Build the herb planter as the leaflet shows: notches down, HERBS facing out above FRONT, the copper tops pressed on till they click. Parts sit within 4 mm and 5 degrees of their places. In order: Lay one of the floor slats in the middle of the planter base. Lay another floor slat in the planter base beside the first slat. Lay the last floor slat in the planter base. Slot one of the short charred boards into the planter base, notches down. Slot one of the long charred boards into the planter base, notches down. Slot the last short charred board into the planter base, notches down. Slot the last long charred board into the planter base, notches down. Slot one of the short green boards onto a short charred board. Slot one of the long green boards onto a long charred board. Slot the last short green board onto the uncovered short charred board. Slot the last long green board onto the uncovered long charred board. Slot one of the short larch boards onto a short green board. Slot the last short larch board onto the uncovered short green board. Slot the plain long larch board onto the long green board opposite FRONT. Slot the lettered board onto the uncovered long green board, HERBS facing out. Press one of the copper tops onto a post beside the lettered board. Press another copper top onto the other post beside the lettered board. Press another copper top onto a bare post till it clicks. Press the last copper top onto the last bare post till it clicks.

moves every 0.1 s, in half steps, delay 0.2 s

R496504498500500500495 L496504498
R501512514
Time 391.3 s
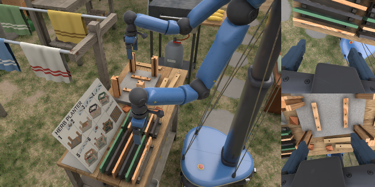C542 R478695553500600500529500596094e553657558 L489713412500600500529500596094e555679445

R508524539500502500488
R516534562500504500500
R521540576500504500493
R522544582
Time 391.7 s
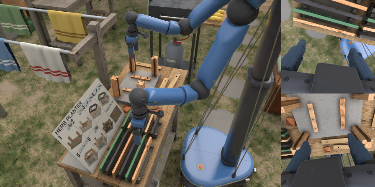C542 R479698558500600500530500596082e554659560 L489713412500600500529500596094e555679445

R522544582500504498494
R523544580
R521544580502504500493
R523544580502504500500
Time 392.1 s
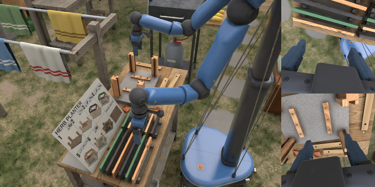C542 R485707577500600500532500595069e560665568 L489713412500600500529500596094e555679445

R523542580500504500493
R522544582500504500500
R522544582500504500493
R525544581500504500500
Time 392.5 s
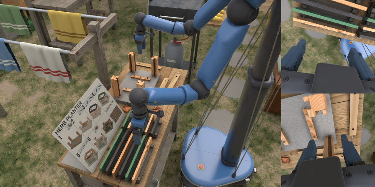C542 R491716595500600500535500594055e566669576 L489713412500600500529500596094e555679445

R523542580502504500496
R519538572502504498500
R515530558
R509520537
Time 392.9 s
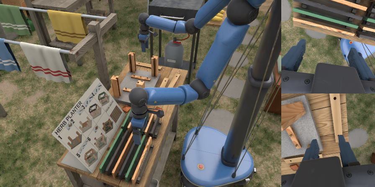C542 R497727615500600500538500592044e570670585 L489713412500600500529500596094e555679445

R503510514
hold
hold
hold
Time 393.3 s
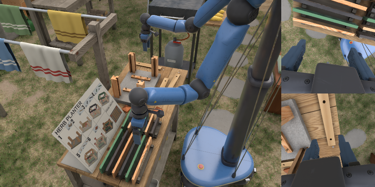C542 R499729621500600500538500592044e570669587 L489713412500600500529500596094e555679445

hold
R494504497
R494506497
hold
hold
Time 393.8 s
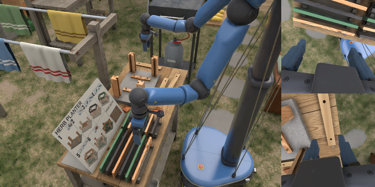C542 R499729620500600500538500592044e570669587 L489713412500600500529500596094e555679445

hold
R496506500 L498508498
R496516500e508518505 L498518498e509520507
R496530500e510536503 L496532500e509534507
R496544498500502500500e510546503 L494544499e509544507
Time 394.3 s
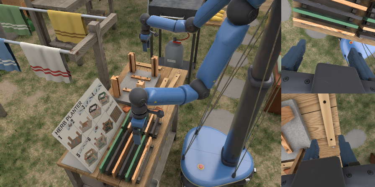C542 R499730620500600500538500592044e570669587 L489713412500600500529500596094e555679445

R496552498e510546505 L494552497e511546507
R496552500500500500500e508544505 L496554498e511546507
R498548500e508544505 L498550498e511546507
R498542498e508544505 L498544498e509546507
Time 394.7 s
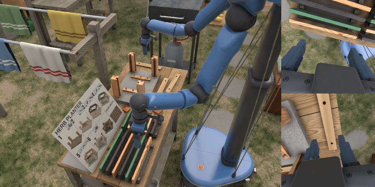C542 R499738620500600500539500592044e570677587 L489722412500600500529500596094e556687445

R498540498e508544503 L498542498e509546507
R496542500e508544505 L496542498e509544507
R498544500e508544505 L496544500e509544507
R498540500e508544505 L496542500e507544507
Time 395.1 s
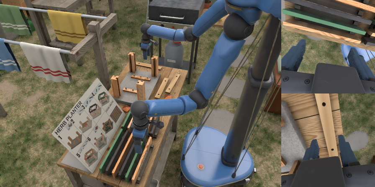C542 R499748620500600500539500592044e570686587 L489731412500600500529500596094e556696445

R496540498e508544503 L496542498e507544507
R496538498e506544503 L496538498e508544505
R498526498e508540505 L496528498e506540505
R498510500
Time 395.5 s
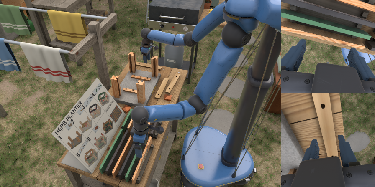C542 R498757620500600500539500592044e570695587 L489740412500600500529500596094e556705445

hold
hold
hold
hold
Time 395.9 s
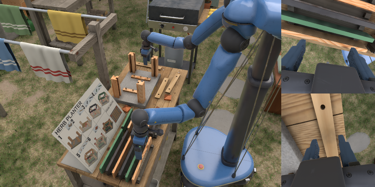C542 R498759620500600500539500592044e570700587 L489743412500600500529500596094e555710445

R496522498
R498538498
R498542498
R498536498
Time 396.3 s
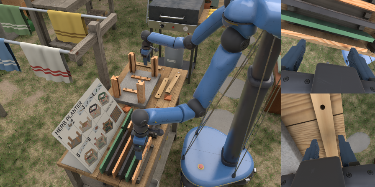C542 R499761620500600500539500592044e570700587 L489743412500600500529500596094e555709445

R498522498
hold
R498504500
R498504500500500500460
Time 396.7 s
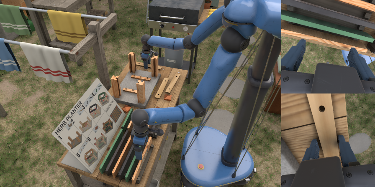C542 R499768620500600500539500592044e570700587 L489743412500600500529500596094e555709445

R496502500500500500460
R496502500500500500460
hold
R498504498500500500465
hold
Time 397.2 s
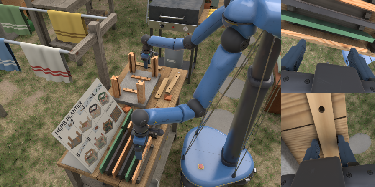C542 R499768620500600500539500592035e570700587 L489743412500600500529500596094e555709445

R498498498
R496474500504500504500
R492444499505500511500
R491418493507504515500
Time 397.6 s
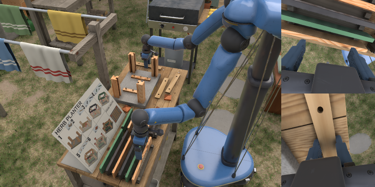C542 R499767620499600500539500592033e570700587 L489743412500600500529500596094e555709445

R491400487506510517500
R488394481504514518500 L498504498
R484396476502516518500
R482396474502516518500
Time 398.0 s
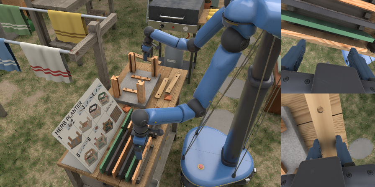C542 R497747618487599505544501590033e575704584 L489743412500600500529500596094e555709445

R482396474502516518500
R484394474500516518500
R484400472498518518500
R481424464495522514500
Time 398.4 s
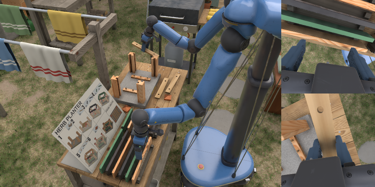C542 R494723613473596510554506584033e575704581 L489743412500600500529500596094e556710445

R480454454489526507500
R479480448486530505500
R479496446484534504500
R481502444484534504500
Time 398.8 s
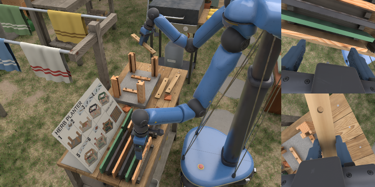C542 R491708604467594510567516572033e571702580 L489743412500600500529500596094e556710445

R481502444484534502500
R481502444482534502500
R479502444482532502500
R479504444484532501500
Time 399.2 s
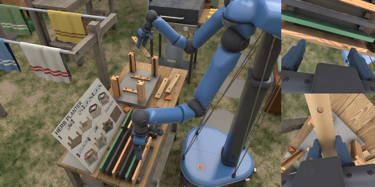C542 R488708592467594507583526549033e568701575 L489743412500600500529500596094e556710445

R481504444484534499500
R481502442484534499500
R481506442484534499500
R483518444484534495500
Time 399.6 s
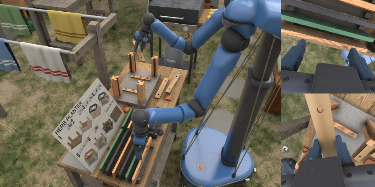C542 R484708580468595503592531522033e566700571 L489743412500600500529500596094e556710445

R483534448485534493500
R485562450487532489500
R486586453490530483500
R488598457492528481500
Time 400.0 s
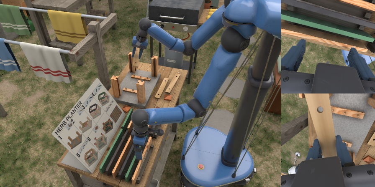C542 R481713568473596501596527494033e564698566 L489743412500600500529500596094e556710445

R490602459494524481500
R493606465496522482500
R495604471498518482500
R496588484499510484500
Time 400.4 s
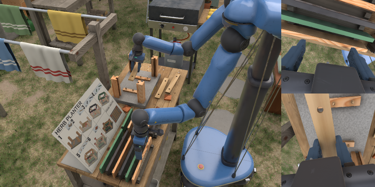C542 R479735559487599499595512473033e562697562 L489743412500600500529500596094e556710445

R499566494501504486500
R498534498501500490500
R498512500
hold
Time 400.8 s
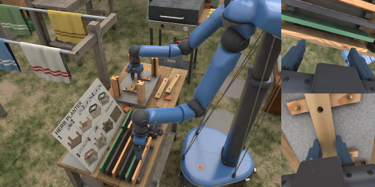C542 R479752556500600500594500466033e558693560 L489743412500600500529500596094e556710445

hold
R496470504500496504500
R497438512499492510500
R500420524499484514500
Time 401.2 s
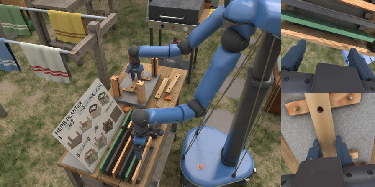C542 R479751556500600500594500467033e557693560 L489743412500600500529500596094e556710445

R503414536501474516500
R504408543502470516500
R506412545504470516500
R506422547507468515500
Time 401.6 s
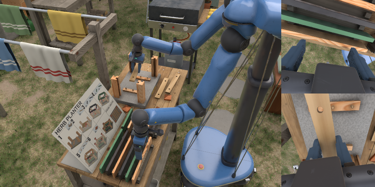C542 R480732563488599499597512481033e562697563 L489743412500600500529500596094e556710445

R507438549507468511500
R507464549507466507500
R509486551509466507500
R509496553512466505500
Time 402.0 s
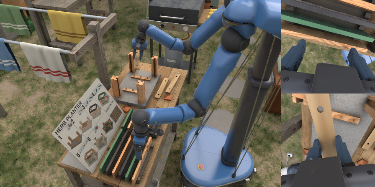C542 R482716573477597498597523506033e563698568 L489743412500600500529500596094e556710445

R509496553512466505500
R509496551512468503500
R511498551512468503500
R511498551514468501500
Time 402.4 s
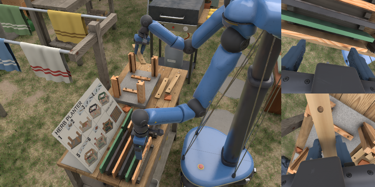C542 R485714587473596500590525536033e566700574 L489743412500600500529500596094e556710445

R509498551514468499500
R509500551514466499500
R511504551514468497500
R511506551514468495500
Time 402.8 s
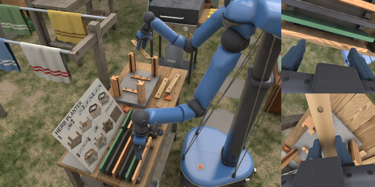C542 R488713597472596503579521557033e568700577 L489743412500600500529500596094e556710445

R511512549513468495500
R512544545511470491500
R510576541509474487500
R509596533506476482500
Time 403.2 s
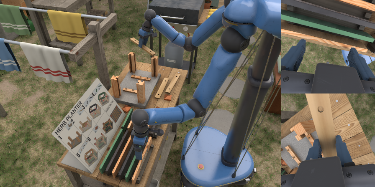C542 R491715609474597505563513577033e569700582 L489743412500600500529500596094e556710445

R510602527500480480500
R510602523498482480500
R510600523498484482500
R510600523498484482500
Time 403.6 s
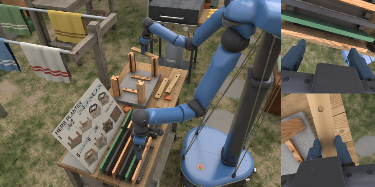C542 R494736616488599503549503587033e571701584 L489743412500600500529500596094e556710445

R508598519496486482500
R505576511494492481500
R502548504494496483500
R500522500497498490500
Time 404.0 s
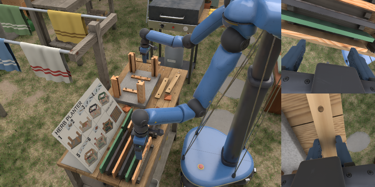C542 R497758621502600499539500592033e568698587 L489743412500600500529500596094e556710445

R498508498
hold
hold
R498514500
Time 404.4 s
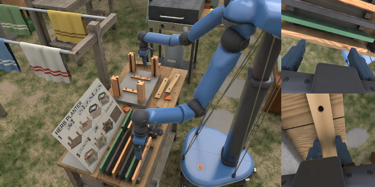C542 R497762621508600497538499592033e563694589 L489743412500600500529500596094e556710445

R498526500498500500500
R498530500
R498528498
R498520498
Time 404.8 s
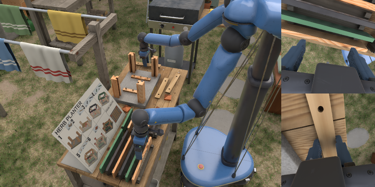C542 R497765621508600497538500592033e563694590 L489743412500600500529500596094e556710445

hold
hold
hold
R498510498500500498511
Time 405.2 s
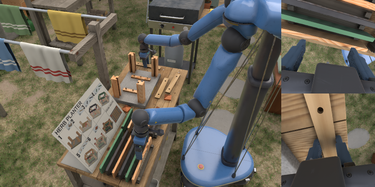C542 R497767621508600497538500592033e563693590 L489743412500600500529500596094e556709445

hold
hold
hold
R496488500
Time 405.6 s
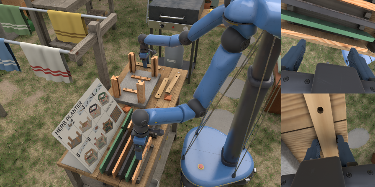C542 R498768621508600497538500592044e563693590 L489743412500600500529500596094e556710445

R496460500502500502500
R498452498503500506500
R502472496505498513500
R502490496505498513500
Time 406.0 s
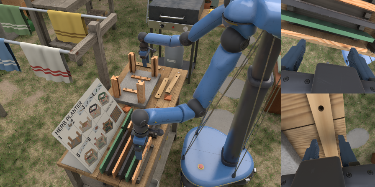C542 R497762621507600498538500592044e564694589 L489743412500600500529500596094e556710445

hold
hold
R496504500500500500500
hold
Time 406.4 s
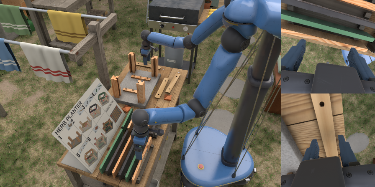C542 R498759620500600500537500593044e570699587 L489743412500600500529500596094e556710445

R498502498
hold
R496512498
R494530499
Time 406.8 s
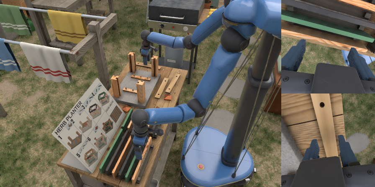C542 R498759620500600500537500593044e570700587 L489743412500600500529500596094e556710445

R492540501
R494540501
R496530500
hold
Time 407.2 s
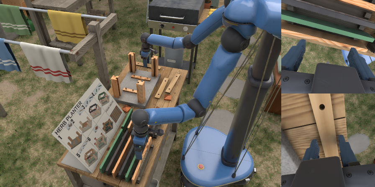C542 R497765620500600500537500593044e569699587 L489743412500600500529500596094e556710445

R498504498
R498504498500500500460
R496504500500500500460
R496502500500500500460
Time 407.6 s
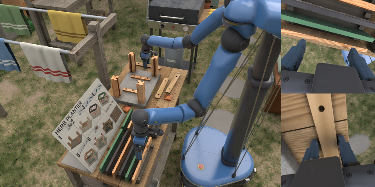C542 R498768620500600500537500593044e568698587 L489743412500600500529500596094e556710445

hold
R498504498500500500466
hold
R498498500
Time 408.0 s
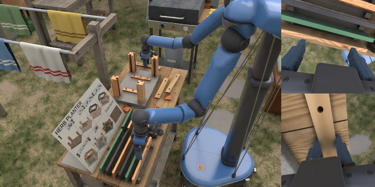C542 R497768620500600500537500593033e568698587 L489743412500600500529500596094e556710445

R496472500502500504500
R494440499505502511500
R491414493507506515500
R489400485507510515500
R488394479504514516500
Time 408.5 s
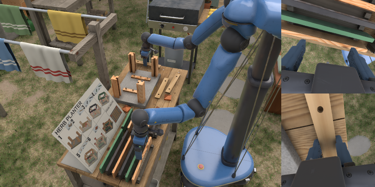C542 R497761621495600502538500593033e571701586 L489743412500600500529500596094e556710445

R486396477502516516500
R484398474502516516500
R482396474502516518500
R484394474500518520500
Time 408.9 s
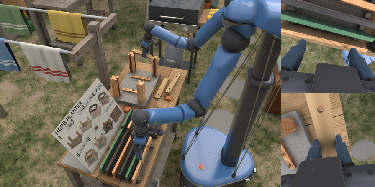C542 R495738617483598506547502588033e574703583 L489743412500600500529500596094e556710445

R485400470498518518500
R484428460493524513500
R480456452489530509500
R481480448486532505500
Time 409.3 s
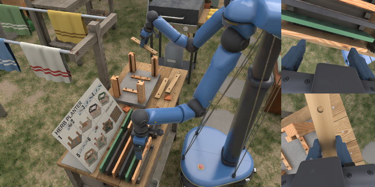C542 R492714611470595510557510581033e572702581 L489743412500600500529500596094e556710445

R481496444484532504500
R481502444484534504500
R481504444484534502500
R481502444484532502500
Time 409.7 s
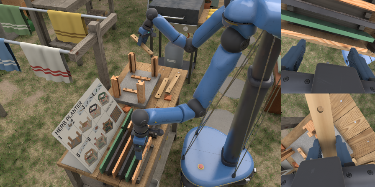C542 R489708600467594508574521564033e569701578 L489743412500600500529500596094e556710445

R481502444484532501500
R481502444484534501500
R481502444484534501500
R483504444484534499500
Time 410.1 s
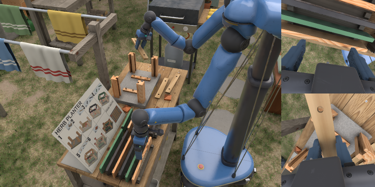C542 R486708588467594505587528540033e567700573 L489743412500600500529500596094e556710445

R483506444484534499500
R483518446484534497500
R485536446485532491500
R487562449487530487500
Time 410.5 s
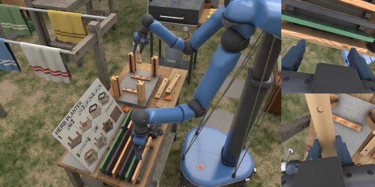C542 R482708575469595502594531511033e564699568 L489743412500600500529500596094e556710445

R488584453490530483500
R488598457492528483500
R490602461496526484500
R493606465498522482500
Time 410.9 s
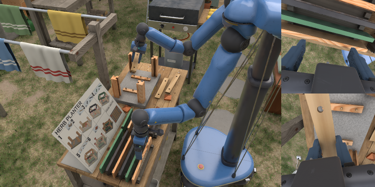C542 R480721564478598500597521485033e563698564 L489743412500600500529500596094e556710445

R495604471498518482500
R496586484499510484500
R499564494499504484500
R498536498
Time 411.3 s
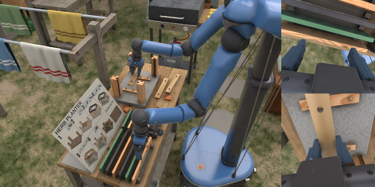C542 R479743557493600500594507468033e561696561 L489743412500600500529500596094e556710445

R498514500500500498500
hold
hold
R496498500494498501500
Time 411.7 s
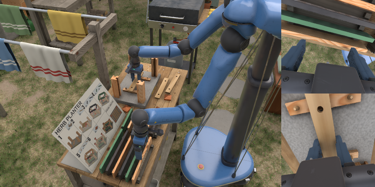C542 R479752556500600500594500466033e558693561 L489743412500600500529500596094e556710445

R498496502490498503500
R500510504488498503500
R500524504488498503500
R498520502
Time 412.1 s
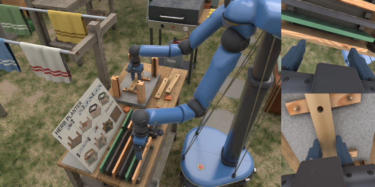C542 R480751556498600496594500467033e559694562 L489743412500600500529500596094e556710445

hold
hold
R496488498494500501500
R496478498490500503500
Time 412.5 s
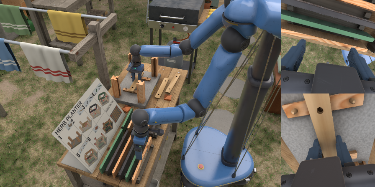C542 R480753557497600491595500468033e560695563 L489743412500600500529500596094e556710445

R496500500487500505500
R498530500488500503500
R498530500492500501500
hold
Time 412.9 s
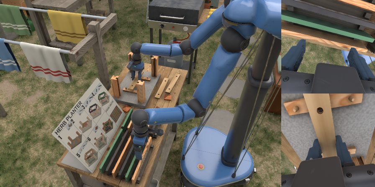C542 R480751557495599484595500468033e561696565 L489743412500600500529500596094e556710445

hold
hold
R496486498496500502500
R496472498492500503500
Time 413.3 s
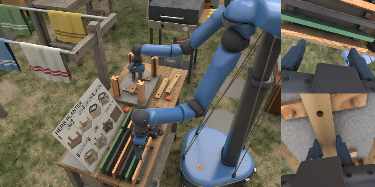C542 R480754557494598481595500468033e562697566 L489743412500600500529500596094e556710445

R496496500490502503500
R496528500490502503500
R496528500
hold
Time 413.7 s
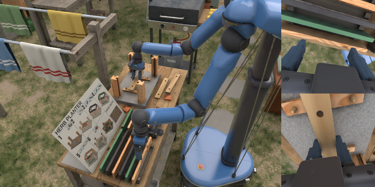C542 R480752557492597476594500467033e563698567 L489743412500600500529500596094e556710445

hold
R494518499
R494530499498498500500
R494532499
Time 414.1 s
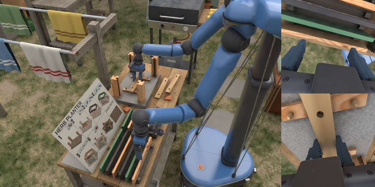C542 R480754557491596474594500466033e563698567 L489743412500600500529500596094e556710445

R494526499
R494526499
hold
hold
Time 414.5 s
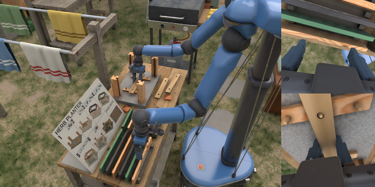C542 R480758557491596473594500467034e563698568 L490743412499600500529500596094e556709445

hold
R494508501
R494494501
R494482499
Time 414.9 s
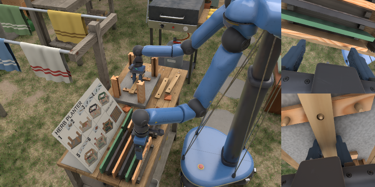C542 R480759557491596473594499467033e563698568 L490743412500600500529500596094e556710445

R494476499
R494482499
hold
hold
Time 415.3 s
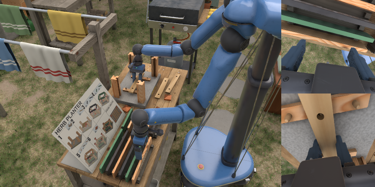C542 R480756557492596473594499467033e563698568 L489743412500600500529500596094e555710445

hold
R496504500
hold
R496504500
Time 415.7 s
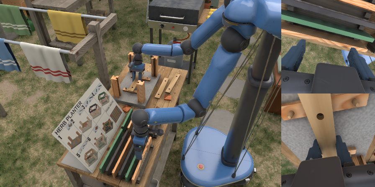C542 R480754557492596473594499467033e563698568 L489743412500600500529500596094e556710445

R496504500
hold
hold
R496472500499500506500
R496438504501500512500
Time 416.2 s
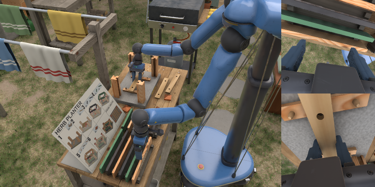C542 R480755557491596473594499467033e563698568 L489743412500600500529500596094e556710445

R499418514503494514500
R502408526505486514500
R504408539507478515500
R506410547509472515500
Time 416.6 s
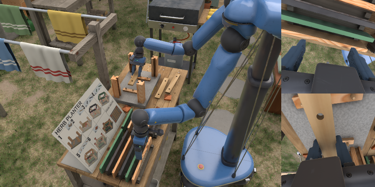C542 R480740560483595474595509470033e566700568 L489743412500600500529500596094e556710445

R505420549511470515500
R505432551513470515500
R507448551517470516500
R507460549517472516500
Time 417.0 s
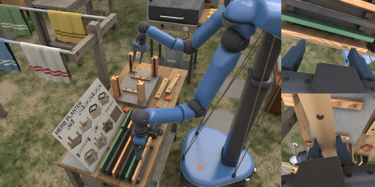C542 R482720570476594477597522492033e566700572 L489743412500600500529500596094e556710445

R506472547519472514500
R506480545519472514500
R506484547521474514500
R506486547521474512500
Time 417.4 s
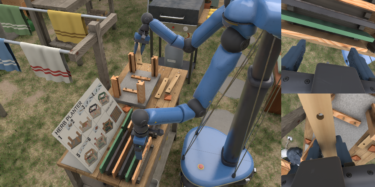C542 R484711581469594483593533517033e566699575 L489743412500600500529500596094e556710445

R506484545523474510500
R506484543523474508500
R506488545524474506500
R506490545524474502500
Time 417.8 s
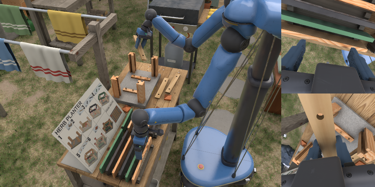C542 R486707592463593492583537541033e568700578 L489743412500600500529500596094e556710445

R508494545524472500500
R508496545524472498500
R508498545524472498500
R508504545522474496500
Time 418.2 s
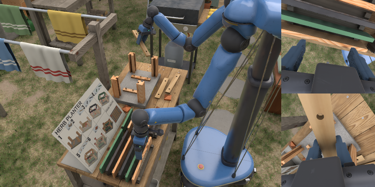C542 R488705602462592501571529564033e569700581 L489743412500600500529500596094e556710445

R508534541519476492500
R507568537515476489500
R507590531511478487500
R508602525508482483500
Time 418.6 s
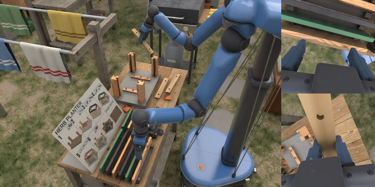C542 R491712613466594508556513582033e571701583 L489743412500600500529500596094e556710445

R508606521504484482500
R508604521502484482500
R508596519500486480500
R508588517496488476500
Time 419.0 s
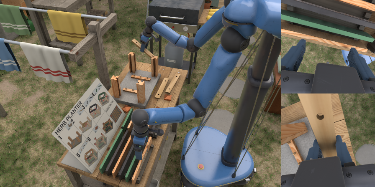C542 R493732618476597508546504589033e574703583 L489743412500600500529500596094e556710445

R507578511493490471500
R507566507489492469500
R506554503488496473500
R504540500492498479500
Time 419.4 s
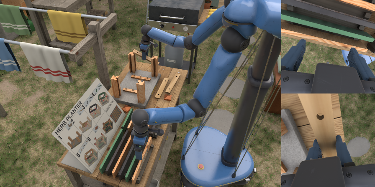C542 R495750621496600502538500592033e570700586 L489743412500600500529500596094e556710445

R502522498495498487500
hold
hold
hold
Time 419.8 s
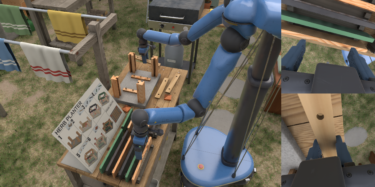C542 R497757621509599496536500593033e563693590 L489743412500600500529500596094e556710445

hold
hold
hold
hold
R498512498
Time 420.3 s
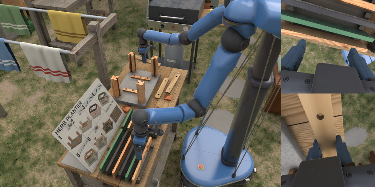C542 R497757621509600496537500593033e563693590 L489743412500600500529500596094e556710445

R498524498
R498528498
R496528500
R496530500
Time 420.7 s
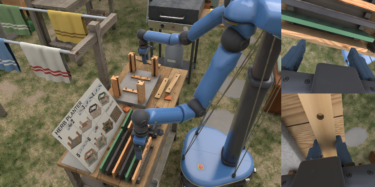C542 R497760621509600496537500593033e563693590 L489743412500600500529500596094e556710445

R498528500
R498528498
R498526500
R496518500502500502500
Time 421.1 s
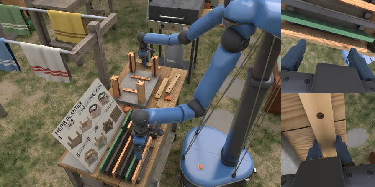C542 R497765621510599496537500593033e561692591 L489743412500600500529500596094e556710445

hold
hold
hold
R498508500500500500511
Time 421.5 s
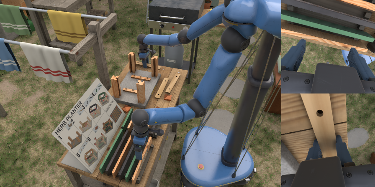C542 R497768621509600496537500593033e561691591 L489743412500600500529500596094e556709445

hold
hold
hold
hold
hold
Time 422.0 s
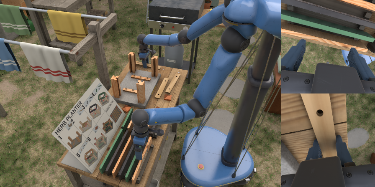C542 R497768621509600496537500593041e561691591 L489743412500600500529500596094e556710445

R498506500
R498490502
R498472502500500500500
R496462500502500504500
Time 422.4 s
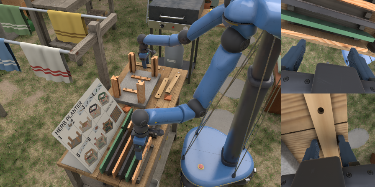C542 R497767621509600496537500593044e562692590 L489743412500600500529500596094e556710445

R498464496503498508500
R498480496505498513500
R498498498505498511500
R496506500503500506500
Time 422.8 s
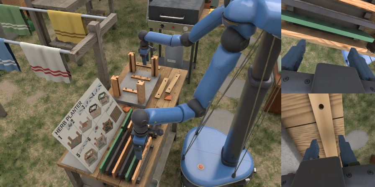C542 R497760621504600498536500593044e565695589 L489743412500600500529500596094e556710445

R496504500500500502500
hold
hold
R496520498
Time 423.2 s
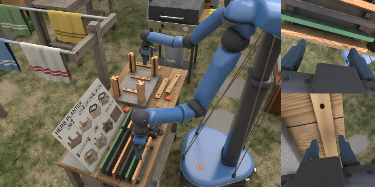C542 R497760621500600500536500593044e569699587 L489743412500600500529500596094e556710445

R496538498
R496542498
R496538500
R496524500
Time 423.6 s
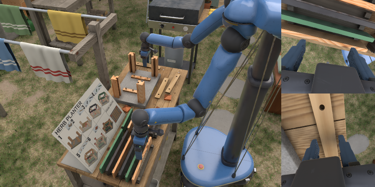C542 R497766621500600500536500593044e568698588 L489743412500600500529500596094e556710445

hold
hold
R498504498500500500460
R498504498500500500460
R498504498500500500460
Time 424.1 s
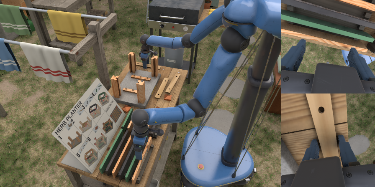C542 R497768621500600500536500593044e567698588 L489743412500600500529500596094e556710445

hold
hold
hold
R498504500500502498464
hold
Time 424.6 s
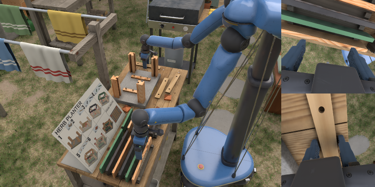C542 R497768621499600500535500594036e568698588 L489743412500600500529500596094e556710445

R498500500500500500500
R496474500502500504500
R494442499503502508500
R493416493505504513500
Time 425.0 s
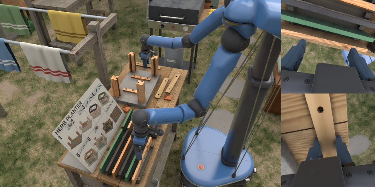C542 R497768621500600500536500593033e568698588 L489743412500600500529500596094e556710445

R489404487507508515500
R488400481507512515500
R486402477504516516500
R484402476502516518500
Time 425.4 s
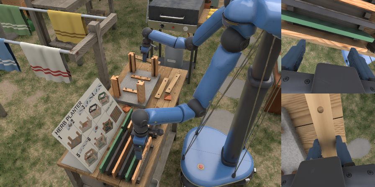C542 R496751620490599504539500592033e573702585 L489743412500600500529500596094e556710445

R486402477501516516500
R486400477501516516500
R484404474500516518500
R485418468497520514500
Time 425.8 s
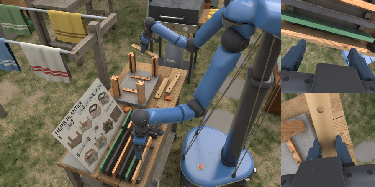C542 R493728615478597508550504587033e573703582 L489743412500600500529500596094e556710445

R484438460493524509500
R482468454489528507500
R483492450486530505500
R481502448484532504500
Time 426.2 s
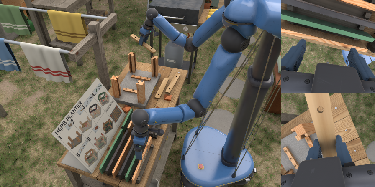C542 R491709608469594510562512578033e569701581 L489743412500600500529500596094e556710445

R483504446486532503500
R483502446486532503500
R483502446484532502500
R483502448484532502500
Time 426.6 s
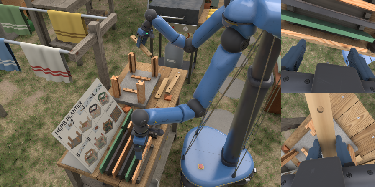C542 R488708597468594508578522558033e568700577 L489743412500600500529500596094e556710445

R483502448486532501500
R483504446486530501500
R485504446484530501500
R485502448484532499500
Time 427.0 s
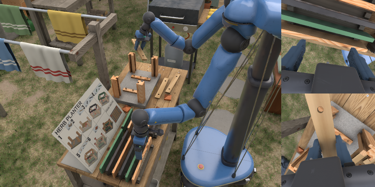C542 R485708585468595505590529534033e566700572 L489743412500600500529500596094e556710445

R483506448486532497500
R483524446486532495500
R487546449487532491500
R488572453489530487500
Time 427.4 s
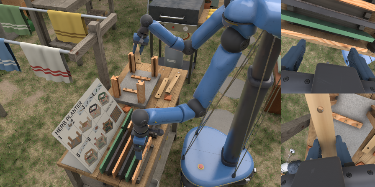C542 R482709574470595502595530508033e564698568 L489743412500600500529500596094e556710445

R490590457491526485500
R492598461494524483500
R491600463494524481500
R493600469496522482500
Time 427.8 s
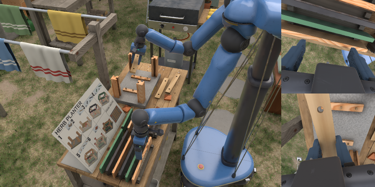C542 R480723564479598500596521484033e563698564 L489743412500600500529500596094e556710445

R494598475499516484500
R497580486501508484500
R499560494501504486500
R498532498499500492500
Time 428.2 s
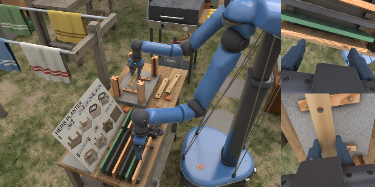C542 R479745557493600500594507468033e561696561 L489743412500600500529500596094e556710445

hold
R496502500500500500500
hold
R496498500
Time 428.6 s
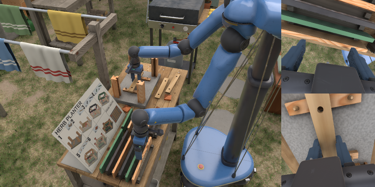C542 R479752556500600499594500466033e557693561 L489743412500600500529500596094e556710445

R497470510500492502500
R500440520501484506500
R501418530501480510500
R503406536501476514500
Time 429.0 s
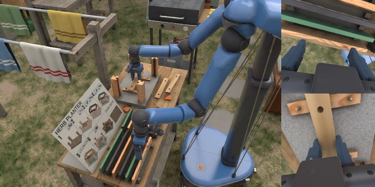C542 R479747558498600500595502470033e559694562 L489743412500600500529500596094e556710445

R502402538502472516500
R504408541505472514500
R504432545507470511500
R505458551509466507500
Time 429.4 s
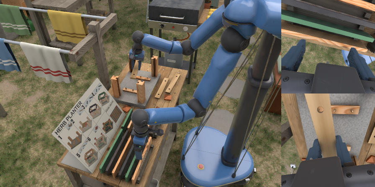C542 R481726566486599500598514489033e562697565 L489743412500600500529500596094e556710445

R507482553510464503500
R509496555510464503500
R509502555510464501500
R509502555510464501500
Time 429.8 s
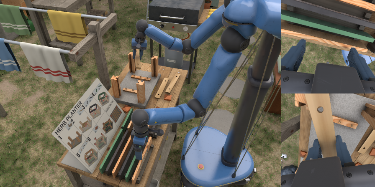C542 R483717576481598501597519512033e562697569 L489743412500600500529500596094e556710445

R509502553510464501500
R509502553510464499500
R509502555512466497500
R509502555512466497500
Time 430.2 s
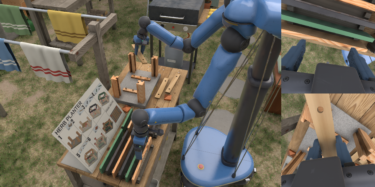C542 R485717588479598503590518540033e565699574 L489743412500600500529500596094e556710445

R511502553510464497500
R511504553510464497500
R509512553510464497500
R511526551509464495500
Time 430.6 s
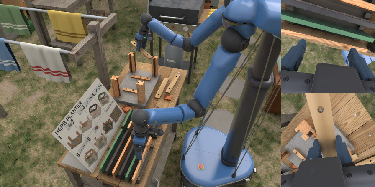C542 R488717601480598505576512564033e566699579 L489743412500600500529500596094e556710445

R510560545507470491500
R509594535503476484500
R508606527498480482500
R508606525496482482500
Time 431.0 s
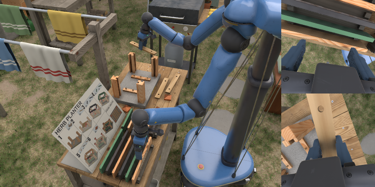C542 R491724612483598506557505582033e568699583 L489743412500600500529500596094e556710445

R508606525496482484500
R508604525497482486500
R506590519499486492500
R503570514500490498500
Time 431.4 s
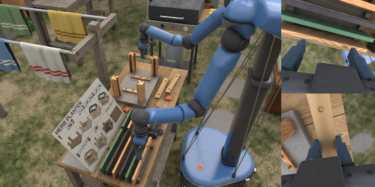C542 R494750619498600501542500591033e567697587 L489743412500600500529500596094e556710445

R499540508
R498512502500498500500
R496502498
hold
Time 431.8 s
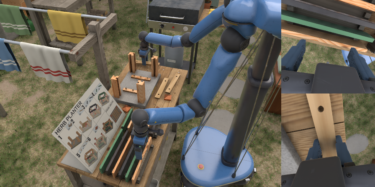C542 R495762622500600500536500593033e566696588 L489743412500600500529500596094e556710445

R498504498
R498514500
R498526500
R496530498
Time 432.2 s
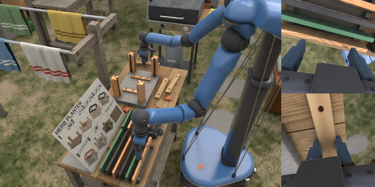C542 R495762622500600500536500593033e566696588 L489743412500600500529500596094e556710445

R496528498
R498518498
hold
hold
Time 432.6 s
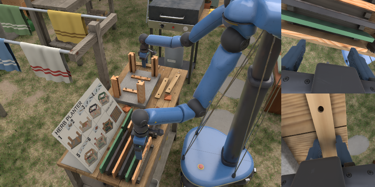C542 R495768622500600500536500593033e565696589 L489743412500600500529500596094e556710445

R498506500500500498511
hold
hold
hold
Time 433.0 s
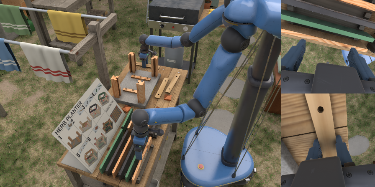C542 R495768622500600501536500593040e565696589 L489743412500600500529500596094e556710445

R496502498
R496486498
R496468498
R496462498
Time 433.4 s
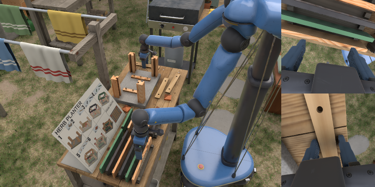C542 R495767622500600500536500593044e565696589 L489743412500600500529500596094e556710445

R498468498
R498482498
hold
hold
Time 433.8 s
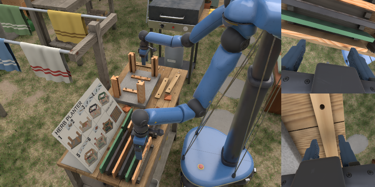C542 R495760622500600501536499593044e566696588 L489743412500600500529500596094e556710445

hold
R496502500
R496512500
R498530500
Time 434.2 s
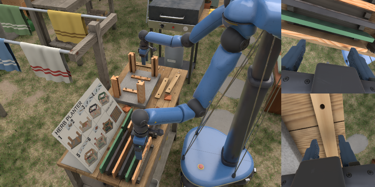C542 R495760622500600500536499593044e566696588 L489743412500600500529500596094e556710445

R498540498
R496540498500500502500
R496530500
R498516500
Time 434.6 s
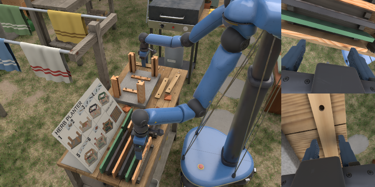C542 R495766622500600500536500593044e565696588 L489743412500600500529500596094e556710445

R498504500500500500500
hold
R496504500500500500460
R496504498500500500460
R496504498500500500460
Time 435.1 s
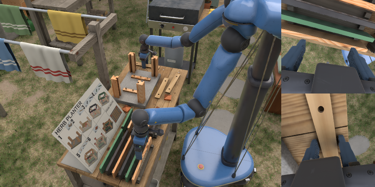C542 R495768622500600500536500593044e565696589 L489743412500600500529500596094e556710445

hold
hold
R498504500500500500466
hold
hold
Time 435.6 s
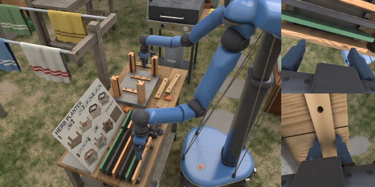C542 R495768622500600500536500593033e565696589 L489743412500600500529500596094e556710445

R496486498
R496456498
R495426493502504502500
R491408485503510508500
R488402479505514513500
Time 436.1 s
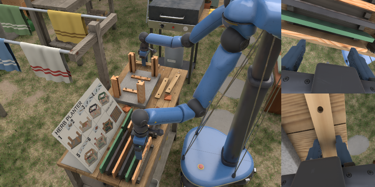C542 R495761621499600500536500593033e566697588 L489743412500600500529500596094e556710445

R488402475505516514500
R486400475502516516500
R486402477502516518500
R484402474502518518500
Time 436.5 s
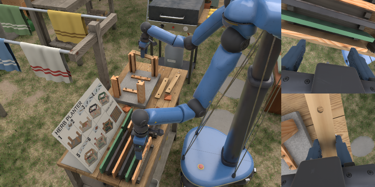C542 R493739617488599505546501589033e570700585 L489743412500600500529500596094e556710445

R485402470501520516500
R483418464497524514500
R484452454493528509500
R483480446489532505500
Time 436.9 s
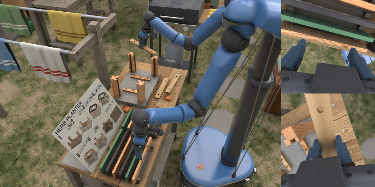C542 R490717611476597508558508581033e569700583 L489743412500600500529500596094e556710445

R483494446488534503500
R483502446488534503500
R483504446488532503500
R485502446488532503500
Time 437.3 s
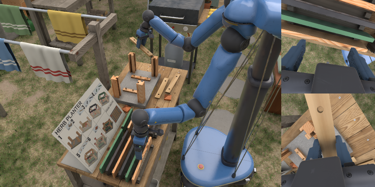C542 R487712600474596507576516563033e566699579 L489743412500600500529500596094e556710445

R485502446488534503500
R485502446486534501500
R483502446486532501500
R483502446488532501500
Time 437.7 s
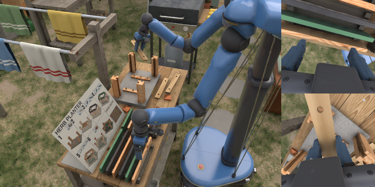C542 R485712588473596505589523539033e565699574 L489743412500600500529500596094e556710445

R485504446488534499500
R485506444488534497500
R485508444488534497500
R487530449488532495500
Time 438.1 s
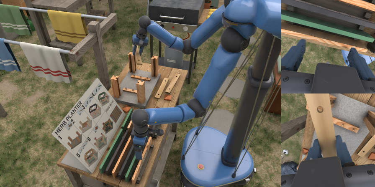C542 R482712576474597502596525513033e563698569 L489743412500600500529500596094e556710445

R488566455491528491500
R492592459491526485500
R492600461494526483500
R492600461496526484500
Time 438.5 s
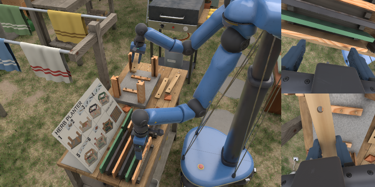C542 R480722565481598500597519488033e562697565 L489743412500600500529500596094e556710445

R493600463498524484500
R495592471499518484500
R498576484499510486500
R497550494501504492500
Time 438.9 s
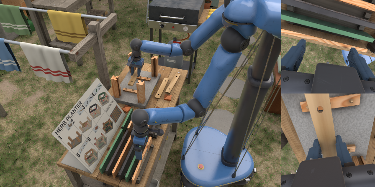C542 R479744558494600500595505469033e560696562 L489743412500600500529500596094e556710445

R496522498500500496500
hold
hold
hold
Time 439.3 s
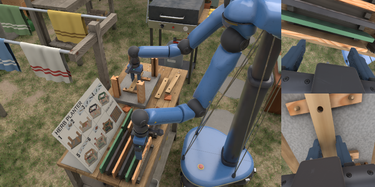C542 R479752556500600500594500466033e557692560 L489743412500600500529500596094e556710445

R498502500496500502500
R500502502490498503500
R502512504488498503500
R500520504492500503500
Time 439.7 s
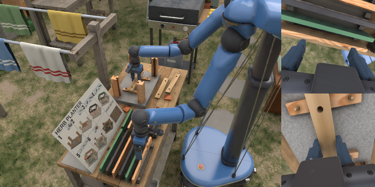C542 R479752556499600497594500467033e558693561 L489743412500600500529500596094e556710445

R500518502496500502500
hold
hold
hold
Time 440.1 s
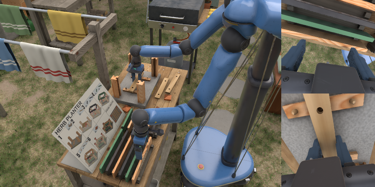C542 R480754557497600492595500467033e560695563 L489743412500600500529500596094e556710445

R496502498494500501500
R496498498490500503500
R496506500490502503500
R496518498490502503500
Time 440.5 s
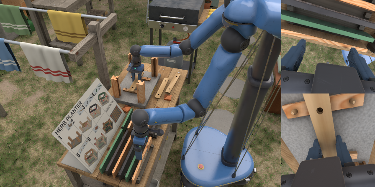C542 R480754557496599490595500467033e560695563 L489743412500600500529500596094e556710445

R498518498
hold
hold
hold
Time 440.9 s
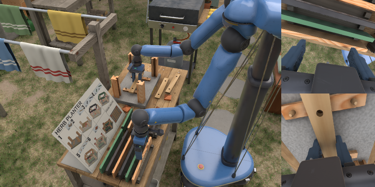C542 R480755557494599485594500467033e561696565 L489743412500600500529500596094e556710445

R494484499496498502500
R494470499492498503500
R496496498490500503500
R496532498488500503500
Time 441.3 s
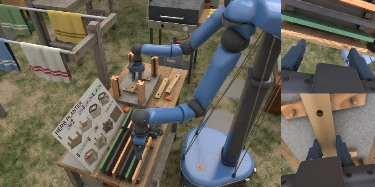C542 R480753557494598482594500467033e562697565 L489743412500600500529500596094e556710445

R496530500
R496512500496500502500
hold
hold
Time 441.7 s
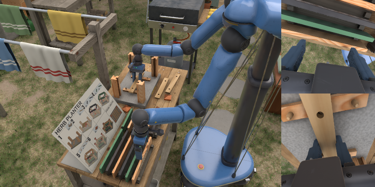C542 R480755557492597476594499467033e563698567 L489743412500600500529500596094e556710445

R494516499
R494528501
R494530501
R494528501
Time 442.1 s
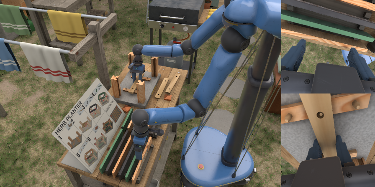C542 R480758557492596475594499467033e563698567 L489743412500600500529500596094e556710445

R494530501
hold
hold
hold
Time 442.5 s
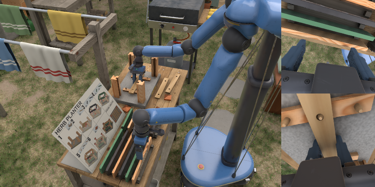C542 R480759557491596474594500466034e563697567 L490743412499600500529500596094e556709445

R494506501
R494494501
R494482499
R494474499
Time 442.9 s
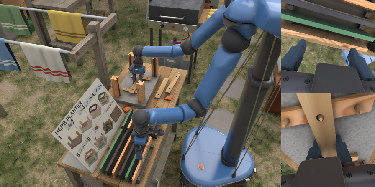C542 R480759557491596474594499466033e563698567 L489743412500600500529500596094e556710445

R494482499
R494494499
hold
hold
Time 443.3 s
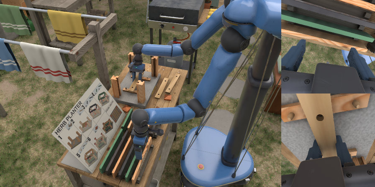C542 R480755557491596475594500467033e563698567 L489743412500600500529500596094e555710445

hold
hold
R498516498
R498528498
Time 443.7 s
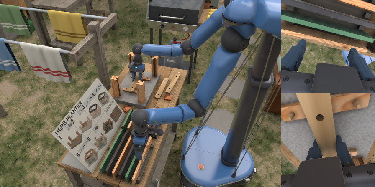C542 R480755557492596475594500467033e563698567 L489743412500600500529500596094e555710445

R498532498
R498534498
R498536500
hold
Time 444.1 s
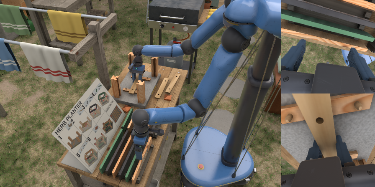C542 R480757557491597476594500467033e563697567 L490743412500600500529500596094e556709445

hold
R498522500
R500510500
R498498498
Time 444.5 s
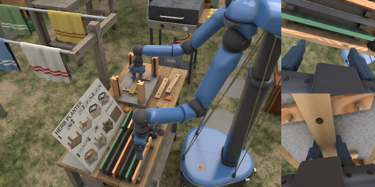C542 R480757557490596475594501467033e563697567 L490743412499600500529500596094e556709445

R498488498
R498488498
hold
R498502500
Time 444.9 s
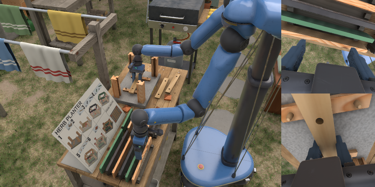C542 R480756557492596475594500467033e563698567 L489743412500600500529500596094e555710445

hold
R496498500
R496470502500500502500
R496440504501500506500
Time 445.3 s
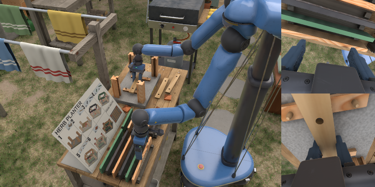C542 R480755557492596475594500467033e563698567 L489743412500600500529500596094e556710445

R499418512503494510500
R500408524503486512500
R501406534505480514500
R500410540506476517500
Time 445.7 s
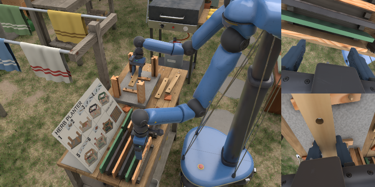C542 R480740559486596476595506470033e565699568 L489743412500600500529500596094e555710445

R502418544509472515500
R504426549513470515500
R504444549515470515500
R504464549515472515500
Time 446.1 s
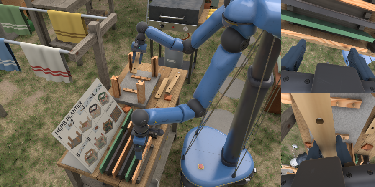C542 R482718570477595478597522493033e564698572 L489743412500600500529500596094e556710445

R504478549517472514500
R504486549519472512500
R504488547519472512500
R504488547519472510500
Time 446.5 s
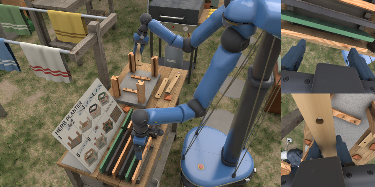C542 R483712580472595484594531514033e565698575 L489743412500600500529500596094e556710445

R504486547521472510500
R504486547521474508500
R506488545522474506500
R506490545522472502500
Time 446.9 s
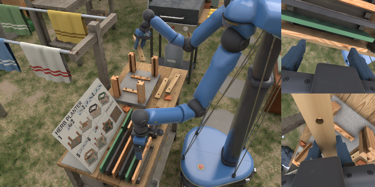C542 R485708591466594492585534539033e566699578 L489743412500600500529500596094e556710445

R506494545522472500500
R504498547522472500500
R506500547522472498500
R506504545522472496500
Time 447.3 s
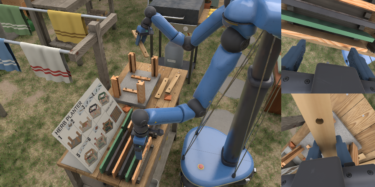C542 R487706601466594500574527562033e566699581 L489743412500600500529500596094e556710445

R508524545521472494500
R508552541517472492500
R507580533509476487500
R506598527506482482500
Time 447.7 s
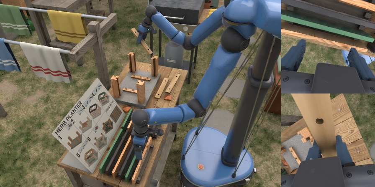C542 R489709612468594507559514580033e567699583 L489743412500600500529500596094e556710445

R506604523504484482500
R506604523502484482500
R508604523502484482500
R508600521500484482500
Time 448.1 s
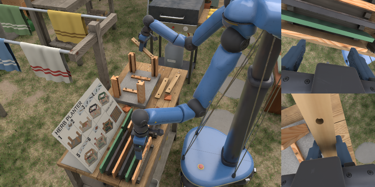C542 R491731618479598507547504588033e571701584 L489743412500600500529500596094e556710445

R507588515494488477500
R505572509490492473500
R504556504490496473500
R504542500492498479500
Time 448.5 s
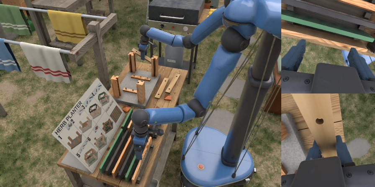C542 R493751622495600502538500593033e568699587 L489743412500600500529500596094e556710445

R502522498495498487500
R500506498498500496500
R498500498
hold
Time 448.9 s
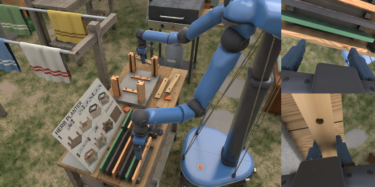C542 R494758623509600497536500593033e560691591 L489743412500600500529500596094e556710445

R496504500
R496514500
R496522498
R498526498
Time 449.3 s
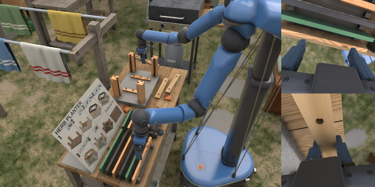C542 R494759623508600497536500593033e560691591 L489743412500600500529500596094e556710445

R498526500
R498526500
R498526500
R496528500
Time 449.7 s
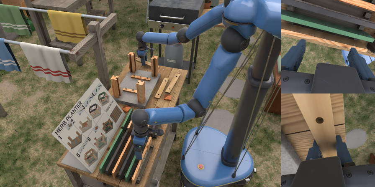C542 R494764622509600497536500593034e559690591 L489743412500600500529500596094e556710445

R496526500
R496516498
hold
hold
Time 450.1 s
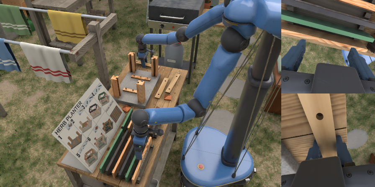C542 R494768622509600497536500593033e558688592 L489743412500600500529500596094e556709445

hold
R496488500502500504500
R494466499503500508500
R492448499505500513500
R492438495506502517500
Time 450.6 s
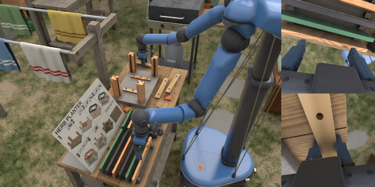C542 R494767622507600497536500593033e559690591 L489743412500600500529500596094e556710445

R493422489506508517500
R490406483506514517500
R486398477504516516500
R486396475502516516500
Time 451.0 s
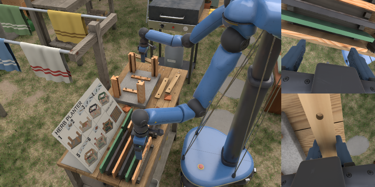C542 R493749621494600503540500592033e569699586 L489743412500600500529500596094e556710445

R486396473500516518500
R486398473498518518500
R485402468496522518500
R484412460492526517500
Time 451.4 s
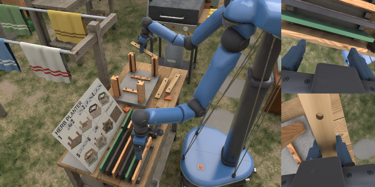C542 R491729617482598506549504587033e570700584 L489743412500600500529500596094e556710445

R484442454489528513500
R483470450485530509500
R483486448481532506500
R485494448481532506500
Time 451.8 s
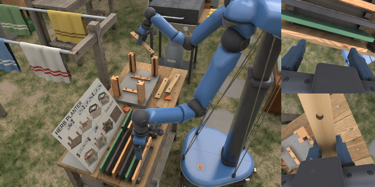C542 R489710609471595506564515575033e567699582 L489743412500600500529500596094e556710445

R487502449482530502500
R487506449480530500500
R487508447480532498500
R489508447480532498500
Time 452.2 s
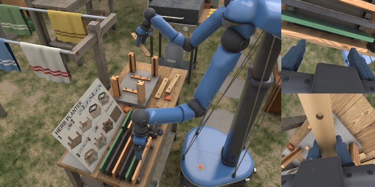C542 R486708597468595500579527555033e566699579 L489743412500600500529500596094e556710445

R487508447480530496500
R487508447482530494500
R489508447482532494500
R489510447483532492500
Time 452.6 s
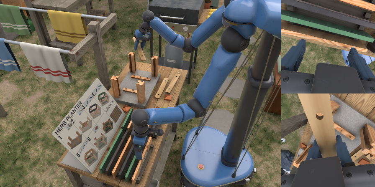C542 R484709586468595493590532529033e565699575 L489743412500600500529500596094e556710445

R489522449483532490500
R489536449485530489500
R491562449487530485500
R491582451490528483500
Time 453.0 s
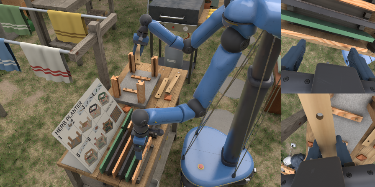C542 R482712574472595488596529502033e564698571 L489743412500600500529500596094e556710445

R492596457492526483500
R492600461494524483500
R493604465496520482500
R495602471498516482500
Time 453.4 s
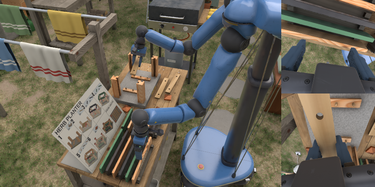C542 R481728564481597486596515479033e565699567 L489743412500600500529500596094e556710445

R498590482499510486500
R499572492501502490500
R498540498501500494500
R498512500
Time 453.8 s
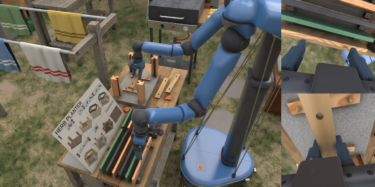C542 R480750557493599485594502466033e563698565 L489743412500600500529500596094e556710445

hold
hold
R494514499
R494526499
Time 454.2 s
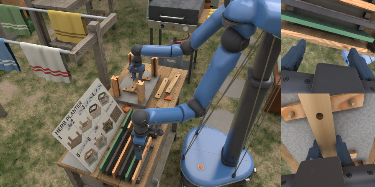C542 R481755557495599485594500466033e562697565 L489743412500600500529500596094e556710445

R496528500
R496526500
R496516500
hold
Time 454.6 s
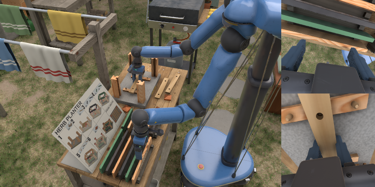C542 R481758557495599485594499466033e561696565 L489743412500600500529500596094e556710445

hold
hold
R496506500500500498510
R496506500500500500507
hold
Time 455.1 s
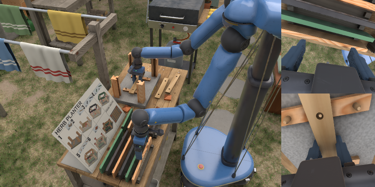C542 R480760557495599485594500466033e561696565 L489743412500600500529500596094e556710445

hold
R496504498502500498500
hold
R496488498
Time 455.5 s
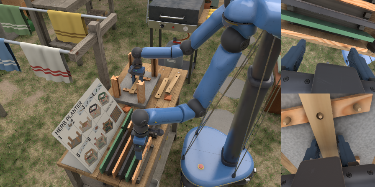C542 R480760558495599485594500466040e562697565 L489743412500600500529500596094e556710445

R496464500
R506444501
R522434502502500498500
R548438506504502498503
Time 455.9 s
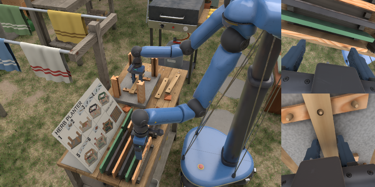C542 R480756557495599485594500466040e561696565 L489743412500600500529500596094e556710445

R573454511506502503500
R589468512507502507500
R595476513509504509500
R597484513509504511500
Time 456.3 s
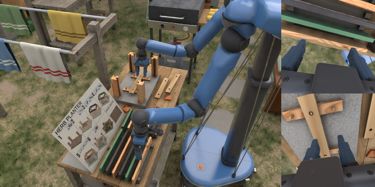C542 R491742559494599488594502465043e571703565 L489743412500600500529500596094e556710445

R597492513509502511500
R593510513509502507500
R587532512508502499500
R566558508507502491500
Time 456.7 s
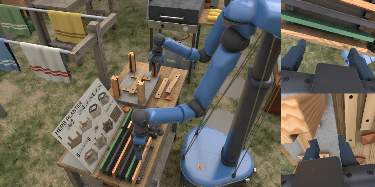C542 R513738562484599495592513463043e592713565 L489743412500600500529500596094e556710445

R532586503503500486500
R510590499502500482500
R502570498500500478500
R500542498500500482500
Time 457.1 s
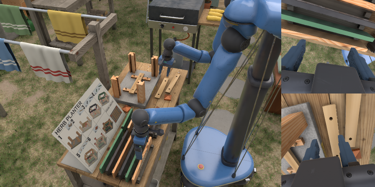C542 R527749565488599500592511463043e608717565 L489743412500600500529500596094e556710445

hold
hold
hold
hold
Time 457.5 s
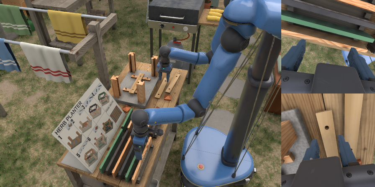C542 R528759565500600500593500463043e604716565 L489743412500600500529500596094e555710445

R498522498
R496540498
R498544498
R498536500
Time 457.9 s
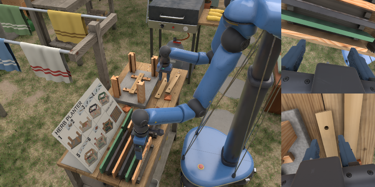C542 R528762564500600500593500463043e605716565 L489743412500600500529500596094e556710445

R498522500
hold
hold
R498502498500500500460
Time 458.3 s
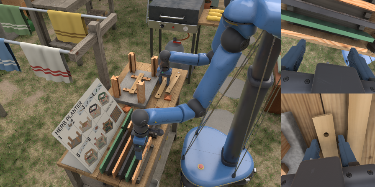C542 R528768565500600500593500463043e606716565 L489743412500600500529500596094e556710445

R498502498500500500460
R496502498500500500460
R496502500500500500460
hold
hold
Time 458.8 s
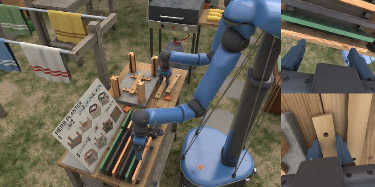C542 R528768564500600500593500463034e606716565 L489743412500600500529500596094e556710445

R498498498
R496476496
R493454489
R483444472500498500500
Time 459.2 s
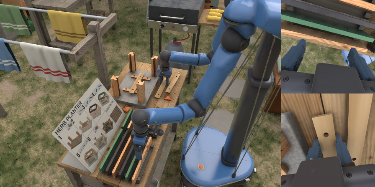C542 R528767565500600500593500463033e606716565 L489743412500600500529500596094e556710445

R470444457500496498500
R454450460500496498500
R442462475
R432480498
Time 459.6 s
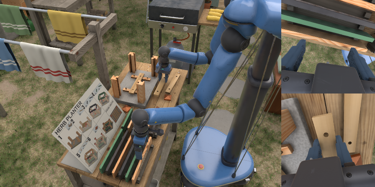C542 R525755559500600500593500464033e601715564 L489743412500600500529500596094e556710445

R426494517
R425502527
R427506525
R436510522
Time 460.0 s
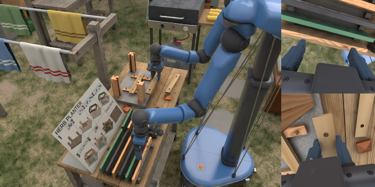C542 R511750558501600500594499465033e586711562 L489743412500600500529500596094e556710445

R448514515
R471512507
R490506503
hold
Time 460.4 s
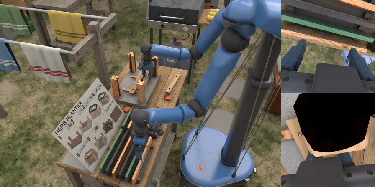C542 R497752563501600500594499465033e574705564 L489743412500600500529500596094e556710445

hold
R496514498500498500500
R496526498
R496528498
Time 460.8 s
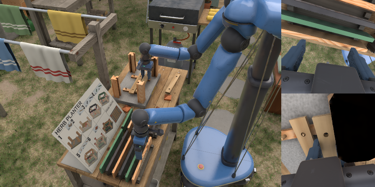C542 R496752564500600500594500465033e574705564 L489743412500600500529500596094e556710445

R496524498
R498516498
hold
hold
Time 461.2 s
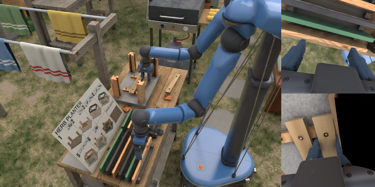C542 R496757563500600500594500466033e574705564 L489743412500600500529500596094e556710445

hold
R496504500500500500510
R496504500500500500507
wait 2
R496500498
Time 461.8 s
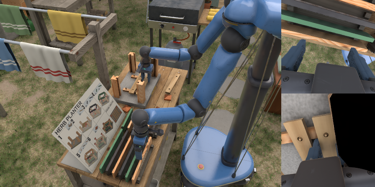C542 R496757563500600500594500466033e574705564 L489743412500600500529500596094e556710445

R496478498502500504500
R496456498501500508500
R496446500500500518500
R498442502499500530503
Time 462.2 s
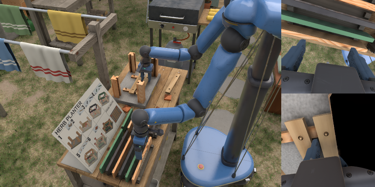C542 R496755563498600500594502466040e575706564 L489743412500600500529500596094e556710445

R510436503499500532500
R524430506499502528504
R537424510500504522500
R547420512500504518500
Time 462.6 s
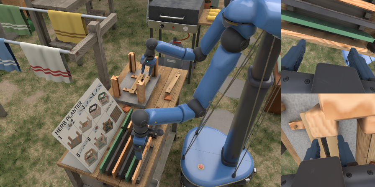C542 R497741564479598500592520466040e583710564 L489743412500600500529500596094e556710445

R553420513501504516500
R561428516501504514500
R573460519501504510500
R583502520500504504500
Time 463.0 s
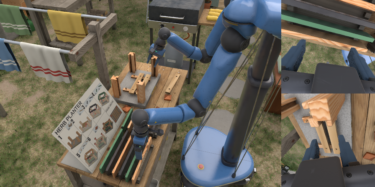C542 R507723567463593500586534463044e593714565 L489743412500600500529500596094e556710445

R577546517501504494500
R563578514501504486500
R555592513500504482500
R551594511500504482500
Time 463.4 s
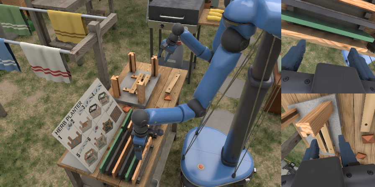C542 R525722571460592502584537461044e609717566 L489743412500600500529500596094e556710445

R551594511500504482500
R553592511500502480500
R549580509498502474500
R542564506497502468500
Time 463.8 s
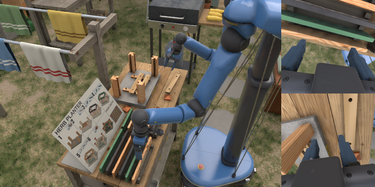C542 R537742574473596502587525458044e624717565 L489743412500600500529500596094e556710445

R532550503497502470500
R522538502498502476500
R510520501499500486500
R502506500
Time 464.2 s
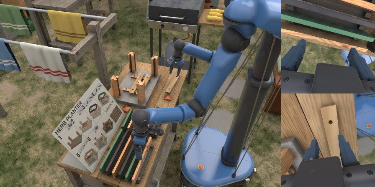C542 R547757576494600501590506457044e626717564 L489743412500600500529500596094e556710445

hold
hold
R498522498
R498540498
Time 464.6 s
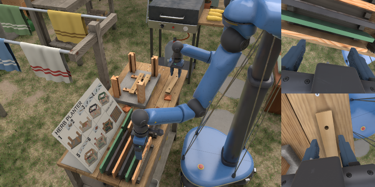C542 R549759576500600500590500457044e625717564 L489743412500600500529500596094e556710445

R496542498
R496536498
R498522498
hold
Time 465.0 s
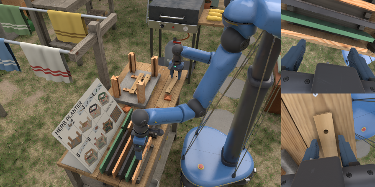C542 R549765576500600500590500457044e626717564 L489743412500600500529500596094e556710445

hold
R496502500500500500460
R496502500500500500460
R498502500500500500460
R498502498
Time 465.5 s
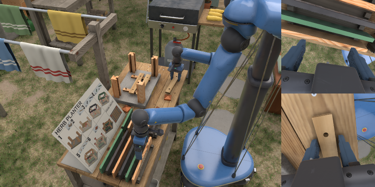C542 R549768576500600500590500457044e626717564 L489743412500600500529500596094e556710445

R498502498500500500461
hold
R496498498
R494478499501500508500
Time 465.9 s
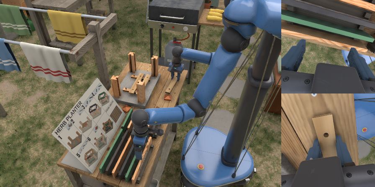C542 R549768576500600500590500457033e626717564 L489743412500600500529500596094e556710445

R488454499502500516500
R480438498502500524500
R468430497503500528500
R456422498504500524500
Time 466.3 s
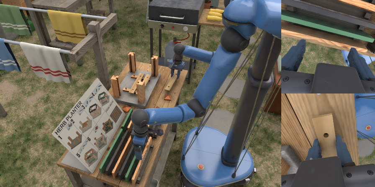C542 R547761576491600501590509457034e628717564 L489743412500600500529500596094e556710445

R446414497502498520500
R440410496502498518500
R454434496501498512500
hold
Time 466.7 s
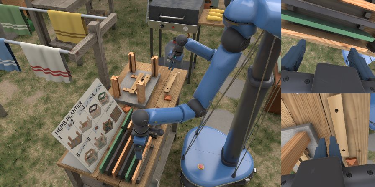C542 R538742576472596503587526458003e626717564 L489743412500600500529500596094e556710445

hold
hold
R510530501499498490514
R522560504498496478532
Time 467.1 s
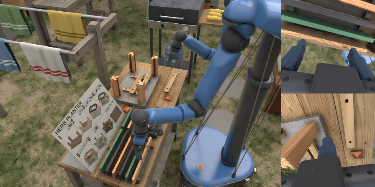C542 R534736576469595503586529458000e621717565 L489743412500600500529500596094e555710445

R531578507499496470500
R535584509499496468540
R531576507499496470532
R524558504498496476500
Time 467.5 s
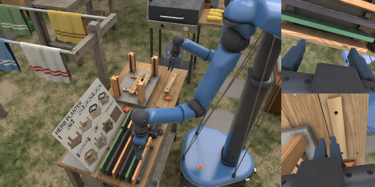C542 R540749577486599501591513460019e621717565 L489743412500600500529500596094e556710445

R512532501
R502510500
hold
hold
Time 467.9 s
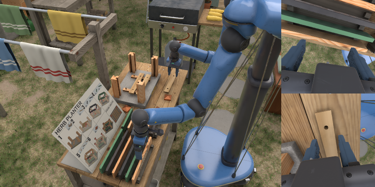C542 R545759578500600500593500462044e620717565 L489743412500600500529500596094e556710445

R496522498500500498500
R496540498
R496542500
R498536500
R498522498
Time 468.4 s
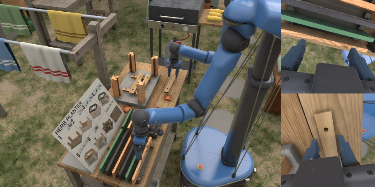C542 R544763578500600500593500462044e621717565 L489743412500600500529500596094e556710445

R498508498
hold
R498502498500500500460
R498502498500500500460
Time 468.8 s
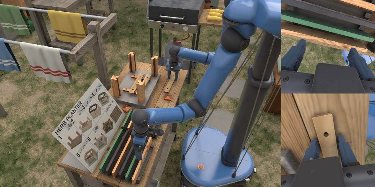C542 R544768578500600500593500462044e621717565 L489743412500600500529500596094e556710445

R498502498500500500460
hold
R498502500500500500460
hold
R496498498
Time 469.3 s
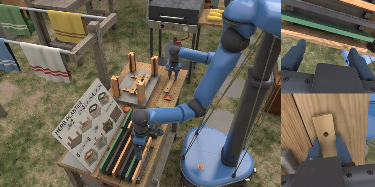C542 R545768578500600500593500462033e621717565 L489743412500600500529500596094e556710445

R494478497501500506500
R490456499502500516500
R482442498504500524500
R472434497505500531500
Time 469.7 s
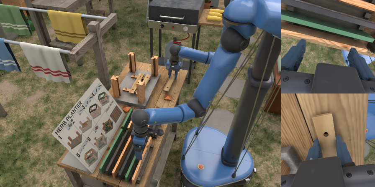C542 R544763578494600501592506462033e624717564 L489743412500600500529500596094e556710445

R464422497504500526500
R454410496502500520500
R448404495502500518500
R448404497502498518500
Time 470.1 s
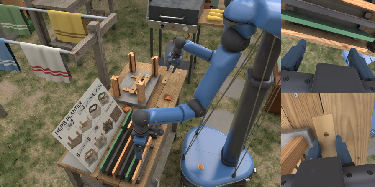C542 R538747578476597504590524463033e626717564 L489743412500600500529500596094e556710445

R448404495500498518500
R446410493501500516500
R434430494501500510500
R416454492500498504500
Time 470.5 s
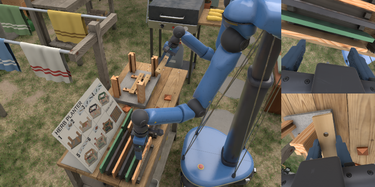C542 R527725577462593504586537464033e614717566 L489743412500600500529500596094e556710445

R402478491498498498500
R394496490497498492500
R393502488497498488500
R395502488497498486500
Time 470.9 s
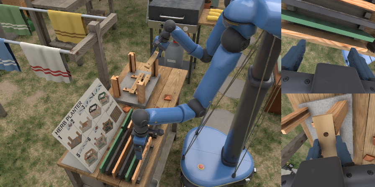C542 R509716576461592503586537464033e594714567 L489743412500600500529500596094e556710445

R397502488499498486500
R398506491499498484500
R402520491498500484500
R415540490498500484500
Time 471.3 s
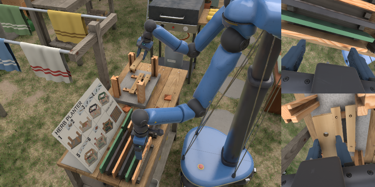C542 R486716573473596502590526465033e571703567 L489743412500600500529500596094e556710445

R448572493500498482500
R482598498499500484500
R500610500499500484500
R504610500499500484500
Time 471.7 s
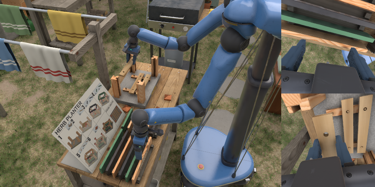C542 R471727572487599501593513466033e555691567 L489743412500600500529500596094e556710445

R504596498499500486500
R502576498499500488500
R498546500
R496516500
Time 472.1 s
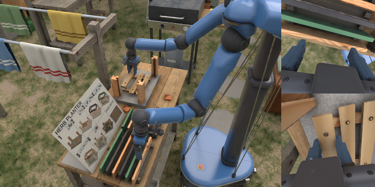C542 R473748572498600501594502465033e552688567 L489743412500600500529500596094e556710445

hold
hold
hold
hold
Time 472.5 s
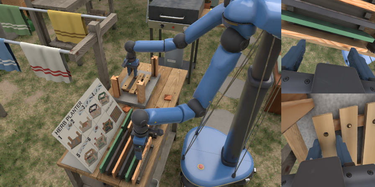C542 R473752572500600500594500465033e551686567 L489743412500600500529500596094e556710445

R494506499
R492508499
hold
hold
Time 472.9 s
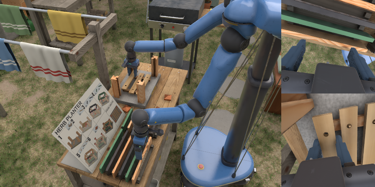C542 R473752572500600500594500465033e551686567 L489743412500600500529500596094e556710445

hold
R496514498
R496524498
R496526500
R494524499
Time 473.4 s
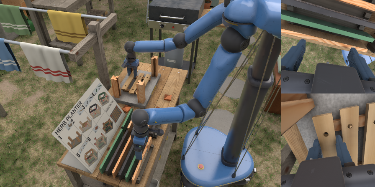C542 R473753572500600500594500465033e550685567 L489743412500600500529500596094e556710445

R494516499
hold
hold
R496506498500500500510
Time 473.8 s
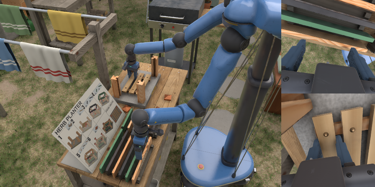C542 R473757572500600500594500465033e549685568 L489743412500600500529500596094e556710445

R496506498498500498507
hold
R496506500500500500500
hold
R494504497
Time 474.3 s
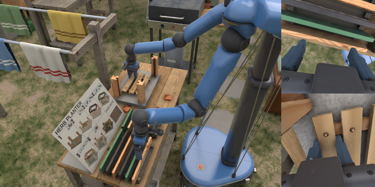C542 R473757572501600500594499465037e549684568 L489743412500600500529500596094e556710445

R494498497
R494476499
R496452500
R504436502502500504500
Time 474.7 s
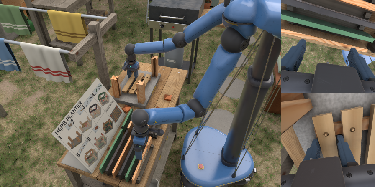C542 R473757572500600500594500466040e549685568 L489743412500600500529500596094e556710445

R515430507501500508500
R529432513503500512500
R539434516504500518500
R546432518504500520500
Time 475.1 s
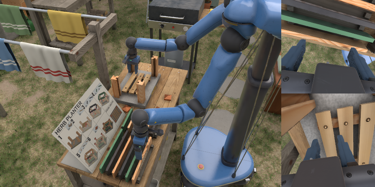C542 R474743573496600500594504466040e555690568 L489743412500600500529500596094e556710445

R552428521506500523500
R554428523506500523500
R558432524506500521500
R570456527508500517500
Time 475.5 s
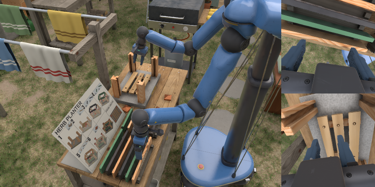C542 R485727577480598504592520466040e568701568 L489743412500600500529500596094e556710445

R581482532509500513500
R589496534509500511500
R591500535509502509500
R593510535507502507500
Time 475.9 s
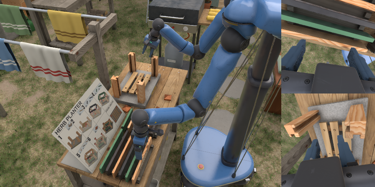C542 R503716584465593510587536468040e587712569 L489743412500600500529500596094e556710445

R591518535506502503500
R591522533506502499500
R593524533504502496500
R593524533503502494500
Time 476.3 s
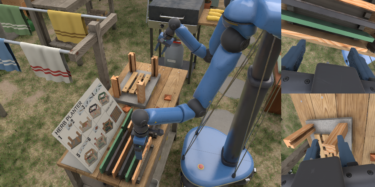C542 R522717591460591514585542469040e603716569 L489743412500600500529500596094e556710445

R590522530503502492500
R576520525501500490500
R557516517499500492500
R529510509499502494500
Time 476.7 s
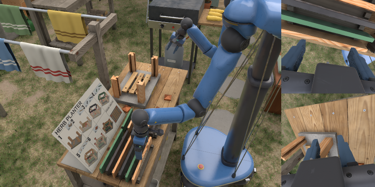C542 R543721599463592517586540469040e621717565 L489743412500600500529500596094e556710445

R506506501
R496504498500500498500
hold
hold
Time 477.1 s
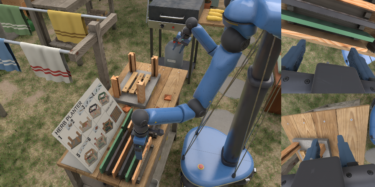C542 R552723601467593516588536468040e626717562 L489743412500600500529500596094e556710445

hold
R498500500
R498498500
hold
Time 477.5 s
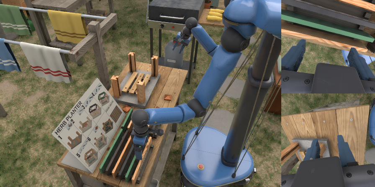C542 R551723601467593516588536468040e626717562 L489743412500600500529500596094e556710445

hold
hold
B503497497
B509491488
R496504500 B516483479
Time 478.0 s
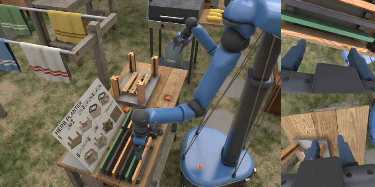C542 R552723602467593516588536468040e625717562 L489743412500600500529500596094e556710445

B519480477
B518483482
B511492491
hold
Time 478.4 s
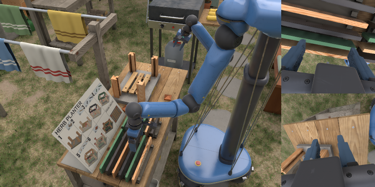C542 R553723612468593518586536464040e626717569 L481743426500600500534500594094e549710456

hold
hold
hold
hold
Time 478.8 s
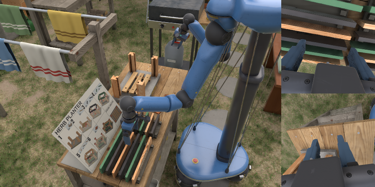C542 R552723617469593518585536462040e625717571 L476744432500600500535500594094e547710460

hold
hold
hold
hold
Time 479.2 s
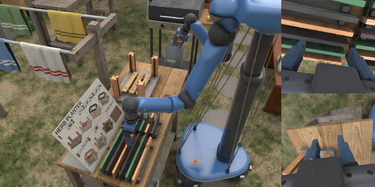C542 R553723617469593518585536462040e626717571 L477743432500600500535500594094e548710460

L503502494 B500500500
R500492498e492490503 L500492500e499490506
R500478502e492474503 L500476502e499474506
R500464500e492462503 L500464500e501462506
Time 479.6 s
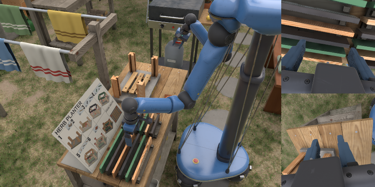C542 R553723616469593518585536463040e626717571 L478743431500600500535500594094e548710460

R502462496e492462501 L502466496e501462506
R503472494e494470501 L503476494e501472506
R501488494 L501490494
L500500498
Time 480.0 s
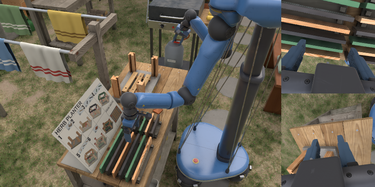C542 R553716617469593518585536462040e626710571 L477736432500600500535500594094e547703460

hold
R500500498
hold
L502502496500502500496
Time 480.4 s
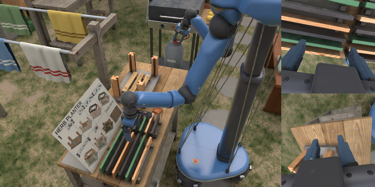C542 R553714617469593518585536462040e626708571 L477735432500600500535500594094e548701460

L508506501498510502500
L513510507496520502489
L519512512494528499500
L523512514494532497493
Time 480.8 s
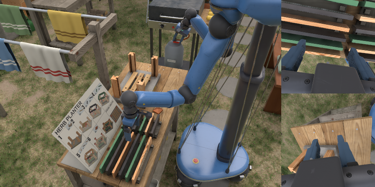C542 R553714617469593518585536462040e626708571 L478735432500600499538501592094e548702461

L525514516494534495500
L525514514494536495493
L523514514494536495500
L523514514494534495494
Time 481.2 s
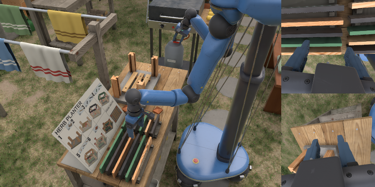C542 R553714617469593518585536462040e626708571 L483737436500600495559504581078e554704464

L525516514492534495500
L523514516494534497494
L523514516494534497500
L523514516494534497493
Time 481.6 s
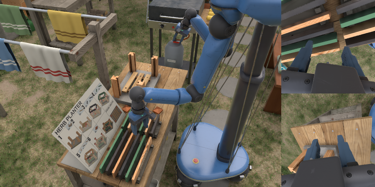C542 R553714617469593518585536462040e626708571 L488740440502599489579505561065e560706468

L523514514494534497500
L523514514494534495494
L523514514494534495500
L523514514494536497494
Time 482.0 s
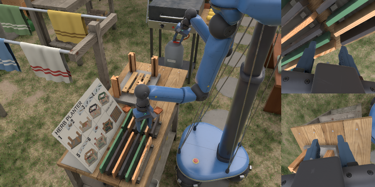C542 R553714617469593518585536462040e626708571 L492742444500599484592506538052e567708471

L523514516494536497500
L523514516494534497494
L523514514494534497500
L521514514494534497493
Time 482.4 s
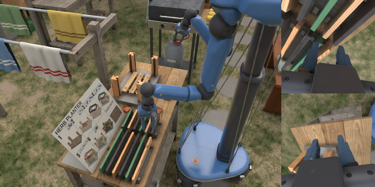C542 R553714617469593518585536462040e626708571 L497745448498598480599505511040e575708473

L521514516494534497500
L521514516494534497496
L521512512494530497500
L515510507496522498500
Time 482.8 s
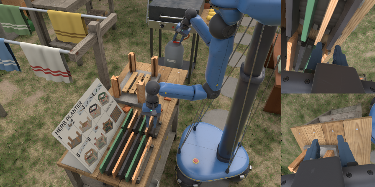C542 R553714617469593518585536462040e626708571 L502747452494597476599502485027e583709475

L508506505498512500500
hold
hold
hold
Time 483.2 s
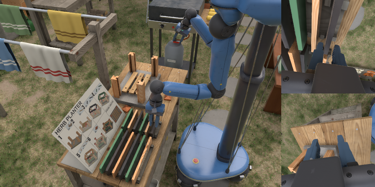C542 R553714617469593518585536462040e626708571 L505749455491596474595500468023e589708475

hold
L502504496
L503504494
L501504494
L500504496
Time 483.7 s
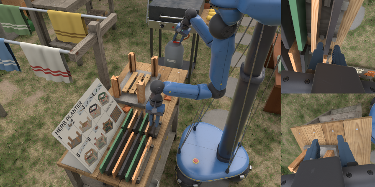C542 R553714617469593518585536462040e626708571 L505749455491596474595500468023e589708475

hold
hold
L500514498
L500526498502500498500
L500530498
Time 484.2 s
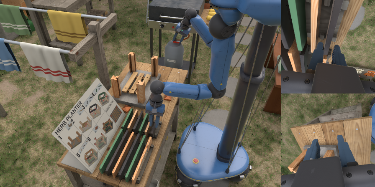C542 R553714617469593518585536462040e626708571 L505750454491596474595500468023e589708476

L500528498500500500500
L500528498
L502526498
hold
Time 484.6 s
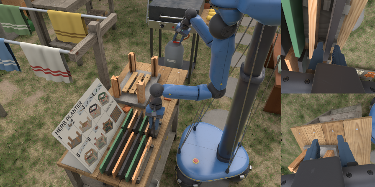C542 R553714617469593518585536462040e626708571 L505755455492596474595500468023e589708476

hold
L500502496500500500477
hold
hold
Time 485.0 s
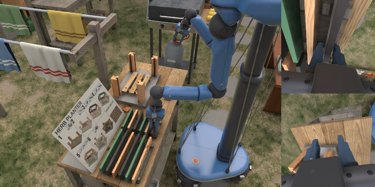C542 R553714617469593518585536462040e626708571 L505758455491596474595500468023e590708476

hold
hold
hold
L500498498
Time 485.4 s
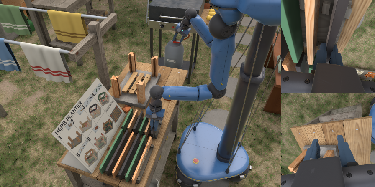C542 R553714617469593518585536462040e626708571 L505758455492596474595499468012e590708476

L500474498
L500448500
L499426512500506500500
L495418532500512500500
L491426557502520500500
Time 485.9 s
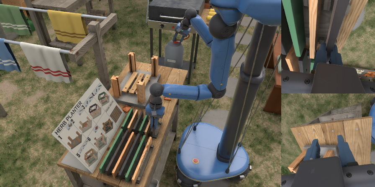C542 R553714617469593518585536462040e626708571 L505752455491596474595500468011e589708475

L489438579502528502500
L486444589501532506500
L484448589501534512500
L484448589502534516500
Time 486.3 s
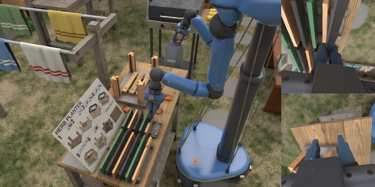C542 R553714617469593518585536462040e626708571 L503735467486596475589501454011e585709474

L484448589504534516500
L484448589504536516500
L483448591502536516500
L483448593503534514500
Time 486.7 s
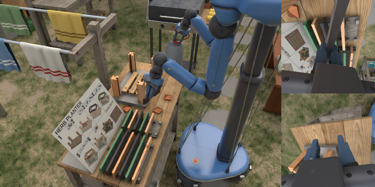C542 R553714617469593518585536462040e626708571 L499723488470594481574510433011e582709474

L483452597503534510500
L484470603501536506500
L486490609500536500500
L488500611498536498500
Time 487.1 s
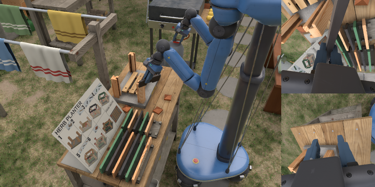C542 R553714617469593518585536462040e626708571 L495710512456590494549518415011e572708480

L488502611496536496500
L488502609495536493500
L488502609495536493500
L490502610493536493500
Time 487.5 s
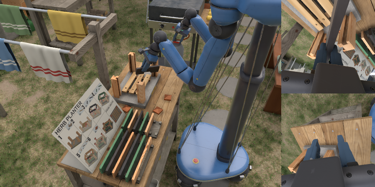C542 R553714617469593518585536462040e626708571 L492710533458591502528515405011e565706489

L490502610491534491500
L490502608491534489500
L490502608491534489500
L490504608491536491500
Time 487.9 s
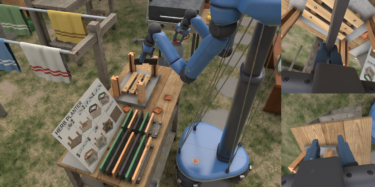C542 R553714617469593518585536462040e626708571 L489710558464593506503507400011e555700503

L490508604493536493500
L491510592496530496500
L493508572500524498500
L496504538502514500500
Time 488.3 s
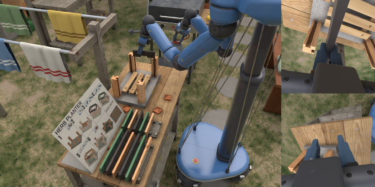C542 R553714617469593518585536462040e626708571 L486711582473596506477500403011e547690519

L499502510
L502502496502502500500
hold
hold
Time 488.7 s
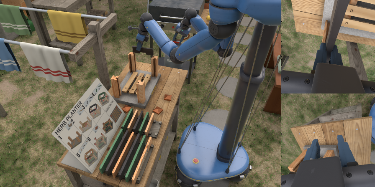C542 R553714617469593518585536462040e626708571 L485712593475596509466500406011e544685524

L500512496
L500524496
L502526496
L502522496
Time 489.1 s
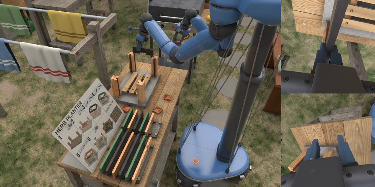C542 R553714617469593518585536462040e626708571 L485714592475596510465500406011e545686523

L502514496
hold
hold
hold
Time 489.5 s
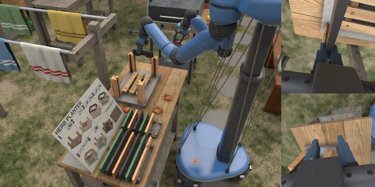C542 R553714617469593518585536462040e626708571 L485718592475596510465500406011e545687523

hold
hold
L500498496
L502498496
L502498496
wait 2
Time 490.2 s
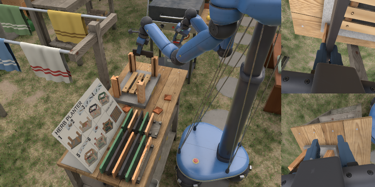C542 R553714617469593518585536462040e626708571 L485717592475596510465500406011e545687523

L502528496
L502556496
L502568496
L500572498
L502574498
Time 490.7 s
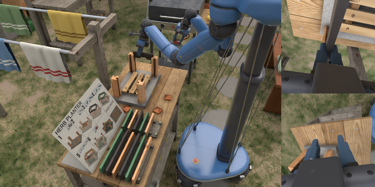C542 R553714617469593518585536462040e626708571 L485723592475596509465500406011e546688522

L502574496
L502576496
L502574496
L502558496
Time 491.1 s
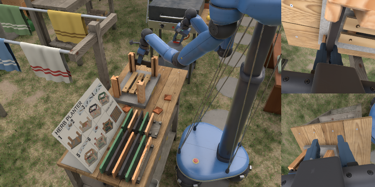C542 R553714617469593518585536462040e626708571 L485740592475596509465500406012e548689520

L502542496500500500500
L502522496
L502506496
hold
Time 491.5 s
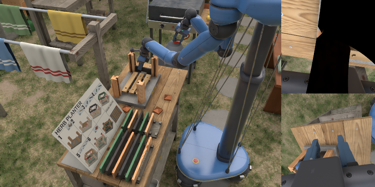C542 R553714617469593518585536462040e626708571 L485753592475596509466500406012e548689520

hold
L502502496500500502512
hold
hold
hold
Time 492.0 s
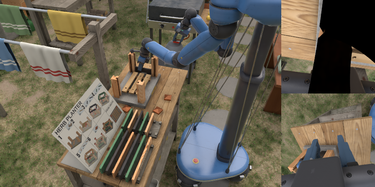C542 R553714617469593518585536462040e626708571 L485754592475596509465500406011e547689520

hold
hold
L500484496
L502460496
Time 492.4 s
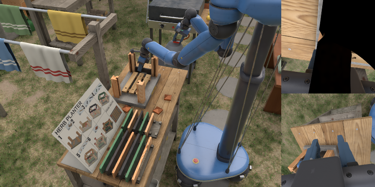C542 R553714617469593518585536462040e626708571 L485754592474596509465500406024e548689520

L501438488500498500500
L500428474500494498500
L497432447500488498500
L494448417500480496500
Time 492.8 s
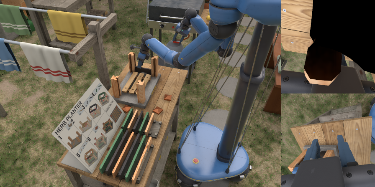C542 R553714617469593518585536462040e626708571 L485742590475596509467500406024e548691518

L493460401501476494500
L492464395498474496500
L492466395498474496500
L494466397499474494500
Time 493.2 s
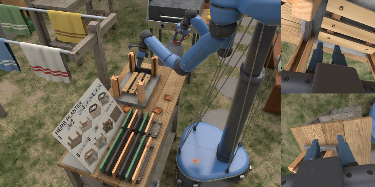C542 R553714617469593518585536462040e626708571 L484732574476597506481501402024e550695511

L492466397500474498500
L492466397504476502500
L490466397506476505500
L490466397507476509500
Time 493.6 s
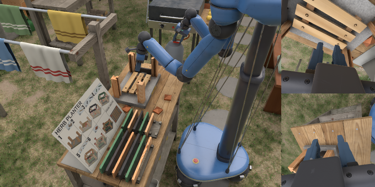C542 R553714617469593518585536462040e626708571 L482724552477597503500503400024e551700501

L490472395507476509500
L490480393505474507500
L490490393504474504500
L490498391502474500500
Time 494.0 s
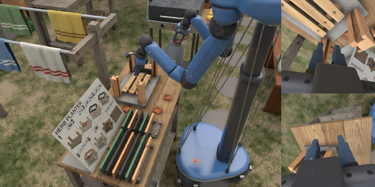C542 R553714617469593518585536462040e626708571 L480717526470595503520510402024e556704489

L490510391502472498500
L492522393502472496500
L494530393501474492500
L496536395501474490500
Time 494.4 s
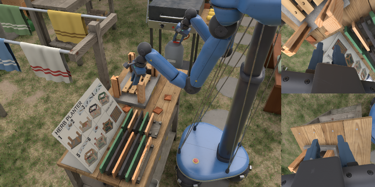C542 R553714617469593518585536462040e626708571 L478717506470596500537512408024e559706483

L496538395501474488500
L496538397501474486500
L495536399501474486500
L498538397501474486500
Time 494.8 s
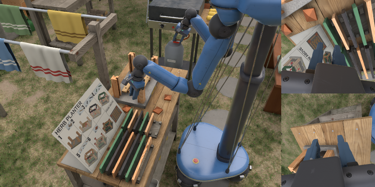C542 R553714617469593518585536462040e626708571 L477726481481598497557509418024e559706476

L498538397501474486500
L495536399503474486500
L495536399503474488500
L493536399503476492500
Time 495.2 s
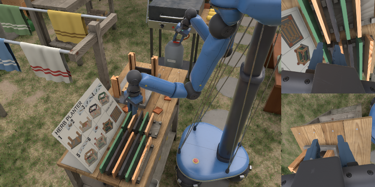C542 R553714617469593518585536462040e626708571 L476734459492600496573503432024e555705470

L493536401502476496500
L493536401502474498500
L493536399502474498500
L493536399502476496500
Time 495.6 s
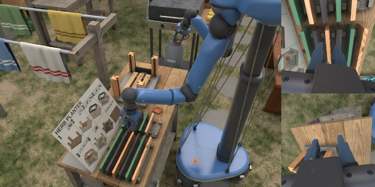C542 R553714617469593518585536462040e626708571 L475740440497600498583501445024e551703465

L492534409502478496500
L493528423500480498500
L495520447500486500500
hold
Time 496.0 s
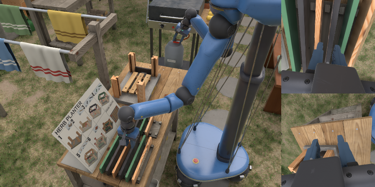C542 R553714617469593518585536462040e626708571 L474748419500600500592500461024e544699456

L501502494
hold
hold
hold
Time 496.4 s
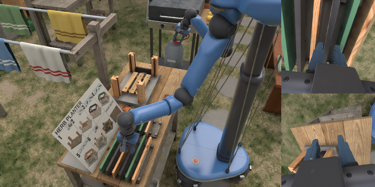C542 R553714617469593518585536462040e626708571 L473749415500600500594500465024e542697452

L498504498
L496506498
hold
hold
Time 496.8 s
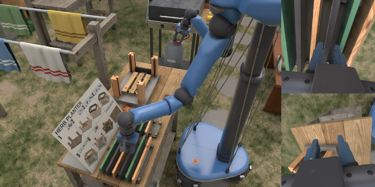C542 R553714617469593518585536462040e626708571 L473749415500600500594500465024e542697453

hold
L502516498
L502528498
L502532498
L500530498
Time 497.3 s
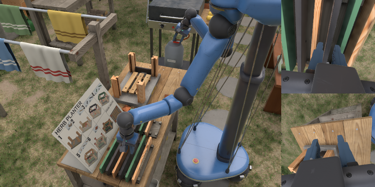C542 R553714617469593518585536462040e626708571 L473750415500600500594500465024e542697453

L500528498
L500524498
L500516496
hold
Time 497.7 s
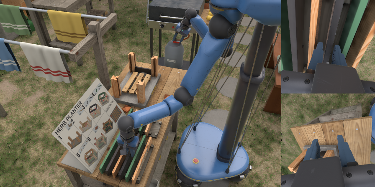C542 R553714617469593518585536462040e626708571 L473757415500600500594500465024e543697453

hold
L500502498500500500477
hold
hold
hold
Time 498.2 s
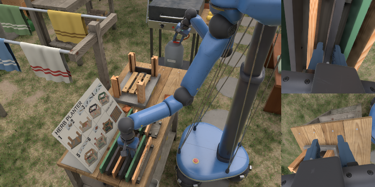C542 R553714617469593518585536462040e626708571 L473758415500600500594500465024e542697453

hold
hold
L500498496
L500474496
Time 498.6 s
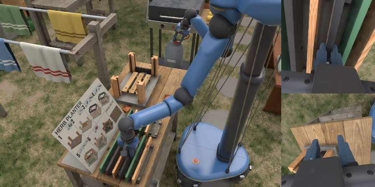C542 R553714617469593518585536462040e626708571 L473758415500600500594500465012e542697453

L500448500
L499426516
L496418538
L494430564500500502500
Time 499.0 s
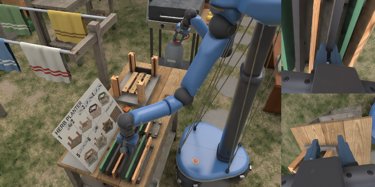C542 R553714617469593518585536462040e626708571 L473750416500600500594500465011e543698453

L492446586497500506500
L489454595497500512500
L487454597496500518500
L487454595498500518500
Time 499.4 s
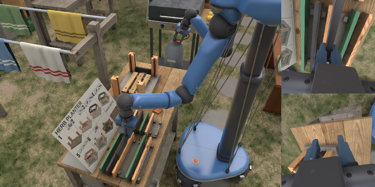C542 R553714617469593518585536462040e626708571 L471735431496600498594503465011e544699459

L487454595500500518500
L487454595502502520500
L487454597504502518500
L489454597506500517500
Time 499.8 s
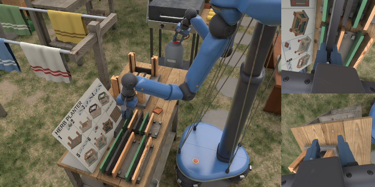C542 R553714617469593518585536462040e626708571 L468724453482598496592516465011e548702467

L489456599507500515500
L489462601507502511500
L488470603509502507500
L490484606510502503500
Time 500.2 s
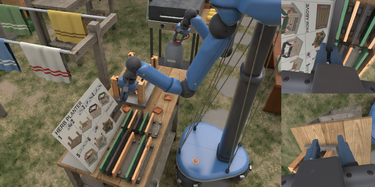C542 R553714617469593518585536462040e626708571 L465714476470595499590528465011e550703473

L490492608510502501500
L490498610510502497500
L492502610509502493500
L494502608507500493500
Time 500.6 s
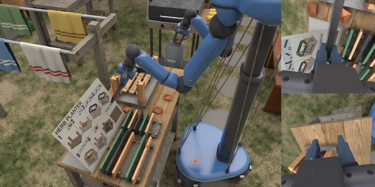C542 R553714617469593518585536462040e626708571 L463710500469595506589531466011e546702480

L494500606505500492500
L494500606505502490500
L494500608503502488500
L494500606499500486500
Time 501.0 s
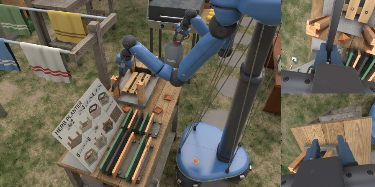C542 R553714617469593518585536462040e626708571 L461710525475596510590527467011e540698490

L496502604497500486500
L496506602496500484500
L497508596492500481500
L499508572490500481500
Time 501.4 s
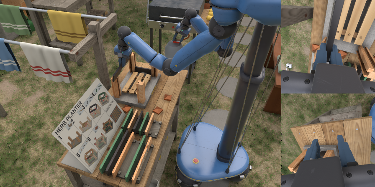C542 R553714617469593518585536462040e626708571 L459711549486599508593516466011e531689503

L502506544490500483500
L502504516495500489500
hold
hold
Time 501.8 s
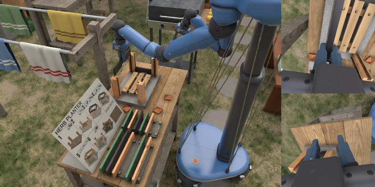C542 R553714617469593518585536462040e626708571 L459712564500600500594500466011e523675515

L503498494
hold
hold
L502500498
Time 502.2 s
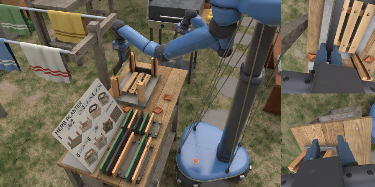C542 R553714617469593518585536462040e626708571 L459712564500600501594500466011e523674516

L504498496
hold
hold
hold
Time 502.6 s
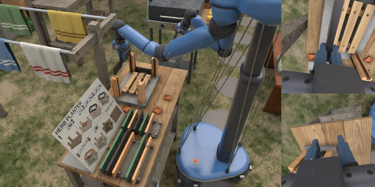C542 R553714617469593518585536462040e626708571 L459712564500600500594500466011e523674516

hold
L500510498498502500500
L500520498498502498500
L502522498
L502518498
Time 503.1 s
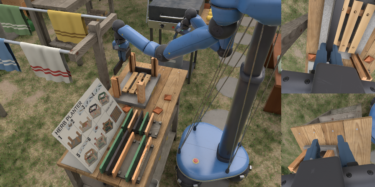C542 R553714617469593518585536462040e626708571 L459713564500600500594500465011e523674516

L502512496
hold
hold
hold
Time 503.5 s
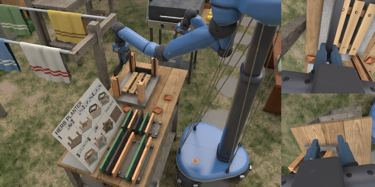C542 R553714617469593518585536462040e626708571 L459717564501600499594499465011e523674516

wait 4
L502526496
L502554496
L502570496
L502574496
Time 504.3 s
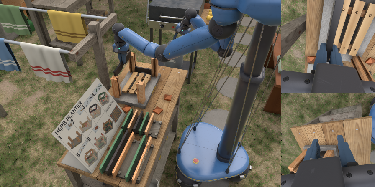C542 R553714617469593518585536462040e626708571 L459719564501600499594499465011e523675516

L502576496
L502574496
L504572496
L504570496
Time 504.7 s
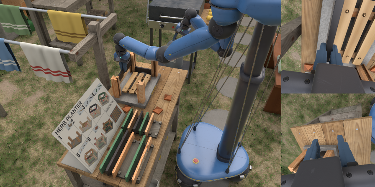C542 R553714617469593518585536462040e626708571 L459736564501600499594498465011e524676515

L505558494
L505540494
L505520494
hold
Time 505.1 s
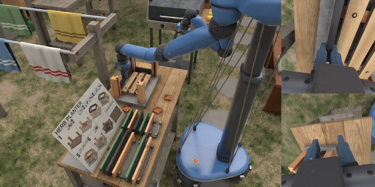C542 R553714617469593518585536462040e626708571 L459751564501600499594499465011e522674516

hold
hold
L505500494500500500512
hold
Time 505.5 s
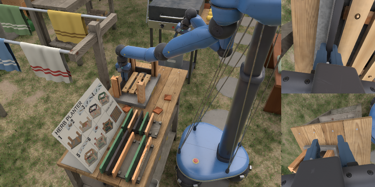C542 R553714617469593518585536462040e626708571 L459754564501600500594499465011e522673517

hold
hold
hold
hold
L504494496
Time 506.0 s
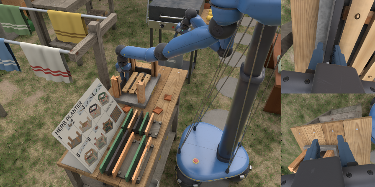C542 R553714617469593518585536462040e626708571 L459754564501600499594499465023e522673517

L504480496
L504464496
L502444496
L502428496
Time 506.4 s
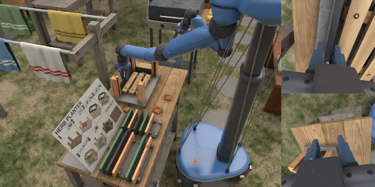C542 R553714617469593518585536462040e626708571 L459751564501600499594499465023e522674517

L503416494
L502408496
L502404496
L502406496
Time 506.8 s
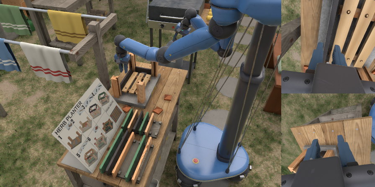C542 R553714617469593518585536462040e626708571 L459734564500600500594500465023e524677515

L502420496
L500438496
L500466496
hold
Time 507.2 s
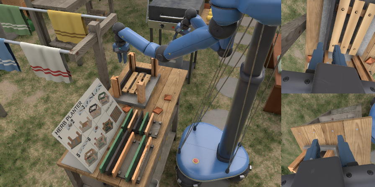C542 R553714617469593518585536462040e626708571 L459715564500600500594499465023e523675516

hold
hold
L502500498
B497505500
B493514500
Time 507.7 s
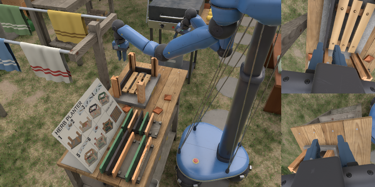C542 R553714617469593518585536462040e626708571 L459712564501600499594499465023e522674516

B488524500
B484532500
B480538500
B478541500
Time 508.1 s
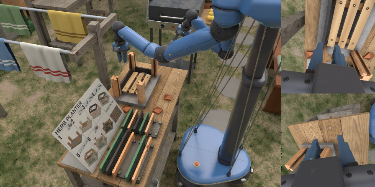C542 R554715609469593517585536462040e626708565 L460713557501600499594499465023e523674510

B477542500
B478542499
B480539499
B484533499
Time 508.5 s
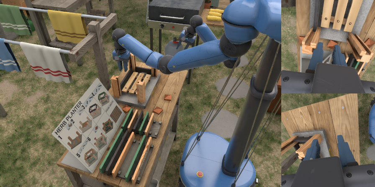C542 R556713585469593519585536463040e627708545 L463712532501600501594499465023e525672492

B488525500
B492516500
hold
hold
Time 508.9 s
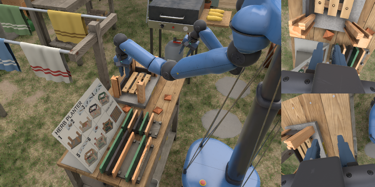C542 R559714571468593518585536462040e629708527 L465712518501600500594499465023e527671475

hold
hold
hold
hold
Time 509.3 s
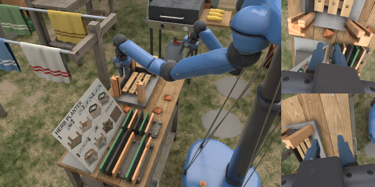C542 R558714572469593518585536462040e629708527 L465712519501600500594499465023e527671475

hold
hold
hold
hold
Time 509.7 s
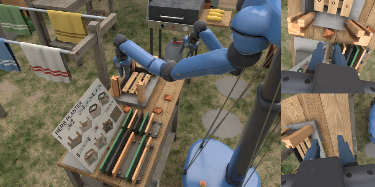C542 R558714571469593518585536462040e629708527 L465712518501600500594499465023e527671475

L506520480496500502500
L512536453494500503500
L516548435492498503500
L519552427490498503500
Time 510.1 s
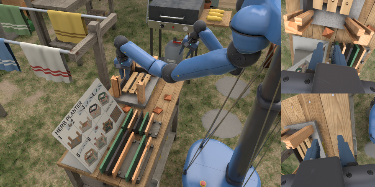C542 R558714572469593518585536462040e629708527 L466715515500600498594499465023e528673474

L519556423488498503500
L521556426488498503500
L521556428488500503500
L521556426487500505500
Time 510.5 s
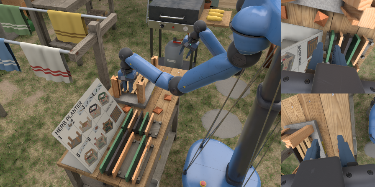C542 R558714571469593518585536462040e629708527 L471726498497600490594499466023e535685465

L521556424487498505500
L521556424490498503500
L521556424490498503500
L519554427487500505500
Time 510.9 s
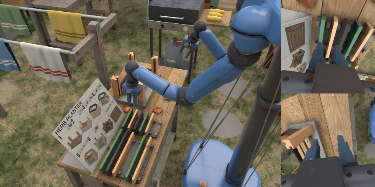C542 R558714572469593518585536462040e629708527 L476737481494598482594500467023e545695455

L516544439490500503500
L512534455492500503500
L506520476
hold
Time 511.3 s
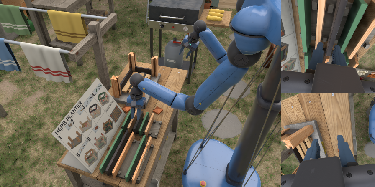C542 R558714571469593518585536462040e629708527 L480748466492596475595500468023e554701447

hold
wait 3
L497504506
L495504508
hold
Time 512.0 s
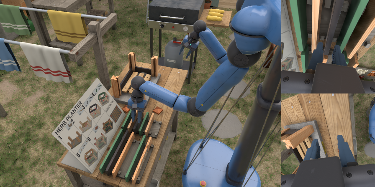C542 R558714571469593518585536462040e629708527 L481749464491596474595500468023e556702445

hold
L498506502
L500514498
L503524494500498498500
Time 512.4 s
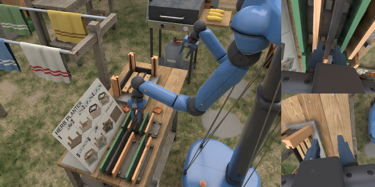C542 R558714571469593518585536462040e629708527 L480749464491596474595500468023e556702446

L500530498
L500532502500500500500
L500530502
L500526502
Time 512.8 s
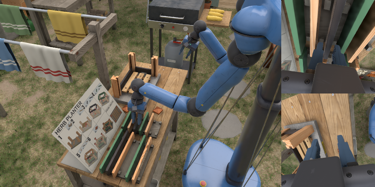C542 R558714571469593518585536462040e629708527 L481754463492596474595499468023e556703445

L498516502
hold
hold
L500502504500500500477
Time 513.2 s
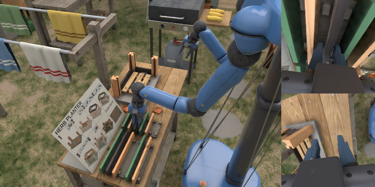C542 R558714571469593518585536462040e629708527 L481758463492596474595500468023e557703445

hold
hold
L498502502
hold
hold
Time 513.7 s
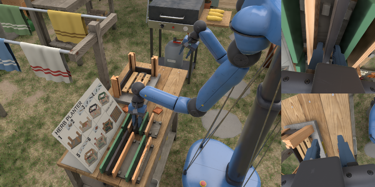C542 R558714571469593518585536462040e629708527 L481758463491596474595500468020e557703445

L498498504
L498476504
L498448504500502500500
L495428514500508500500
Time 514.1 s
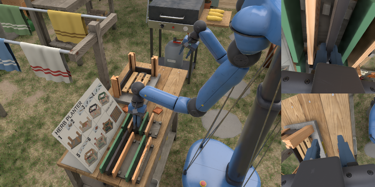C542 R558714571469593518585536462040e629708527 L481757463492596474595500468012e557703445

L489420527500518500500
L486428539500526500500
L481442548498534500500
L479448552498536500500
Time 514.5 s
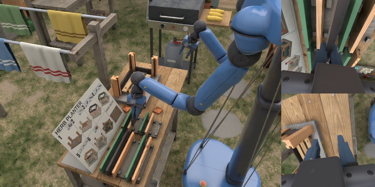C542 R558714571469593518585536462040e629708527 L479741467488596475591501459011e555702446

L481448552500536498500
L481448550502536500500
L481448550502538502500
L481448550500538502500
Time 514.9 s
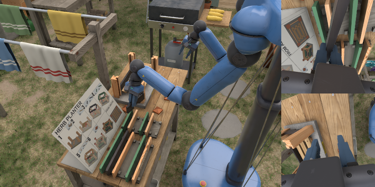C542 R558714572469593518585536462040e629708527 L475728478482596479576500435011e550699452

L481450552502536504500
L481452552502536504500
L481456552500536502500
L481470552498536498500
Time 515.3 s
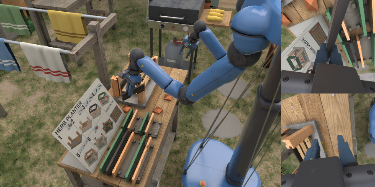C542 R558714571469593518585536462040e629708527 L472717488475596486555502416011e546695457

L483486553498536496500
L483498553498536496500
L483504553498536498500
L483506553500536500500
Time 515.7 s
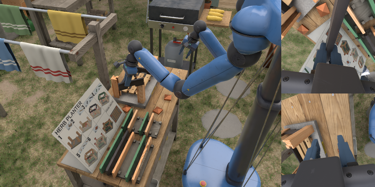C542 R558714571469593518585536462040e629708527 L468710499473596492529501404011e541690463

L483506553502536500500
L483506553502536500500
L483506553500536500500
L483506555500538500500
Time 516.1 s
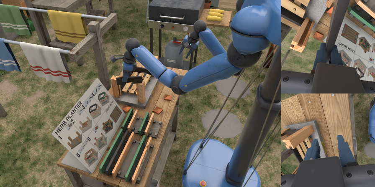C542 R558714571469593518585536462040e629708527 L465711511473596500502500400011e538686467

L483506553500536500500
L486506545500530500500
L489506535502524500500
L492504521502514500500
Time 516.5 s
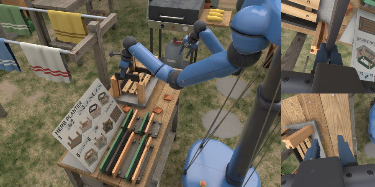C542 R558714571469593518585536462040e629708527 L461712521474596507474500403011e535681471

hold
hold
hold
hold
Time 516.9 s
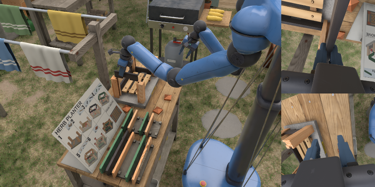C542 R558714571469593518585536462040e629708527 L460712525474596510466501406011e534679473

hold
L500514504
L502524504
L502528504
L498526504
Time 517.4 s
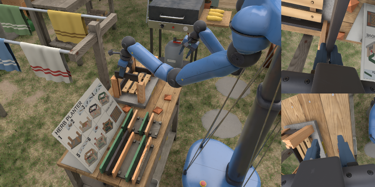C542 R558714571469593518585536462040e629708527 L461714525475596510466501406011e534680473

L498516504
hold
hold
L498530504
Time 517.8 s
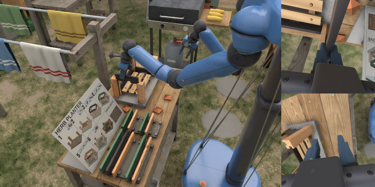C542 R558714571469593518585536462040e629708527 L461718525475596510466501406011e535681472

L498558504
L498574502
L498576504
L498576504
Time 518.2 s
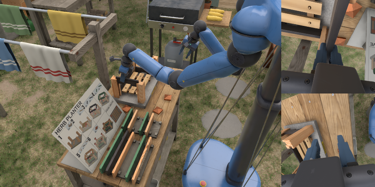C542 R558714571469593518585536462040e629708527 L461726525475596510466500406011e536682471

L498576504
L498578502
L498576502
L498564504
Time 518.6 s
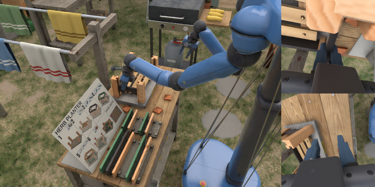C542 R558714571469593518585536462040e629708527 L461742525475596510466500406011e537683471

L498546504
L498526504
hold
hold
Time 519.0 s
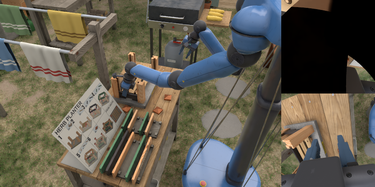C542 R558714571469593518585536462040e629708527 L461754525475596510466501406012e536682471

hold
hold
hold
L495506506
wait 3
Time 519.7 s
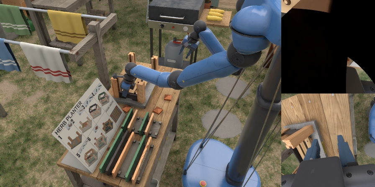C542 R558714571469593518585536462040e629708527 L461754525474596510466501406011e535681472

L498506504498500500512
hold
hold
hold
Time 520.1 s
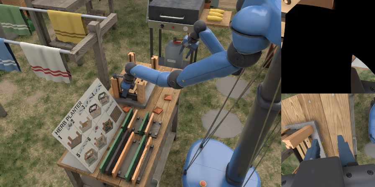C542 R558714571469593518585536462040e629708527 L461754525474596509466500406011e535681472

hold
hold
L496490504
L498466504
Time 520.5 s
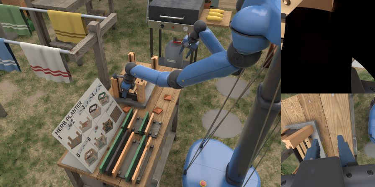C542 R558714571469593518585536462040e629708527 L461755525474596509466500406023e535681472

L498446498500498498500
L498438484500492496500
L495452463499482494500
L497480442499472490500
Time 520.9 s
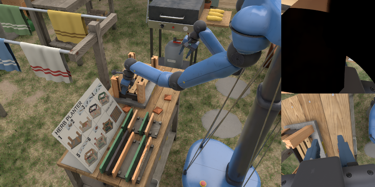C542 R558714571469593518585536462040e629708527 L461745524475596509467500406023e537683471

L496498431499468488500
L497506427499468488500
L497504429499466488500
L499504430497466488500
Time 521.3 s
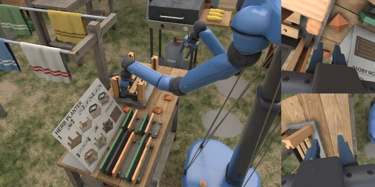C542 R558714571469593518585536462040e629708527 L461740510481598504488502401023e537686465

L499504430497468488500
L499504430499466488500
L499508430501466488500
L499510430503468488500
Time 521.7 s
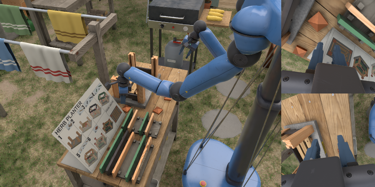C542 R558714571468593518585536462040e629708527 L461740493489599500514501401023e536689458

L499512430505468488500
L498512432507466489500
L498514432507466491500
L496514433507468491500
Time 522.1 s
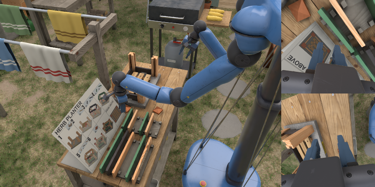C542 R558714571469593518585536462040e629708527 L461742477498600502539503408023e536691451

L496514431507468491500
L498514432507466491500
L498514434509466491500
L496512433507468491500
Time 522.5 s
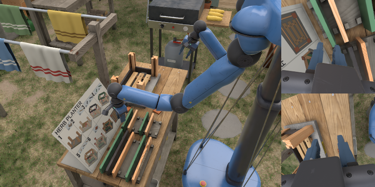C542 R558714571468593518585536462040e629708527 L461744461504600508561504421023e536693442

L496512431507468491500
L496512433507468491500
L496514433507468491500
L496512431507466491500
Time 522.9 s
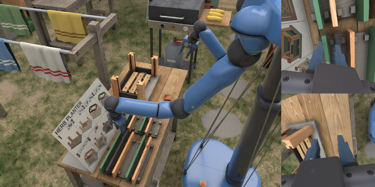C542 R558714571468593518585536462040e629708527 L460747446508598516579504439023e535693434

L498510438507470491500
L499510450507476493500
L497508468504484496500
L497504488500492498500
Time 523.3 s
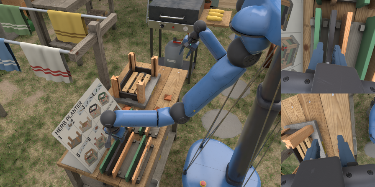C542 R558714571468593518585536462040e629708527 L460749431510596524592501460023e533692427

hold
hold
L500502504
hold
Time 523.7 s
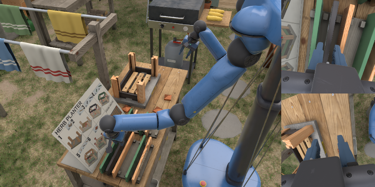C542 R558714571469593518585536462040e629708527 L460750428510596526594500465023e533692424

hold
L500500502
L502500502
hold
L500502502
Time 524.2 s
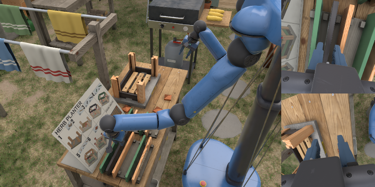C542 R558714571469593518585536462040e629708527 L460749428510596526594500465023e533692424

hold
L498504502
L498518502
L498534504
L498538504
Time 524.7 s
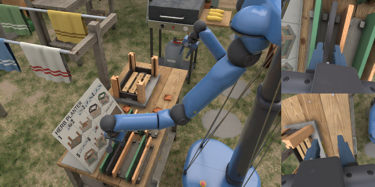C542 R558714571469593518585536462040e629708527 L460750428510596526594500465023e533692424

L498532502
L498520502
hold
hold
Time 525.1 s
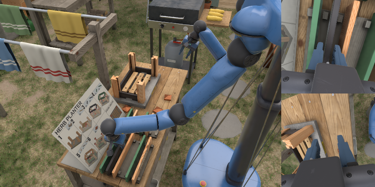C542 R558714571469593518585536462040e629708527 L460757428510596526594500465023e532691424

L500502502500502500477
hold
hold
hold
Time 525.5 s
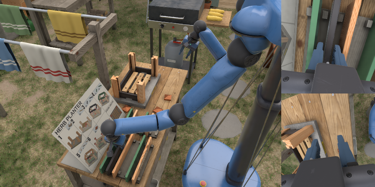C542 R558714571469593518585536462040e629708527 L460757428510596526593500464023e532691424

hold
hold
L500496504
L500474504
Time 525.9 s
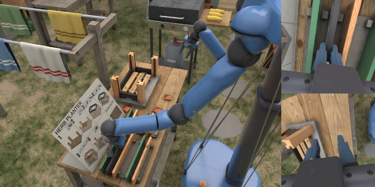C542 R558714571469593518585536462040e629708527 L460757428510596526593500464012e532691424

L499448506
L504426518
L511418535500498500500
L519428560500498504500
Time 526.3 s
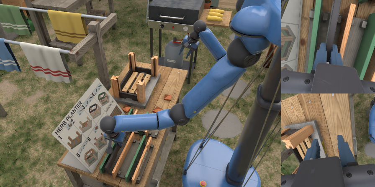C542 R558714571469593518585536462040e629708527 L460749428510596526593500464012e533692424

L524442583501498508500
L525450593503496510500
L525452593503496514500
L525452593505496514500
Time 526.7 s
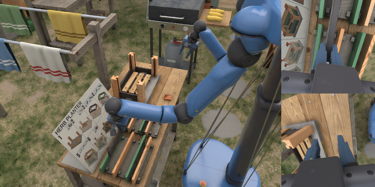C542 R558714571469593518585536462040e629708527 L465732445503596526594506467012e540697431

L525452593507496513500
L525452595509496511500
L525452595509498509500
L527454595510500505500
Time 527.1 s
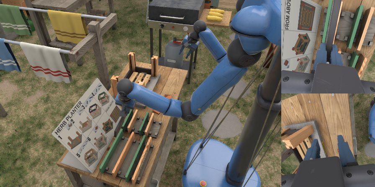C542 R558714571469593518585536462040e629708527 L470722462493595530594517470012e545699436

L529458595508500503500
L531466599506500501500
L533478601506500497500
L533490601505502492500
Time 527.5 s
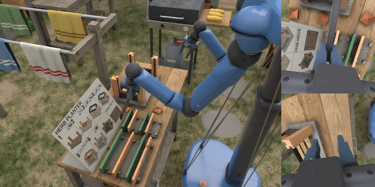C542 R558714571469593518585536462040e629708527 L477712483488593535593522472012e548700442

L535498602501504490500
L535504602497504490500
L535506602495504487500
L537506602491504487500
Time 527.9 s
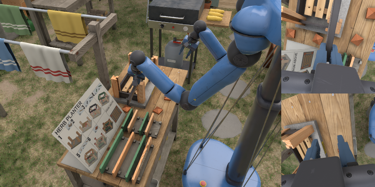C542 R558714571469593518585536462040e629708527 L485710505495593537594517471012e547698451

L537506600491504487500
L537506600489504489500
L535504600489504489500
L533504601493502493500
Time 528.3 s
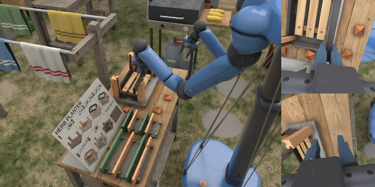C542 R558714571469593518585536462040e629708527 L493711527505595531594506467012e545692464

L533506599
L528504587500500498500
L520502568
L508502539
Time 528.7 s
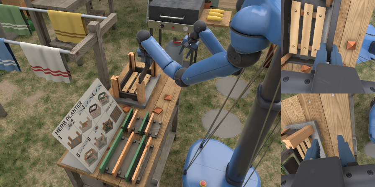C542 R558714572469593518585536462040e629708527 L502711551510596525594500466012e544682480

hold
hold
hold
L498504504
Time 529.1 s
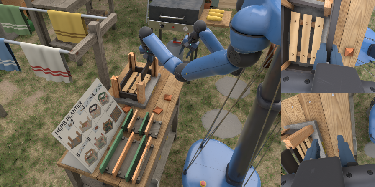C542 R558714572469593518585536462040e629708527 L504711555510596526594500466012e544680483

hold
L498508504
L498518504
L498526504498502498500
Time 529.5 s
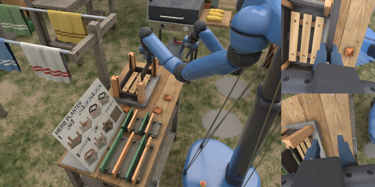C542 R558714571469593518585536462040e629708527 L504711555510596526594500466012e544680483

L498528504
L498522504500500500500
hold
hold
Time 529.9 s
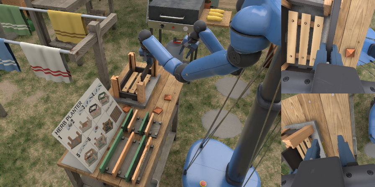C542 R558714571469593518585536462040e629708527 L503716555511596526594499465012e545680482

L498502504
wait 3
L495504506
hold
hold
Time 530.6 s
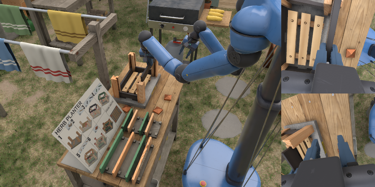C542 R558714571469593518585536462040e629708527 L503717555511596526594499465012e545681482

hold
L498530504
L498558504
L496572504
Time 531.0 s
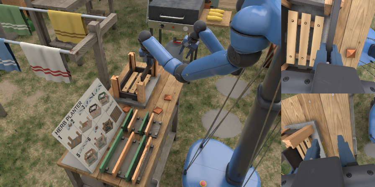C542 R558714571469593518585536462040e629708527 L503717556511596526594499465012e545680482

L496576504
L496578504
L496578504
L496578504
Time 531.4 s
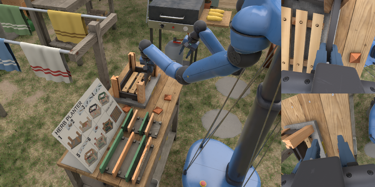C542 R558714571468593518585536462040e629708527 L503733555511596526594499465012e546682480

L497576506
L497564506
L495546506
L496526504
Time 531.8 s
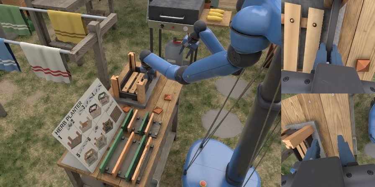C542 R558714571469593518585536462040e629708527 L503749555511596526594499465012e546682481

hold
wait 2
L495506506500500500511
hold
hold
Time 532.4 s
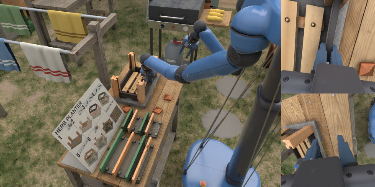C542 R558714571469593518585536462040e629708527 L503753555511596526594499465012e545681481

hold
L498506504
hold
L500490504
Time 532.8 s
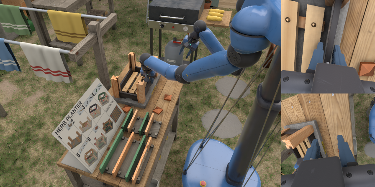C542 R558714571469593518585536462040e629708527 L503754555510596526594499465023e545681481

L498464504
L496442500
L495428489498500500500
L493426467
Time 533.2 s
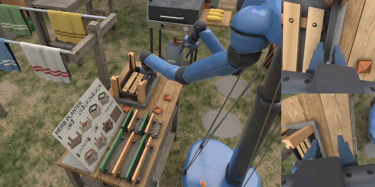C542 R558714571469593518585536462040e629708527 L503748555510596526594499465023e546682480

L490434439496500500500
L487440420496498502500
L486444414
L484446414500498504500
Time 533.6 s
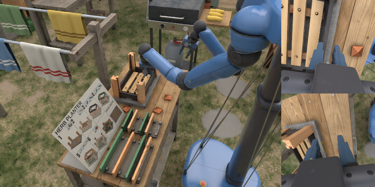C542 R558714572469593518585536462040e629708527 L502731545509596525594500466023e547687475

L484446414503498510500
L482458412507496513500
L481480406507496515500
L481504402501496512500
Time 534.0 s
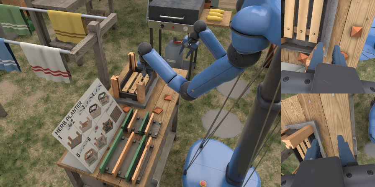C542 R558714571469593518585536462040e629708527 L498718525503596527594506468023e550694464

L483524402497498508500
L485544406492500501500
L488564415486500495500
L490574419485502491500
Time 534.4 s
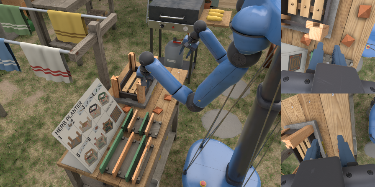C542 R558714571468593518585536462040e629708527 L495720503494596528594514470023e555701451

L489576421485502489500
L491574421487502489500
L491574421489502493500
L491568427492500497500
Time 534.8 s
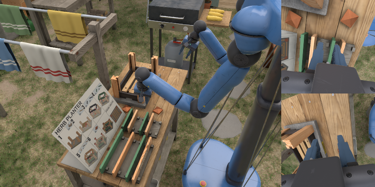C542 R558714572469593518585536462040e629708527 L493735484502598518595504468023e559704444

L489556441494498499500
L494538461
L495518486
hold
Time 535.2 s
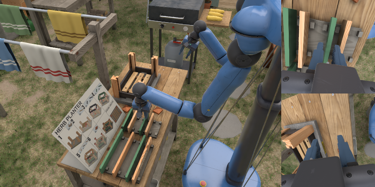C542 R558714571468593518585536462040e629708527 L491748469505599513595500468023e562705438

hold
hold
L500502502
hold
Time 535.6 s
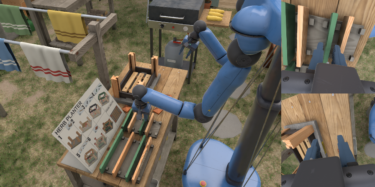C542 R558714572469593518585536462040e629708527 L491749468504599513595500468023e563705438

L502502500
hold
hold
hold
L498516504
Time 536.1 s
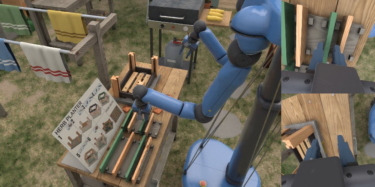C542 R558714571469593518585536462040e629708527 L491749467504599513595500468023e563706437

L498530502
L500536502
L500534502
L498532504
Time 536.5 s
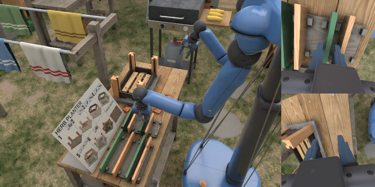C542 R558714571469593518585536462040e629708527 L491753467505599513595500468023e563706437

L498528504
L500518502
hold
hold
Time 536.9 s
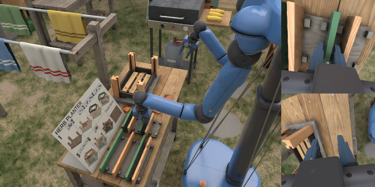C542 R558714571469593518585536462040e629708527 L491760467504599513595500468023e564706437

L498502504500500500477
hold
hold
hold
L500500502
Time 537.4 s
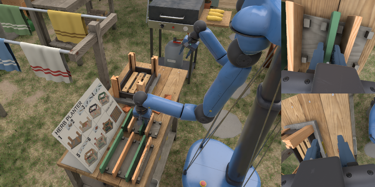C542 R558714571469593518585536462040e629708527 L491760467504599513595500468015e564706437

L500478502
L498452504
L493432511500494500500
L492428521500486500500
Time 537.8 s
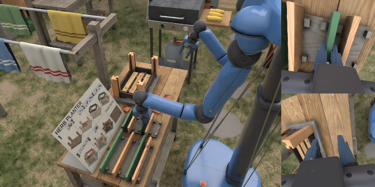C542 R558714571469593518585536462040e629708527 L491756467504599513595500468011e564706437

L487442533500476498500
L480460544500468498500
L477470548500464500500
L479472548500464500500
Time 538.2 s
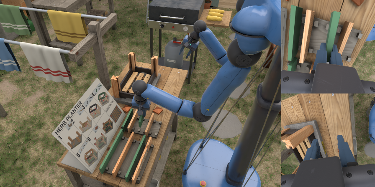C542 R558714571468593518585536462040e629708527 L490742471503599514598500479011e560705439

L479470548500464500500
L480470546500464500500
L480470546500464500500
L479470548500464500500
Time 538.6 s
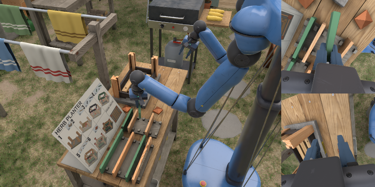C542 R558714571469593518585536462040e629708527 L485734483498599514600500510011e553701446

L479470548500464500500
L479472548500466500500
L478470546500466500500
L480470546500464500500
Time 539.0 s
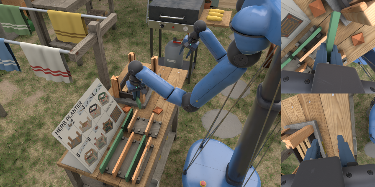C542 R558714571469593518585536462040e629708527 L481728491495599513594500534011e549699450

L479470548502464500500
L479472548500464500500
L480472546500464500500
L480470546500464500500
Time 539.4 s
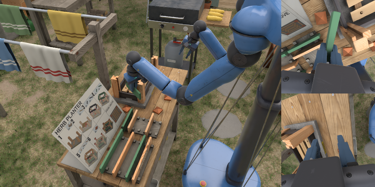C542 R558714571469593518585536462040e629708527 L477721501492599511581500558011e543694457

L480472546500464500500
L479474548500464500500
L479486548500466500500
L480500544500466502500
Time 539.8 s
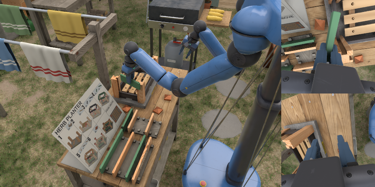C542 R558714571469593518585536462040e629708527 L472714511489599508562500579011e538687465

L482510539502470502500
L485514533502478500500
L490510519500488500500
L495504508500496500500
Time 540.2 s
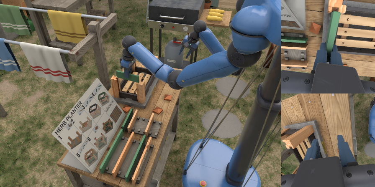C542 R558714572469593518585536462040e629708527 L469713520487599506540500592011e535681472

hold
hold
hold
hold
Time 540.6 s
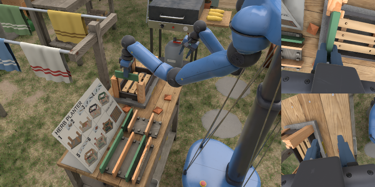C542 R558714571469593518585536462040e629708527 L468714522487599505535500594011e534679473

L497504506
hold
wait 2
L498514504
L496524504
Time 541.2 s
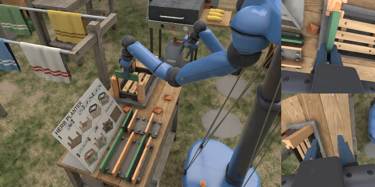C542 R558714571469593518585536462040e629708527 L468714522487599505535500594011e534679473

L496526504
L498522504
L498516502
hold
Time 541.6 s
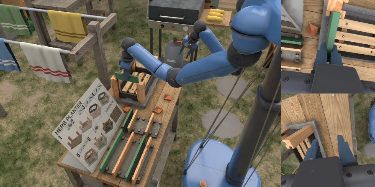C542 R558714571469593518585536462040e629708527 L467717522487599505535500594011e534680473

hold
hold
L497524506
L497548506
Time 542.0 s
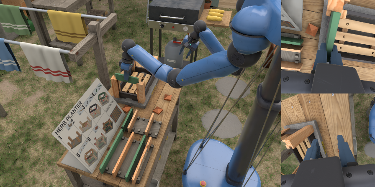C542 R558714571469593518585536462040e629708527 L467719522487599505535500594011e534680472

L496564504
L496570504
L496572504
L498568504
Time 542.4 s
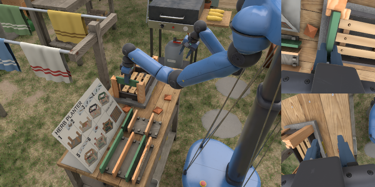C542 R559714571468593518585536462040e629708527 L467729522487599505535500594011e536682471

L498554504
L496540504
L498522504
L498508504
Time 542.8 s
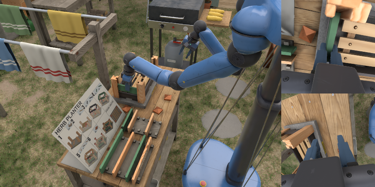C542 R558714571469593518585536462040e629708527 L467741522487599505535500594011e536682471

hold
hold
L498506504498498500512
hold
L498506504
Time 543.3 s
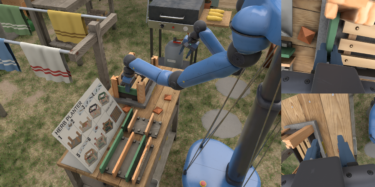C542 R558714571469593518585536462040e629708527 L467743522487599505535500594011e536682471

hold
hold
hold
L498490504
L498464504
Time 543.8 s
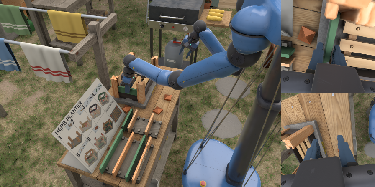C542 R558714571469593518585536462040e629708527 L467744522487599504534500594023e536682471

L496446496500496500500
L492442479500490500500
L488460457500480498500
L486492436500470496500
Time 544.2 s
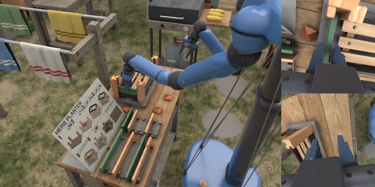C542 R558714571469593518585536462040e629708527 L467736522487599504533500594023e536682471

L485516426502466496500
L483522424502464496500
L481520424500464496500
L483520422500464496500
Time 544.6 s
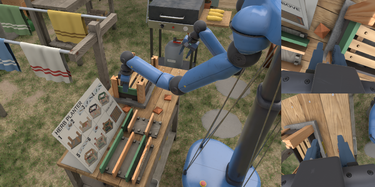C542 R558714571468593518585536462040e629708527 L465731508488599503513498599023e536686464

L483520422500464496500
L483520424500464496500
L483518424500464498500
L483520424500464498500
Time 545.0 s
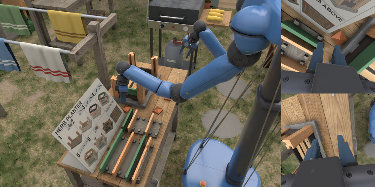C542 R558714571468593518585536462040e629708527 L461735490490600501485497599023e537690456

L483520424500464496500
L483518424500464496500
L485520422500464496500
L485520424500464496500
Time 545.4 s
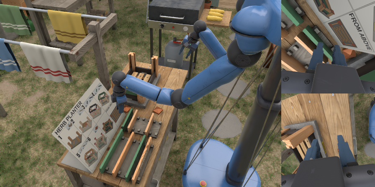C542 R558714571468593518585536462040e629708527 L458739473492600500458497591023e536692448

L483520424500464496500
L483518424500464498500
L485518424500464498500
L485518424500464496500
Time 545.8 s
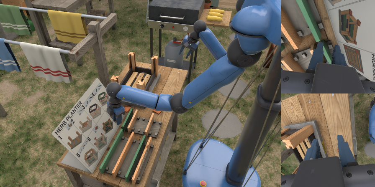C542 R558714571468593518585536462040e629708527 L455743455496600499434498575023e535692441

L483518424500464496500
L483518422500464498500
L484516430500468498500
L487514443500474498500
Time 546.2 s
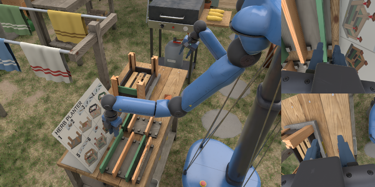C542 R558714571468593518585536462040e629708527 L451747438499600499416499554023e532691434

L491508463500482498500
L497504486500492500500
hold
hold
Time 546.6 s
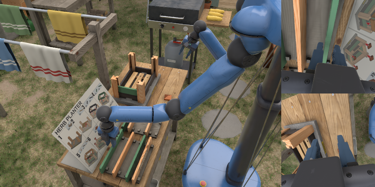C542 R558714571469593518585536462040e629708527 L449749424500600500407500536023e528689429

hold
hold
hold
L498502502
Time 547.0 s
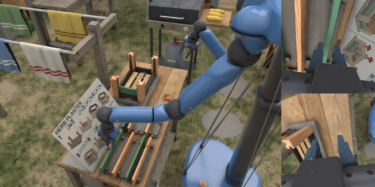C542 R558714571469593518585536462040e629708527 L449749424500600500407500535023e529689429

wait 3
L500516502
L500530502
L500536502
L498534502
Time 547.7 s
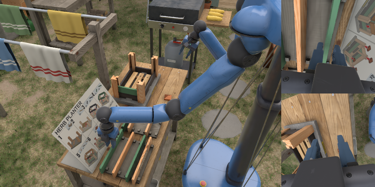C542 R558714571469593518585536462040e629708527 L449750424500600500407500536023e529689429

L498532502
L500528502
L500518502
hold
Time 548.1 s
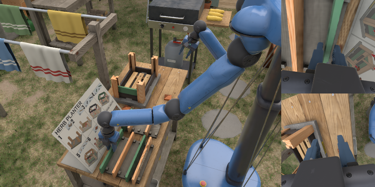C542 R558714571469593518585536462040e629708527 L449758424500600500407500536023e528688428

hold
L500502504500500500477
hold
hold
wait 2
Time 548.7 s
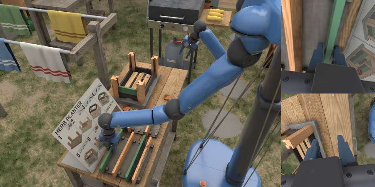C542 R558714571469593518585536462040e629708527 L449760424500600500407500535023e528688428

hold
L498496502
L498472502
L500444504
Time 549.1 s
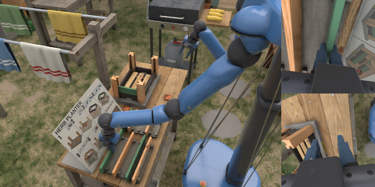C542 R558714571469593518585536462040e629708527 L449760424500600500407500535012e528688428

L508424521
L516418542
L524428565
L531442581
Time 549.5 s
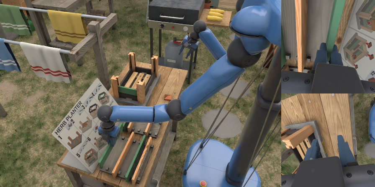C542 R558714571469593518585536462040e629708527 L450746427499600500407499535012e530690429

L534452590500500504500
L531452593501498508500
L531452593503498512500
L531452593504500516500
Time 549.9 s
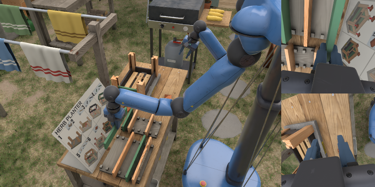C542 R558714572469593518585536462040e629708527 L457733444497600500406497535012e535693436

L532452591506502517500
L531452593509500515500
L529452595511500515500
L531456593511500513500
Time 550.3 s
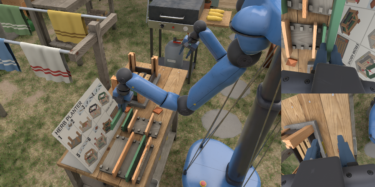C542 R558714571469593518585536462040e629708527 L464721464484599504408484535012e542697442

L535466596510500505500
L537480600508502499500
L537492602506502497500
L541502602505500494500
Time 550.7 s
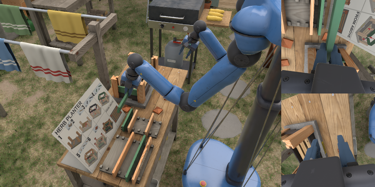C542 R558714571469593518585536462040e629708527 L472712484477597511409475533012e546698449

L541504602503500494500
L541502602501502492500
L543502602501502490500
L543502602499500490500
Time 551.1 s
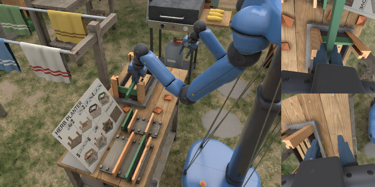C542 R558714571469593518585536462040e629708527 L482712507481597514408478533012e547695458

L541504600495500489500
L541504600493500489500
L543504600491500487500
L541506596489500487500
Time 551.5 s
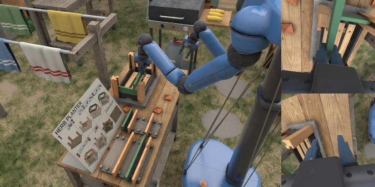C542 R558714571469593518585536462040e629708527 L491712529489599511407486534012e547690470

L531510575489500489500
L521514552489500489500
L510510527493500493500
hold
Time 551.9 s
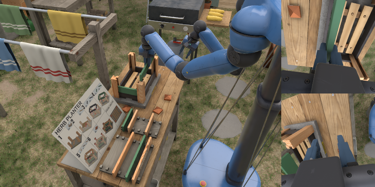C542 R558714572469593518585536462040e629708527 L500713547498600502406498534011e546679485

hold
hold
L500514504
L500524504
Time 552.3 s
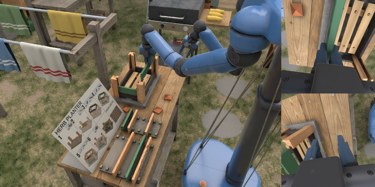C542 R558714571469593518585536462040e629708527 L501714548500600500406500534011e545675488

L498528504
L496524504
L498516504500500498500
hold
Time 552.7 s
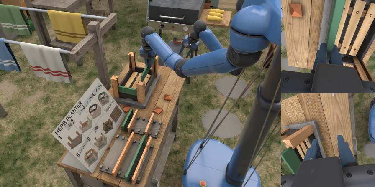C542 R558714572469593518585536462040e629708527 L501718548500600500406500534012e546676487

hold
L498526504
L498550504
L498564504
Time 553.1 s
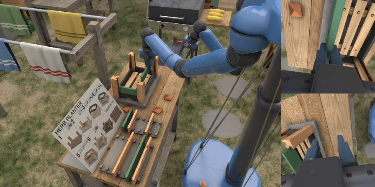C542 R558714571469593518585536462040e629708527 L501720548501600500406501534012e545677487

L498568504
L498570504
L498568504
L498554504
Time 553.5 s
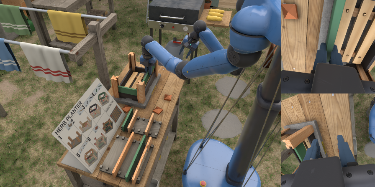C542 R558714571469593518585536462040e629708527 L501735548501600500406501534011e546678486

L498540504
L498524504
hold
hold
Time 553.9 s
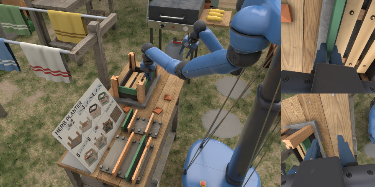C542 R558714572469593518585536462040e629708527 L501744548501600500406501534011e546678486

L498504504500500500512
hold
hold
hold
hold
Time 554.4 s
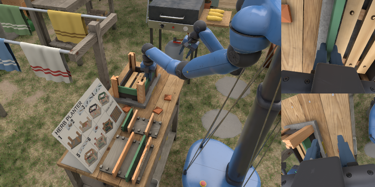C542 R558714572469593518585536462040e629708527 L501744548500600500406500534011e546678486

hold
L497492506
L497470506
L497450506
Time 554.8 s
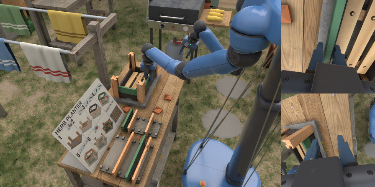C542 R558714571469593518585536462040e629708527 L501743548501600500406501534023e546678485

L497440506
L498430504
L498420504
L498424504
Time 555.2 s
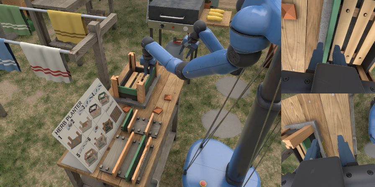C542 R558714571469593518585536462040e629708527 L501731548500600500406500534023e546679485

L497438506
L498460504
hold
L498500504
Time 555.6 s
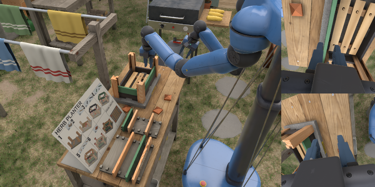C542 R558714571469593518585536462040e629708527 L501715548500600500406500534023e545676487

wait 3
L497504506
L495506508
hold
hold
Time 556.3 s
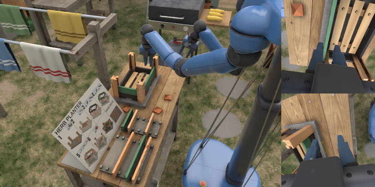C542 R558714571469593518585536462040e629708527 L501714548501600500406501534023e545676488

hold
B502497500
B508488500
B516475500
B523464499
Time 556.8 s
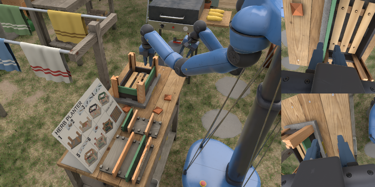C542 R558714572469593518585536462040e629708528 L501714549501600500406500534023e545675488

B528457499
B529455499
L497504508498500500500 B527459499
B522467499
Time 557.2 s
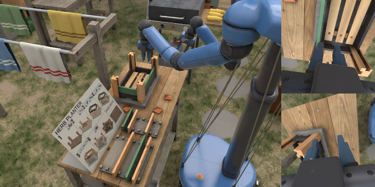C542 R555714588468593519585536462040e625708545 L497714565501600501406500535023e541675505

B514478499
B508491500
L514488475
hold
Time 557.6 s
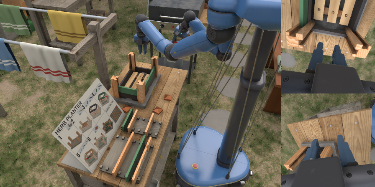C542 R550716610469594517585535461040e623708562 L492716588501600498406502535023e538677522

hold
hold
hold
hold
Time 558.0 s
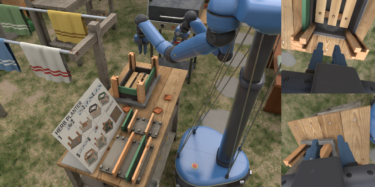C542 R551713605469593519585536462040e624708561 L493714583501600500406500535023e539678521

hold
hold
hold
L500500482509500507500
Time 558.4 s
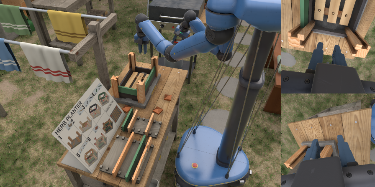C542 R550715608469593518585536462040e624708561 L492715586501600499406501535023e538678522

L491502465517500514500
L484504436517500514500
L478502414513498513500
L475504401511498513500
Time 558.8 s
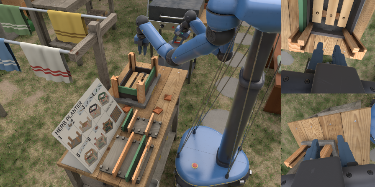C542 R551714608469593518585536462040e624708561 L491714581496600506406494535023e540684516

L475504399507500511500
L477504399505500511500
L479504402503498510500
L479504402499498508500
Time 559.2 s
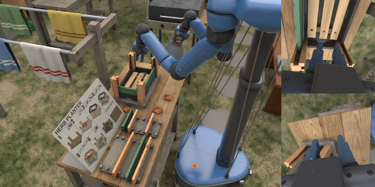C542 R550714607469593518585536462040e624708561 L486715561486598515407482533023e545695500

L477504401497498508500
L477504399497498508500
L477506399495498506500
L477508399495498506500
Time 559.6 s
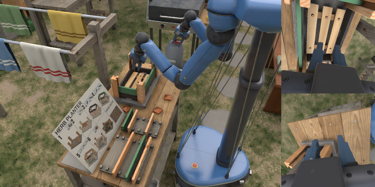C542 R551714608469593518585536462040e624708561 L481715539479596516408475532023e549701488

L479510400494498503500
L481522402492498499500
L483536406490498497500
L484552414489498493500
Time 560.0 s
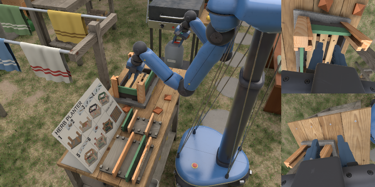C542 R551714607469593518585536462040e624708561 L475717517475596513409472531023e552704478

L488562418489500487500
L489568423491500485500
L489570425491498485500
L491570427494498483500
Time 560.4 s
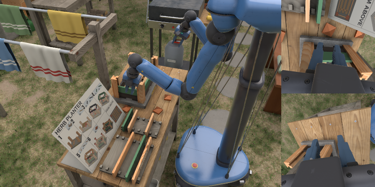C542 R551714607469593518585536462040e624708561 L471728497481598506407481532023e553705473

L491566429495500486500
L494556439495500486500
L496542455497500488500
L498520478499500494500
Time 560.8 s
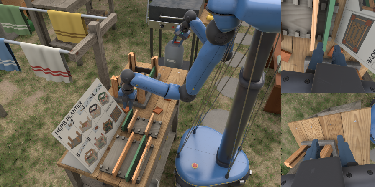C542 R551714608469593518585536462040e624708561 L469743481494600502406494532023e551705469

hold
L502500500
L504500500
hold
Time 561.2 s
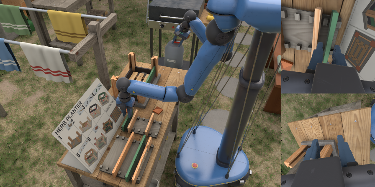C542 R550714607469593518585536462040e624708561 L468749475500600500405500532023e548704468

hold
L502500498
L504498496
L506496497
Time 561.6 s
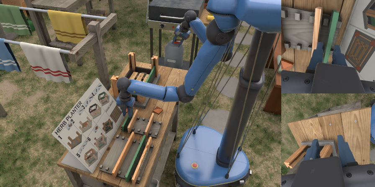C542 R551714607469593518585536462040e624708561 L468749475500600500405500532023e548704468

hold
hold
hold
L498516502
L493530505500498500500
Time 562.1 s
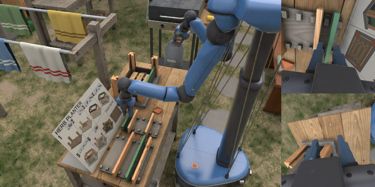C542 R551714607469593518585536462040e624708561 L468748475500600500405500532023e549704468

L495536506
L500536502500500500500
L504534498
L504528498
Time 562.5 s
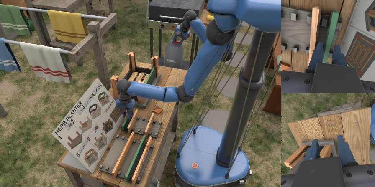C542 R551714607469593518585536462040e624708561 L467755476500600500405500532023e548704468

L502516498
L502506498
hold
L502500500500500500477
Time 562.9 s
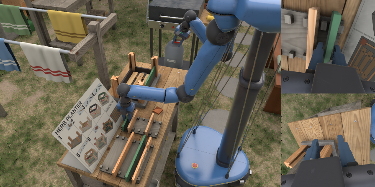C542 R551714607469593518585536462040e624708561 L467760475500600500405500532023e549704468

hold
hold
hold
hold
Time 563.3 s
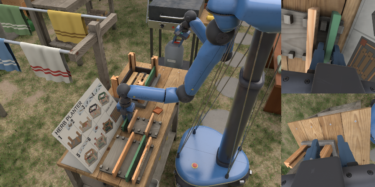C542 R551714607469593518585536462040e624708561 L467760475500600500405500532013e549704468

hold
L502496498
L502474498
L502448500500500504500
L500436504501502514500
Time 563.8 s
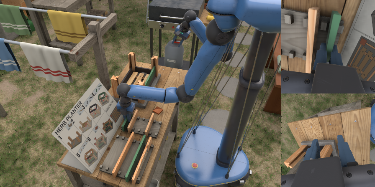C542 R551714607469593518585536462040e624708561 L467759475500600500405500532011e549704468

L499436510502504524500
L502424524504510526500
L506410541502516522500
L509406553502520518500
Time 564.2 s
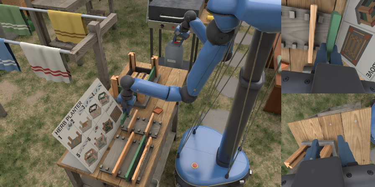C542 R550714607469593518585536462040e624708561 L467745477487599501407488534011e552705468

L509406557502522518500
L509408559502524518500
L512414565502524516500
L517438576501530510500
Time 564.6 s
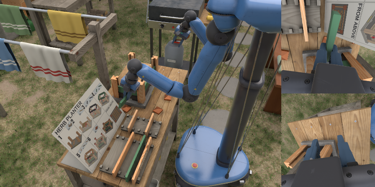C542 R551714608469593518585536462040e624708561 L468723489472596506416473548011e555706470

L520464588497534506500
L521486594496536502500
L523496597496538500500
L525500597496538500500
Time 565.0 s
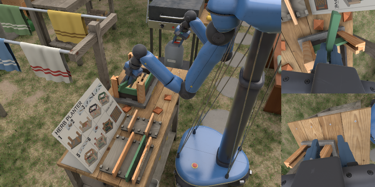C542 R551714607469593518585536462040e624708561 L471711507468594512432468566011e552705475

L525502595496538500500
L525500595496538500500
L525500595494536499500
L525500595494536499500
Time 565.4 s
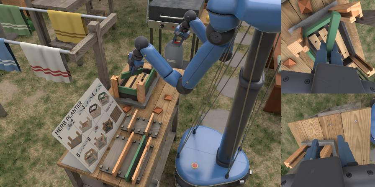C542 R551714608469593518585536462040e624708561 L476712529472595517454472584011e550703482

L525500593494538497500
L526500591492538497500
L524500589490536497500
L524500589490536497500
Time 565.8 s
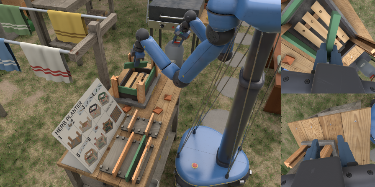C542 R551714608469593518585536462040e624708561 L481712550479596519480477595011e547699492

L526500587490536495500
L526500583488534495500
L524500583487534493500
L525502581487534493500
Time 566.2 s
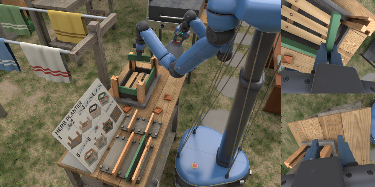C542 R551714608469593518585536462040e624708561 L486712570487598515506486599011e543692505

L523504574487532493500
L519508554485524491500
L513508531485514491500
L507504511493506493500
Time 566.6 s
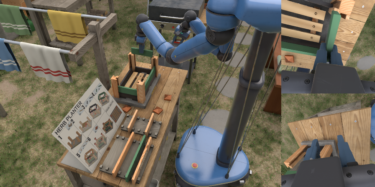C542 R551714608469593518585536462040e624708561 L491713587496600505530496595011e540681519

L504500500498502498500
hold
hold
hold
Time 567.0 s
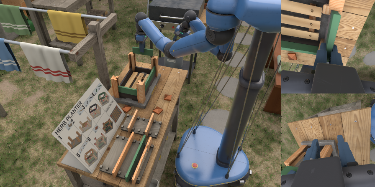C542 R551714608469593518585536462040e624708561 L492714590500600500534500594011e538674525

hold
L504510498
L504518496
L504520496
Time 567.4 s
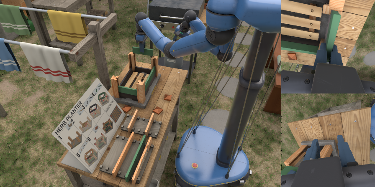C542 R551714608469593518585536462040e624708561 L492714590500600500534500594011e538674525

L502518496
L502512498
hold
hold
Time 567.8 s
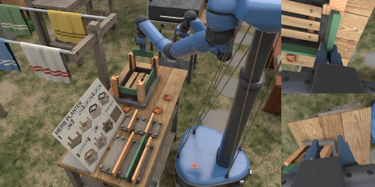C542 R551714607469593518585536462040e624708561 L492718590500600500534500594011e538675524

hold
hold
hold
L502498496
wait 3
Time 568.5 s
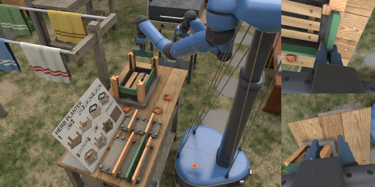C542 R551714608469593518585536462040e624708561 L492718590500600500534500594011e538675524

L504522498
L502546498
L502560498
L502564498
L502566496
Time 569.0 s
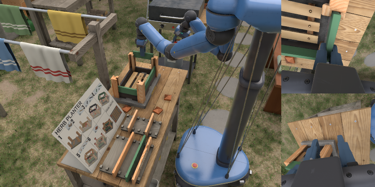C542 R551714607469593518585536462040e624708561 L492723590500600500534500594011e539676523

L502564496
L502552496
L502536498
L504518498
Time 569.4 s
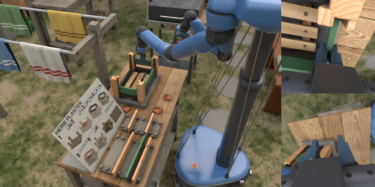C542 R551714607469593518585536462040e624708561 L492738590500600500534500594011e539677523

hold
hold
L502500496500500500512
hold
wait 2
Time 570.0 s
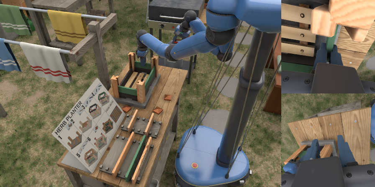C542 R551714607469593518585536462040e624708561 L492743590500600500534500594011e539677523

hold
hold
L504484498
L504460498
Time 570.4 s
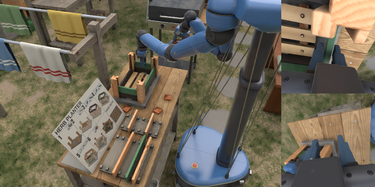C542 R551714608469593518585536462040e624708561 L492743590500600500534500594023e539677523

L503440488500502500500
L502430474500506500500
L499440450502512502500
L495460421505520507500
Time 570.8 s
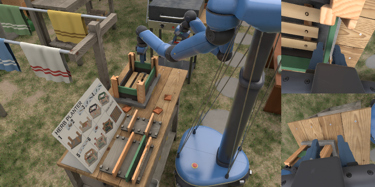C542 R551714608469593518585536462040e624708561 L492733588500600500535500594023e539678522

L495476403509524509500
L494480397511526511500
L492482397509526513500
L492484397506526517500
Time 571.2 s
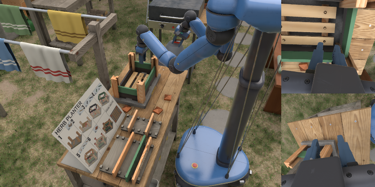C542 R551714608469593518585536462040e624708561 L491725571495600506549497587023e543689510

L491484399506526519500
L493482399504526518500
L494482397501526516500
L492484395499524516500
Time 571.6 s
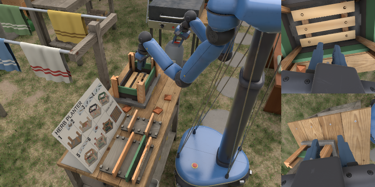C542 R551714608469593518585536462040e624708561 L488720549484598515566499575023e550700493

L492488395495524516500
L492494395491524515500
L492498393489524513500
L494500393485524511500
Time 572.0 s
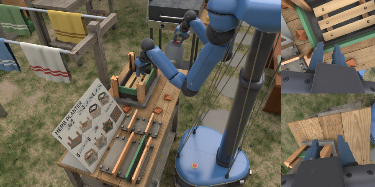C542 R551714607469593518585536462040e624708561 L486717523475595517580511560023e559706477

L494506393483524508500
L494514393483524506500
L496524393482524502500
L496532395480524498500
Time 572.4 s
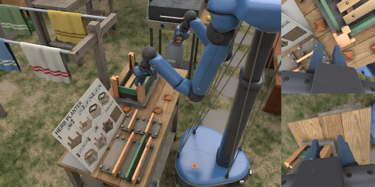C542 R551714608469593518585536462040e624708561 L485717503472595512587520545023e563707472

L498536397480522494500
L498538397483522492500
L498538397485524491500
L498538397485524489500
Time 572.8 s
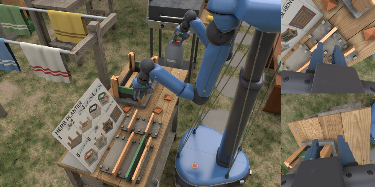C542 R551714607469593518585536462040e624708561 L484724481475597504594523525023e568708467

L500538396487524487500
L500538398491524485500
L500536398493524485500
L500536398495524486500
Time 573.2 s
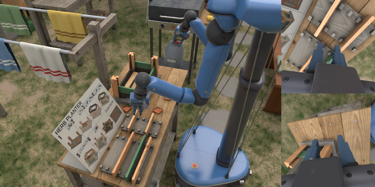C542 R551714608469593518585536462040e624708561 L483732458485599500599515505023e567708465

L499538400497526486500
L499538400499526486500
L497536399499524490500
L497536399501524494500
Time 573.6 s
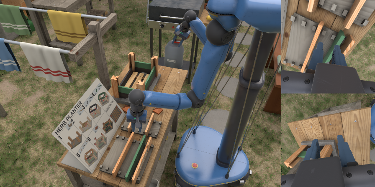C542 R551714608469593518585536462040e624708561 L482740437496600500599504486023e560707460

L497532407500524498500
L497526421498520500500
L499518448498512502500
L500508476498506502500
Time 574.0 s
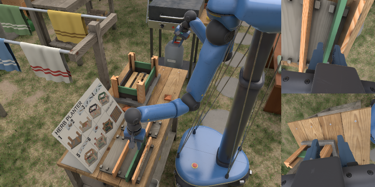C542 R550714607469593518585536462040e624708561 L481747416500600501595500469023e553704453

L503502494
hold
hold
hold
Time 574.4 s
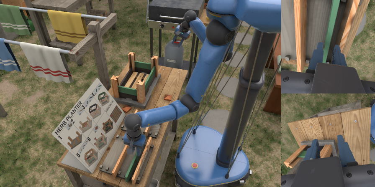C542 R551714607469593518585536462040e624708561 L481749411500600500594500465023e551704450

hold
L500502500
hold
hold
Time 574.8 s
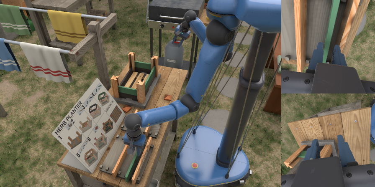C542 R551714607469593518585536462040e624708561 L481749411500600500594500465023e552704450

hold
L502516500
L502530500
L504534500
L502532500
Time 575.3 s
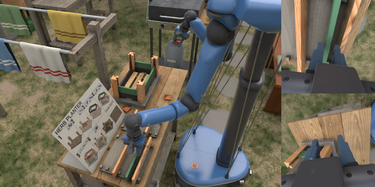C542 R551714608469593518585536462040e624708561 L481751412500600500594500465023e551704451

L502530498
L502528500
L504516500
hold
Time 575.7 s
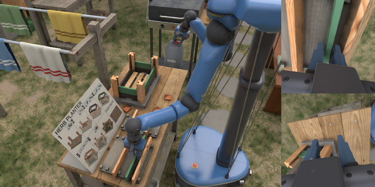C542 R551714607469593518585536462040e624708561 L481758412500600500594500465023e552704451

L502500498
L502500498500500500477
hold
L502500500
hold
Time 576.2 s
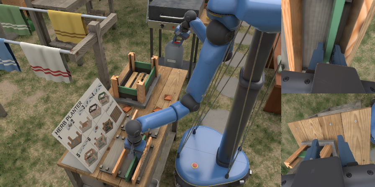C542 R551714607469593518585536462040e624708561 L481760412500600500594500465023e552704451

hold
hold
L502498500
L502474500
L502448500
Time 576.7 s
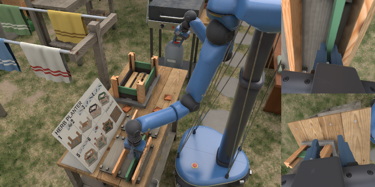C542 R551714607469593518585536462040e624708561 L481760412500600500594500465012e552704451

L501428512
L497420530
L493430556499500506500
L489446579497500512500
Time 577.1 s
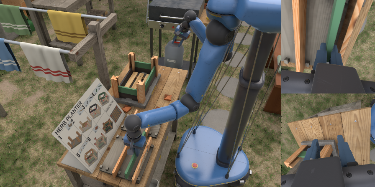C542 R550714607469593518585536462040e624708561 L481750413500600500594500465011e552704451

L485454591497500514500
L483454593497500516500
L483454593498500518500
L485456595500500518500
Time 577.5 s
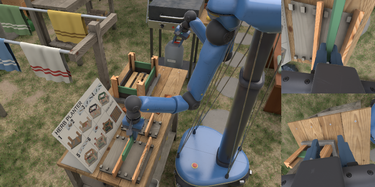C542 R551714607469593518585536462040e624708561 L478736429492600497593506465011e554705457

L485456595502500518500
L485456595504500518500
L483454595506502517500
L483454595509502515500
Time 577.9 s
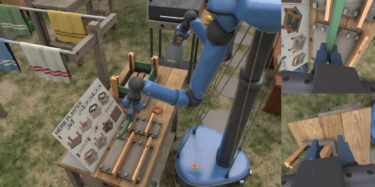C542 R551714607469593518585536462040e624708561 L473725452477597496591520465011e558707463

L485458597511502513500
L487462599511502509500
L487472601510502505500
L486480605510502501500
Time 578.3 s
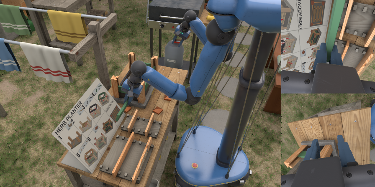C542 R551714607469593518585536462040e624708561 L470716471468595501589531465011e556706466

L486490605510502497500
L488498605509502495500
L488502605507502495500
L488502605507500493500
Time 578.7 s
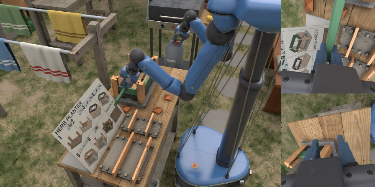C542 R551714607469593518585536462040e624708561 L467711494467594508588534467011e550704473

L490502604505500490500
L490502604503502488500
L490500604501502488500
L490500604499500486500
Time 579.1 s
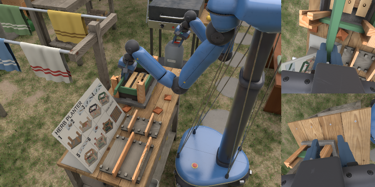C542 R551714607469593518585536462040e624708561 L464712518473596512590529468011e542700482

L491502602495500486500
L491502600493500485500
L493500600493500485500
L493500596491500485500
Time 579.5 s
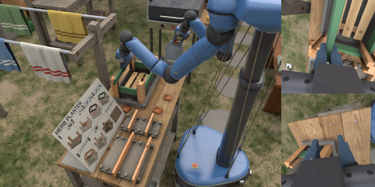C542 R551714607469593518585536462040e624708561 L461713541484598510592519467011e532691495

L495504572489500485500
L500504544489500485500
L500502518495500491500
hold
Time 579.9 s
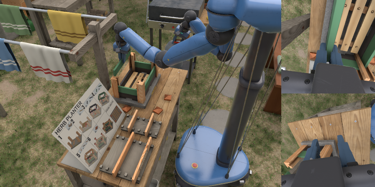C542 R551714608469593518585536462040e624708561 L459713561496600503594505466011e523676510

hold
hold
hold
hold
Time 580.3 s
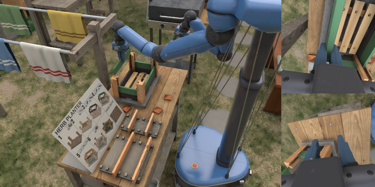C542 R551714607469593518585536462040e624708561 L459714564500600500594500466011e521672513

L504498498
L506498499
hold
hold
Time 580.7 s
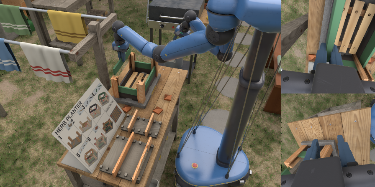C542 R551714608469593518585536462040e624708561 L459714564500600500594500466011e521672513

hold
L502510496498500498500
L502520496
L504522496
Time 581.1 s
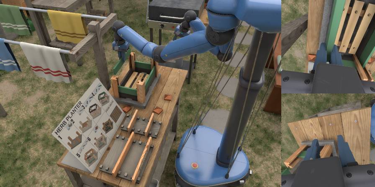C542 R551714607469593518585536462040e624708561 L459714564500600500594500466011e521672513

L504520498
L504512498
hold
hold
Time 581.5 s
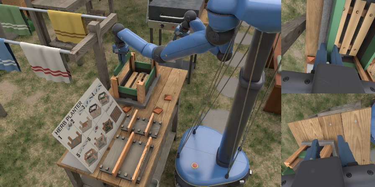C542 R551714608469593518585536462040e624708561 L459719564501600499594499466011e521672512

hold
L504522498
L504546496
L504560496
L502564496
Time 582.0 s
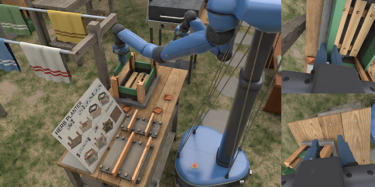C542 R551714608469593518585536462040e624708561 L459721564501600499594499466011e522672512

L504564496
L504560496
L506550497
L506534497
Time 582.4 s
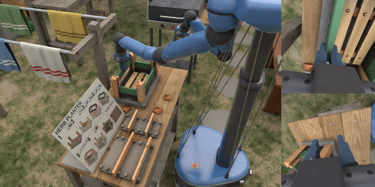C542 R551714607469593518585536462040e624708561 L459735563501600499594499466011e522673512

L506516497
hold
hold
hold
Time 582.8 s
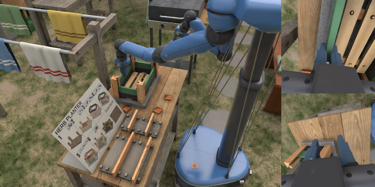C542 R550714608469593518585536462040e624708561 L459744564501600499594499466011e522672512

hold
L504498496500500500512
hold
hold
hold
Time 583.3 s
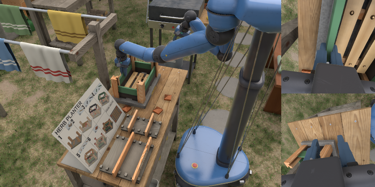C542 R551714607469593518585536462040e624708561 L459744564501600499594499466011e521672512

hold
hold
L506484497
L506458497
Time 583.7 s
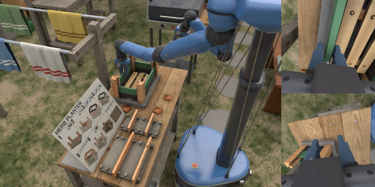C542 R551714608469593518585536462040e624708561 L459744564501600499594499466023e521672512

L507438489
L508432475
L513442449
L518462419500500500500
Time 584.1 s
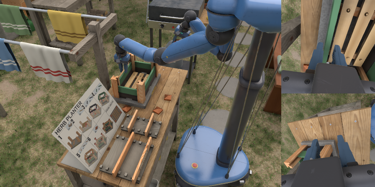C542 R551714608469593518585536462040e624708561 L459734562500600500594499466023e523674511

L521476400502500502500
L522484394503498506500
L522496396503498506500
L522512398502500504500
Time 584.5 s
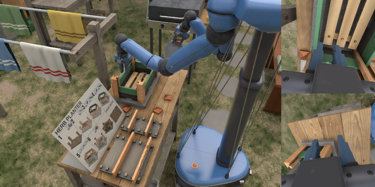C542 R550714608469593518585536462040e624708561 L463725545498600501594502466023e528685501

L522528398
L521538400498500500500
L521542402496498498500
L521542402496498496500
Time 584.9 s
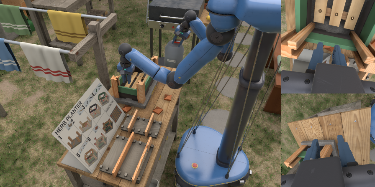C542 R551714607469593518585536462040e624708561 L467729522495600503594505466023e537697487

L523542402497500494500
L523542402497500494500
L523544404
L523544406
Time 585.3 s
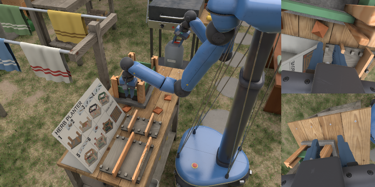C542 R551714607469593518585536462040e624708561 L472738500499600501594501467023e546702477

L520538413498498500500
L517532425
L511522451
L506510478500500500500
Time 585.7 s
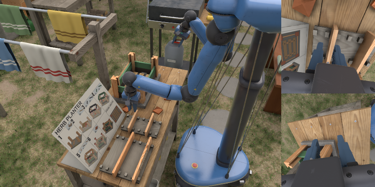C542 R551714607469593518585536462040e624708561 L476747481500600500595500468023e554706469

hold
hold
hold
hold
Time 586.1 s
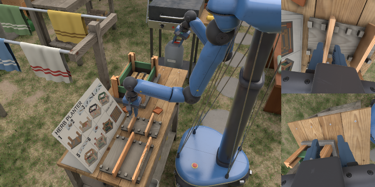C542 R551714607469593518585536462040e624708561 L477749476500600500595500468023e556706468

L502514498
L502528498
L502534498
L502532500
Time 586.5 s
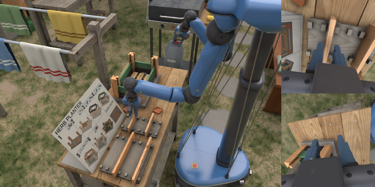C542 R551714607469593518585536462040e624708561 L476751476500600500595500468023e557706468

L502530500
L502526500
L502516498
hold
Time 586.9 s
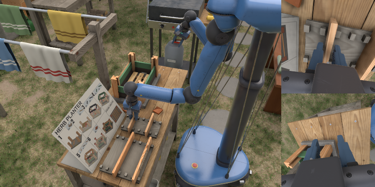C542 R551714608469593518585536462040e624708561 L476758476500600500595500468023e557706467

hold
L502500500500500500477
hold
hold
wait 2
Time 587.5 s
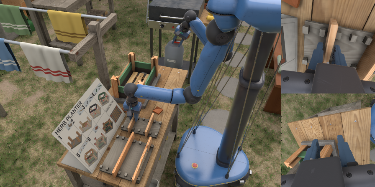C542 R551714607469593518585536462040e624708561 L476760476500600500595500468023e558706467

hold
L502496498500500502500
L502474500500500504500
L500452502501500510500
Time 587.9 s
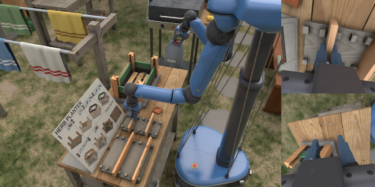C542 R551714607469593518585536462040e624708561 L476759476500600500595500468011e558706467

L497440506502498520500
L497432512505494529500
L500418526508490527500
L502408540508486521500
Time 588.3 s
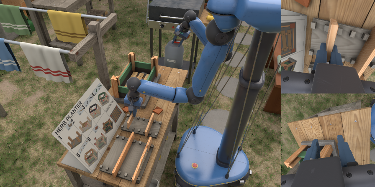C542 R550714607469593518585536462040e624708561 L476749477489599501594511469011e561707467

L502404546510484519500
L502404548512484517500
L501404550515482515500
L503406555517482514500
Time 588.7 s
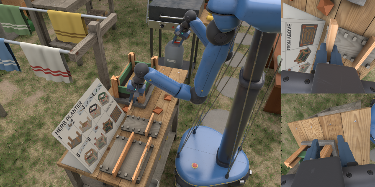C542 R551714607469593518585536462040e624708561 L476728486471596506594529481011e565708468

L506422567519478508500
L509442579522474502500
L510468585522474496500
L512488587523472492500
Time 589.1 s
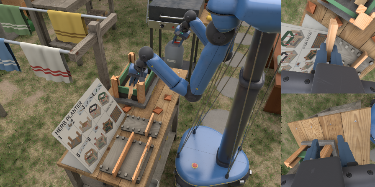C542 R551714607469593518585536462040e624708561 L476709500462592512592538501011e559707471

L514498590521472490500
L514502590519472488500
L514502588519470486500
L514502588518470484500
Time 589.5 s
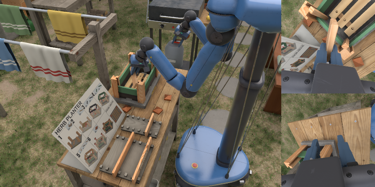C542 R551714607469593518585536462040e624708561 L479706522465592519591529530011e554704480

L514502588516470483500
L514502590514470483500
L516502590512470483500
L516500588510470483500
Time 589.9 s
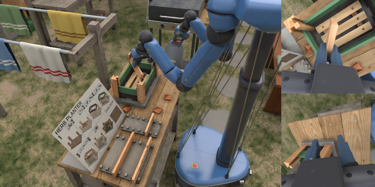C542 R551714607469593518585536462040e624708561 L481707540471593522585515551011e550702486

L514500586506468482500
L514502586504468480500
L516502584502468482500
L514500584500468482500
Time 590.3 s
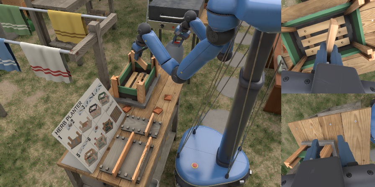C542 R551714607469593518585536462040e624708561 L484707560478595521571501570011e545697498

L514500582498468482500
L515502580494468483500
L515508576490470483500
L514514566487474485500
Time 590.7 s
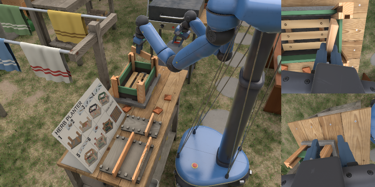C542 R551714608469593518585536462040e624708561 L486708579488598515551493586011e541687511

L510524541485482487500
L509530515485490487500
L506520501
L502506496498500498500
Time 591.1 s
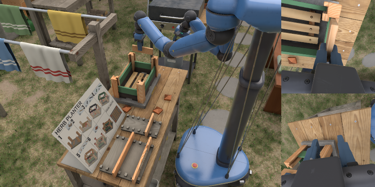C542 R551714608469593518585536462040e624708561 L489712591498600502535499594011e537674524

hold
L502498496
hold
hold
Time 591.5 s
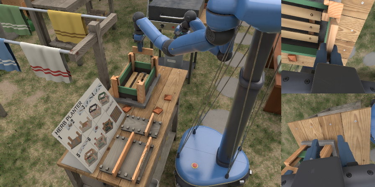C542 R551714607469593518585536462040e624708561 L489714591500600500534500594011e536671526

L504510496
L504520496
L504524496
L504520496
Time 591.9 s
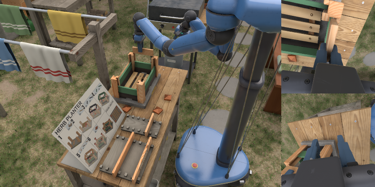C542 R551714608469593518585536462040e624708561 L489715591500600500534500594011e536671526

L504512498
L502504498
hold
hold
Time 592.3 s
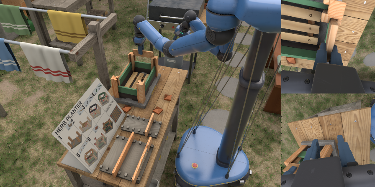C542 R551714608469593518585536462040e624708561 L489719591500600500534500594011e536672525

hold
hold
hold
L504498496
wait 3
L502518498
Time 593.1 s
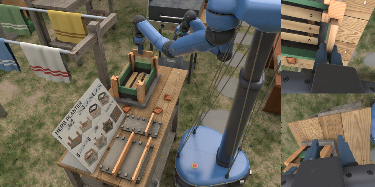C542 R551714608469593518585536462040e624708561 L489719591500600500534500594011e536673525

L502536498
L504544496
L504546496
L504538496
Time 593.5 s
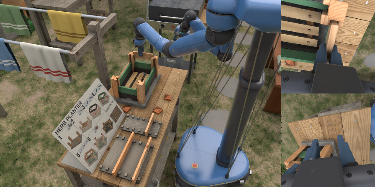C542 R551714608469593518585536462040e624708561 L489724591500600500534500594011e536673525

L502524498
L502512498
hold
hold
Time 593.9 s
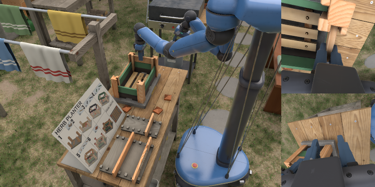C542 R551714608469593518585536462040e624708561 L489732591500600500534500594011e537674524

L504500496500500500512
hold
hold
hold
hold
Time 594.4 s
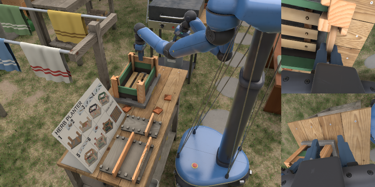C542 R551714608469593518585536462040e624708561 L489732591500600500534500594011e537674524

hold
hold
hold
R502496498 L502494498
R502484498e487484509 L502482496e489466507
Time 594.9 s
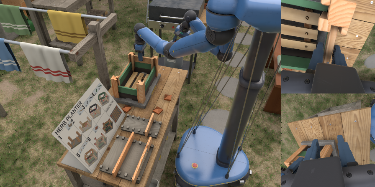C542 R551714608469593518585536462040e624708561 L489732591500600500534500594023e537674524

R502468500e489466507 L502466496e489448507
R502456500e487458509 L504454496e489440507
R504450498e481460512 L504448496e489442507
R504452498e483462512 L504452496e489444509
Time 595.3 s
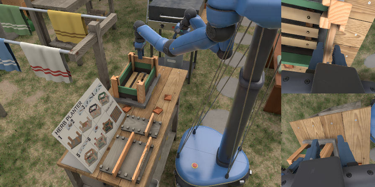C542 R550709608469593518585536462040e623704561 L489726591500600500534500594023e537670524

R502458498e485462511 L504456498e489444509
R502466500e491462507 L504464498e489444509
R502480500e498466502 L502478498e489448507
L502494496
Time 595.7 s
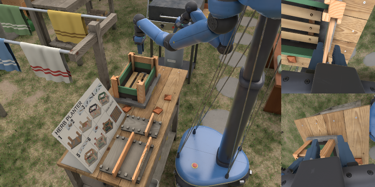C542 R550698607469593518585536462040e622695562 L489716591500600500534500594023e537661524

hold
hold
hold
hold
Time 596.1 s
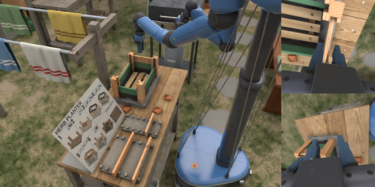C542 R551697607469593518585536462040e624691561 L489714591500600500534500594023e537657524

L505500466500512500500
L508500434502524502500
L510504411502530502500
L511504401502534502500
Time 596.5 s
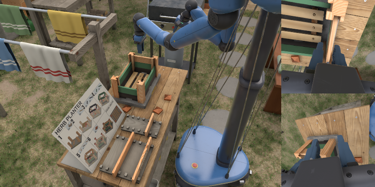C542 R550697608469593518585536462040e624691561 L489714586500600500540500592023e538659522

L510504396502534502500
L510504396502534502500
L509506398502536502500
L509506400502536502500
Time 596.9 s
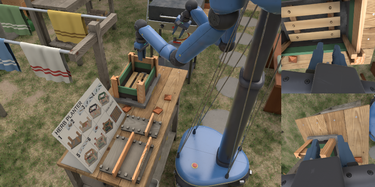C542 R550697607469593518585536462040e624691561 L491715565498600503561499579023e544674506

L509504400502536504500
L509504400503534506500
L509504400503534506500
L509504400501534506500
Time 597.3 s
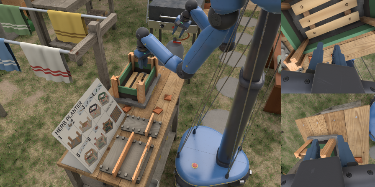C542 R550697608469593518585536462040e624691561 L492716543496600506581499559023e551684490

L509504400501534506500
L509504400501534506500
L509508400499536506500
L509514402500534504500
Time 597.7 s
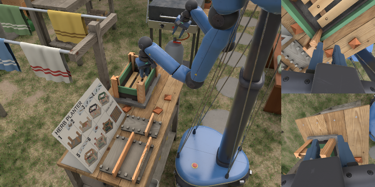C542 R550697607469593518585536462040e624691561 L494716521494599510593502536023e561689477

L511530407498532498500
L512550413497530494500
L510562417497530494500
L510564419498528496500
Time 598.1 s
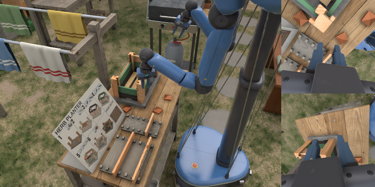C542 R551697608469593518585536462040e624691561 L496721500496599512599503511023e570691468

L510562419500528498500
L510562419500528500500
R504502498 L510564419502528500500
L509562421502528500500
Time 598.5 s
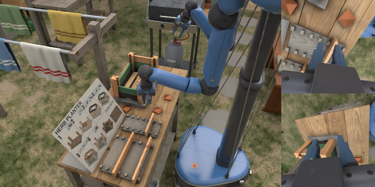C542 R550697608469593518585536462040e624691561 L497735482502599512599499489023e576691466

L506552432500524500500
L505540446500518500500
L503522470
L501508490498502502500
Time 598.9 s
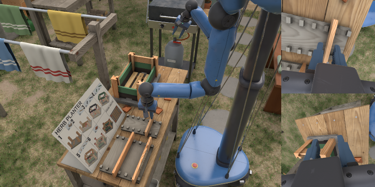C542 R551697607469593518585536462040e624691561 L499747467505599514595500470023e578691466

hold
hold
L502500500500500500500
hold
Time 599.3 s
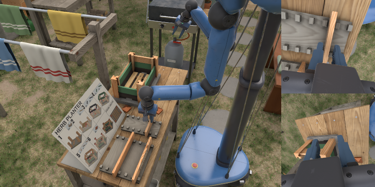C542 R551697607469593518585536462040e624691561 L499749464504599513595500467023e578691466

hold
L500500500
hold
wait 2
L506516501
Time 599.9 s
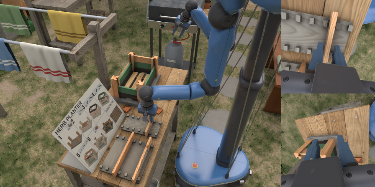C542 R551697607469593518585536462040e624691561 L499749464505599513595500467023e578691465

L508530501
L506534499
L502534498
L502532498
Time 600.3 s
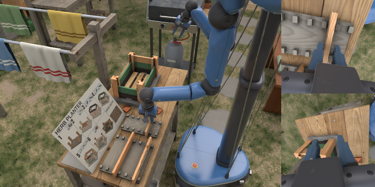C542 R551697607469593518585536462040e624691561 L500753465505599513595500467023e578691466

L502528500
L502516500
hold
L502500498
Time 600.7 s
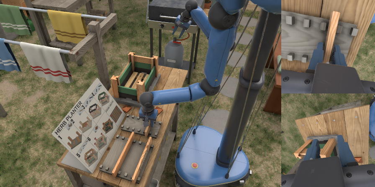C542 R551697607469593518585536462040e624691561 L500760465505599513595500467023e578691465

L502500498500500500477
hold
hold
hold
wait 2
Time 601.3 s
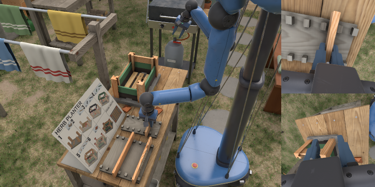C542 R551697608469593518585536462040e624691561 L499759465505599513595500467012e578691465

L502488500
L502460500
L495438512502490500500
L487434529502476500500
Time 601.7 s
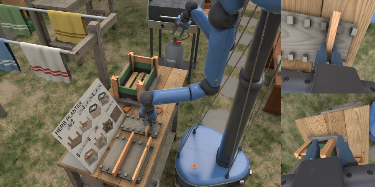C542 R551697607469593518585536462040e624691561 L499757465505599513595500467011e578691466

L480442542500468500500
L475454548500464500500
L475462548500464500500
L475464548502464500500
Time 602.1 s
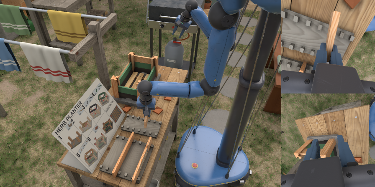C542 R551697607469593518585536462040e624691561 L496743472502599513599500486011e577691465

L473464548502462500500
L475464548500462500500
L475462548500462500500
L475462550502462500500
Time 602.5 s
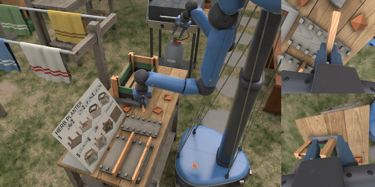C542 R550697607469593518585536462040e624691561 L489735483498599513599500515011e572691466

L475464550502462500500
L475464548502462500500
L476464546500462500500
L476464546500464500500
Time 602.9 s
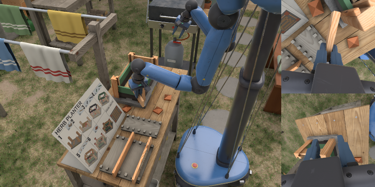C542 R551697607469593518585536462040e624691561 L483727494494599512590500543011e565690468

L477462548502464500500
L477462548502462500500
L475464548500462500500
L475466548500462500500
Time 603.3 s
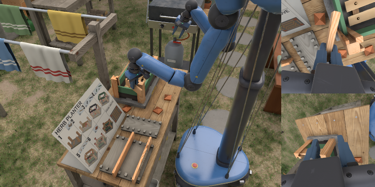C542 R551697607469593518585536462040e624691561 L478719505491599510574500567011e557689472

L475474548500462500500
L475488548502464500500
L480500542502466500500
L483508535500472500500
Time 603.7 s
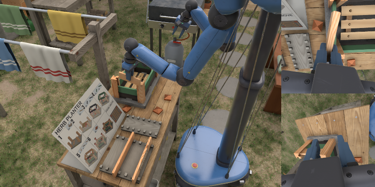C542 R551697607469593518585536462040e624691561 L471712516488599507552500586011e548685479

L490508523500482502500
L497504508500492502500
hold
hold
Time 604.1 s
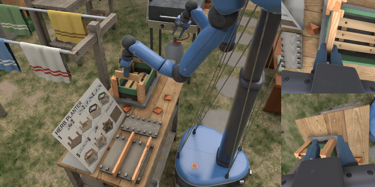C542 R550697608469593518585536462040e624691561 L468714522487599505535500594011e544683483

hold
hold
L502510500
L502520500500498500500
L502522500
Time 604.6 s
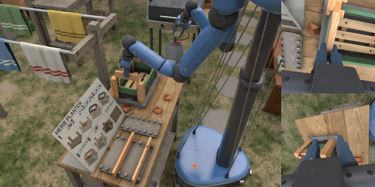C542 R551697607469593518585536462040e624691561 L468714522487599505535500594011e544683483

L502520498
L504514498
hold
hold
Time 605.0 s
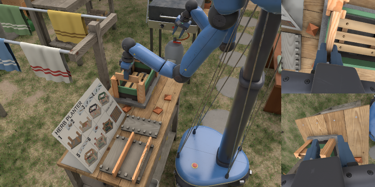C542 R551697607469593518585536462040e624691561 L468718522487599504534500594011e545683483

hold
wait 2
L502516500
L502534500
L504546498
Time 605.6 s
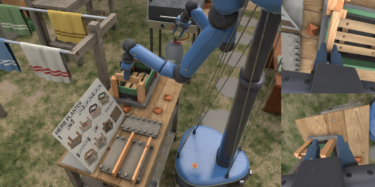C542 R551697607469593518585536462040e624691561 L468719522487599505534500594011e545684483

L504546498
L502538500
L502526500
L504514498
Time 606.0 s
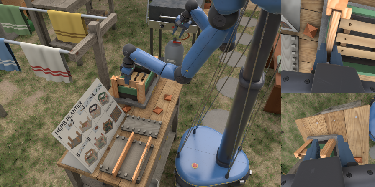C542 R551697607469593518585536462040e624691561 L468729522487599504534500594011e547684482

hold
hold
L504502498500500500512
hold
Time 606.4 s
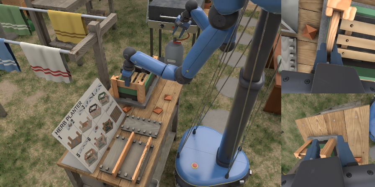C542 R551697607469593518585536462040e624691561 L468731522487599505534500594011e547685482

hold
hold
L502500500
hold
L502484500
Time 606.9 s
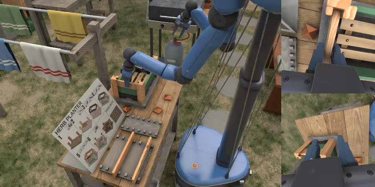C542 R551697607469593518585536462040e624691561 L468732522487599504534500594023e547685481

L502460498
L501444488500496500500
L501442472502488498500
L501462450502480496500
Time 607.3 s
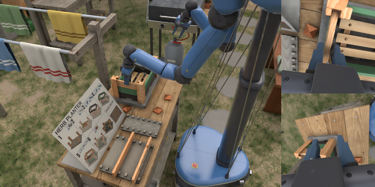C542 R551697607469593518585536462040e624691561 L468726522487599505534500594023e547684482

L501498428503470494500
L502522416503466492500
L500526414503464492500
L500526414503464494500
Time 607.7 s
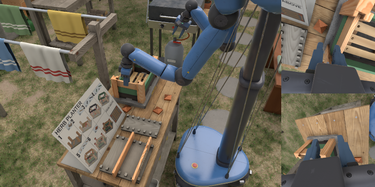C542 R551697608469593518585536462040e624691561 L468721510489599504516497599023e547685479

L502528416503464494500
L500526416503464494500
L500526416501464494500
L500526416501464492500
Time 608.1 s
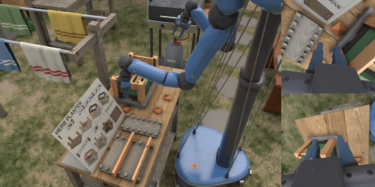C542 R551697607469593518585536462040e624691561 L467727491493600505488495599023e549686472

L500526416503464492500
L500526414503464494500
L502526414503466494500
L500526416503466494500
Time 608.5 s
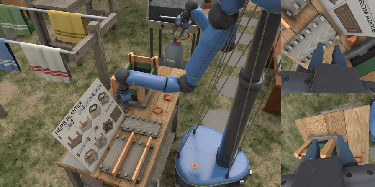C542 R551697607469593518585536462040e624691561 L467733472498600506461494592023e549687467

L500526418503464494500
L500524418501464494500
L500524416501464494500
L502526416503464494500
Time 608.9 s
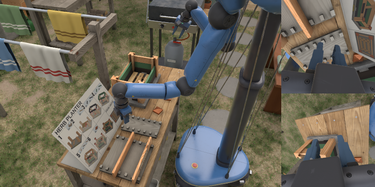C542 R551697607469593518585536462040e624691561 L466738453501600508437495578023e547686461

L500526416503464494500
L500526416501464494500
L500524416501464494500
L501522424503468494500
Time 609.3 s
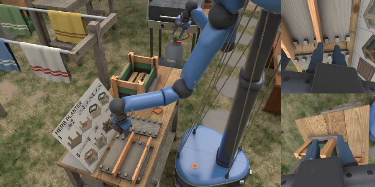C542 R551697607469593518585536462040e624691561 L466744434504599511418497557023e542683454

L500518436502474496500
L500512458500482498500
L502504482
hold
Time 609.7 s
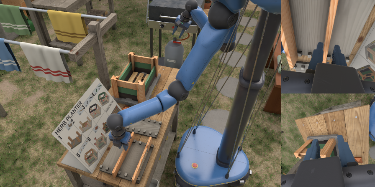C542 R550697607469593518585536462040e624691561 L465749419505599514407500537023e536679446

hold
hold
hold
L502516500
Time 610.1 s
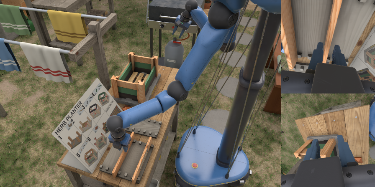C542 R551697608469593518585536462040e624691561 L465749418505599513406500535023e535678444

L502530498
L502532498
L502530500
L504530500
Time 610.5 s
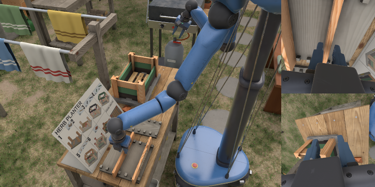C542 R551697607469593518585536462040e624691561 L465754418505599513407500536023e534677444

L504526500
L504514500
hold
hold
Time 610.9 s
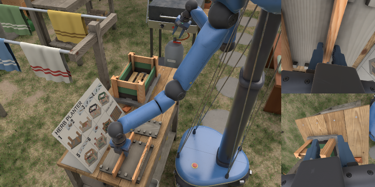C542 R551697607469593518585536462040e624691561 L465760418505599513407500535023e532676443

L504498500500500500477
hold
hold
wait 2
L504502500
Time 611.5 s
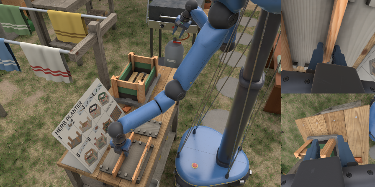C542 R551697607469593518585536462040e624691561 L465760418505599513407500536016e532676443

L504500500
L504476500
L501450506
L501434530
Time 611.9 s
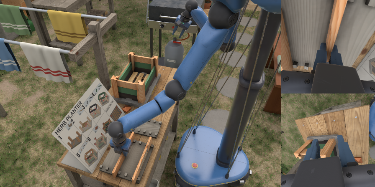C542 R551697608469593518585536462040e624691561 L465759418505599513407500536011e532676443

L501430558
L501440580
L500450590
L499456594
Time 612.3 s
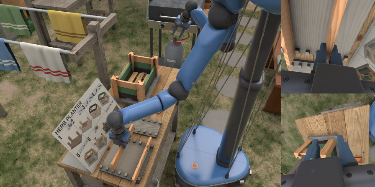C542 R550697607469593518585536462040e624691561 L465746424505599513407500535011e537680448

L497456592
L499456592
L499456592502498500500
L499456592
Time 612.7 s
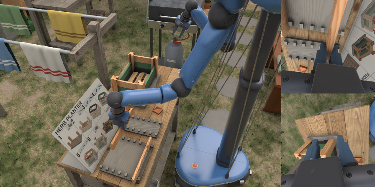C542 R551697608469593518585536462040e624691561 L464736445505599513407500536011e541683456

L499454592
L497454592502500504500
L495456594501500506500
L497462594501500506500
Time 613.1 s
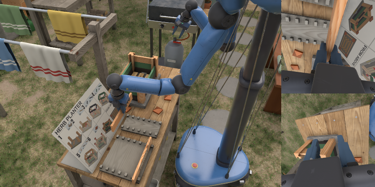C542 R551697607469593518585536462040e624691561 L463726465505599513406500535011e541683463

L497466594
L499472598502500502500
L499480600
L499488600502500498500
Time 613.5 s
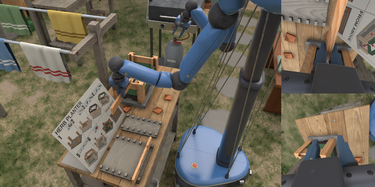C542 R551697607469593518585536462040e624691561 L462716489501599513406496535011e539682472

L499490600501500494500
L501490600501500494500
L501492600500500496500
L498492602
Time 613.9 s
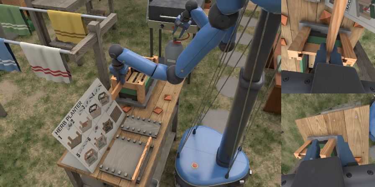C542 R551697607469593518585536462040e624691561 L461714509503599513406498534011e535679479

L498490602
L499494600
L499496600
L499500600
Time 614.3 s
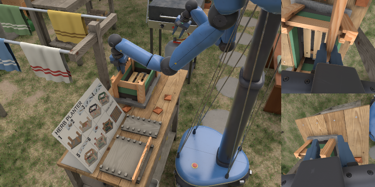C542 R550697607469593518585536462040e624691561 L460712532505599513406500534011e529673490

L499502596
L500506582
L502508562
L503506532
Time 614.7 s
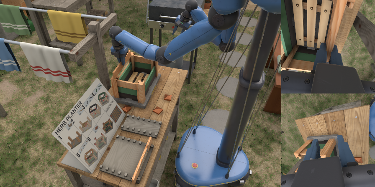C542 R551697607469593518585536462040e624691561 L459712555505599513406500535011e524665502

hold
hold
hold
hold
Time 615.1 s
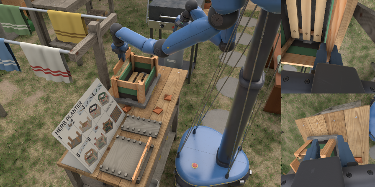C542 R551697608469593518585536462040e624691561 L459714564505599513406500534011e523660507

hold
L502508498498500498500
L502518496
L504520496
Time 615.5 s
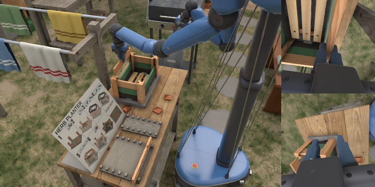C542 R551697607469593518585536462040e624691561 L459714564505599513406500534011e523660507

L504518496
L504510496
L504502498
hold
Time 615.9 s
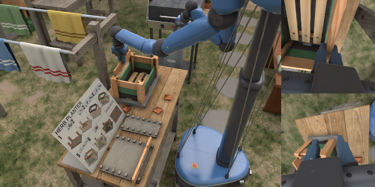C542 R550697608469593518585536462040e624691561 L459718564506599513406501534011e522659507

hold
hold
hold
L504496496
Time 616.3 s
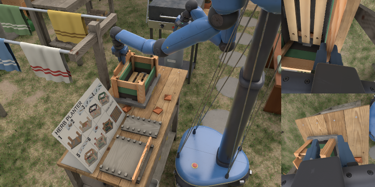C542 R551697608469593518585536462040e624691561 L459719564506599512406501534011e522659507

L506496497
hold
hold
hold
L504516496
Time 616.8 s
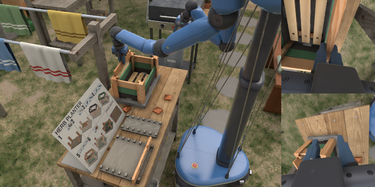C542 R551697607469593518585536462040e624691561 L459718564505599513406501534011e522659507

L504534496
L504544496
L504544496
L506534497
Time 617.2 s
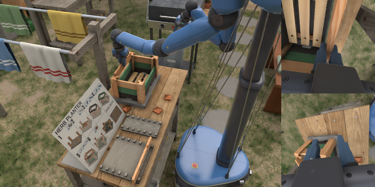C542 R551697607469593518585536462040e624691561 L459724564506599512406501534011e522659507

L506522497
L506510497
hold
hold
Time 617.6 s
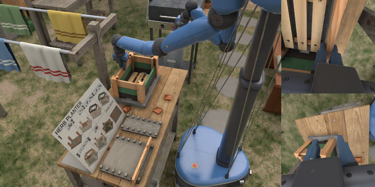C542 R550697608469593518585536462040e624691561 L459731564506599512406501534011e521658508

L506498497500500500512
hold
hold
hold
hold
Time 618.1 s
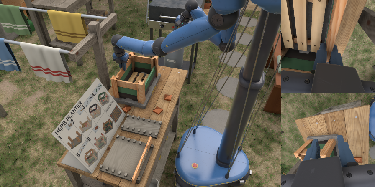C542 R551697607469593518585536462040e624691561 L459731564506599513406501534015e521658508

hold
L506494497
L506472497
L505448494
L506436480502500500500
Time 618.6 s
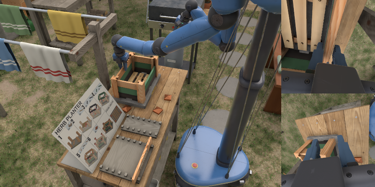C542 R551697607469593518585536462040e624691561 L459731564506599512406501534023e521658508

L510440463
L516466433502500498500
R502500498 L521492408504500496500
L524506396504500496500
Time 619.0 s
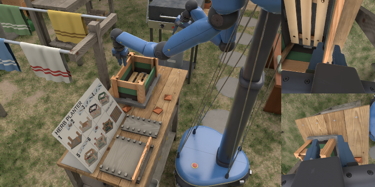C542 R551697608469593518585536462040e624691561 L460719560505599514406500534023e524663504

L522510394504500498500
L522510394504500498500
L524510396504500496500
L522514398504500496500
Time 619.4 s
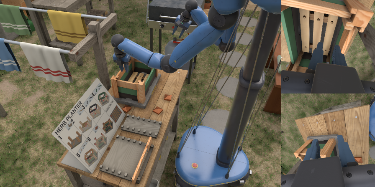C542 R550697607469593518585536462040e624691561 L464718539506598517406500534023e532675490

L522518398504502498500
L522520398504502498500
L521524400504500498500
L521526402504500498500
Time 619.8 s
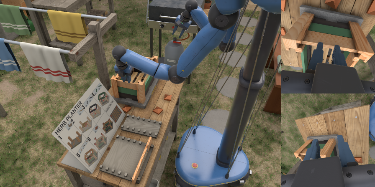C542 R551697608469593518585536462040e624691561 L469721516508597521406500535023e540682478

L521528402504500496500
L521526402504500496500
L521526402504500498500
L521526402
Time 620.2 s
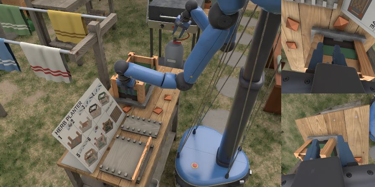C542 R550697607469593518585536462040e624691561 L473726494510596525406500535023e547686469

L521528400502500498500
L521528400504500498500
L521528402504500498500
L519526401504500498500
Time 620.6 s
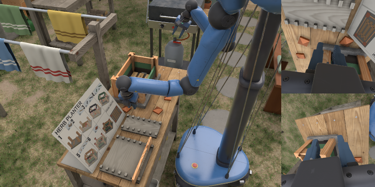C542 R551697607469593518585536462040e624691561 L477732472511595528406500535023e551687463

L519526401504500498500
L521526402502500498500
L521526402502500498500
L519524401504500498500
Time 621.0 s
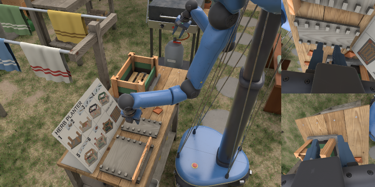C542 R550697607469593518585536462040e624691561 L481738450512594533406500535023e552687456

L519526401
L519526399502500498500
L521524404504500498500
L518520417
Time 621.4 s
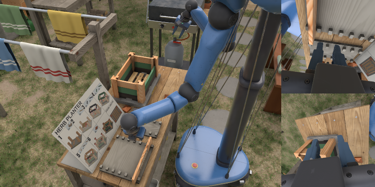C542 R550697607469593518585536462040e624691561 L485744428513593536406500535023e548685448

L514516435500502498500
L509510465
L503502490500500500500
L502500500
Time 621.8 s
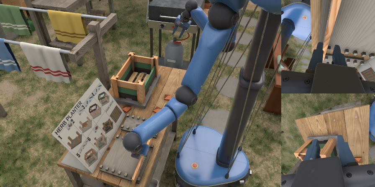C542 R550697607469593518585536462040e624691561 L489749410515591538406500535023e543679437

hold
hold
hold
hold
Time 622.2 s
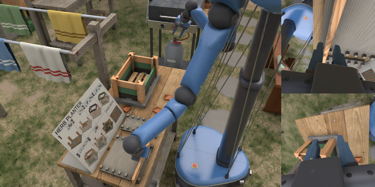C542 R550697608469593518585536462040e624691561 L489749409515591538406500535023e542679436

L500502500
hold
hold
hold
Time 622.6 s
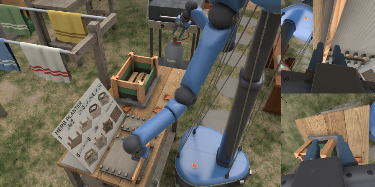C542 R550697607469593518585536462040e624691561 L489749409515591538406500535023e542679436

L504514500
L504528500
L502532500
L502532500
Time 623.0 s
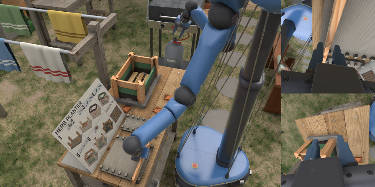C542 R551697608469593518585536462040e624691561 L489751409515591538406500535023e542679436

L504530500
L502526500
L502516500
hold
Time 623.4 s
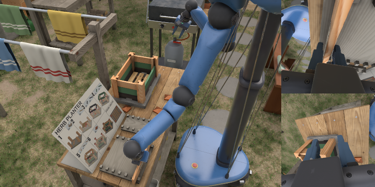C542 R550697607469593518585536462040e624691561 L489759409515591539406500535023e539676434

hold
L504498500500500502477
hold
hold
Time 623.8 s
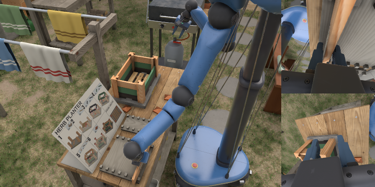C542 R550697607469593518585536462040e624691561 L489760409515591538406500535023e539676433

hold
hold
hold
L502496500
L502472500
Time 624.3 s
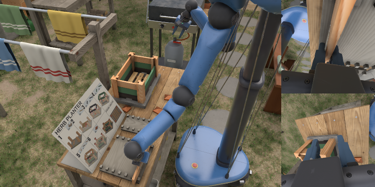C542 R550697607469593518585536462040e624691561 L489760409514591538406500535016e540677434

L503446506
L507436535
L510438567
L510448589498498502500
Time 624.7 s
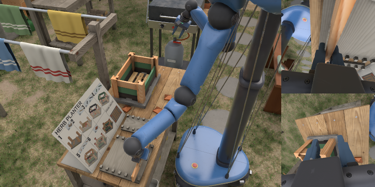C542 R550697607469593518585536462040e624691561 L489750412514592538406500535016e544681439

L509460599497498506500
L509466601497498508500
L509468599497496510500
L509466599499496510500
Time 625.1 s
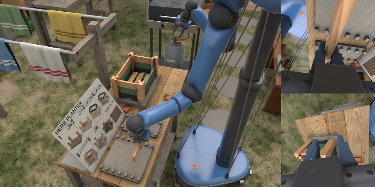C542 R550697608469593518585536462040e624691561 L491740433510593535406497534016e556688452

L509466599503496508500
L509466601503498506500
L510466603504498504500
L511464601506498503500
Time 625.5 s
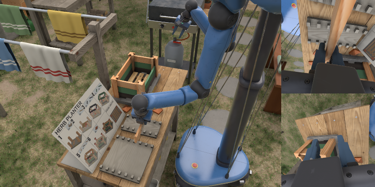C542 R550697607469593518585536462040e624691561 L492733452503594534405492532016e564690460

L511464601508498503500
L511466601508500501500
L511466601506500499500
L511464601506500499500
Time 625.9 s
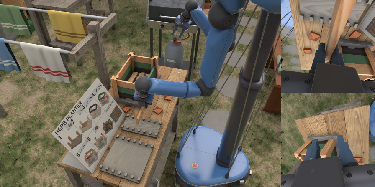C542 R550697608469593518585536462040e624691561 L494725474501593537405489530016e571691464

L511464601506502499500
L510464603506502497500
L512466604506500497500
L512470604505502494500
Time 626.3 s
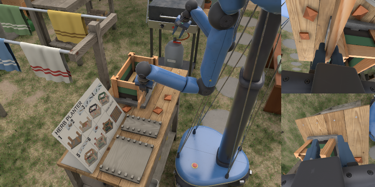C542 R550697607469593518585536462040e624691561 L496718496503592540405489530016e572691466

L512476604503502494500
L514486606501504492500
L514494606499506490500
L512500606497504492500
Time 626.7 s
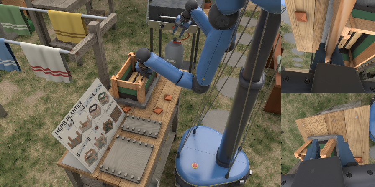C542 R550697607469593518585536462040e624691561 L498712519507591541405493531016e566690469

L512502604497502494500
L512508587498502496500
L508512567
L507508537
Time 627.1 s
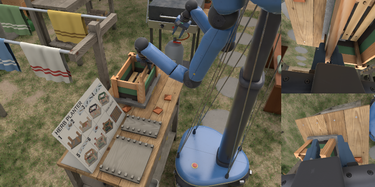C542 R550697608469593518585536462040e624691561 L500712542514591538406500534016e558688477

hold
hold
hold
L502510500
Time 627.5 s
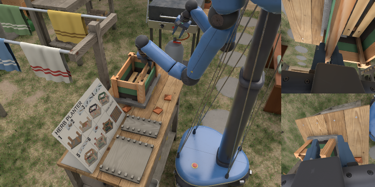C542 R550697608469593518585536462040e624691561 L501714549514591538406500535016e556687481

L502522500498500498500
L502526498
L502522498
hold
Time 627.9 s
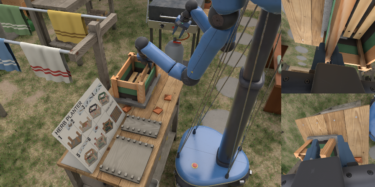C542 R551697607469593518585536462040e624691561 L501717549515591538406501535016e556687481

L502502498
hold
hold
L502518500
L502536500
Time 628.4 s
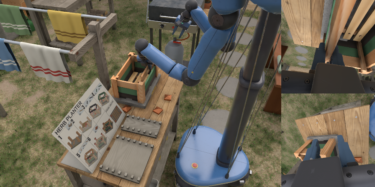C542 R550697607469593518585536462040e624691561 L501719548515591538406501534016e557687481

L504546498
L502546498
L502538498
L504526498
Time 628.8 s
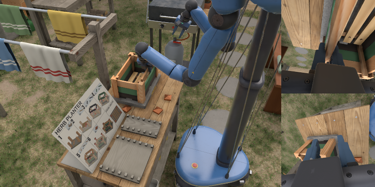C542 R550697608469593518585536462040e624691561 L501726548515591537406501535016e558688480

L504512498
hold
hold
L502500498500500500510
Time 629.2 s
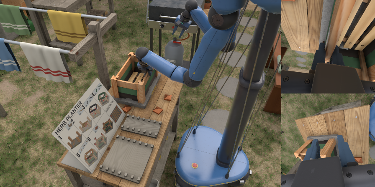C542 R550697607469593518585536462040e624691561 L501732548515591538406501535016e559688479

L502500498500500500507
hold
hold
hold
L502500500
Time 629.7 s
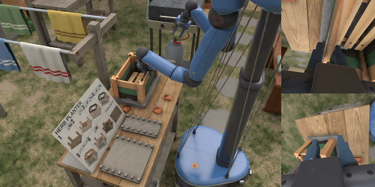C542 R550697607469593518585536462040e624691561 L501732548515591538406501535026e559688479

L502486500
L502460500
L511444493498498502513
L526440484492496503500
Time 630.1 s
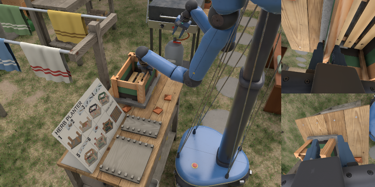C542 R550697607469593518585536462040e624691561 L501727548515591538406501535023e558688479

L547460470484496504537
L568496456475492508500
L573538453473490510500
L560572461477494506500
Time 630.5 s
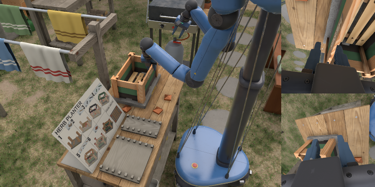C542 R550697608469593518585536462040e624691561 L508719544511595530405501531039e561689478

L547590468482496504500
L543596470484494504500
L543594470486494505500
L545592470486494505500
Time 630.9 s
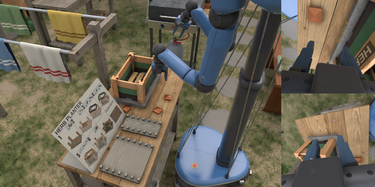C542 R551697607469593518585536462040e624691561 L520735535505599514403501526060e573691470

L541584474486496505500
L534570477487496505500
L524548484492496503500
L513520493
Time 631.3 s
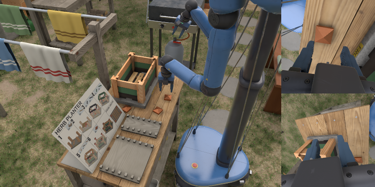C542 R550697607469593518585536462040e624691561 L529755530501600502402500522060e579691464

hold
hold
hold
L502520500
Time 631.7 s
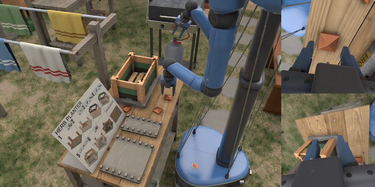C542 R550697607469593518585536462040e624691561 L531759528500600500402500521060e579691463

L502538500
L502540500
L502534500
L502520500
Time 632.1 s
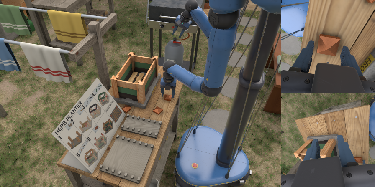C542 R551697607469593518585536462040e624691561 L531764528500600500402500521060e579691463

hold
L502500498
L502500498500500500460
L502500498500500500460
L502500498500500500460
L502500498500500500460
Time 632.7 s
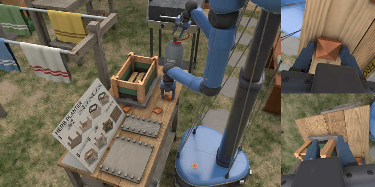C542 R550697607469593518585536462040e624691561 L531768528500600500402500521060e578691464

L502500500500500500490
L502500500500500500490
L502496500500500500490
L502470502
L499440510500502500500
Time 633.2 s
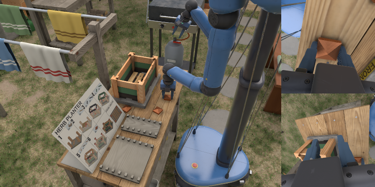C542 R550697607469593518585536462040e624691561 L531768528500600500402500521046e578691464

L491424529
L485420549500504500500
L480420560500506500500
L478422564
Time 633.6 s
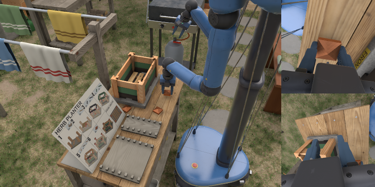C542 R551697607469593518585536462040e624691561 L530756531500600500402500522046e578691465

L478424564500504500500
L480422564500506500500
L480422562500506500500
L480424564
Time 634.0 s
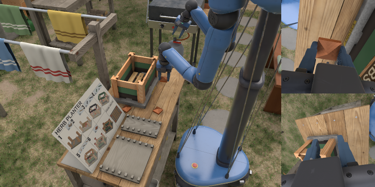C542 R550697608469593518585536462040e624691561 L525739545500600500403500525046e570690477

L478428568502504502500
L475436572504506502500
L472462582502506500500
L472490588498508498500
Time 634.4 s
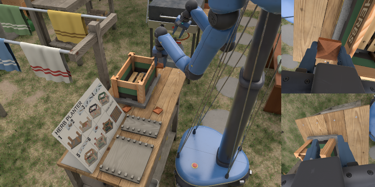C542 R550697607469593518585536462040e624691561 L519720562499600501404499529046e559684497

L477508574
L483518553500504500500
L492514525
L499504506
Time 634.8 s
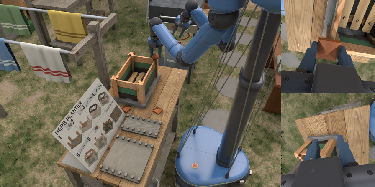C542 R550697608469593518585536462040e624691561 L513717578501600500406501533046e553676509

hold
hold
hold
L502502498
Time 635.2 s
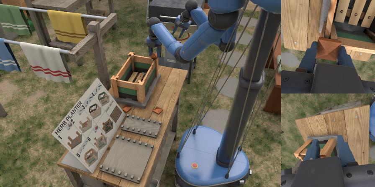C542 R550697607469593518585536462040e624691561 L512719582500600500406500534046e552674512

hold
L502502498
hold
hold
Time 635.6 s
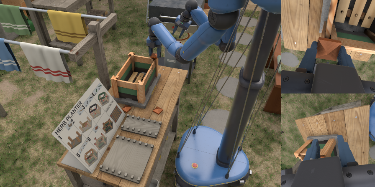C542 R550697608469593518585536462040e624691561 L512719582500600500406500534046e552674512

hold
L504510498
L504518498
L504520498
L502520498
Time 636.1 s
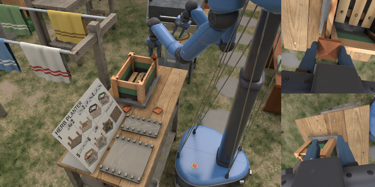C542 R550697607469593518585536462040e624691561 L512720582500600500406500534046e552674512

L502520498
L502522498
hold
hold
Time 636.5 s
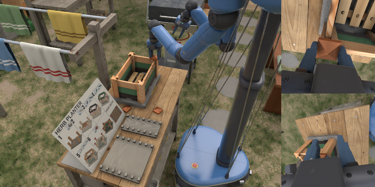C542 R551697607469593518585536462040e624691561 L512723582500600500406500534046e552675511

L502508496498500500500
L502494496
L504492496
hold
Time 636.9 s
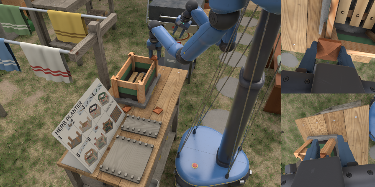C542 R551697607469593518585536462040e624691561 L512724582500600501406500534046e552675511

L502492498
hold
hold
L502498498
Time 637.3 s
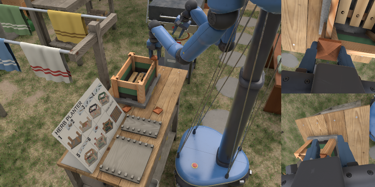C542 R550697608469593518585536462040e624691561 L512724582500600500406500534046e553675511

L502502498500500500515
hold
hold
hold
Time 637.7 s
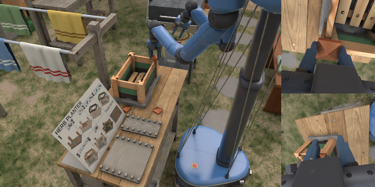C542 R551697607469593518585536462040e624691561 L512724582500600500406500534046e553675511

L504498498
L504476496
L503454490
L502454460502504502500
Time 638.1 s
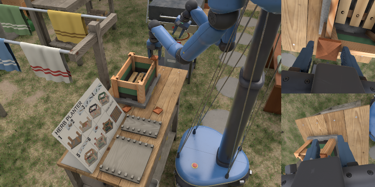C542 R550697608469593518585536462040e624691561 L512723582500600500406500534061e552675511

L503472428502510504500
L503496408503512506500
L504512398503512508500
L502520394499512506500
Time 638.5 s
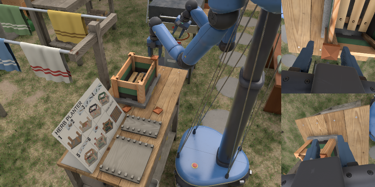C542 R551697608469593518585536462040e624691561 L512715571498600502408497539061e554678506

L502522396498512504500
L504528398496512504500
L505534402492512503500
L505546406488512499500
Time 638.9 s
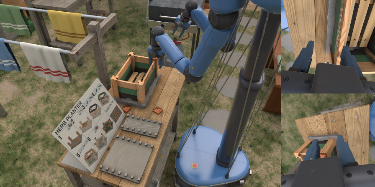C542 R550697607469593518585536462040e624691561 L512719548494600503412493547061e562687488

L504558410488510495500
L504568416490508495500
L503572424492508499500
L503574426494508501500
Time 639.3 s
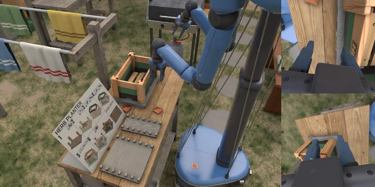C542 R551697607469593518585536462040e624691561 L513730528495600496416498555061e570690474

L503574426496508502500
L505574428498510502500
L505572430498510502500
L502560438498506504500
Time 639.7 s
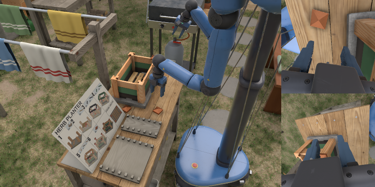C542 R550697607469593518585536462040e624691561 L513746512495600493420500560061e578691465

L502546452500504504500
L502526474500504502500
L501508492
hold
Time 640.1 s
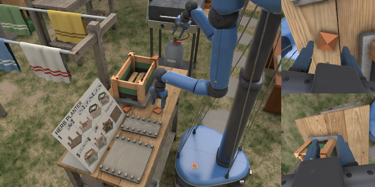C542 R550697607469593518585536462040e624691561 L513758499494600493423500564061e585691460

hold
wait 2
L502498500
hold
hold
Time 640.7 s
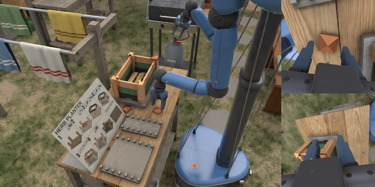C542 R550697607469593518585536462040e624691561 L513759499493599492423500564061e586691460

hold
L502520500
L504538500
L502540500
L502534500
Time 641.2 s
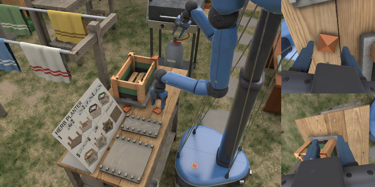C542 R551697608469593518585536462040e624691561 L513760499493599492423500564061e586691460

L502520498
L502506498
hold
L502500500500498500460
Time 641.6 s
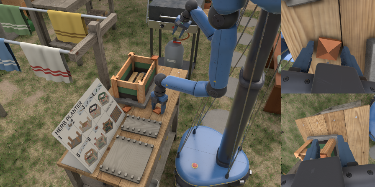C542 R550697607469593518585536462040e624691561 L513767499493599492423500564061e585691461

L502500500500498500460
L502502500500500500460
L502502498500500500460
L502500498500500500460
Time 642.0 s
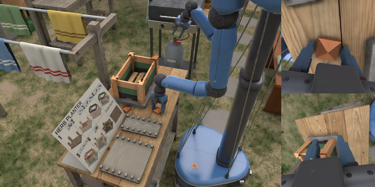C542 R551697607469593518585536462040e624691561 L513767499493599492423500564059e584691461

L502500500500500500490
L502494500500500500490
L500466500500502500490
L498436502500506500500
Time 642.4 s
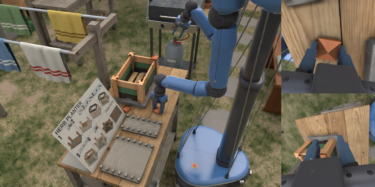C542 R550697607469593518585536462040e624691561 L513767499493599492423500564046e584691461

L491414507500518500500
L483402510500528500500
L477396514500532500500
L474398518498536500500
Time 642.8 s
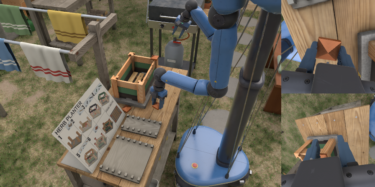C542 R550697607469593518585536462040e624691561 L512755500493599493428500569046e585691460

L474400518498538500500
L474402518500538500500
L474418516502536504500
L474438516503536506500
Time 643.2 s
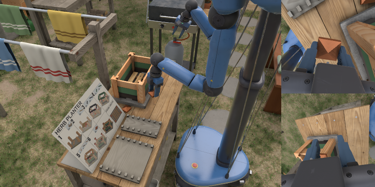C542 R550697607469593518585536462040e624691561 L506732504491599495448500586046e579691464

L476462516502536504500
L476482516500536502500
L474494518498536502500
L476502518498536500500
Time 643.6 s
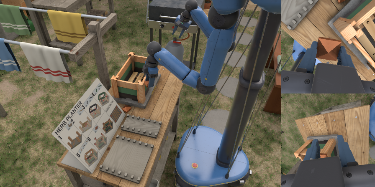C542 R550697607469593518585536462040e624691561 L500717508487599499474497597046e572691469

L476504516498536498500
L476502516498536498500
L478502516498538498500
L478502516498536498500
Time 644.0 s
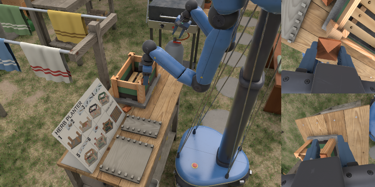C542 R550697607469593518585536462040e624691561 L494717512488599502502499600046e567690472

L481508512498530498500
L487512509500524500500
L493508505
L500502502500504502500
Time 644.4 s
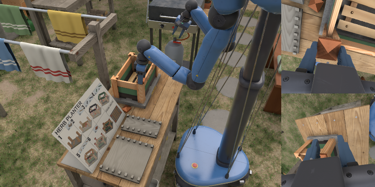C542 R550697607469593518585536462040e624691561 L489718515490599503529500596046e561689475

hold
L504500498500500500500
hold
L502508498
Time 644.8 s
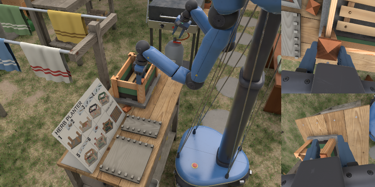C542 R550697607469593518585536462040e624691561 L488719516490599504535500594046e561689475

L502518498
L504522498
L504520498
L502520498
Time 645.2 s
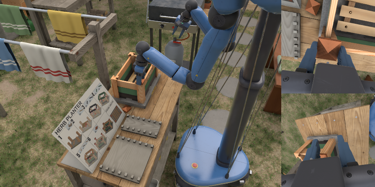C542 R550697607469593518585536462040e624691561 L488721516490599504535500594046e561689475

L502522498
L502522498
L502518498
L504506498
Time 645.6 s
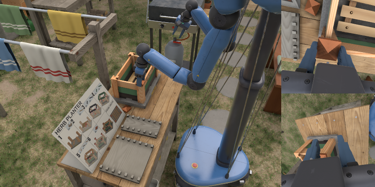C542 R551697607469593518585536462040e624691561 L488723516489599504534500594046e562689475

L504494498
L504492498
hold
hold
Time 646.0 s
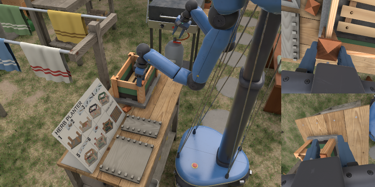C542 R550697608469593518585536462040e624691561 L488723516490599504534500594046e562690474

L502496500
L502500500500500500515
L502502498
hold
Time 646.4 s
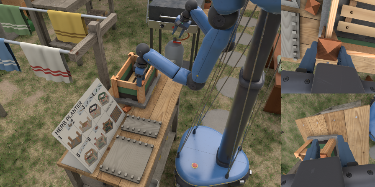C542 R550697608469593518585536462040e624691561 L488723516490599504534500594046e562689475

hold
hold
hold
hold
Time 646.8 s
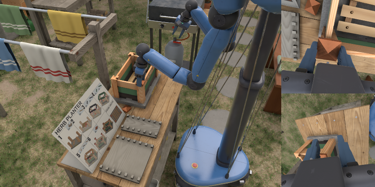C542 R551697608469593518585536462040e624691561 L488723516490599504534500594046e562689475

hold
L504496500
L502476500502500502500
L500454500504502504500
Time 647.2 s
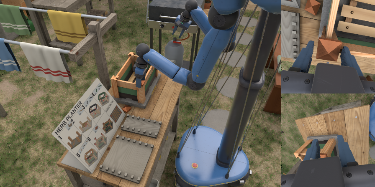C542 R550697607469593518585536462040e624691561 L488724516490599504534500594061e562689474

L494450497503514506500
L488458495501524506500
L486476495498532504500
L486494495496536502500
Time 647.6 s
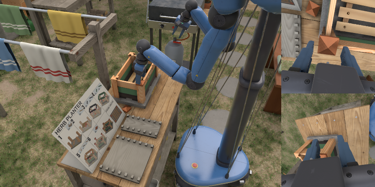C542 R550697608469593518585536462040e624691561 L487716516488599506539499592061e561689475

L485504493496536500500
L485504493496536500500
L487502493496536500500
L487504491496536500500
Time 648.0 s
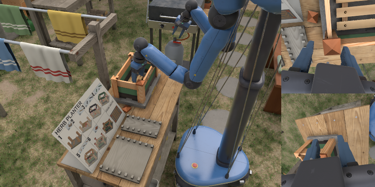C542 R550697607469593518585536462040e624691561 L484713514488599507561502579061e557688476

L485504493498536502500
L485504493498536502500
L487502493496536500500
L487502493496536500500
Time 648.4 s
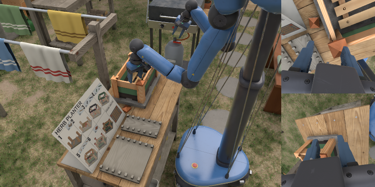C542 R550697607469593518585536462040e624691561 L480714513490599508581503558061e554687476

L485504493496536502500
L485504493496536502500
L487502491496536500500
L487502491496536500500
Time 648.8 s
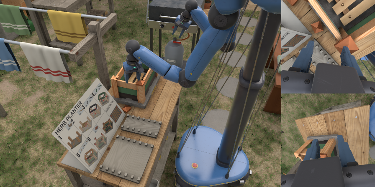C542 R550697607469593518585536462040e624691561 L476714511492599507594505533061e551686477

L487504493496536502500
L487506493496536500500
L487508491496536500500
L485514491494536497500
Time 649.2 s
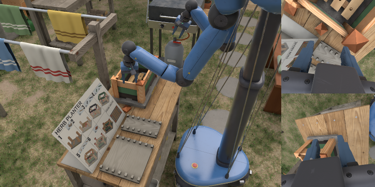C542 R550697607469593518585536462040e624691561 L472715510494600506600506506061e547685478

L487528491494534495500
L489542491495534493500
L489558491494536495500
L487570493496536500500
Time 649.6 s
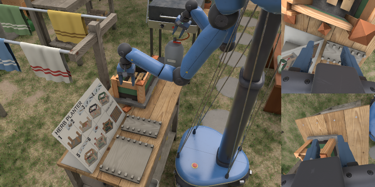C542 R551697607469593518585536462040e624691561 L469719508498600504597503478061e543684478

L485576493498536502500
L485580493500534502500
L491592493500526502500
L496598496500516502500
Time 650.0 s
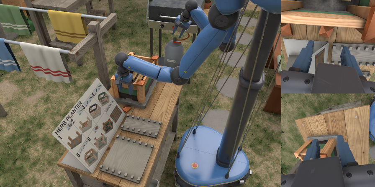C542 R550697607469593518585536462040e624691561 L465734506501600500587499452061e542683478

L500588498
L502568498
L502538498500500502500
hold
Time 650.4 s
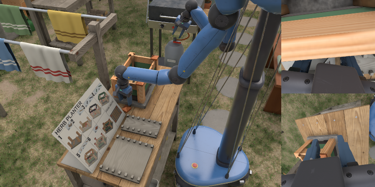C542 R550697607469593518585536462040e624691561 L463754506501600500580499440061e539682479

hold
hold
hold
hold
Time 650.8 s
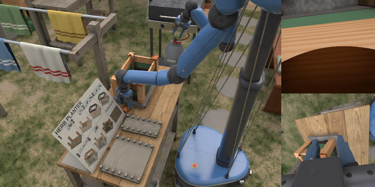C542 R550697607469593518585536462040e624691561 L463759505500600500580500440061e539681479

L502518498
L504536498
L504538498
L504532498
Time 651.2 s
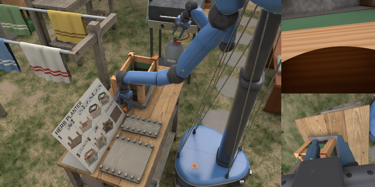C542 R551697607469593518585536462040e624691561 L463762505500600500580499440061e538681479

L502518498
hold
hold
L504498498500500500460
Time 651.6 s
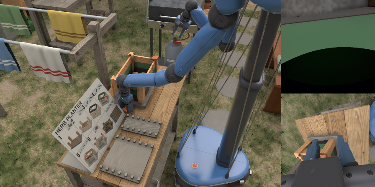C542 R550697607469593518585536462040e624691561 L463768505501600500580499440061e536680480

L504500500500500500460
L504500500500500502460
L504498498500500502460
L504498498500500500460
L502498498500500500490
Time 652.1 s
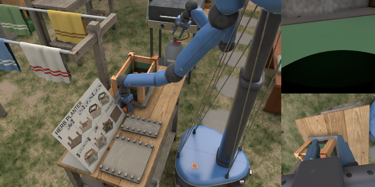C542 R550697607469593518585536462040e624691561 L463768506500600500580500440046e536680480

L502494498500500500490
L502474498500500500490
L504450498
L504436498
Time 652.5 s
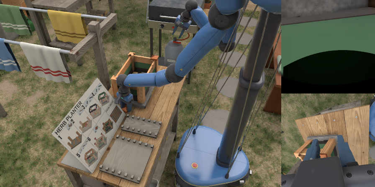C542 R550697607469593518585536462040e624691561 L463767505500600500580500440046e536680480

L504434498
L502434500
L502434500
L500426504500498500500
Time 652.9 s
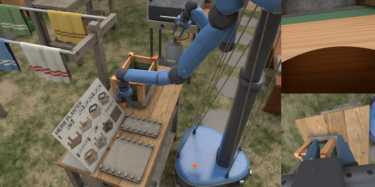C542 R551697607469593518585536462040e624691561 L463753505500600500580500440046e540682478

L495416510500496500500
L490410519500494498500
L485408529500490498500
L480412538500488500500
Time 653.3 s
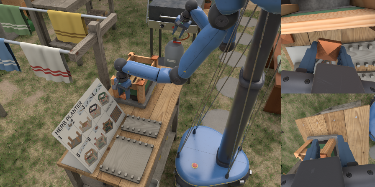C542 R550697607469593518585536462040e624691561 L462738507499600500581500441046e540682479

L476422546500484500500
L464456563500478500500
L455490576500474500500
L459508569500476500500
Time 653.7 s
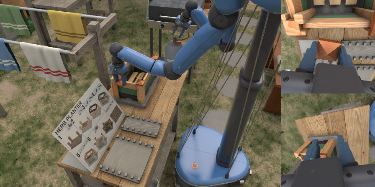C542 R551697607469593518585536462040e624691561 L458719515500600500586500449046e532677484

L471514552502482500500
L487510527
L499504506502498502500
hold
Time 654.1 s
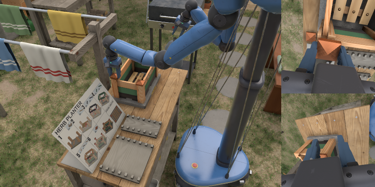C542 R550697608469593518585536462040e624691561 L448719530501600499594499465046e522667493

hold
hold
hold
L502510498
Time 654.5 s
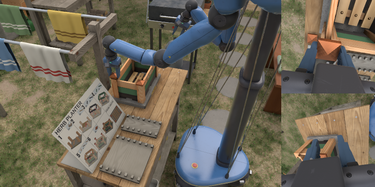C542 R551697607469593518585536462040e624691561 L448719530500600500594500465046e522666494

L502518498
L504520496
L504518496
L504520498
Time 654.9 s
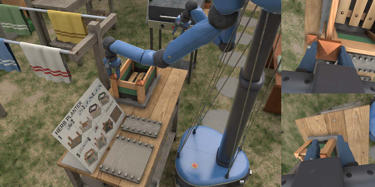C542 R550697608469593518585536462040e624691561 L448722530500600500594500465046e522666494

L504520498
L504522498
L504518498
L504508496
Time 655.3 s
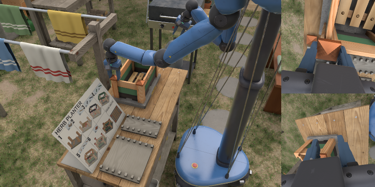C542 R551696607469593518585536462040e624691561 L448724530499600500594501465046e521666494

L504498496
L504494498
hold
hold
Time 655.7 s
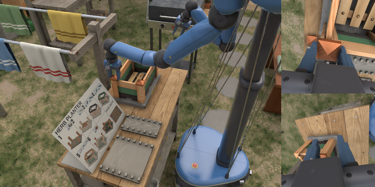C542 R550697608469593518585536462040e624691561 L448724530499600500594501465046e522667493

hold
L502498498
L502500498500500500515
L502502498
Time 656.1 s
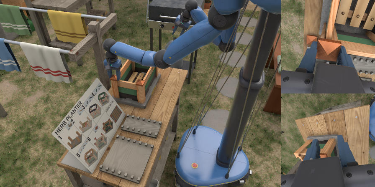C542 R550697607469593518585536462040e624691561 L448724530500600500594501465046e522667493

hold
hold
hold
hold
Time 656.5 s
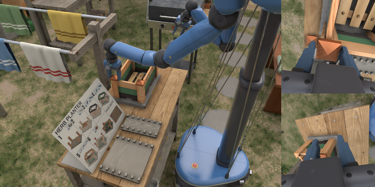C542 R551697607469593518585536462040e624691561 L448724530500600500594501465060e522667493

L506494499
L506470499
L504446498500496500500
L498444498500484500500
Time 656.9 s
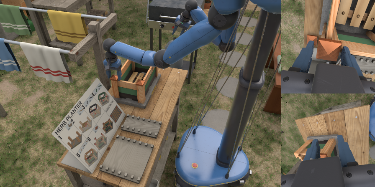C542 R550697607469593518585536462040e624691561 L448723530500600500594500465061e522667493

L496456496500472500500
L495476493502466500500
L493490493502462500500
L495496493502462498500
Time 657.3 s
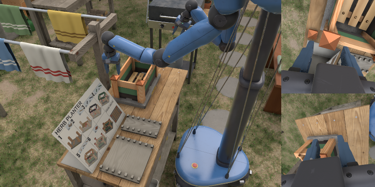C542 R551697607469593518585536462040e624691561 L447712530499600501598501480061e521665494

L494494495502462500500
L495494493500462500500
L495494493500462500500
L495496493502464500500
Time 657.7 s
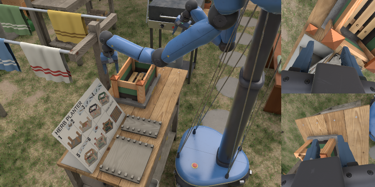C542 R550697607469593518585536462040e624691561 L445711529499600502600501510061e519664493

L495496493502464500500
L495496493502462500500
L495496493502462500500
L495496493500462502500
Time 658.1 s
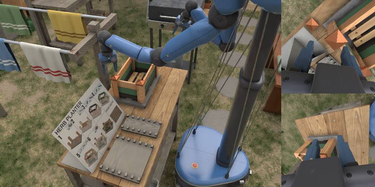C542 R550697607469593518585536462040e624691561 L442710528499600503591500541061e517663493

L492496495500462502500
L494496495502464502500
L495496493502464500500
L495498493500462500500
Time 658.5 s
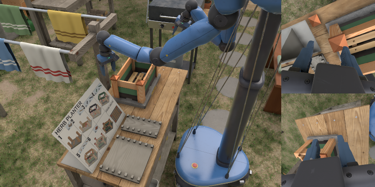C542 R550697607469593518585536462040e624691561 L440709527497600503575501566061e517662492

L495496493500462502500
L495498493502464502500
L495498493502462500500
L495496493500462500500
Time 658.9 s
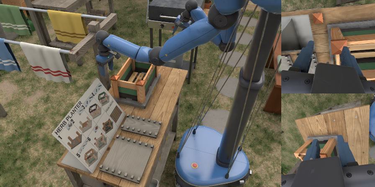C542 R550697607469593518585536462040e624691561 L438709526496600502556501583061e516662492

L493496493500464502500
L493496493502464502500
L495496493500462502500
L495496493500462502500
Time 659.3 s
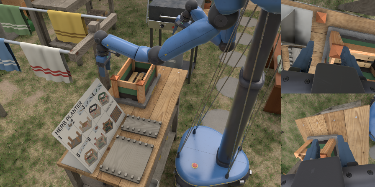C542 R550697607469593518585536462040e624691561 L436708525495600501530500595061e515660492

L497498494500462502500
L495498491500462502500
L495496493500464502500
L495496493500464502500
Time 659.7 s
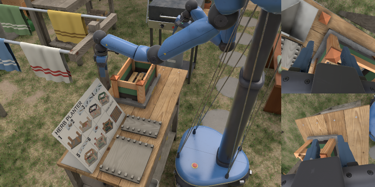C542 R550697607469593518585536462040e624691561 L434708523494600499501501600061e514659492

L495496493500462502500
L495496491500462502500
L495496491500462500500
L497498494500464500500
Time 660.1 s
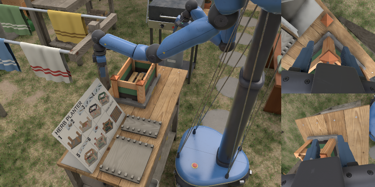C542 R550697607469593518585536462040e624691561 L432707522493600497472501596061e512658493

L497498494500464502500
L497498494500462502500
L495498491500462502500
L497498492500464502500
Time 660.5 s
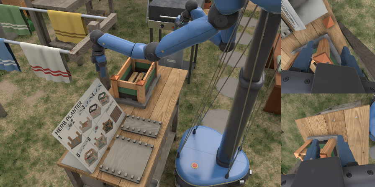C542 R550697607469593518585536462040e624691561 L430707521493600495446501584061e510655493

L497496492500464502500
L497498492500462502500
L497498494498462500500
L497498494498462500500
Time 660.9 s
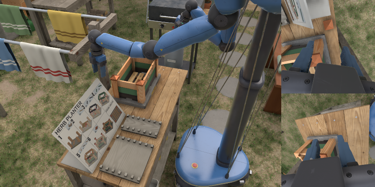C542 R550697607469593518585536462040e624691561 L428706520494600493421500562061e508652493

L499498492500464502500
L501498492500470502500
L501498494500476502500
L503498494500486500500
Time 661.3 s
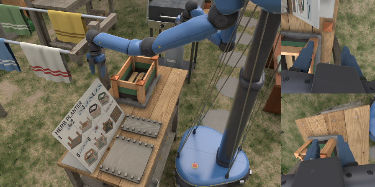C542 R550697608469593518585536462040e624691561 L426706519496599491409500541061e506649494

hold
hold
hold
hold
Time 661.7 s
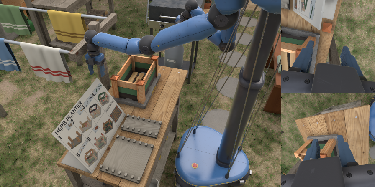C542 R550697607469593518585536462040e624691561 L426706518497599490405501532061e504646494

hold
L510496497
hold
L508498497
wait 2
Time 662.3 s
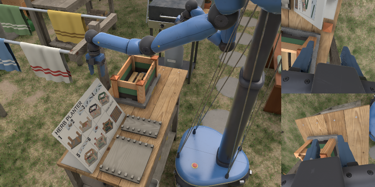C542 R550697607469593518585536462040e624691561 L426706518497599490405501533061e505647494

R502504500 L506500497
R502510500e487512511 L506508497e487488505
R504520498e485524511 L506518499e487500505
R504530498e485534511 L506530499e487510505
R502540500e487540509 L506538499e487514505
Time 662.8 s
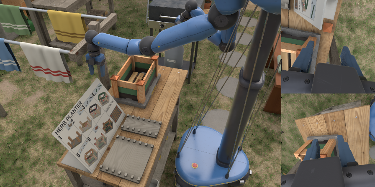C542 R550698608469593518585536462040e624691561 L426707518497599490406500533061e505648494

R502548500e491542507 L506546497e487518505
R502554498e493542505 L506550497e487518505
R502550498e493542505 L506546497e487518505
R502544498e489542509 L506540497e487516505
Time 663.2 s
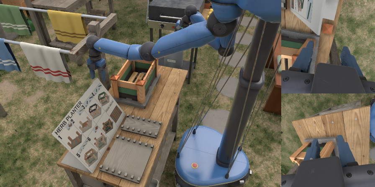C542 R551706608469593518585536462040e624700561 L426716518497599490406501533061e505656494

R504542500e487542509 L506538499e487518505
R504542500e487544509 L506540499e487520505
R502542498e487544509 L506540499e489520505
R502542498e487544509 L506540497e489520505
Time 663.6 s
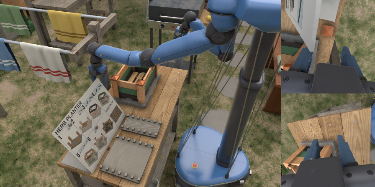C542 R551717608469593518585536462040e625709560 L426726518497599490405500533061e505665494

R502544500e487544509 L506540497e489520505
R502544500e487544509 L508540497e489520505
R502542500e487542509 L506540497e489520505
R502540498e487542509 L506540499e489518505
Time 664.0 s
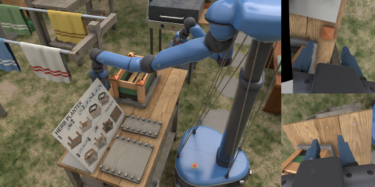C542 R551728608469593518585536462040e625721560 L426737518497599490406501533061e505677494

R502540498e487542509 L506538499e489518505
R502540500e487542509 L506538499e489520505
R502544500e489542507 L506540497e489520505
R502544498e489542507 L506540497e489520505
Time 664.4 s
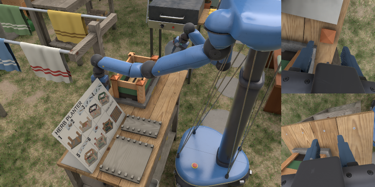C542 R550735607469593518585536462040e625728560 L426745518497599490406501533061e505684494

R504540498e487542509 L506538497e489520505
R504536500e485542511 L506534499e489520505
R502530500e481542512 L506528499e489522505
R502520500e483532512 L506518497e489510505
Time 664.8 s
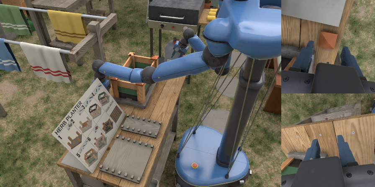C542 R551745607469593518585536462040e625737560 L426754518497599490406501533061e505693494

R502510498 L506508497
hold
R502502498
hold
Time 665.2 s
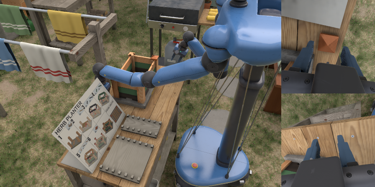C542 R551749608469593518585536462040e623744561 L426759518497599490406501533061e505699494

R502502500
hold
L506510499500500502500
L506520499
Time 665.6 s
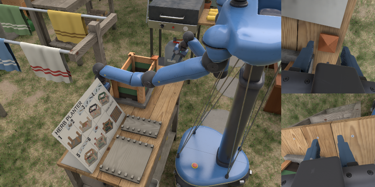C542 R551749607469593518585536462040e623743561 L426759518497599490406501533061e504699494

L506526497
L506526497
L506526497
L508522499
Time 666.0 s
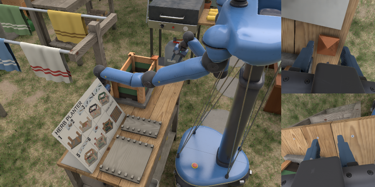C542 R551749607469593518585536462040e624743561 L426763518497599490405500533061e505699494

L508512497
hold
hold
L508498497500498500460
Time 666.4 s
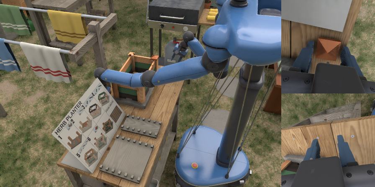C542 R551749607469593518585536462040e624743561 L426768518497599490405500533061e504699494

L508498497500498500460
L508498497500500502460
L508498497
L508498497500500500460
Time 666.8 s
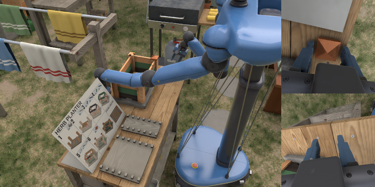C542 R551749607469593518585536462040e624743561 L426768518497599490405500532061e504698494

L506496499500500500490
L506496497500500500490
L508476497500500500490
L508450497
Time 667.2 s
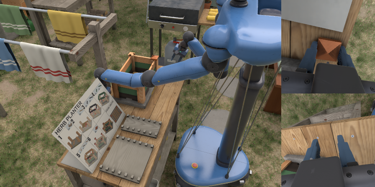C542 R551749607469593518585536462040e624743561 L426767518496599490405500532046e504698494

L508434499
L506430499
L504430498500500500500
L504430498
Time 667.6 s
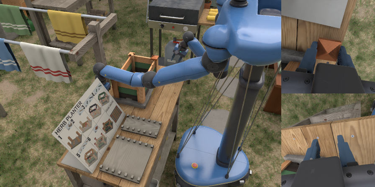C542 R551749607469593518585536462040e624743561 L426757518496599490405500532046e505700494

L504430496
L504432496
L504432498
L504430498
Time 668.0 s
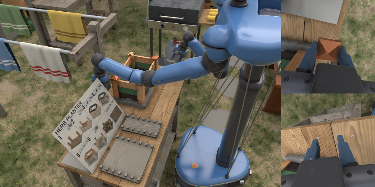C542 R551749607469593518585536462040e624743561 L426741518496599490405499532046e504698494

L504432500500500502500
L504436500502502504500
L505442509505506513500
L506450517508512525500
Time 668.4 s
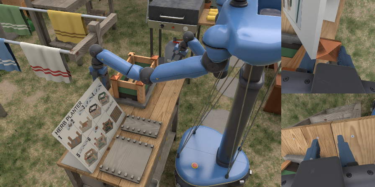C542 R551749607469593518585536462040e624743561 L426726518495599490405498532046e502694495

L512464525509516529500
L515478532507520529500
L520488540504526522500
L526492549501530516500
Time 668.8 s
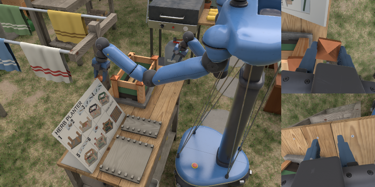C542 R551749607469593518585536462040e624743561 L428716523476597498411479541046e505699496

L533492557499532510500
L538494562495534506500
L540498562494536503500
L540502562494536503500
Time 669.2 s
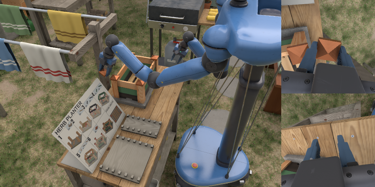C542 R551749607469593518585536462040e624743561 L433714534466594505426470560046e512706500

L540504564494536501500
L540504564492536501500
L542504564492536501500
L542504562492534499500
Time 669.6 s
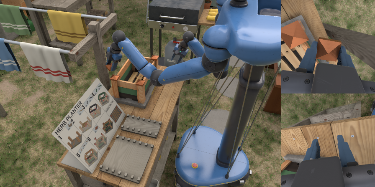C542 R551749607469593518585536462040e624743561 L442715549466594509446473580046e516707506

L542504562492534497500
L540502562492536497500
L543504560492536497500
L543504560490534497500
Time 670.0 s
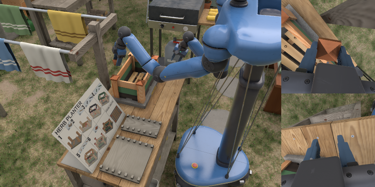C542 R551749607469593518585536462040e624743561 L451716563470595512470479593046e520706513

L541504558488534495500
L541504558489534493500
L541504556489534493500
L541504554489534493500
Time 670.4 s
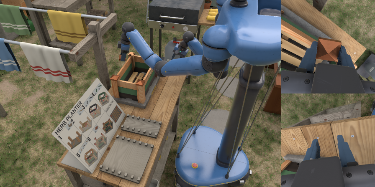C542 R551749607469593518585536462040e624743561 L459717577476597511495488599046e523701520

L541504554489532491500
L541504552487532491500
L536506546489528491500
L529510537493522493500
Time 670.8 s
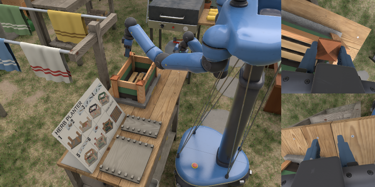C542 R551749607469593518585536462040e624743561 L468718590485599507520496598046e525693528

L518508520498514498500
hold
hold
L502500496500500500500
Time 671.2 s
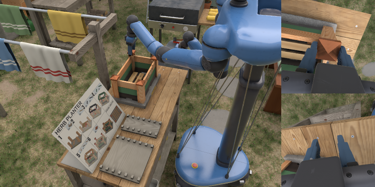C542 R551749608469593518585536462040e624743561 L472719597490599503534500594046e526686533

hold
L504500498
L504508496
L504516496
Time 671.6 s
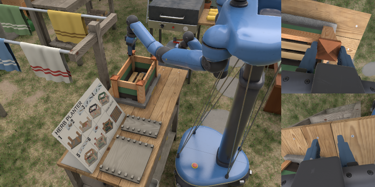C542 R551749607469593518585536462040e624743561 L472720596490599504534500594046e526686533

L504520496
L504520496
L504520496
L504522496
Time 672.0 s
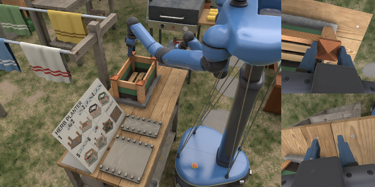C542 R551749607469593518585536462040e624743561 L472723596490599504534500594046e527687533

L504524496
hold
L504512498
L504500498
L504496498
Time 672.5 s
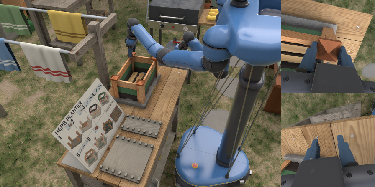C542 R551749607469593518585536462040e624743561 L472724596489599504534500594046e527688532

hold
hold
L504498498
L504502498500500500515
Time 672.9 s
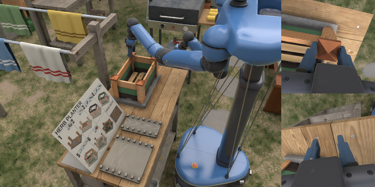C542 R550749607469593518585536462040e623743561 L472724596490599504534500594046e527688532

hold
hold
hold
hold
hold
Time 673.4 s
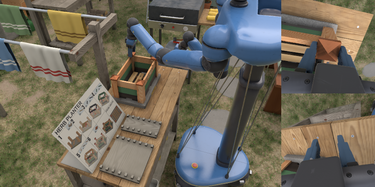C542 R551749607469593518585536462040e624743561 L472724596490599504534500594055e527688532

L502496496
L502472496
L497446494
L475430486
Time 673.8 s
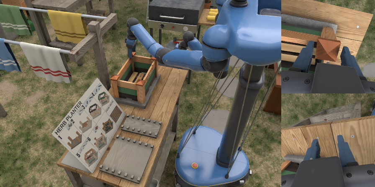C542 R551749607469593518585536462040e624743561 L472723596490599504534500594061e527688532

L452426473
L433434464
L425446459
L435456462
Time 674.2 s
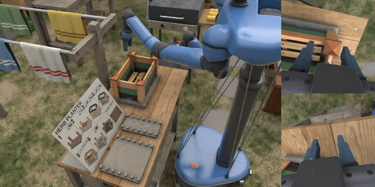C542 R551749608469593518585536462040e624743561 L464708593490599504534500594061e522679533

L451466467
L476482480
L499494492500500502500
hold
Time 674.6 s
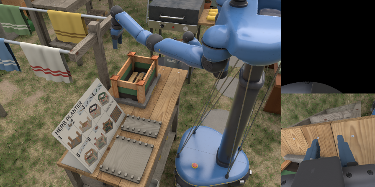C542 R550749607469593518585536462040e624743561 L450699586490599504534500594061e513662529

L509500495
hold
hold
hold
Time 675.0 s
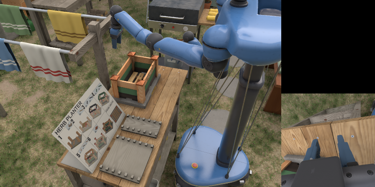C542 R551749608469593518585536462040e624743561 L450699586489599503534500594061e513662529

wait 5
L507500493
hold
hold
L507502495
hold
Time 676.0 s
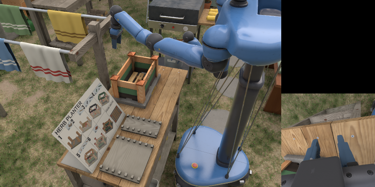C542 R551749607469593518585536462040e624743561 L450699586489599503534500594061e513662529

hold
hold
hold
hold
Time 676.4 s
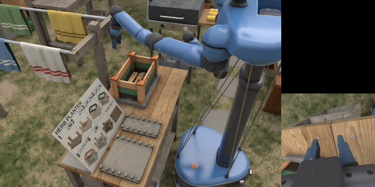C542 R551749607469593518585536462040e624743561 L449699586489599503534500594061e513662529

hold
hold
hold
hold
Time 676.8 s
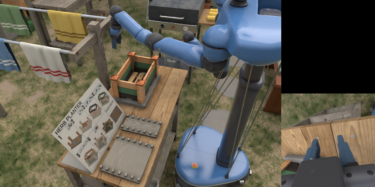C542 R551749607469593518585536462040e624743561 L449699586489599503534500594061e513662529

done
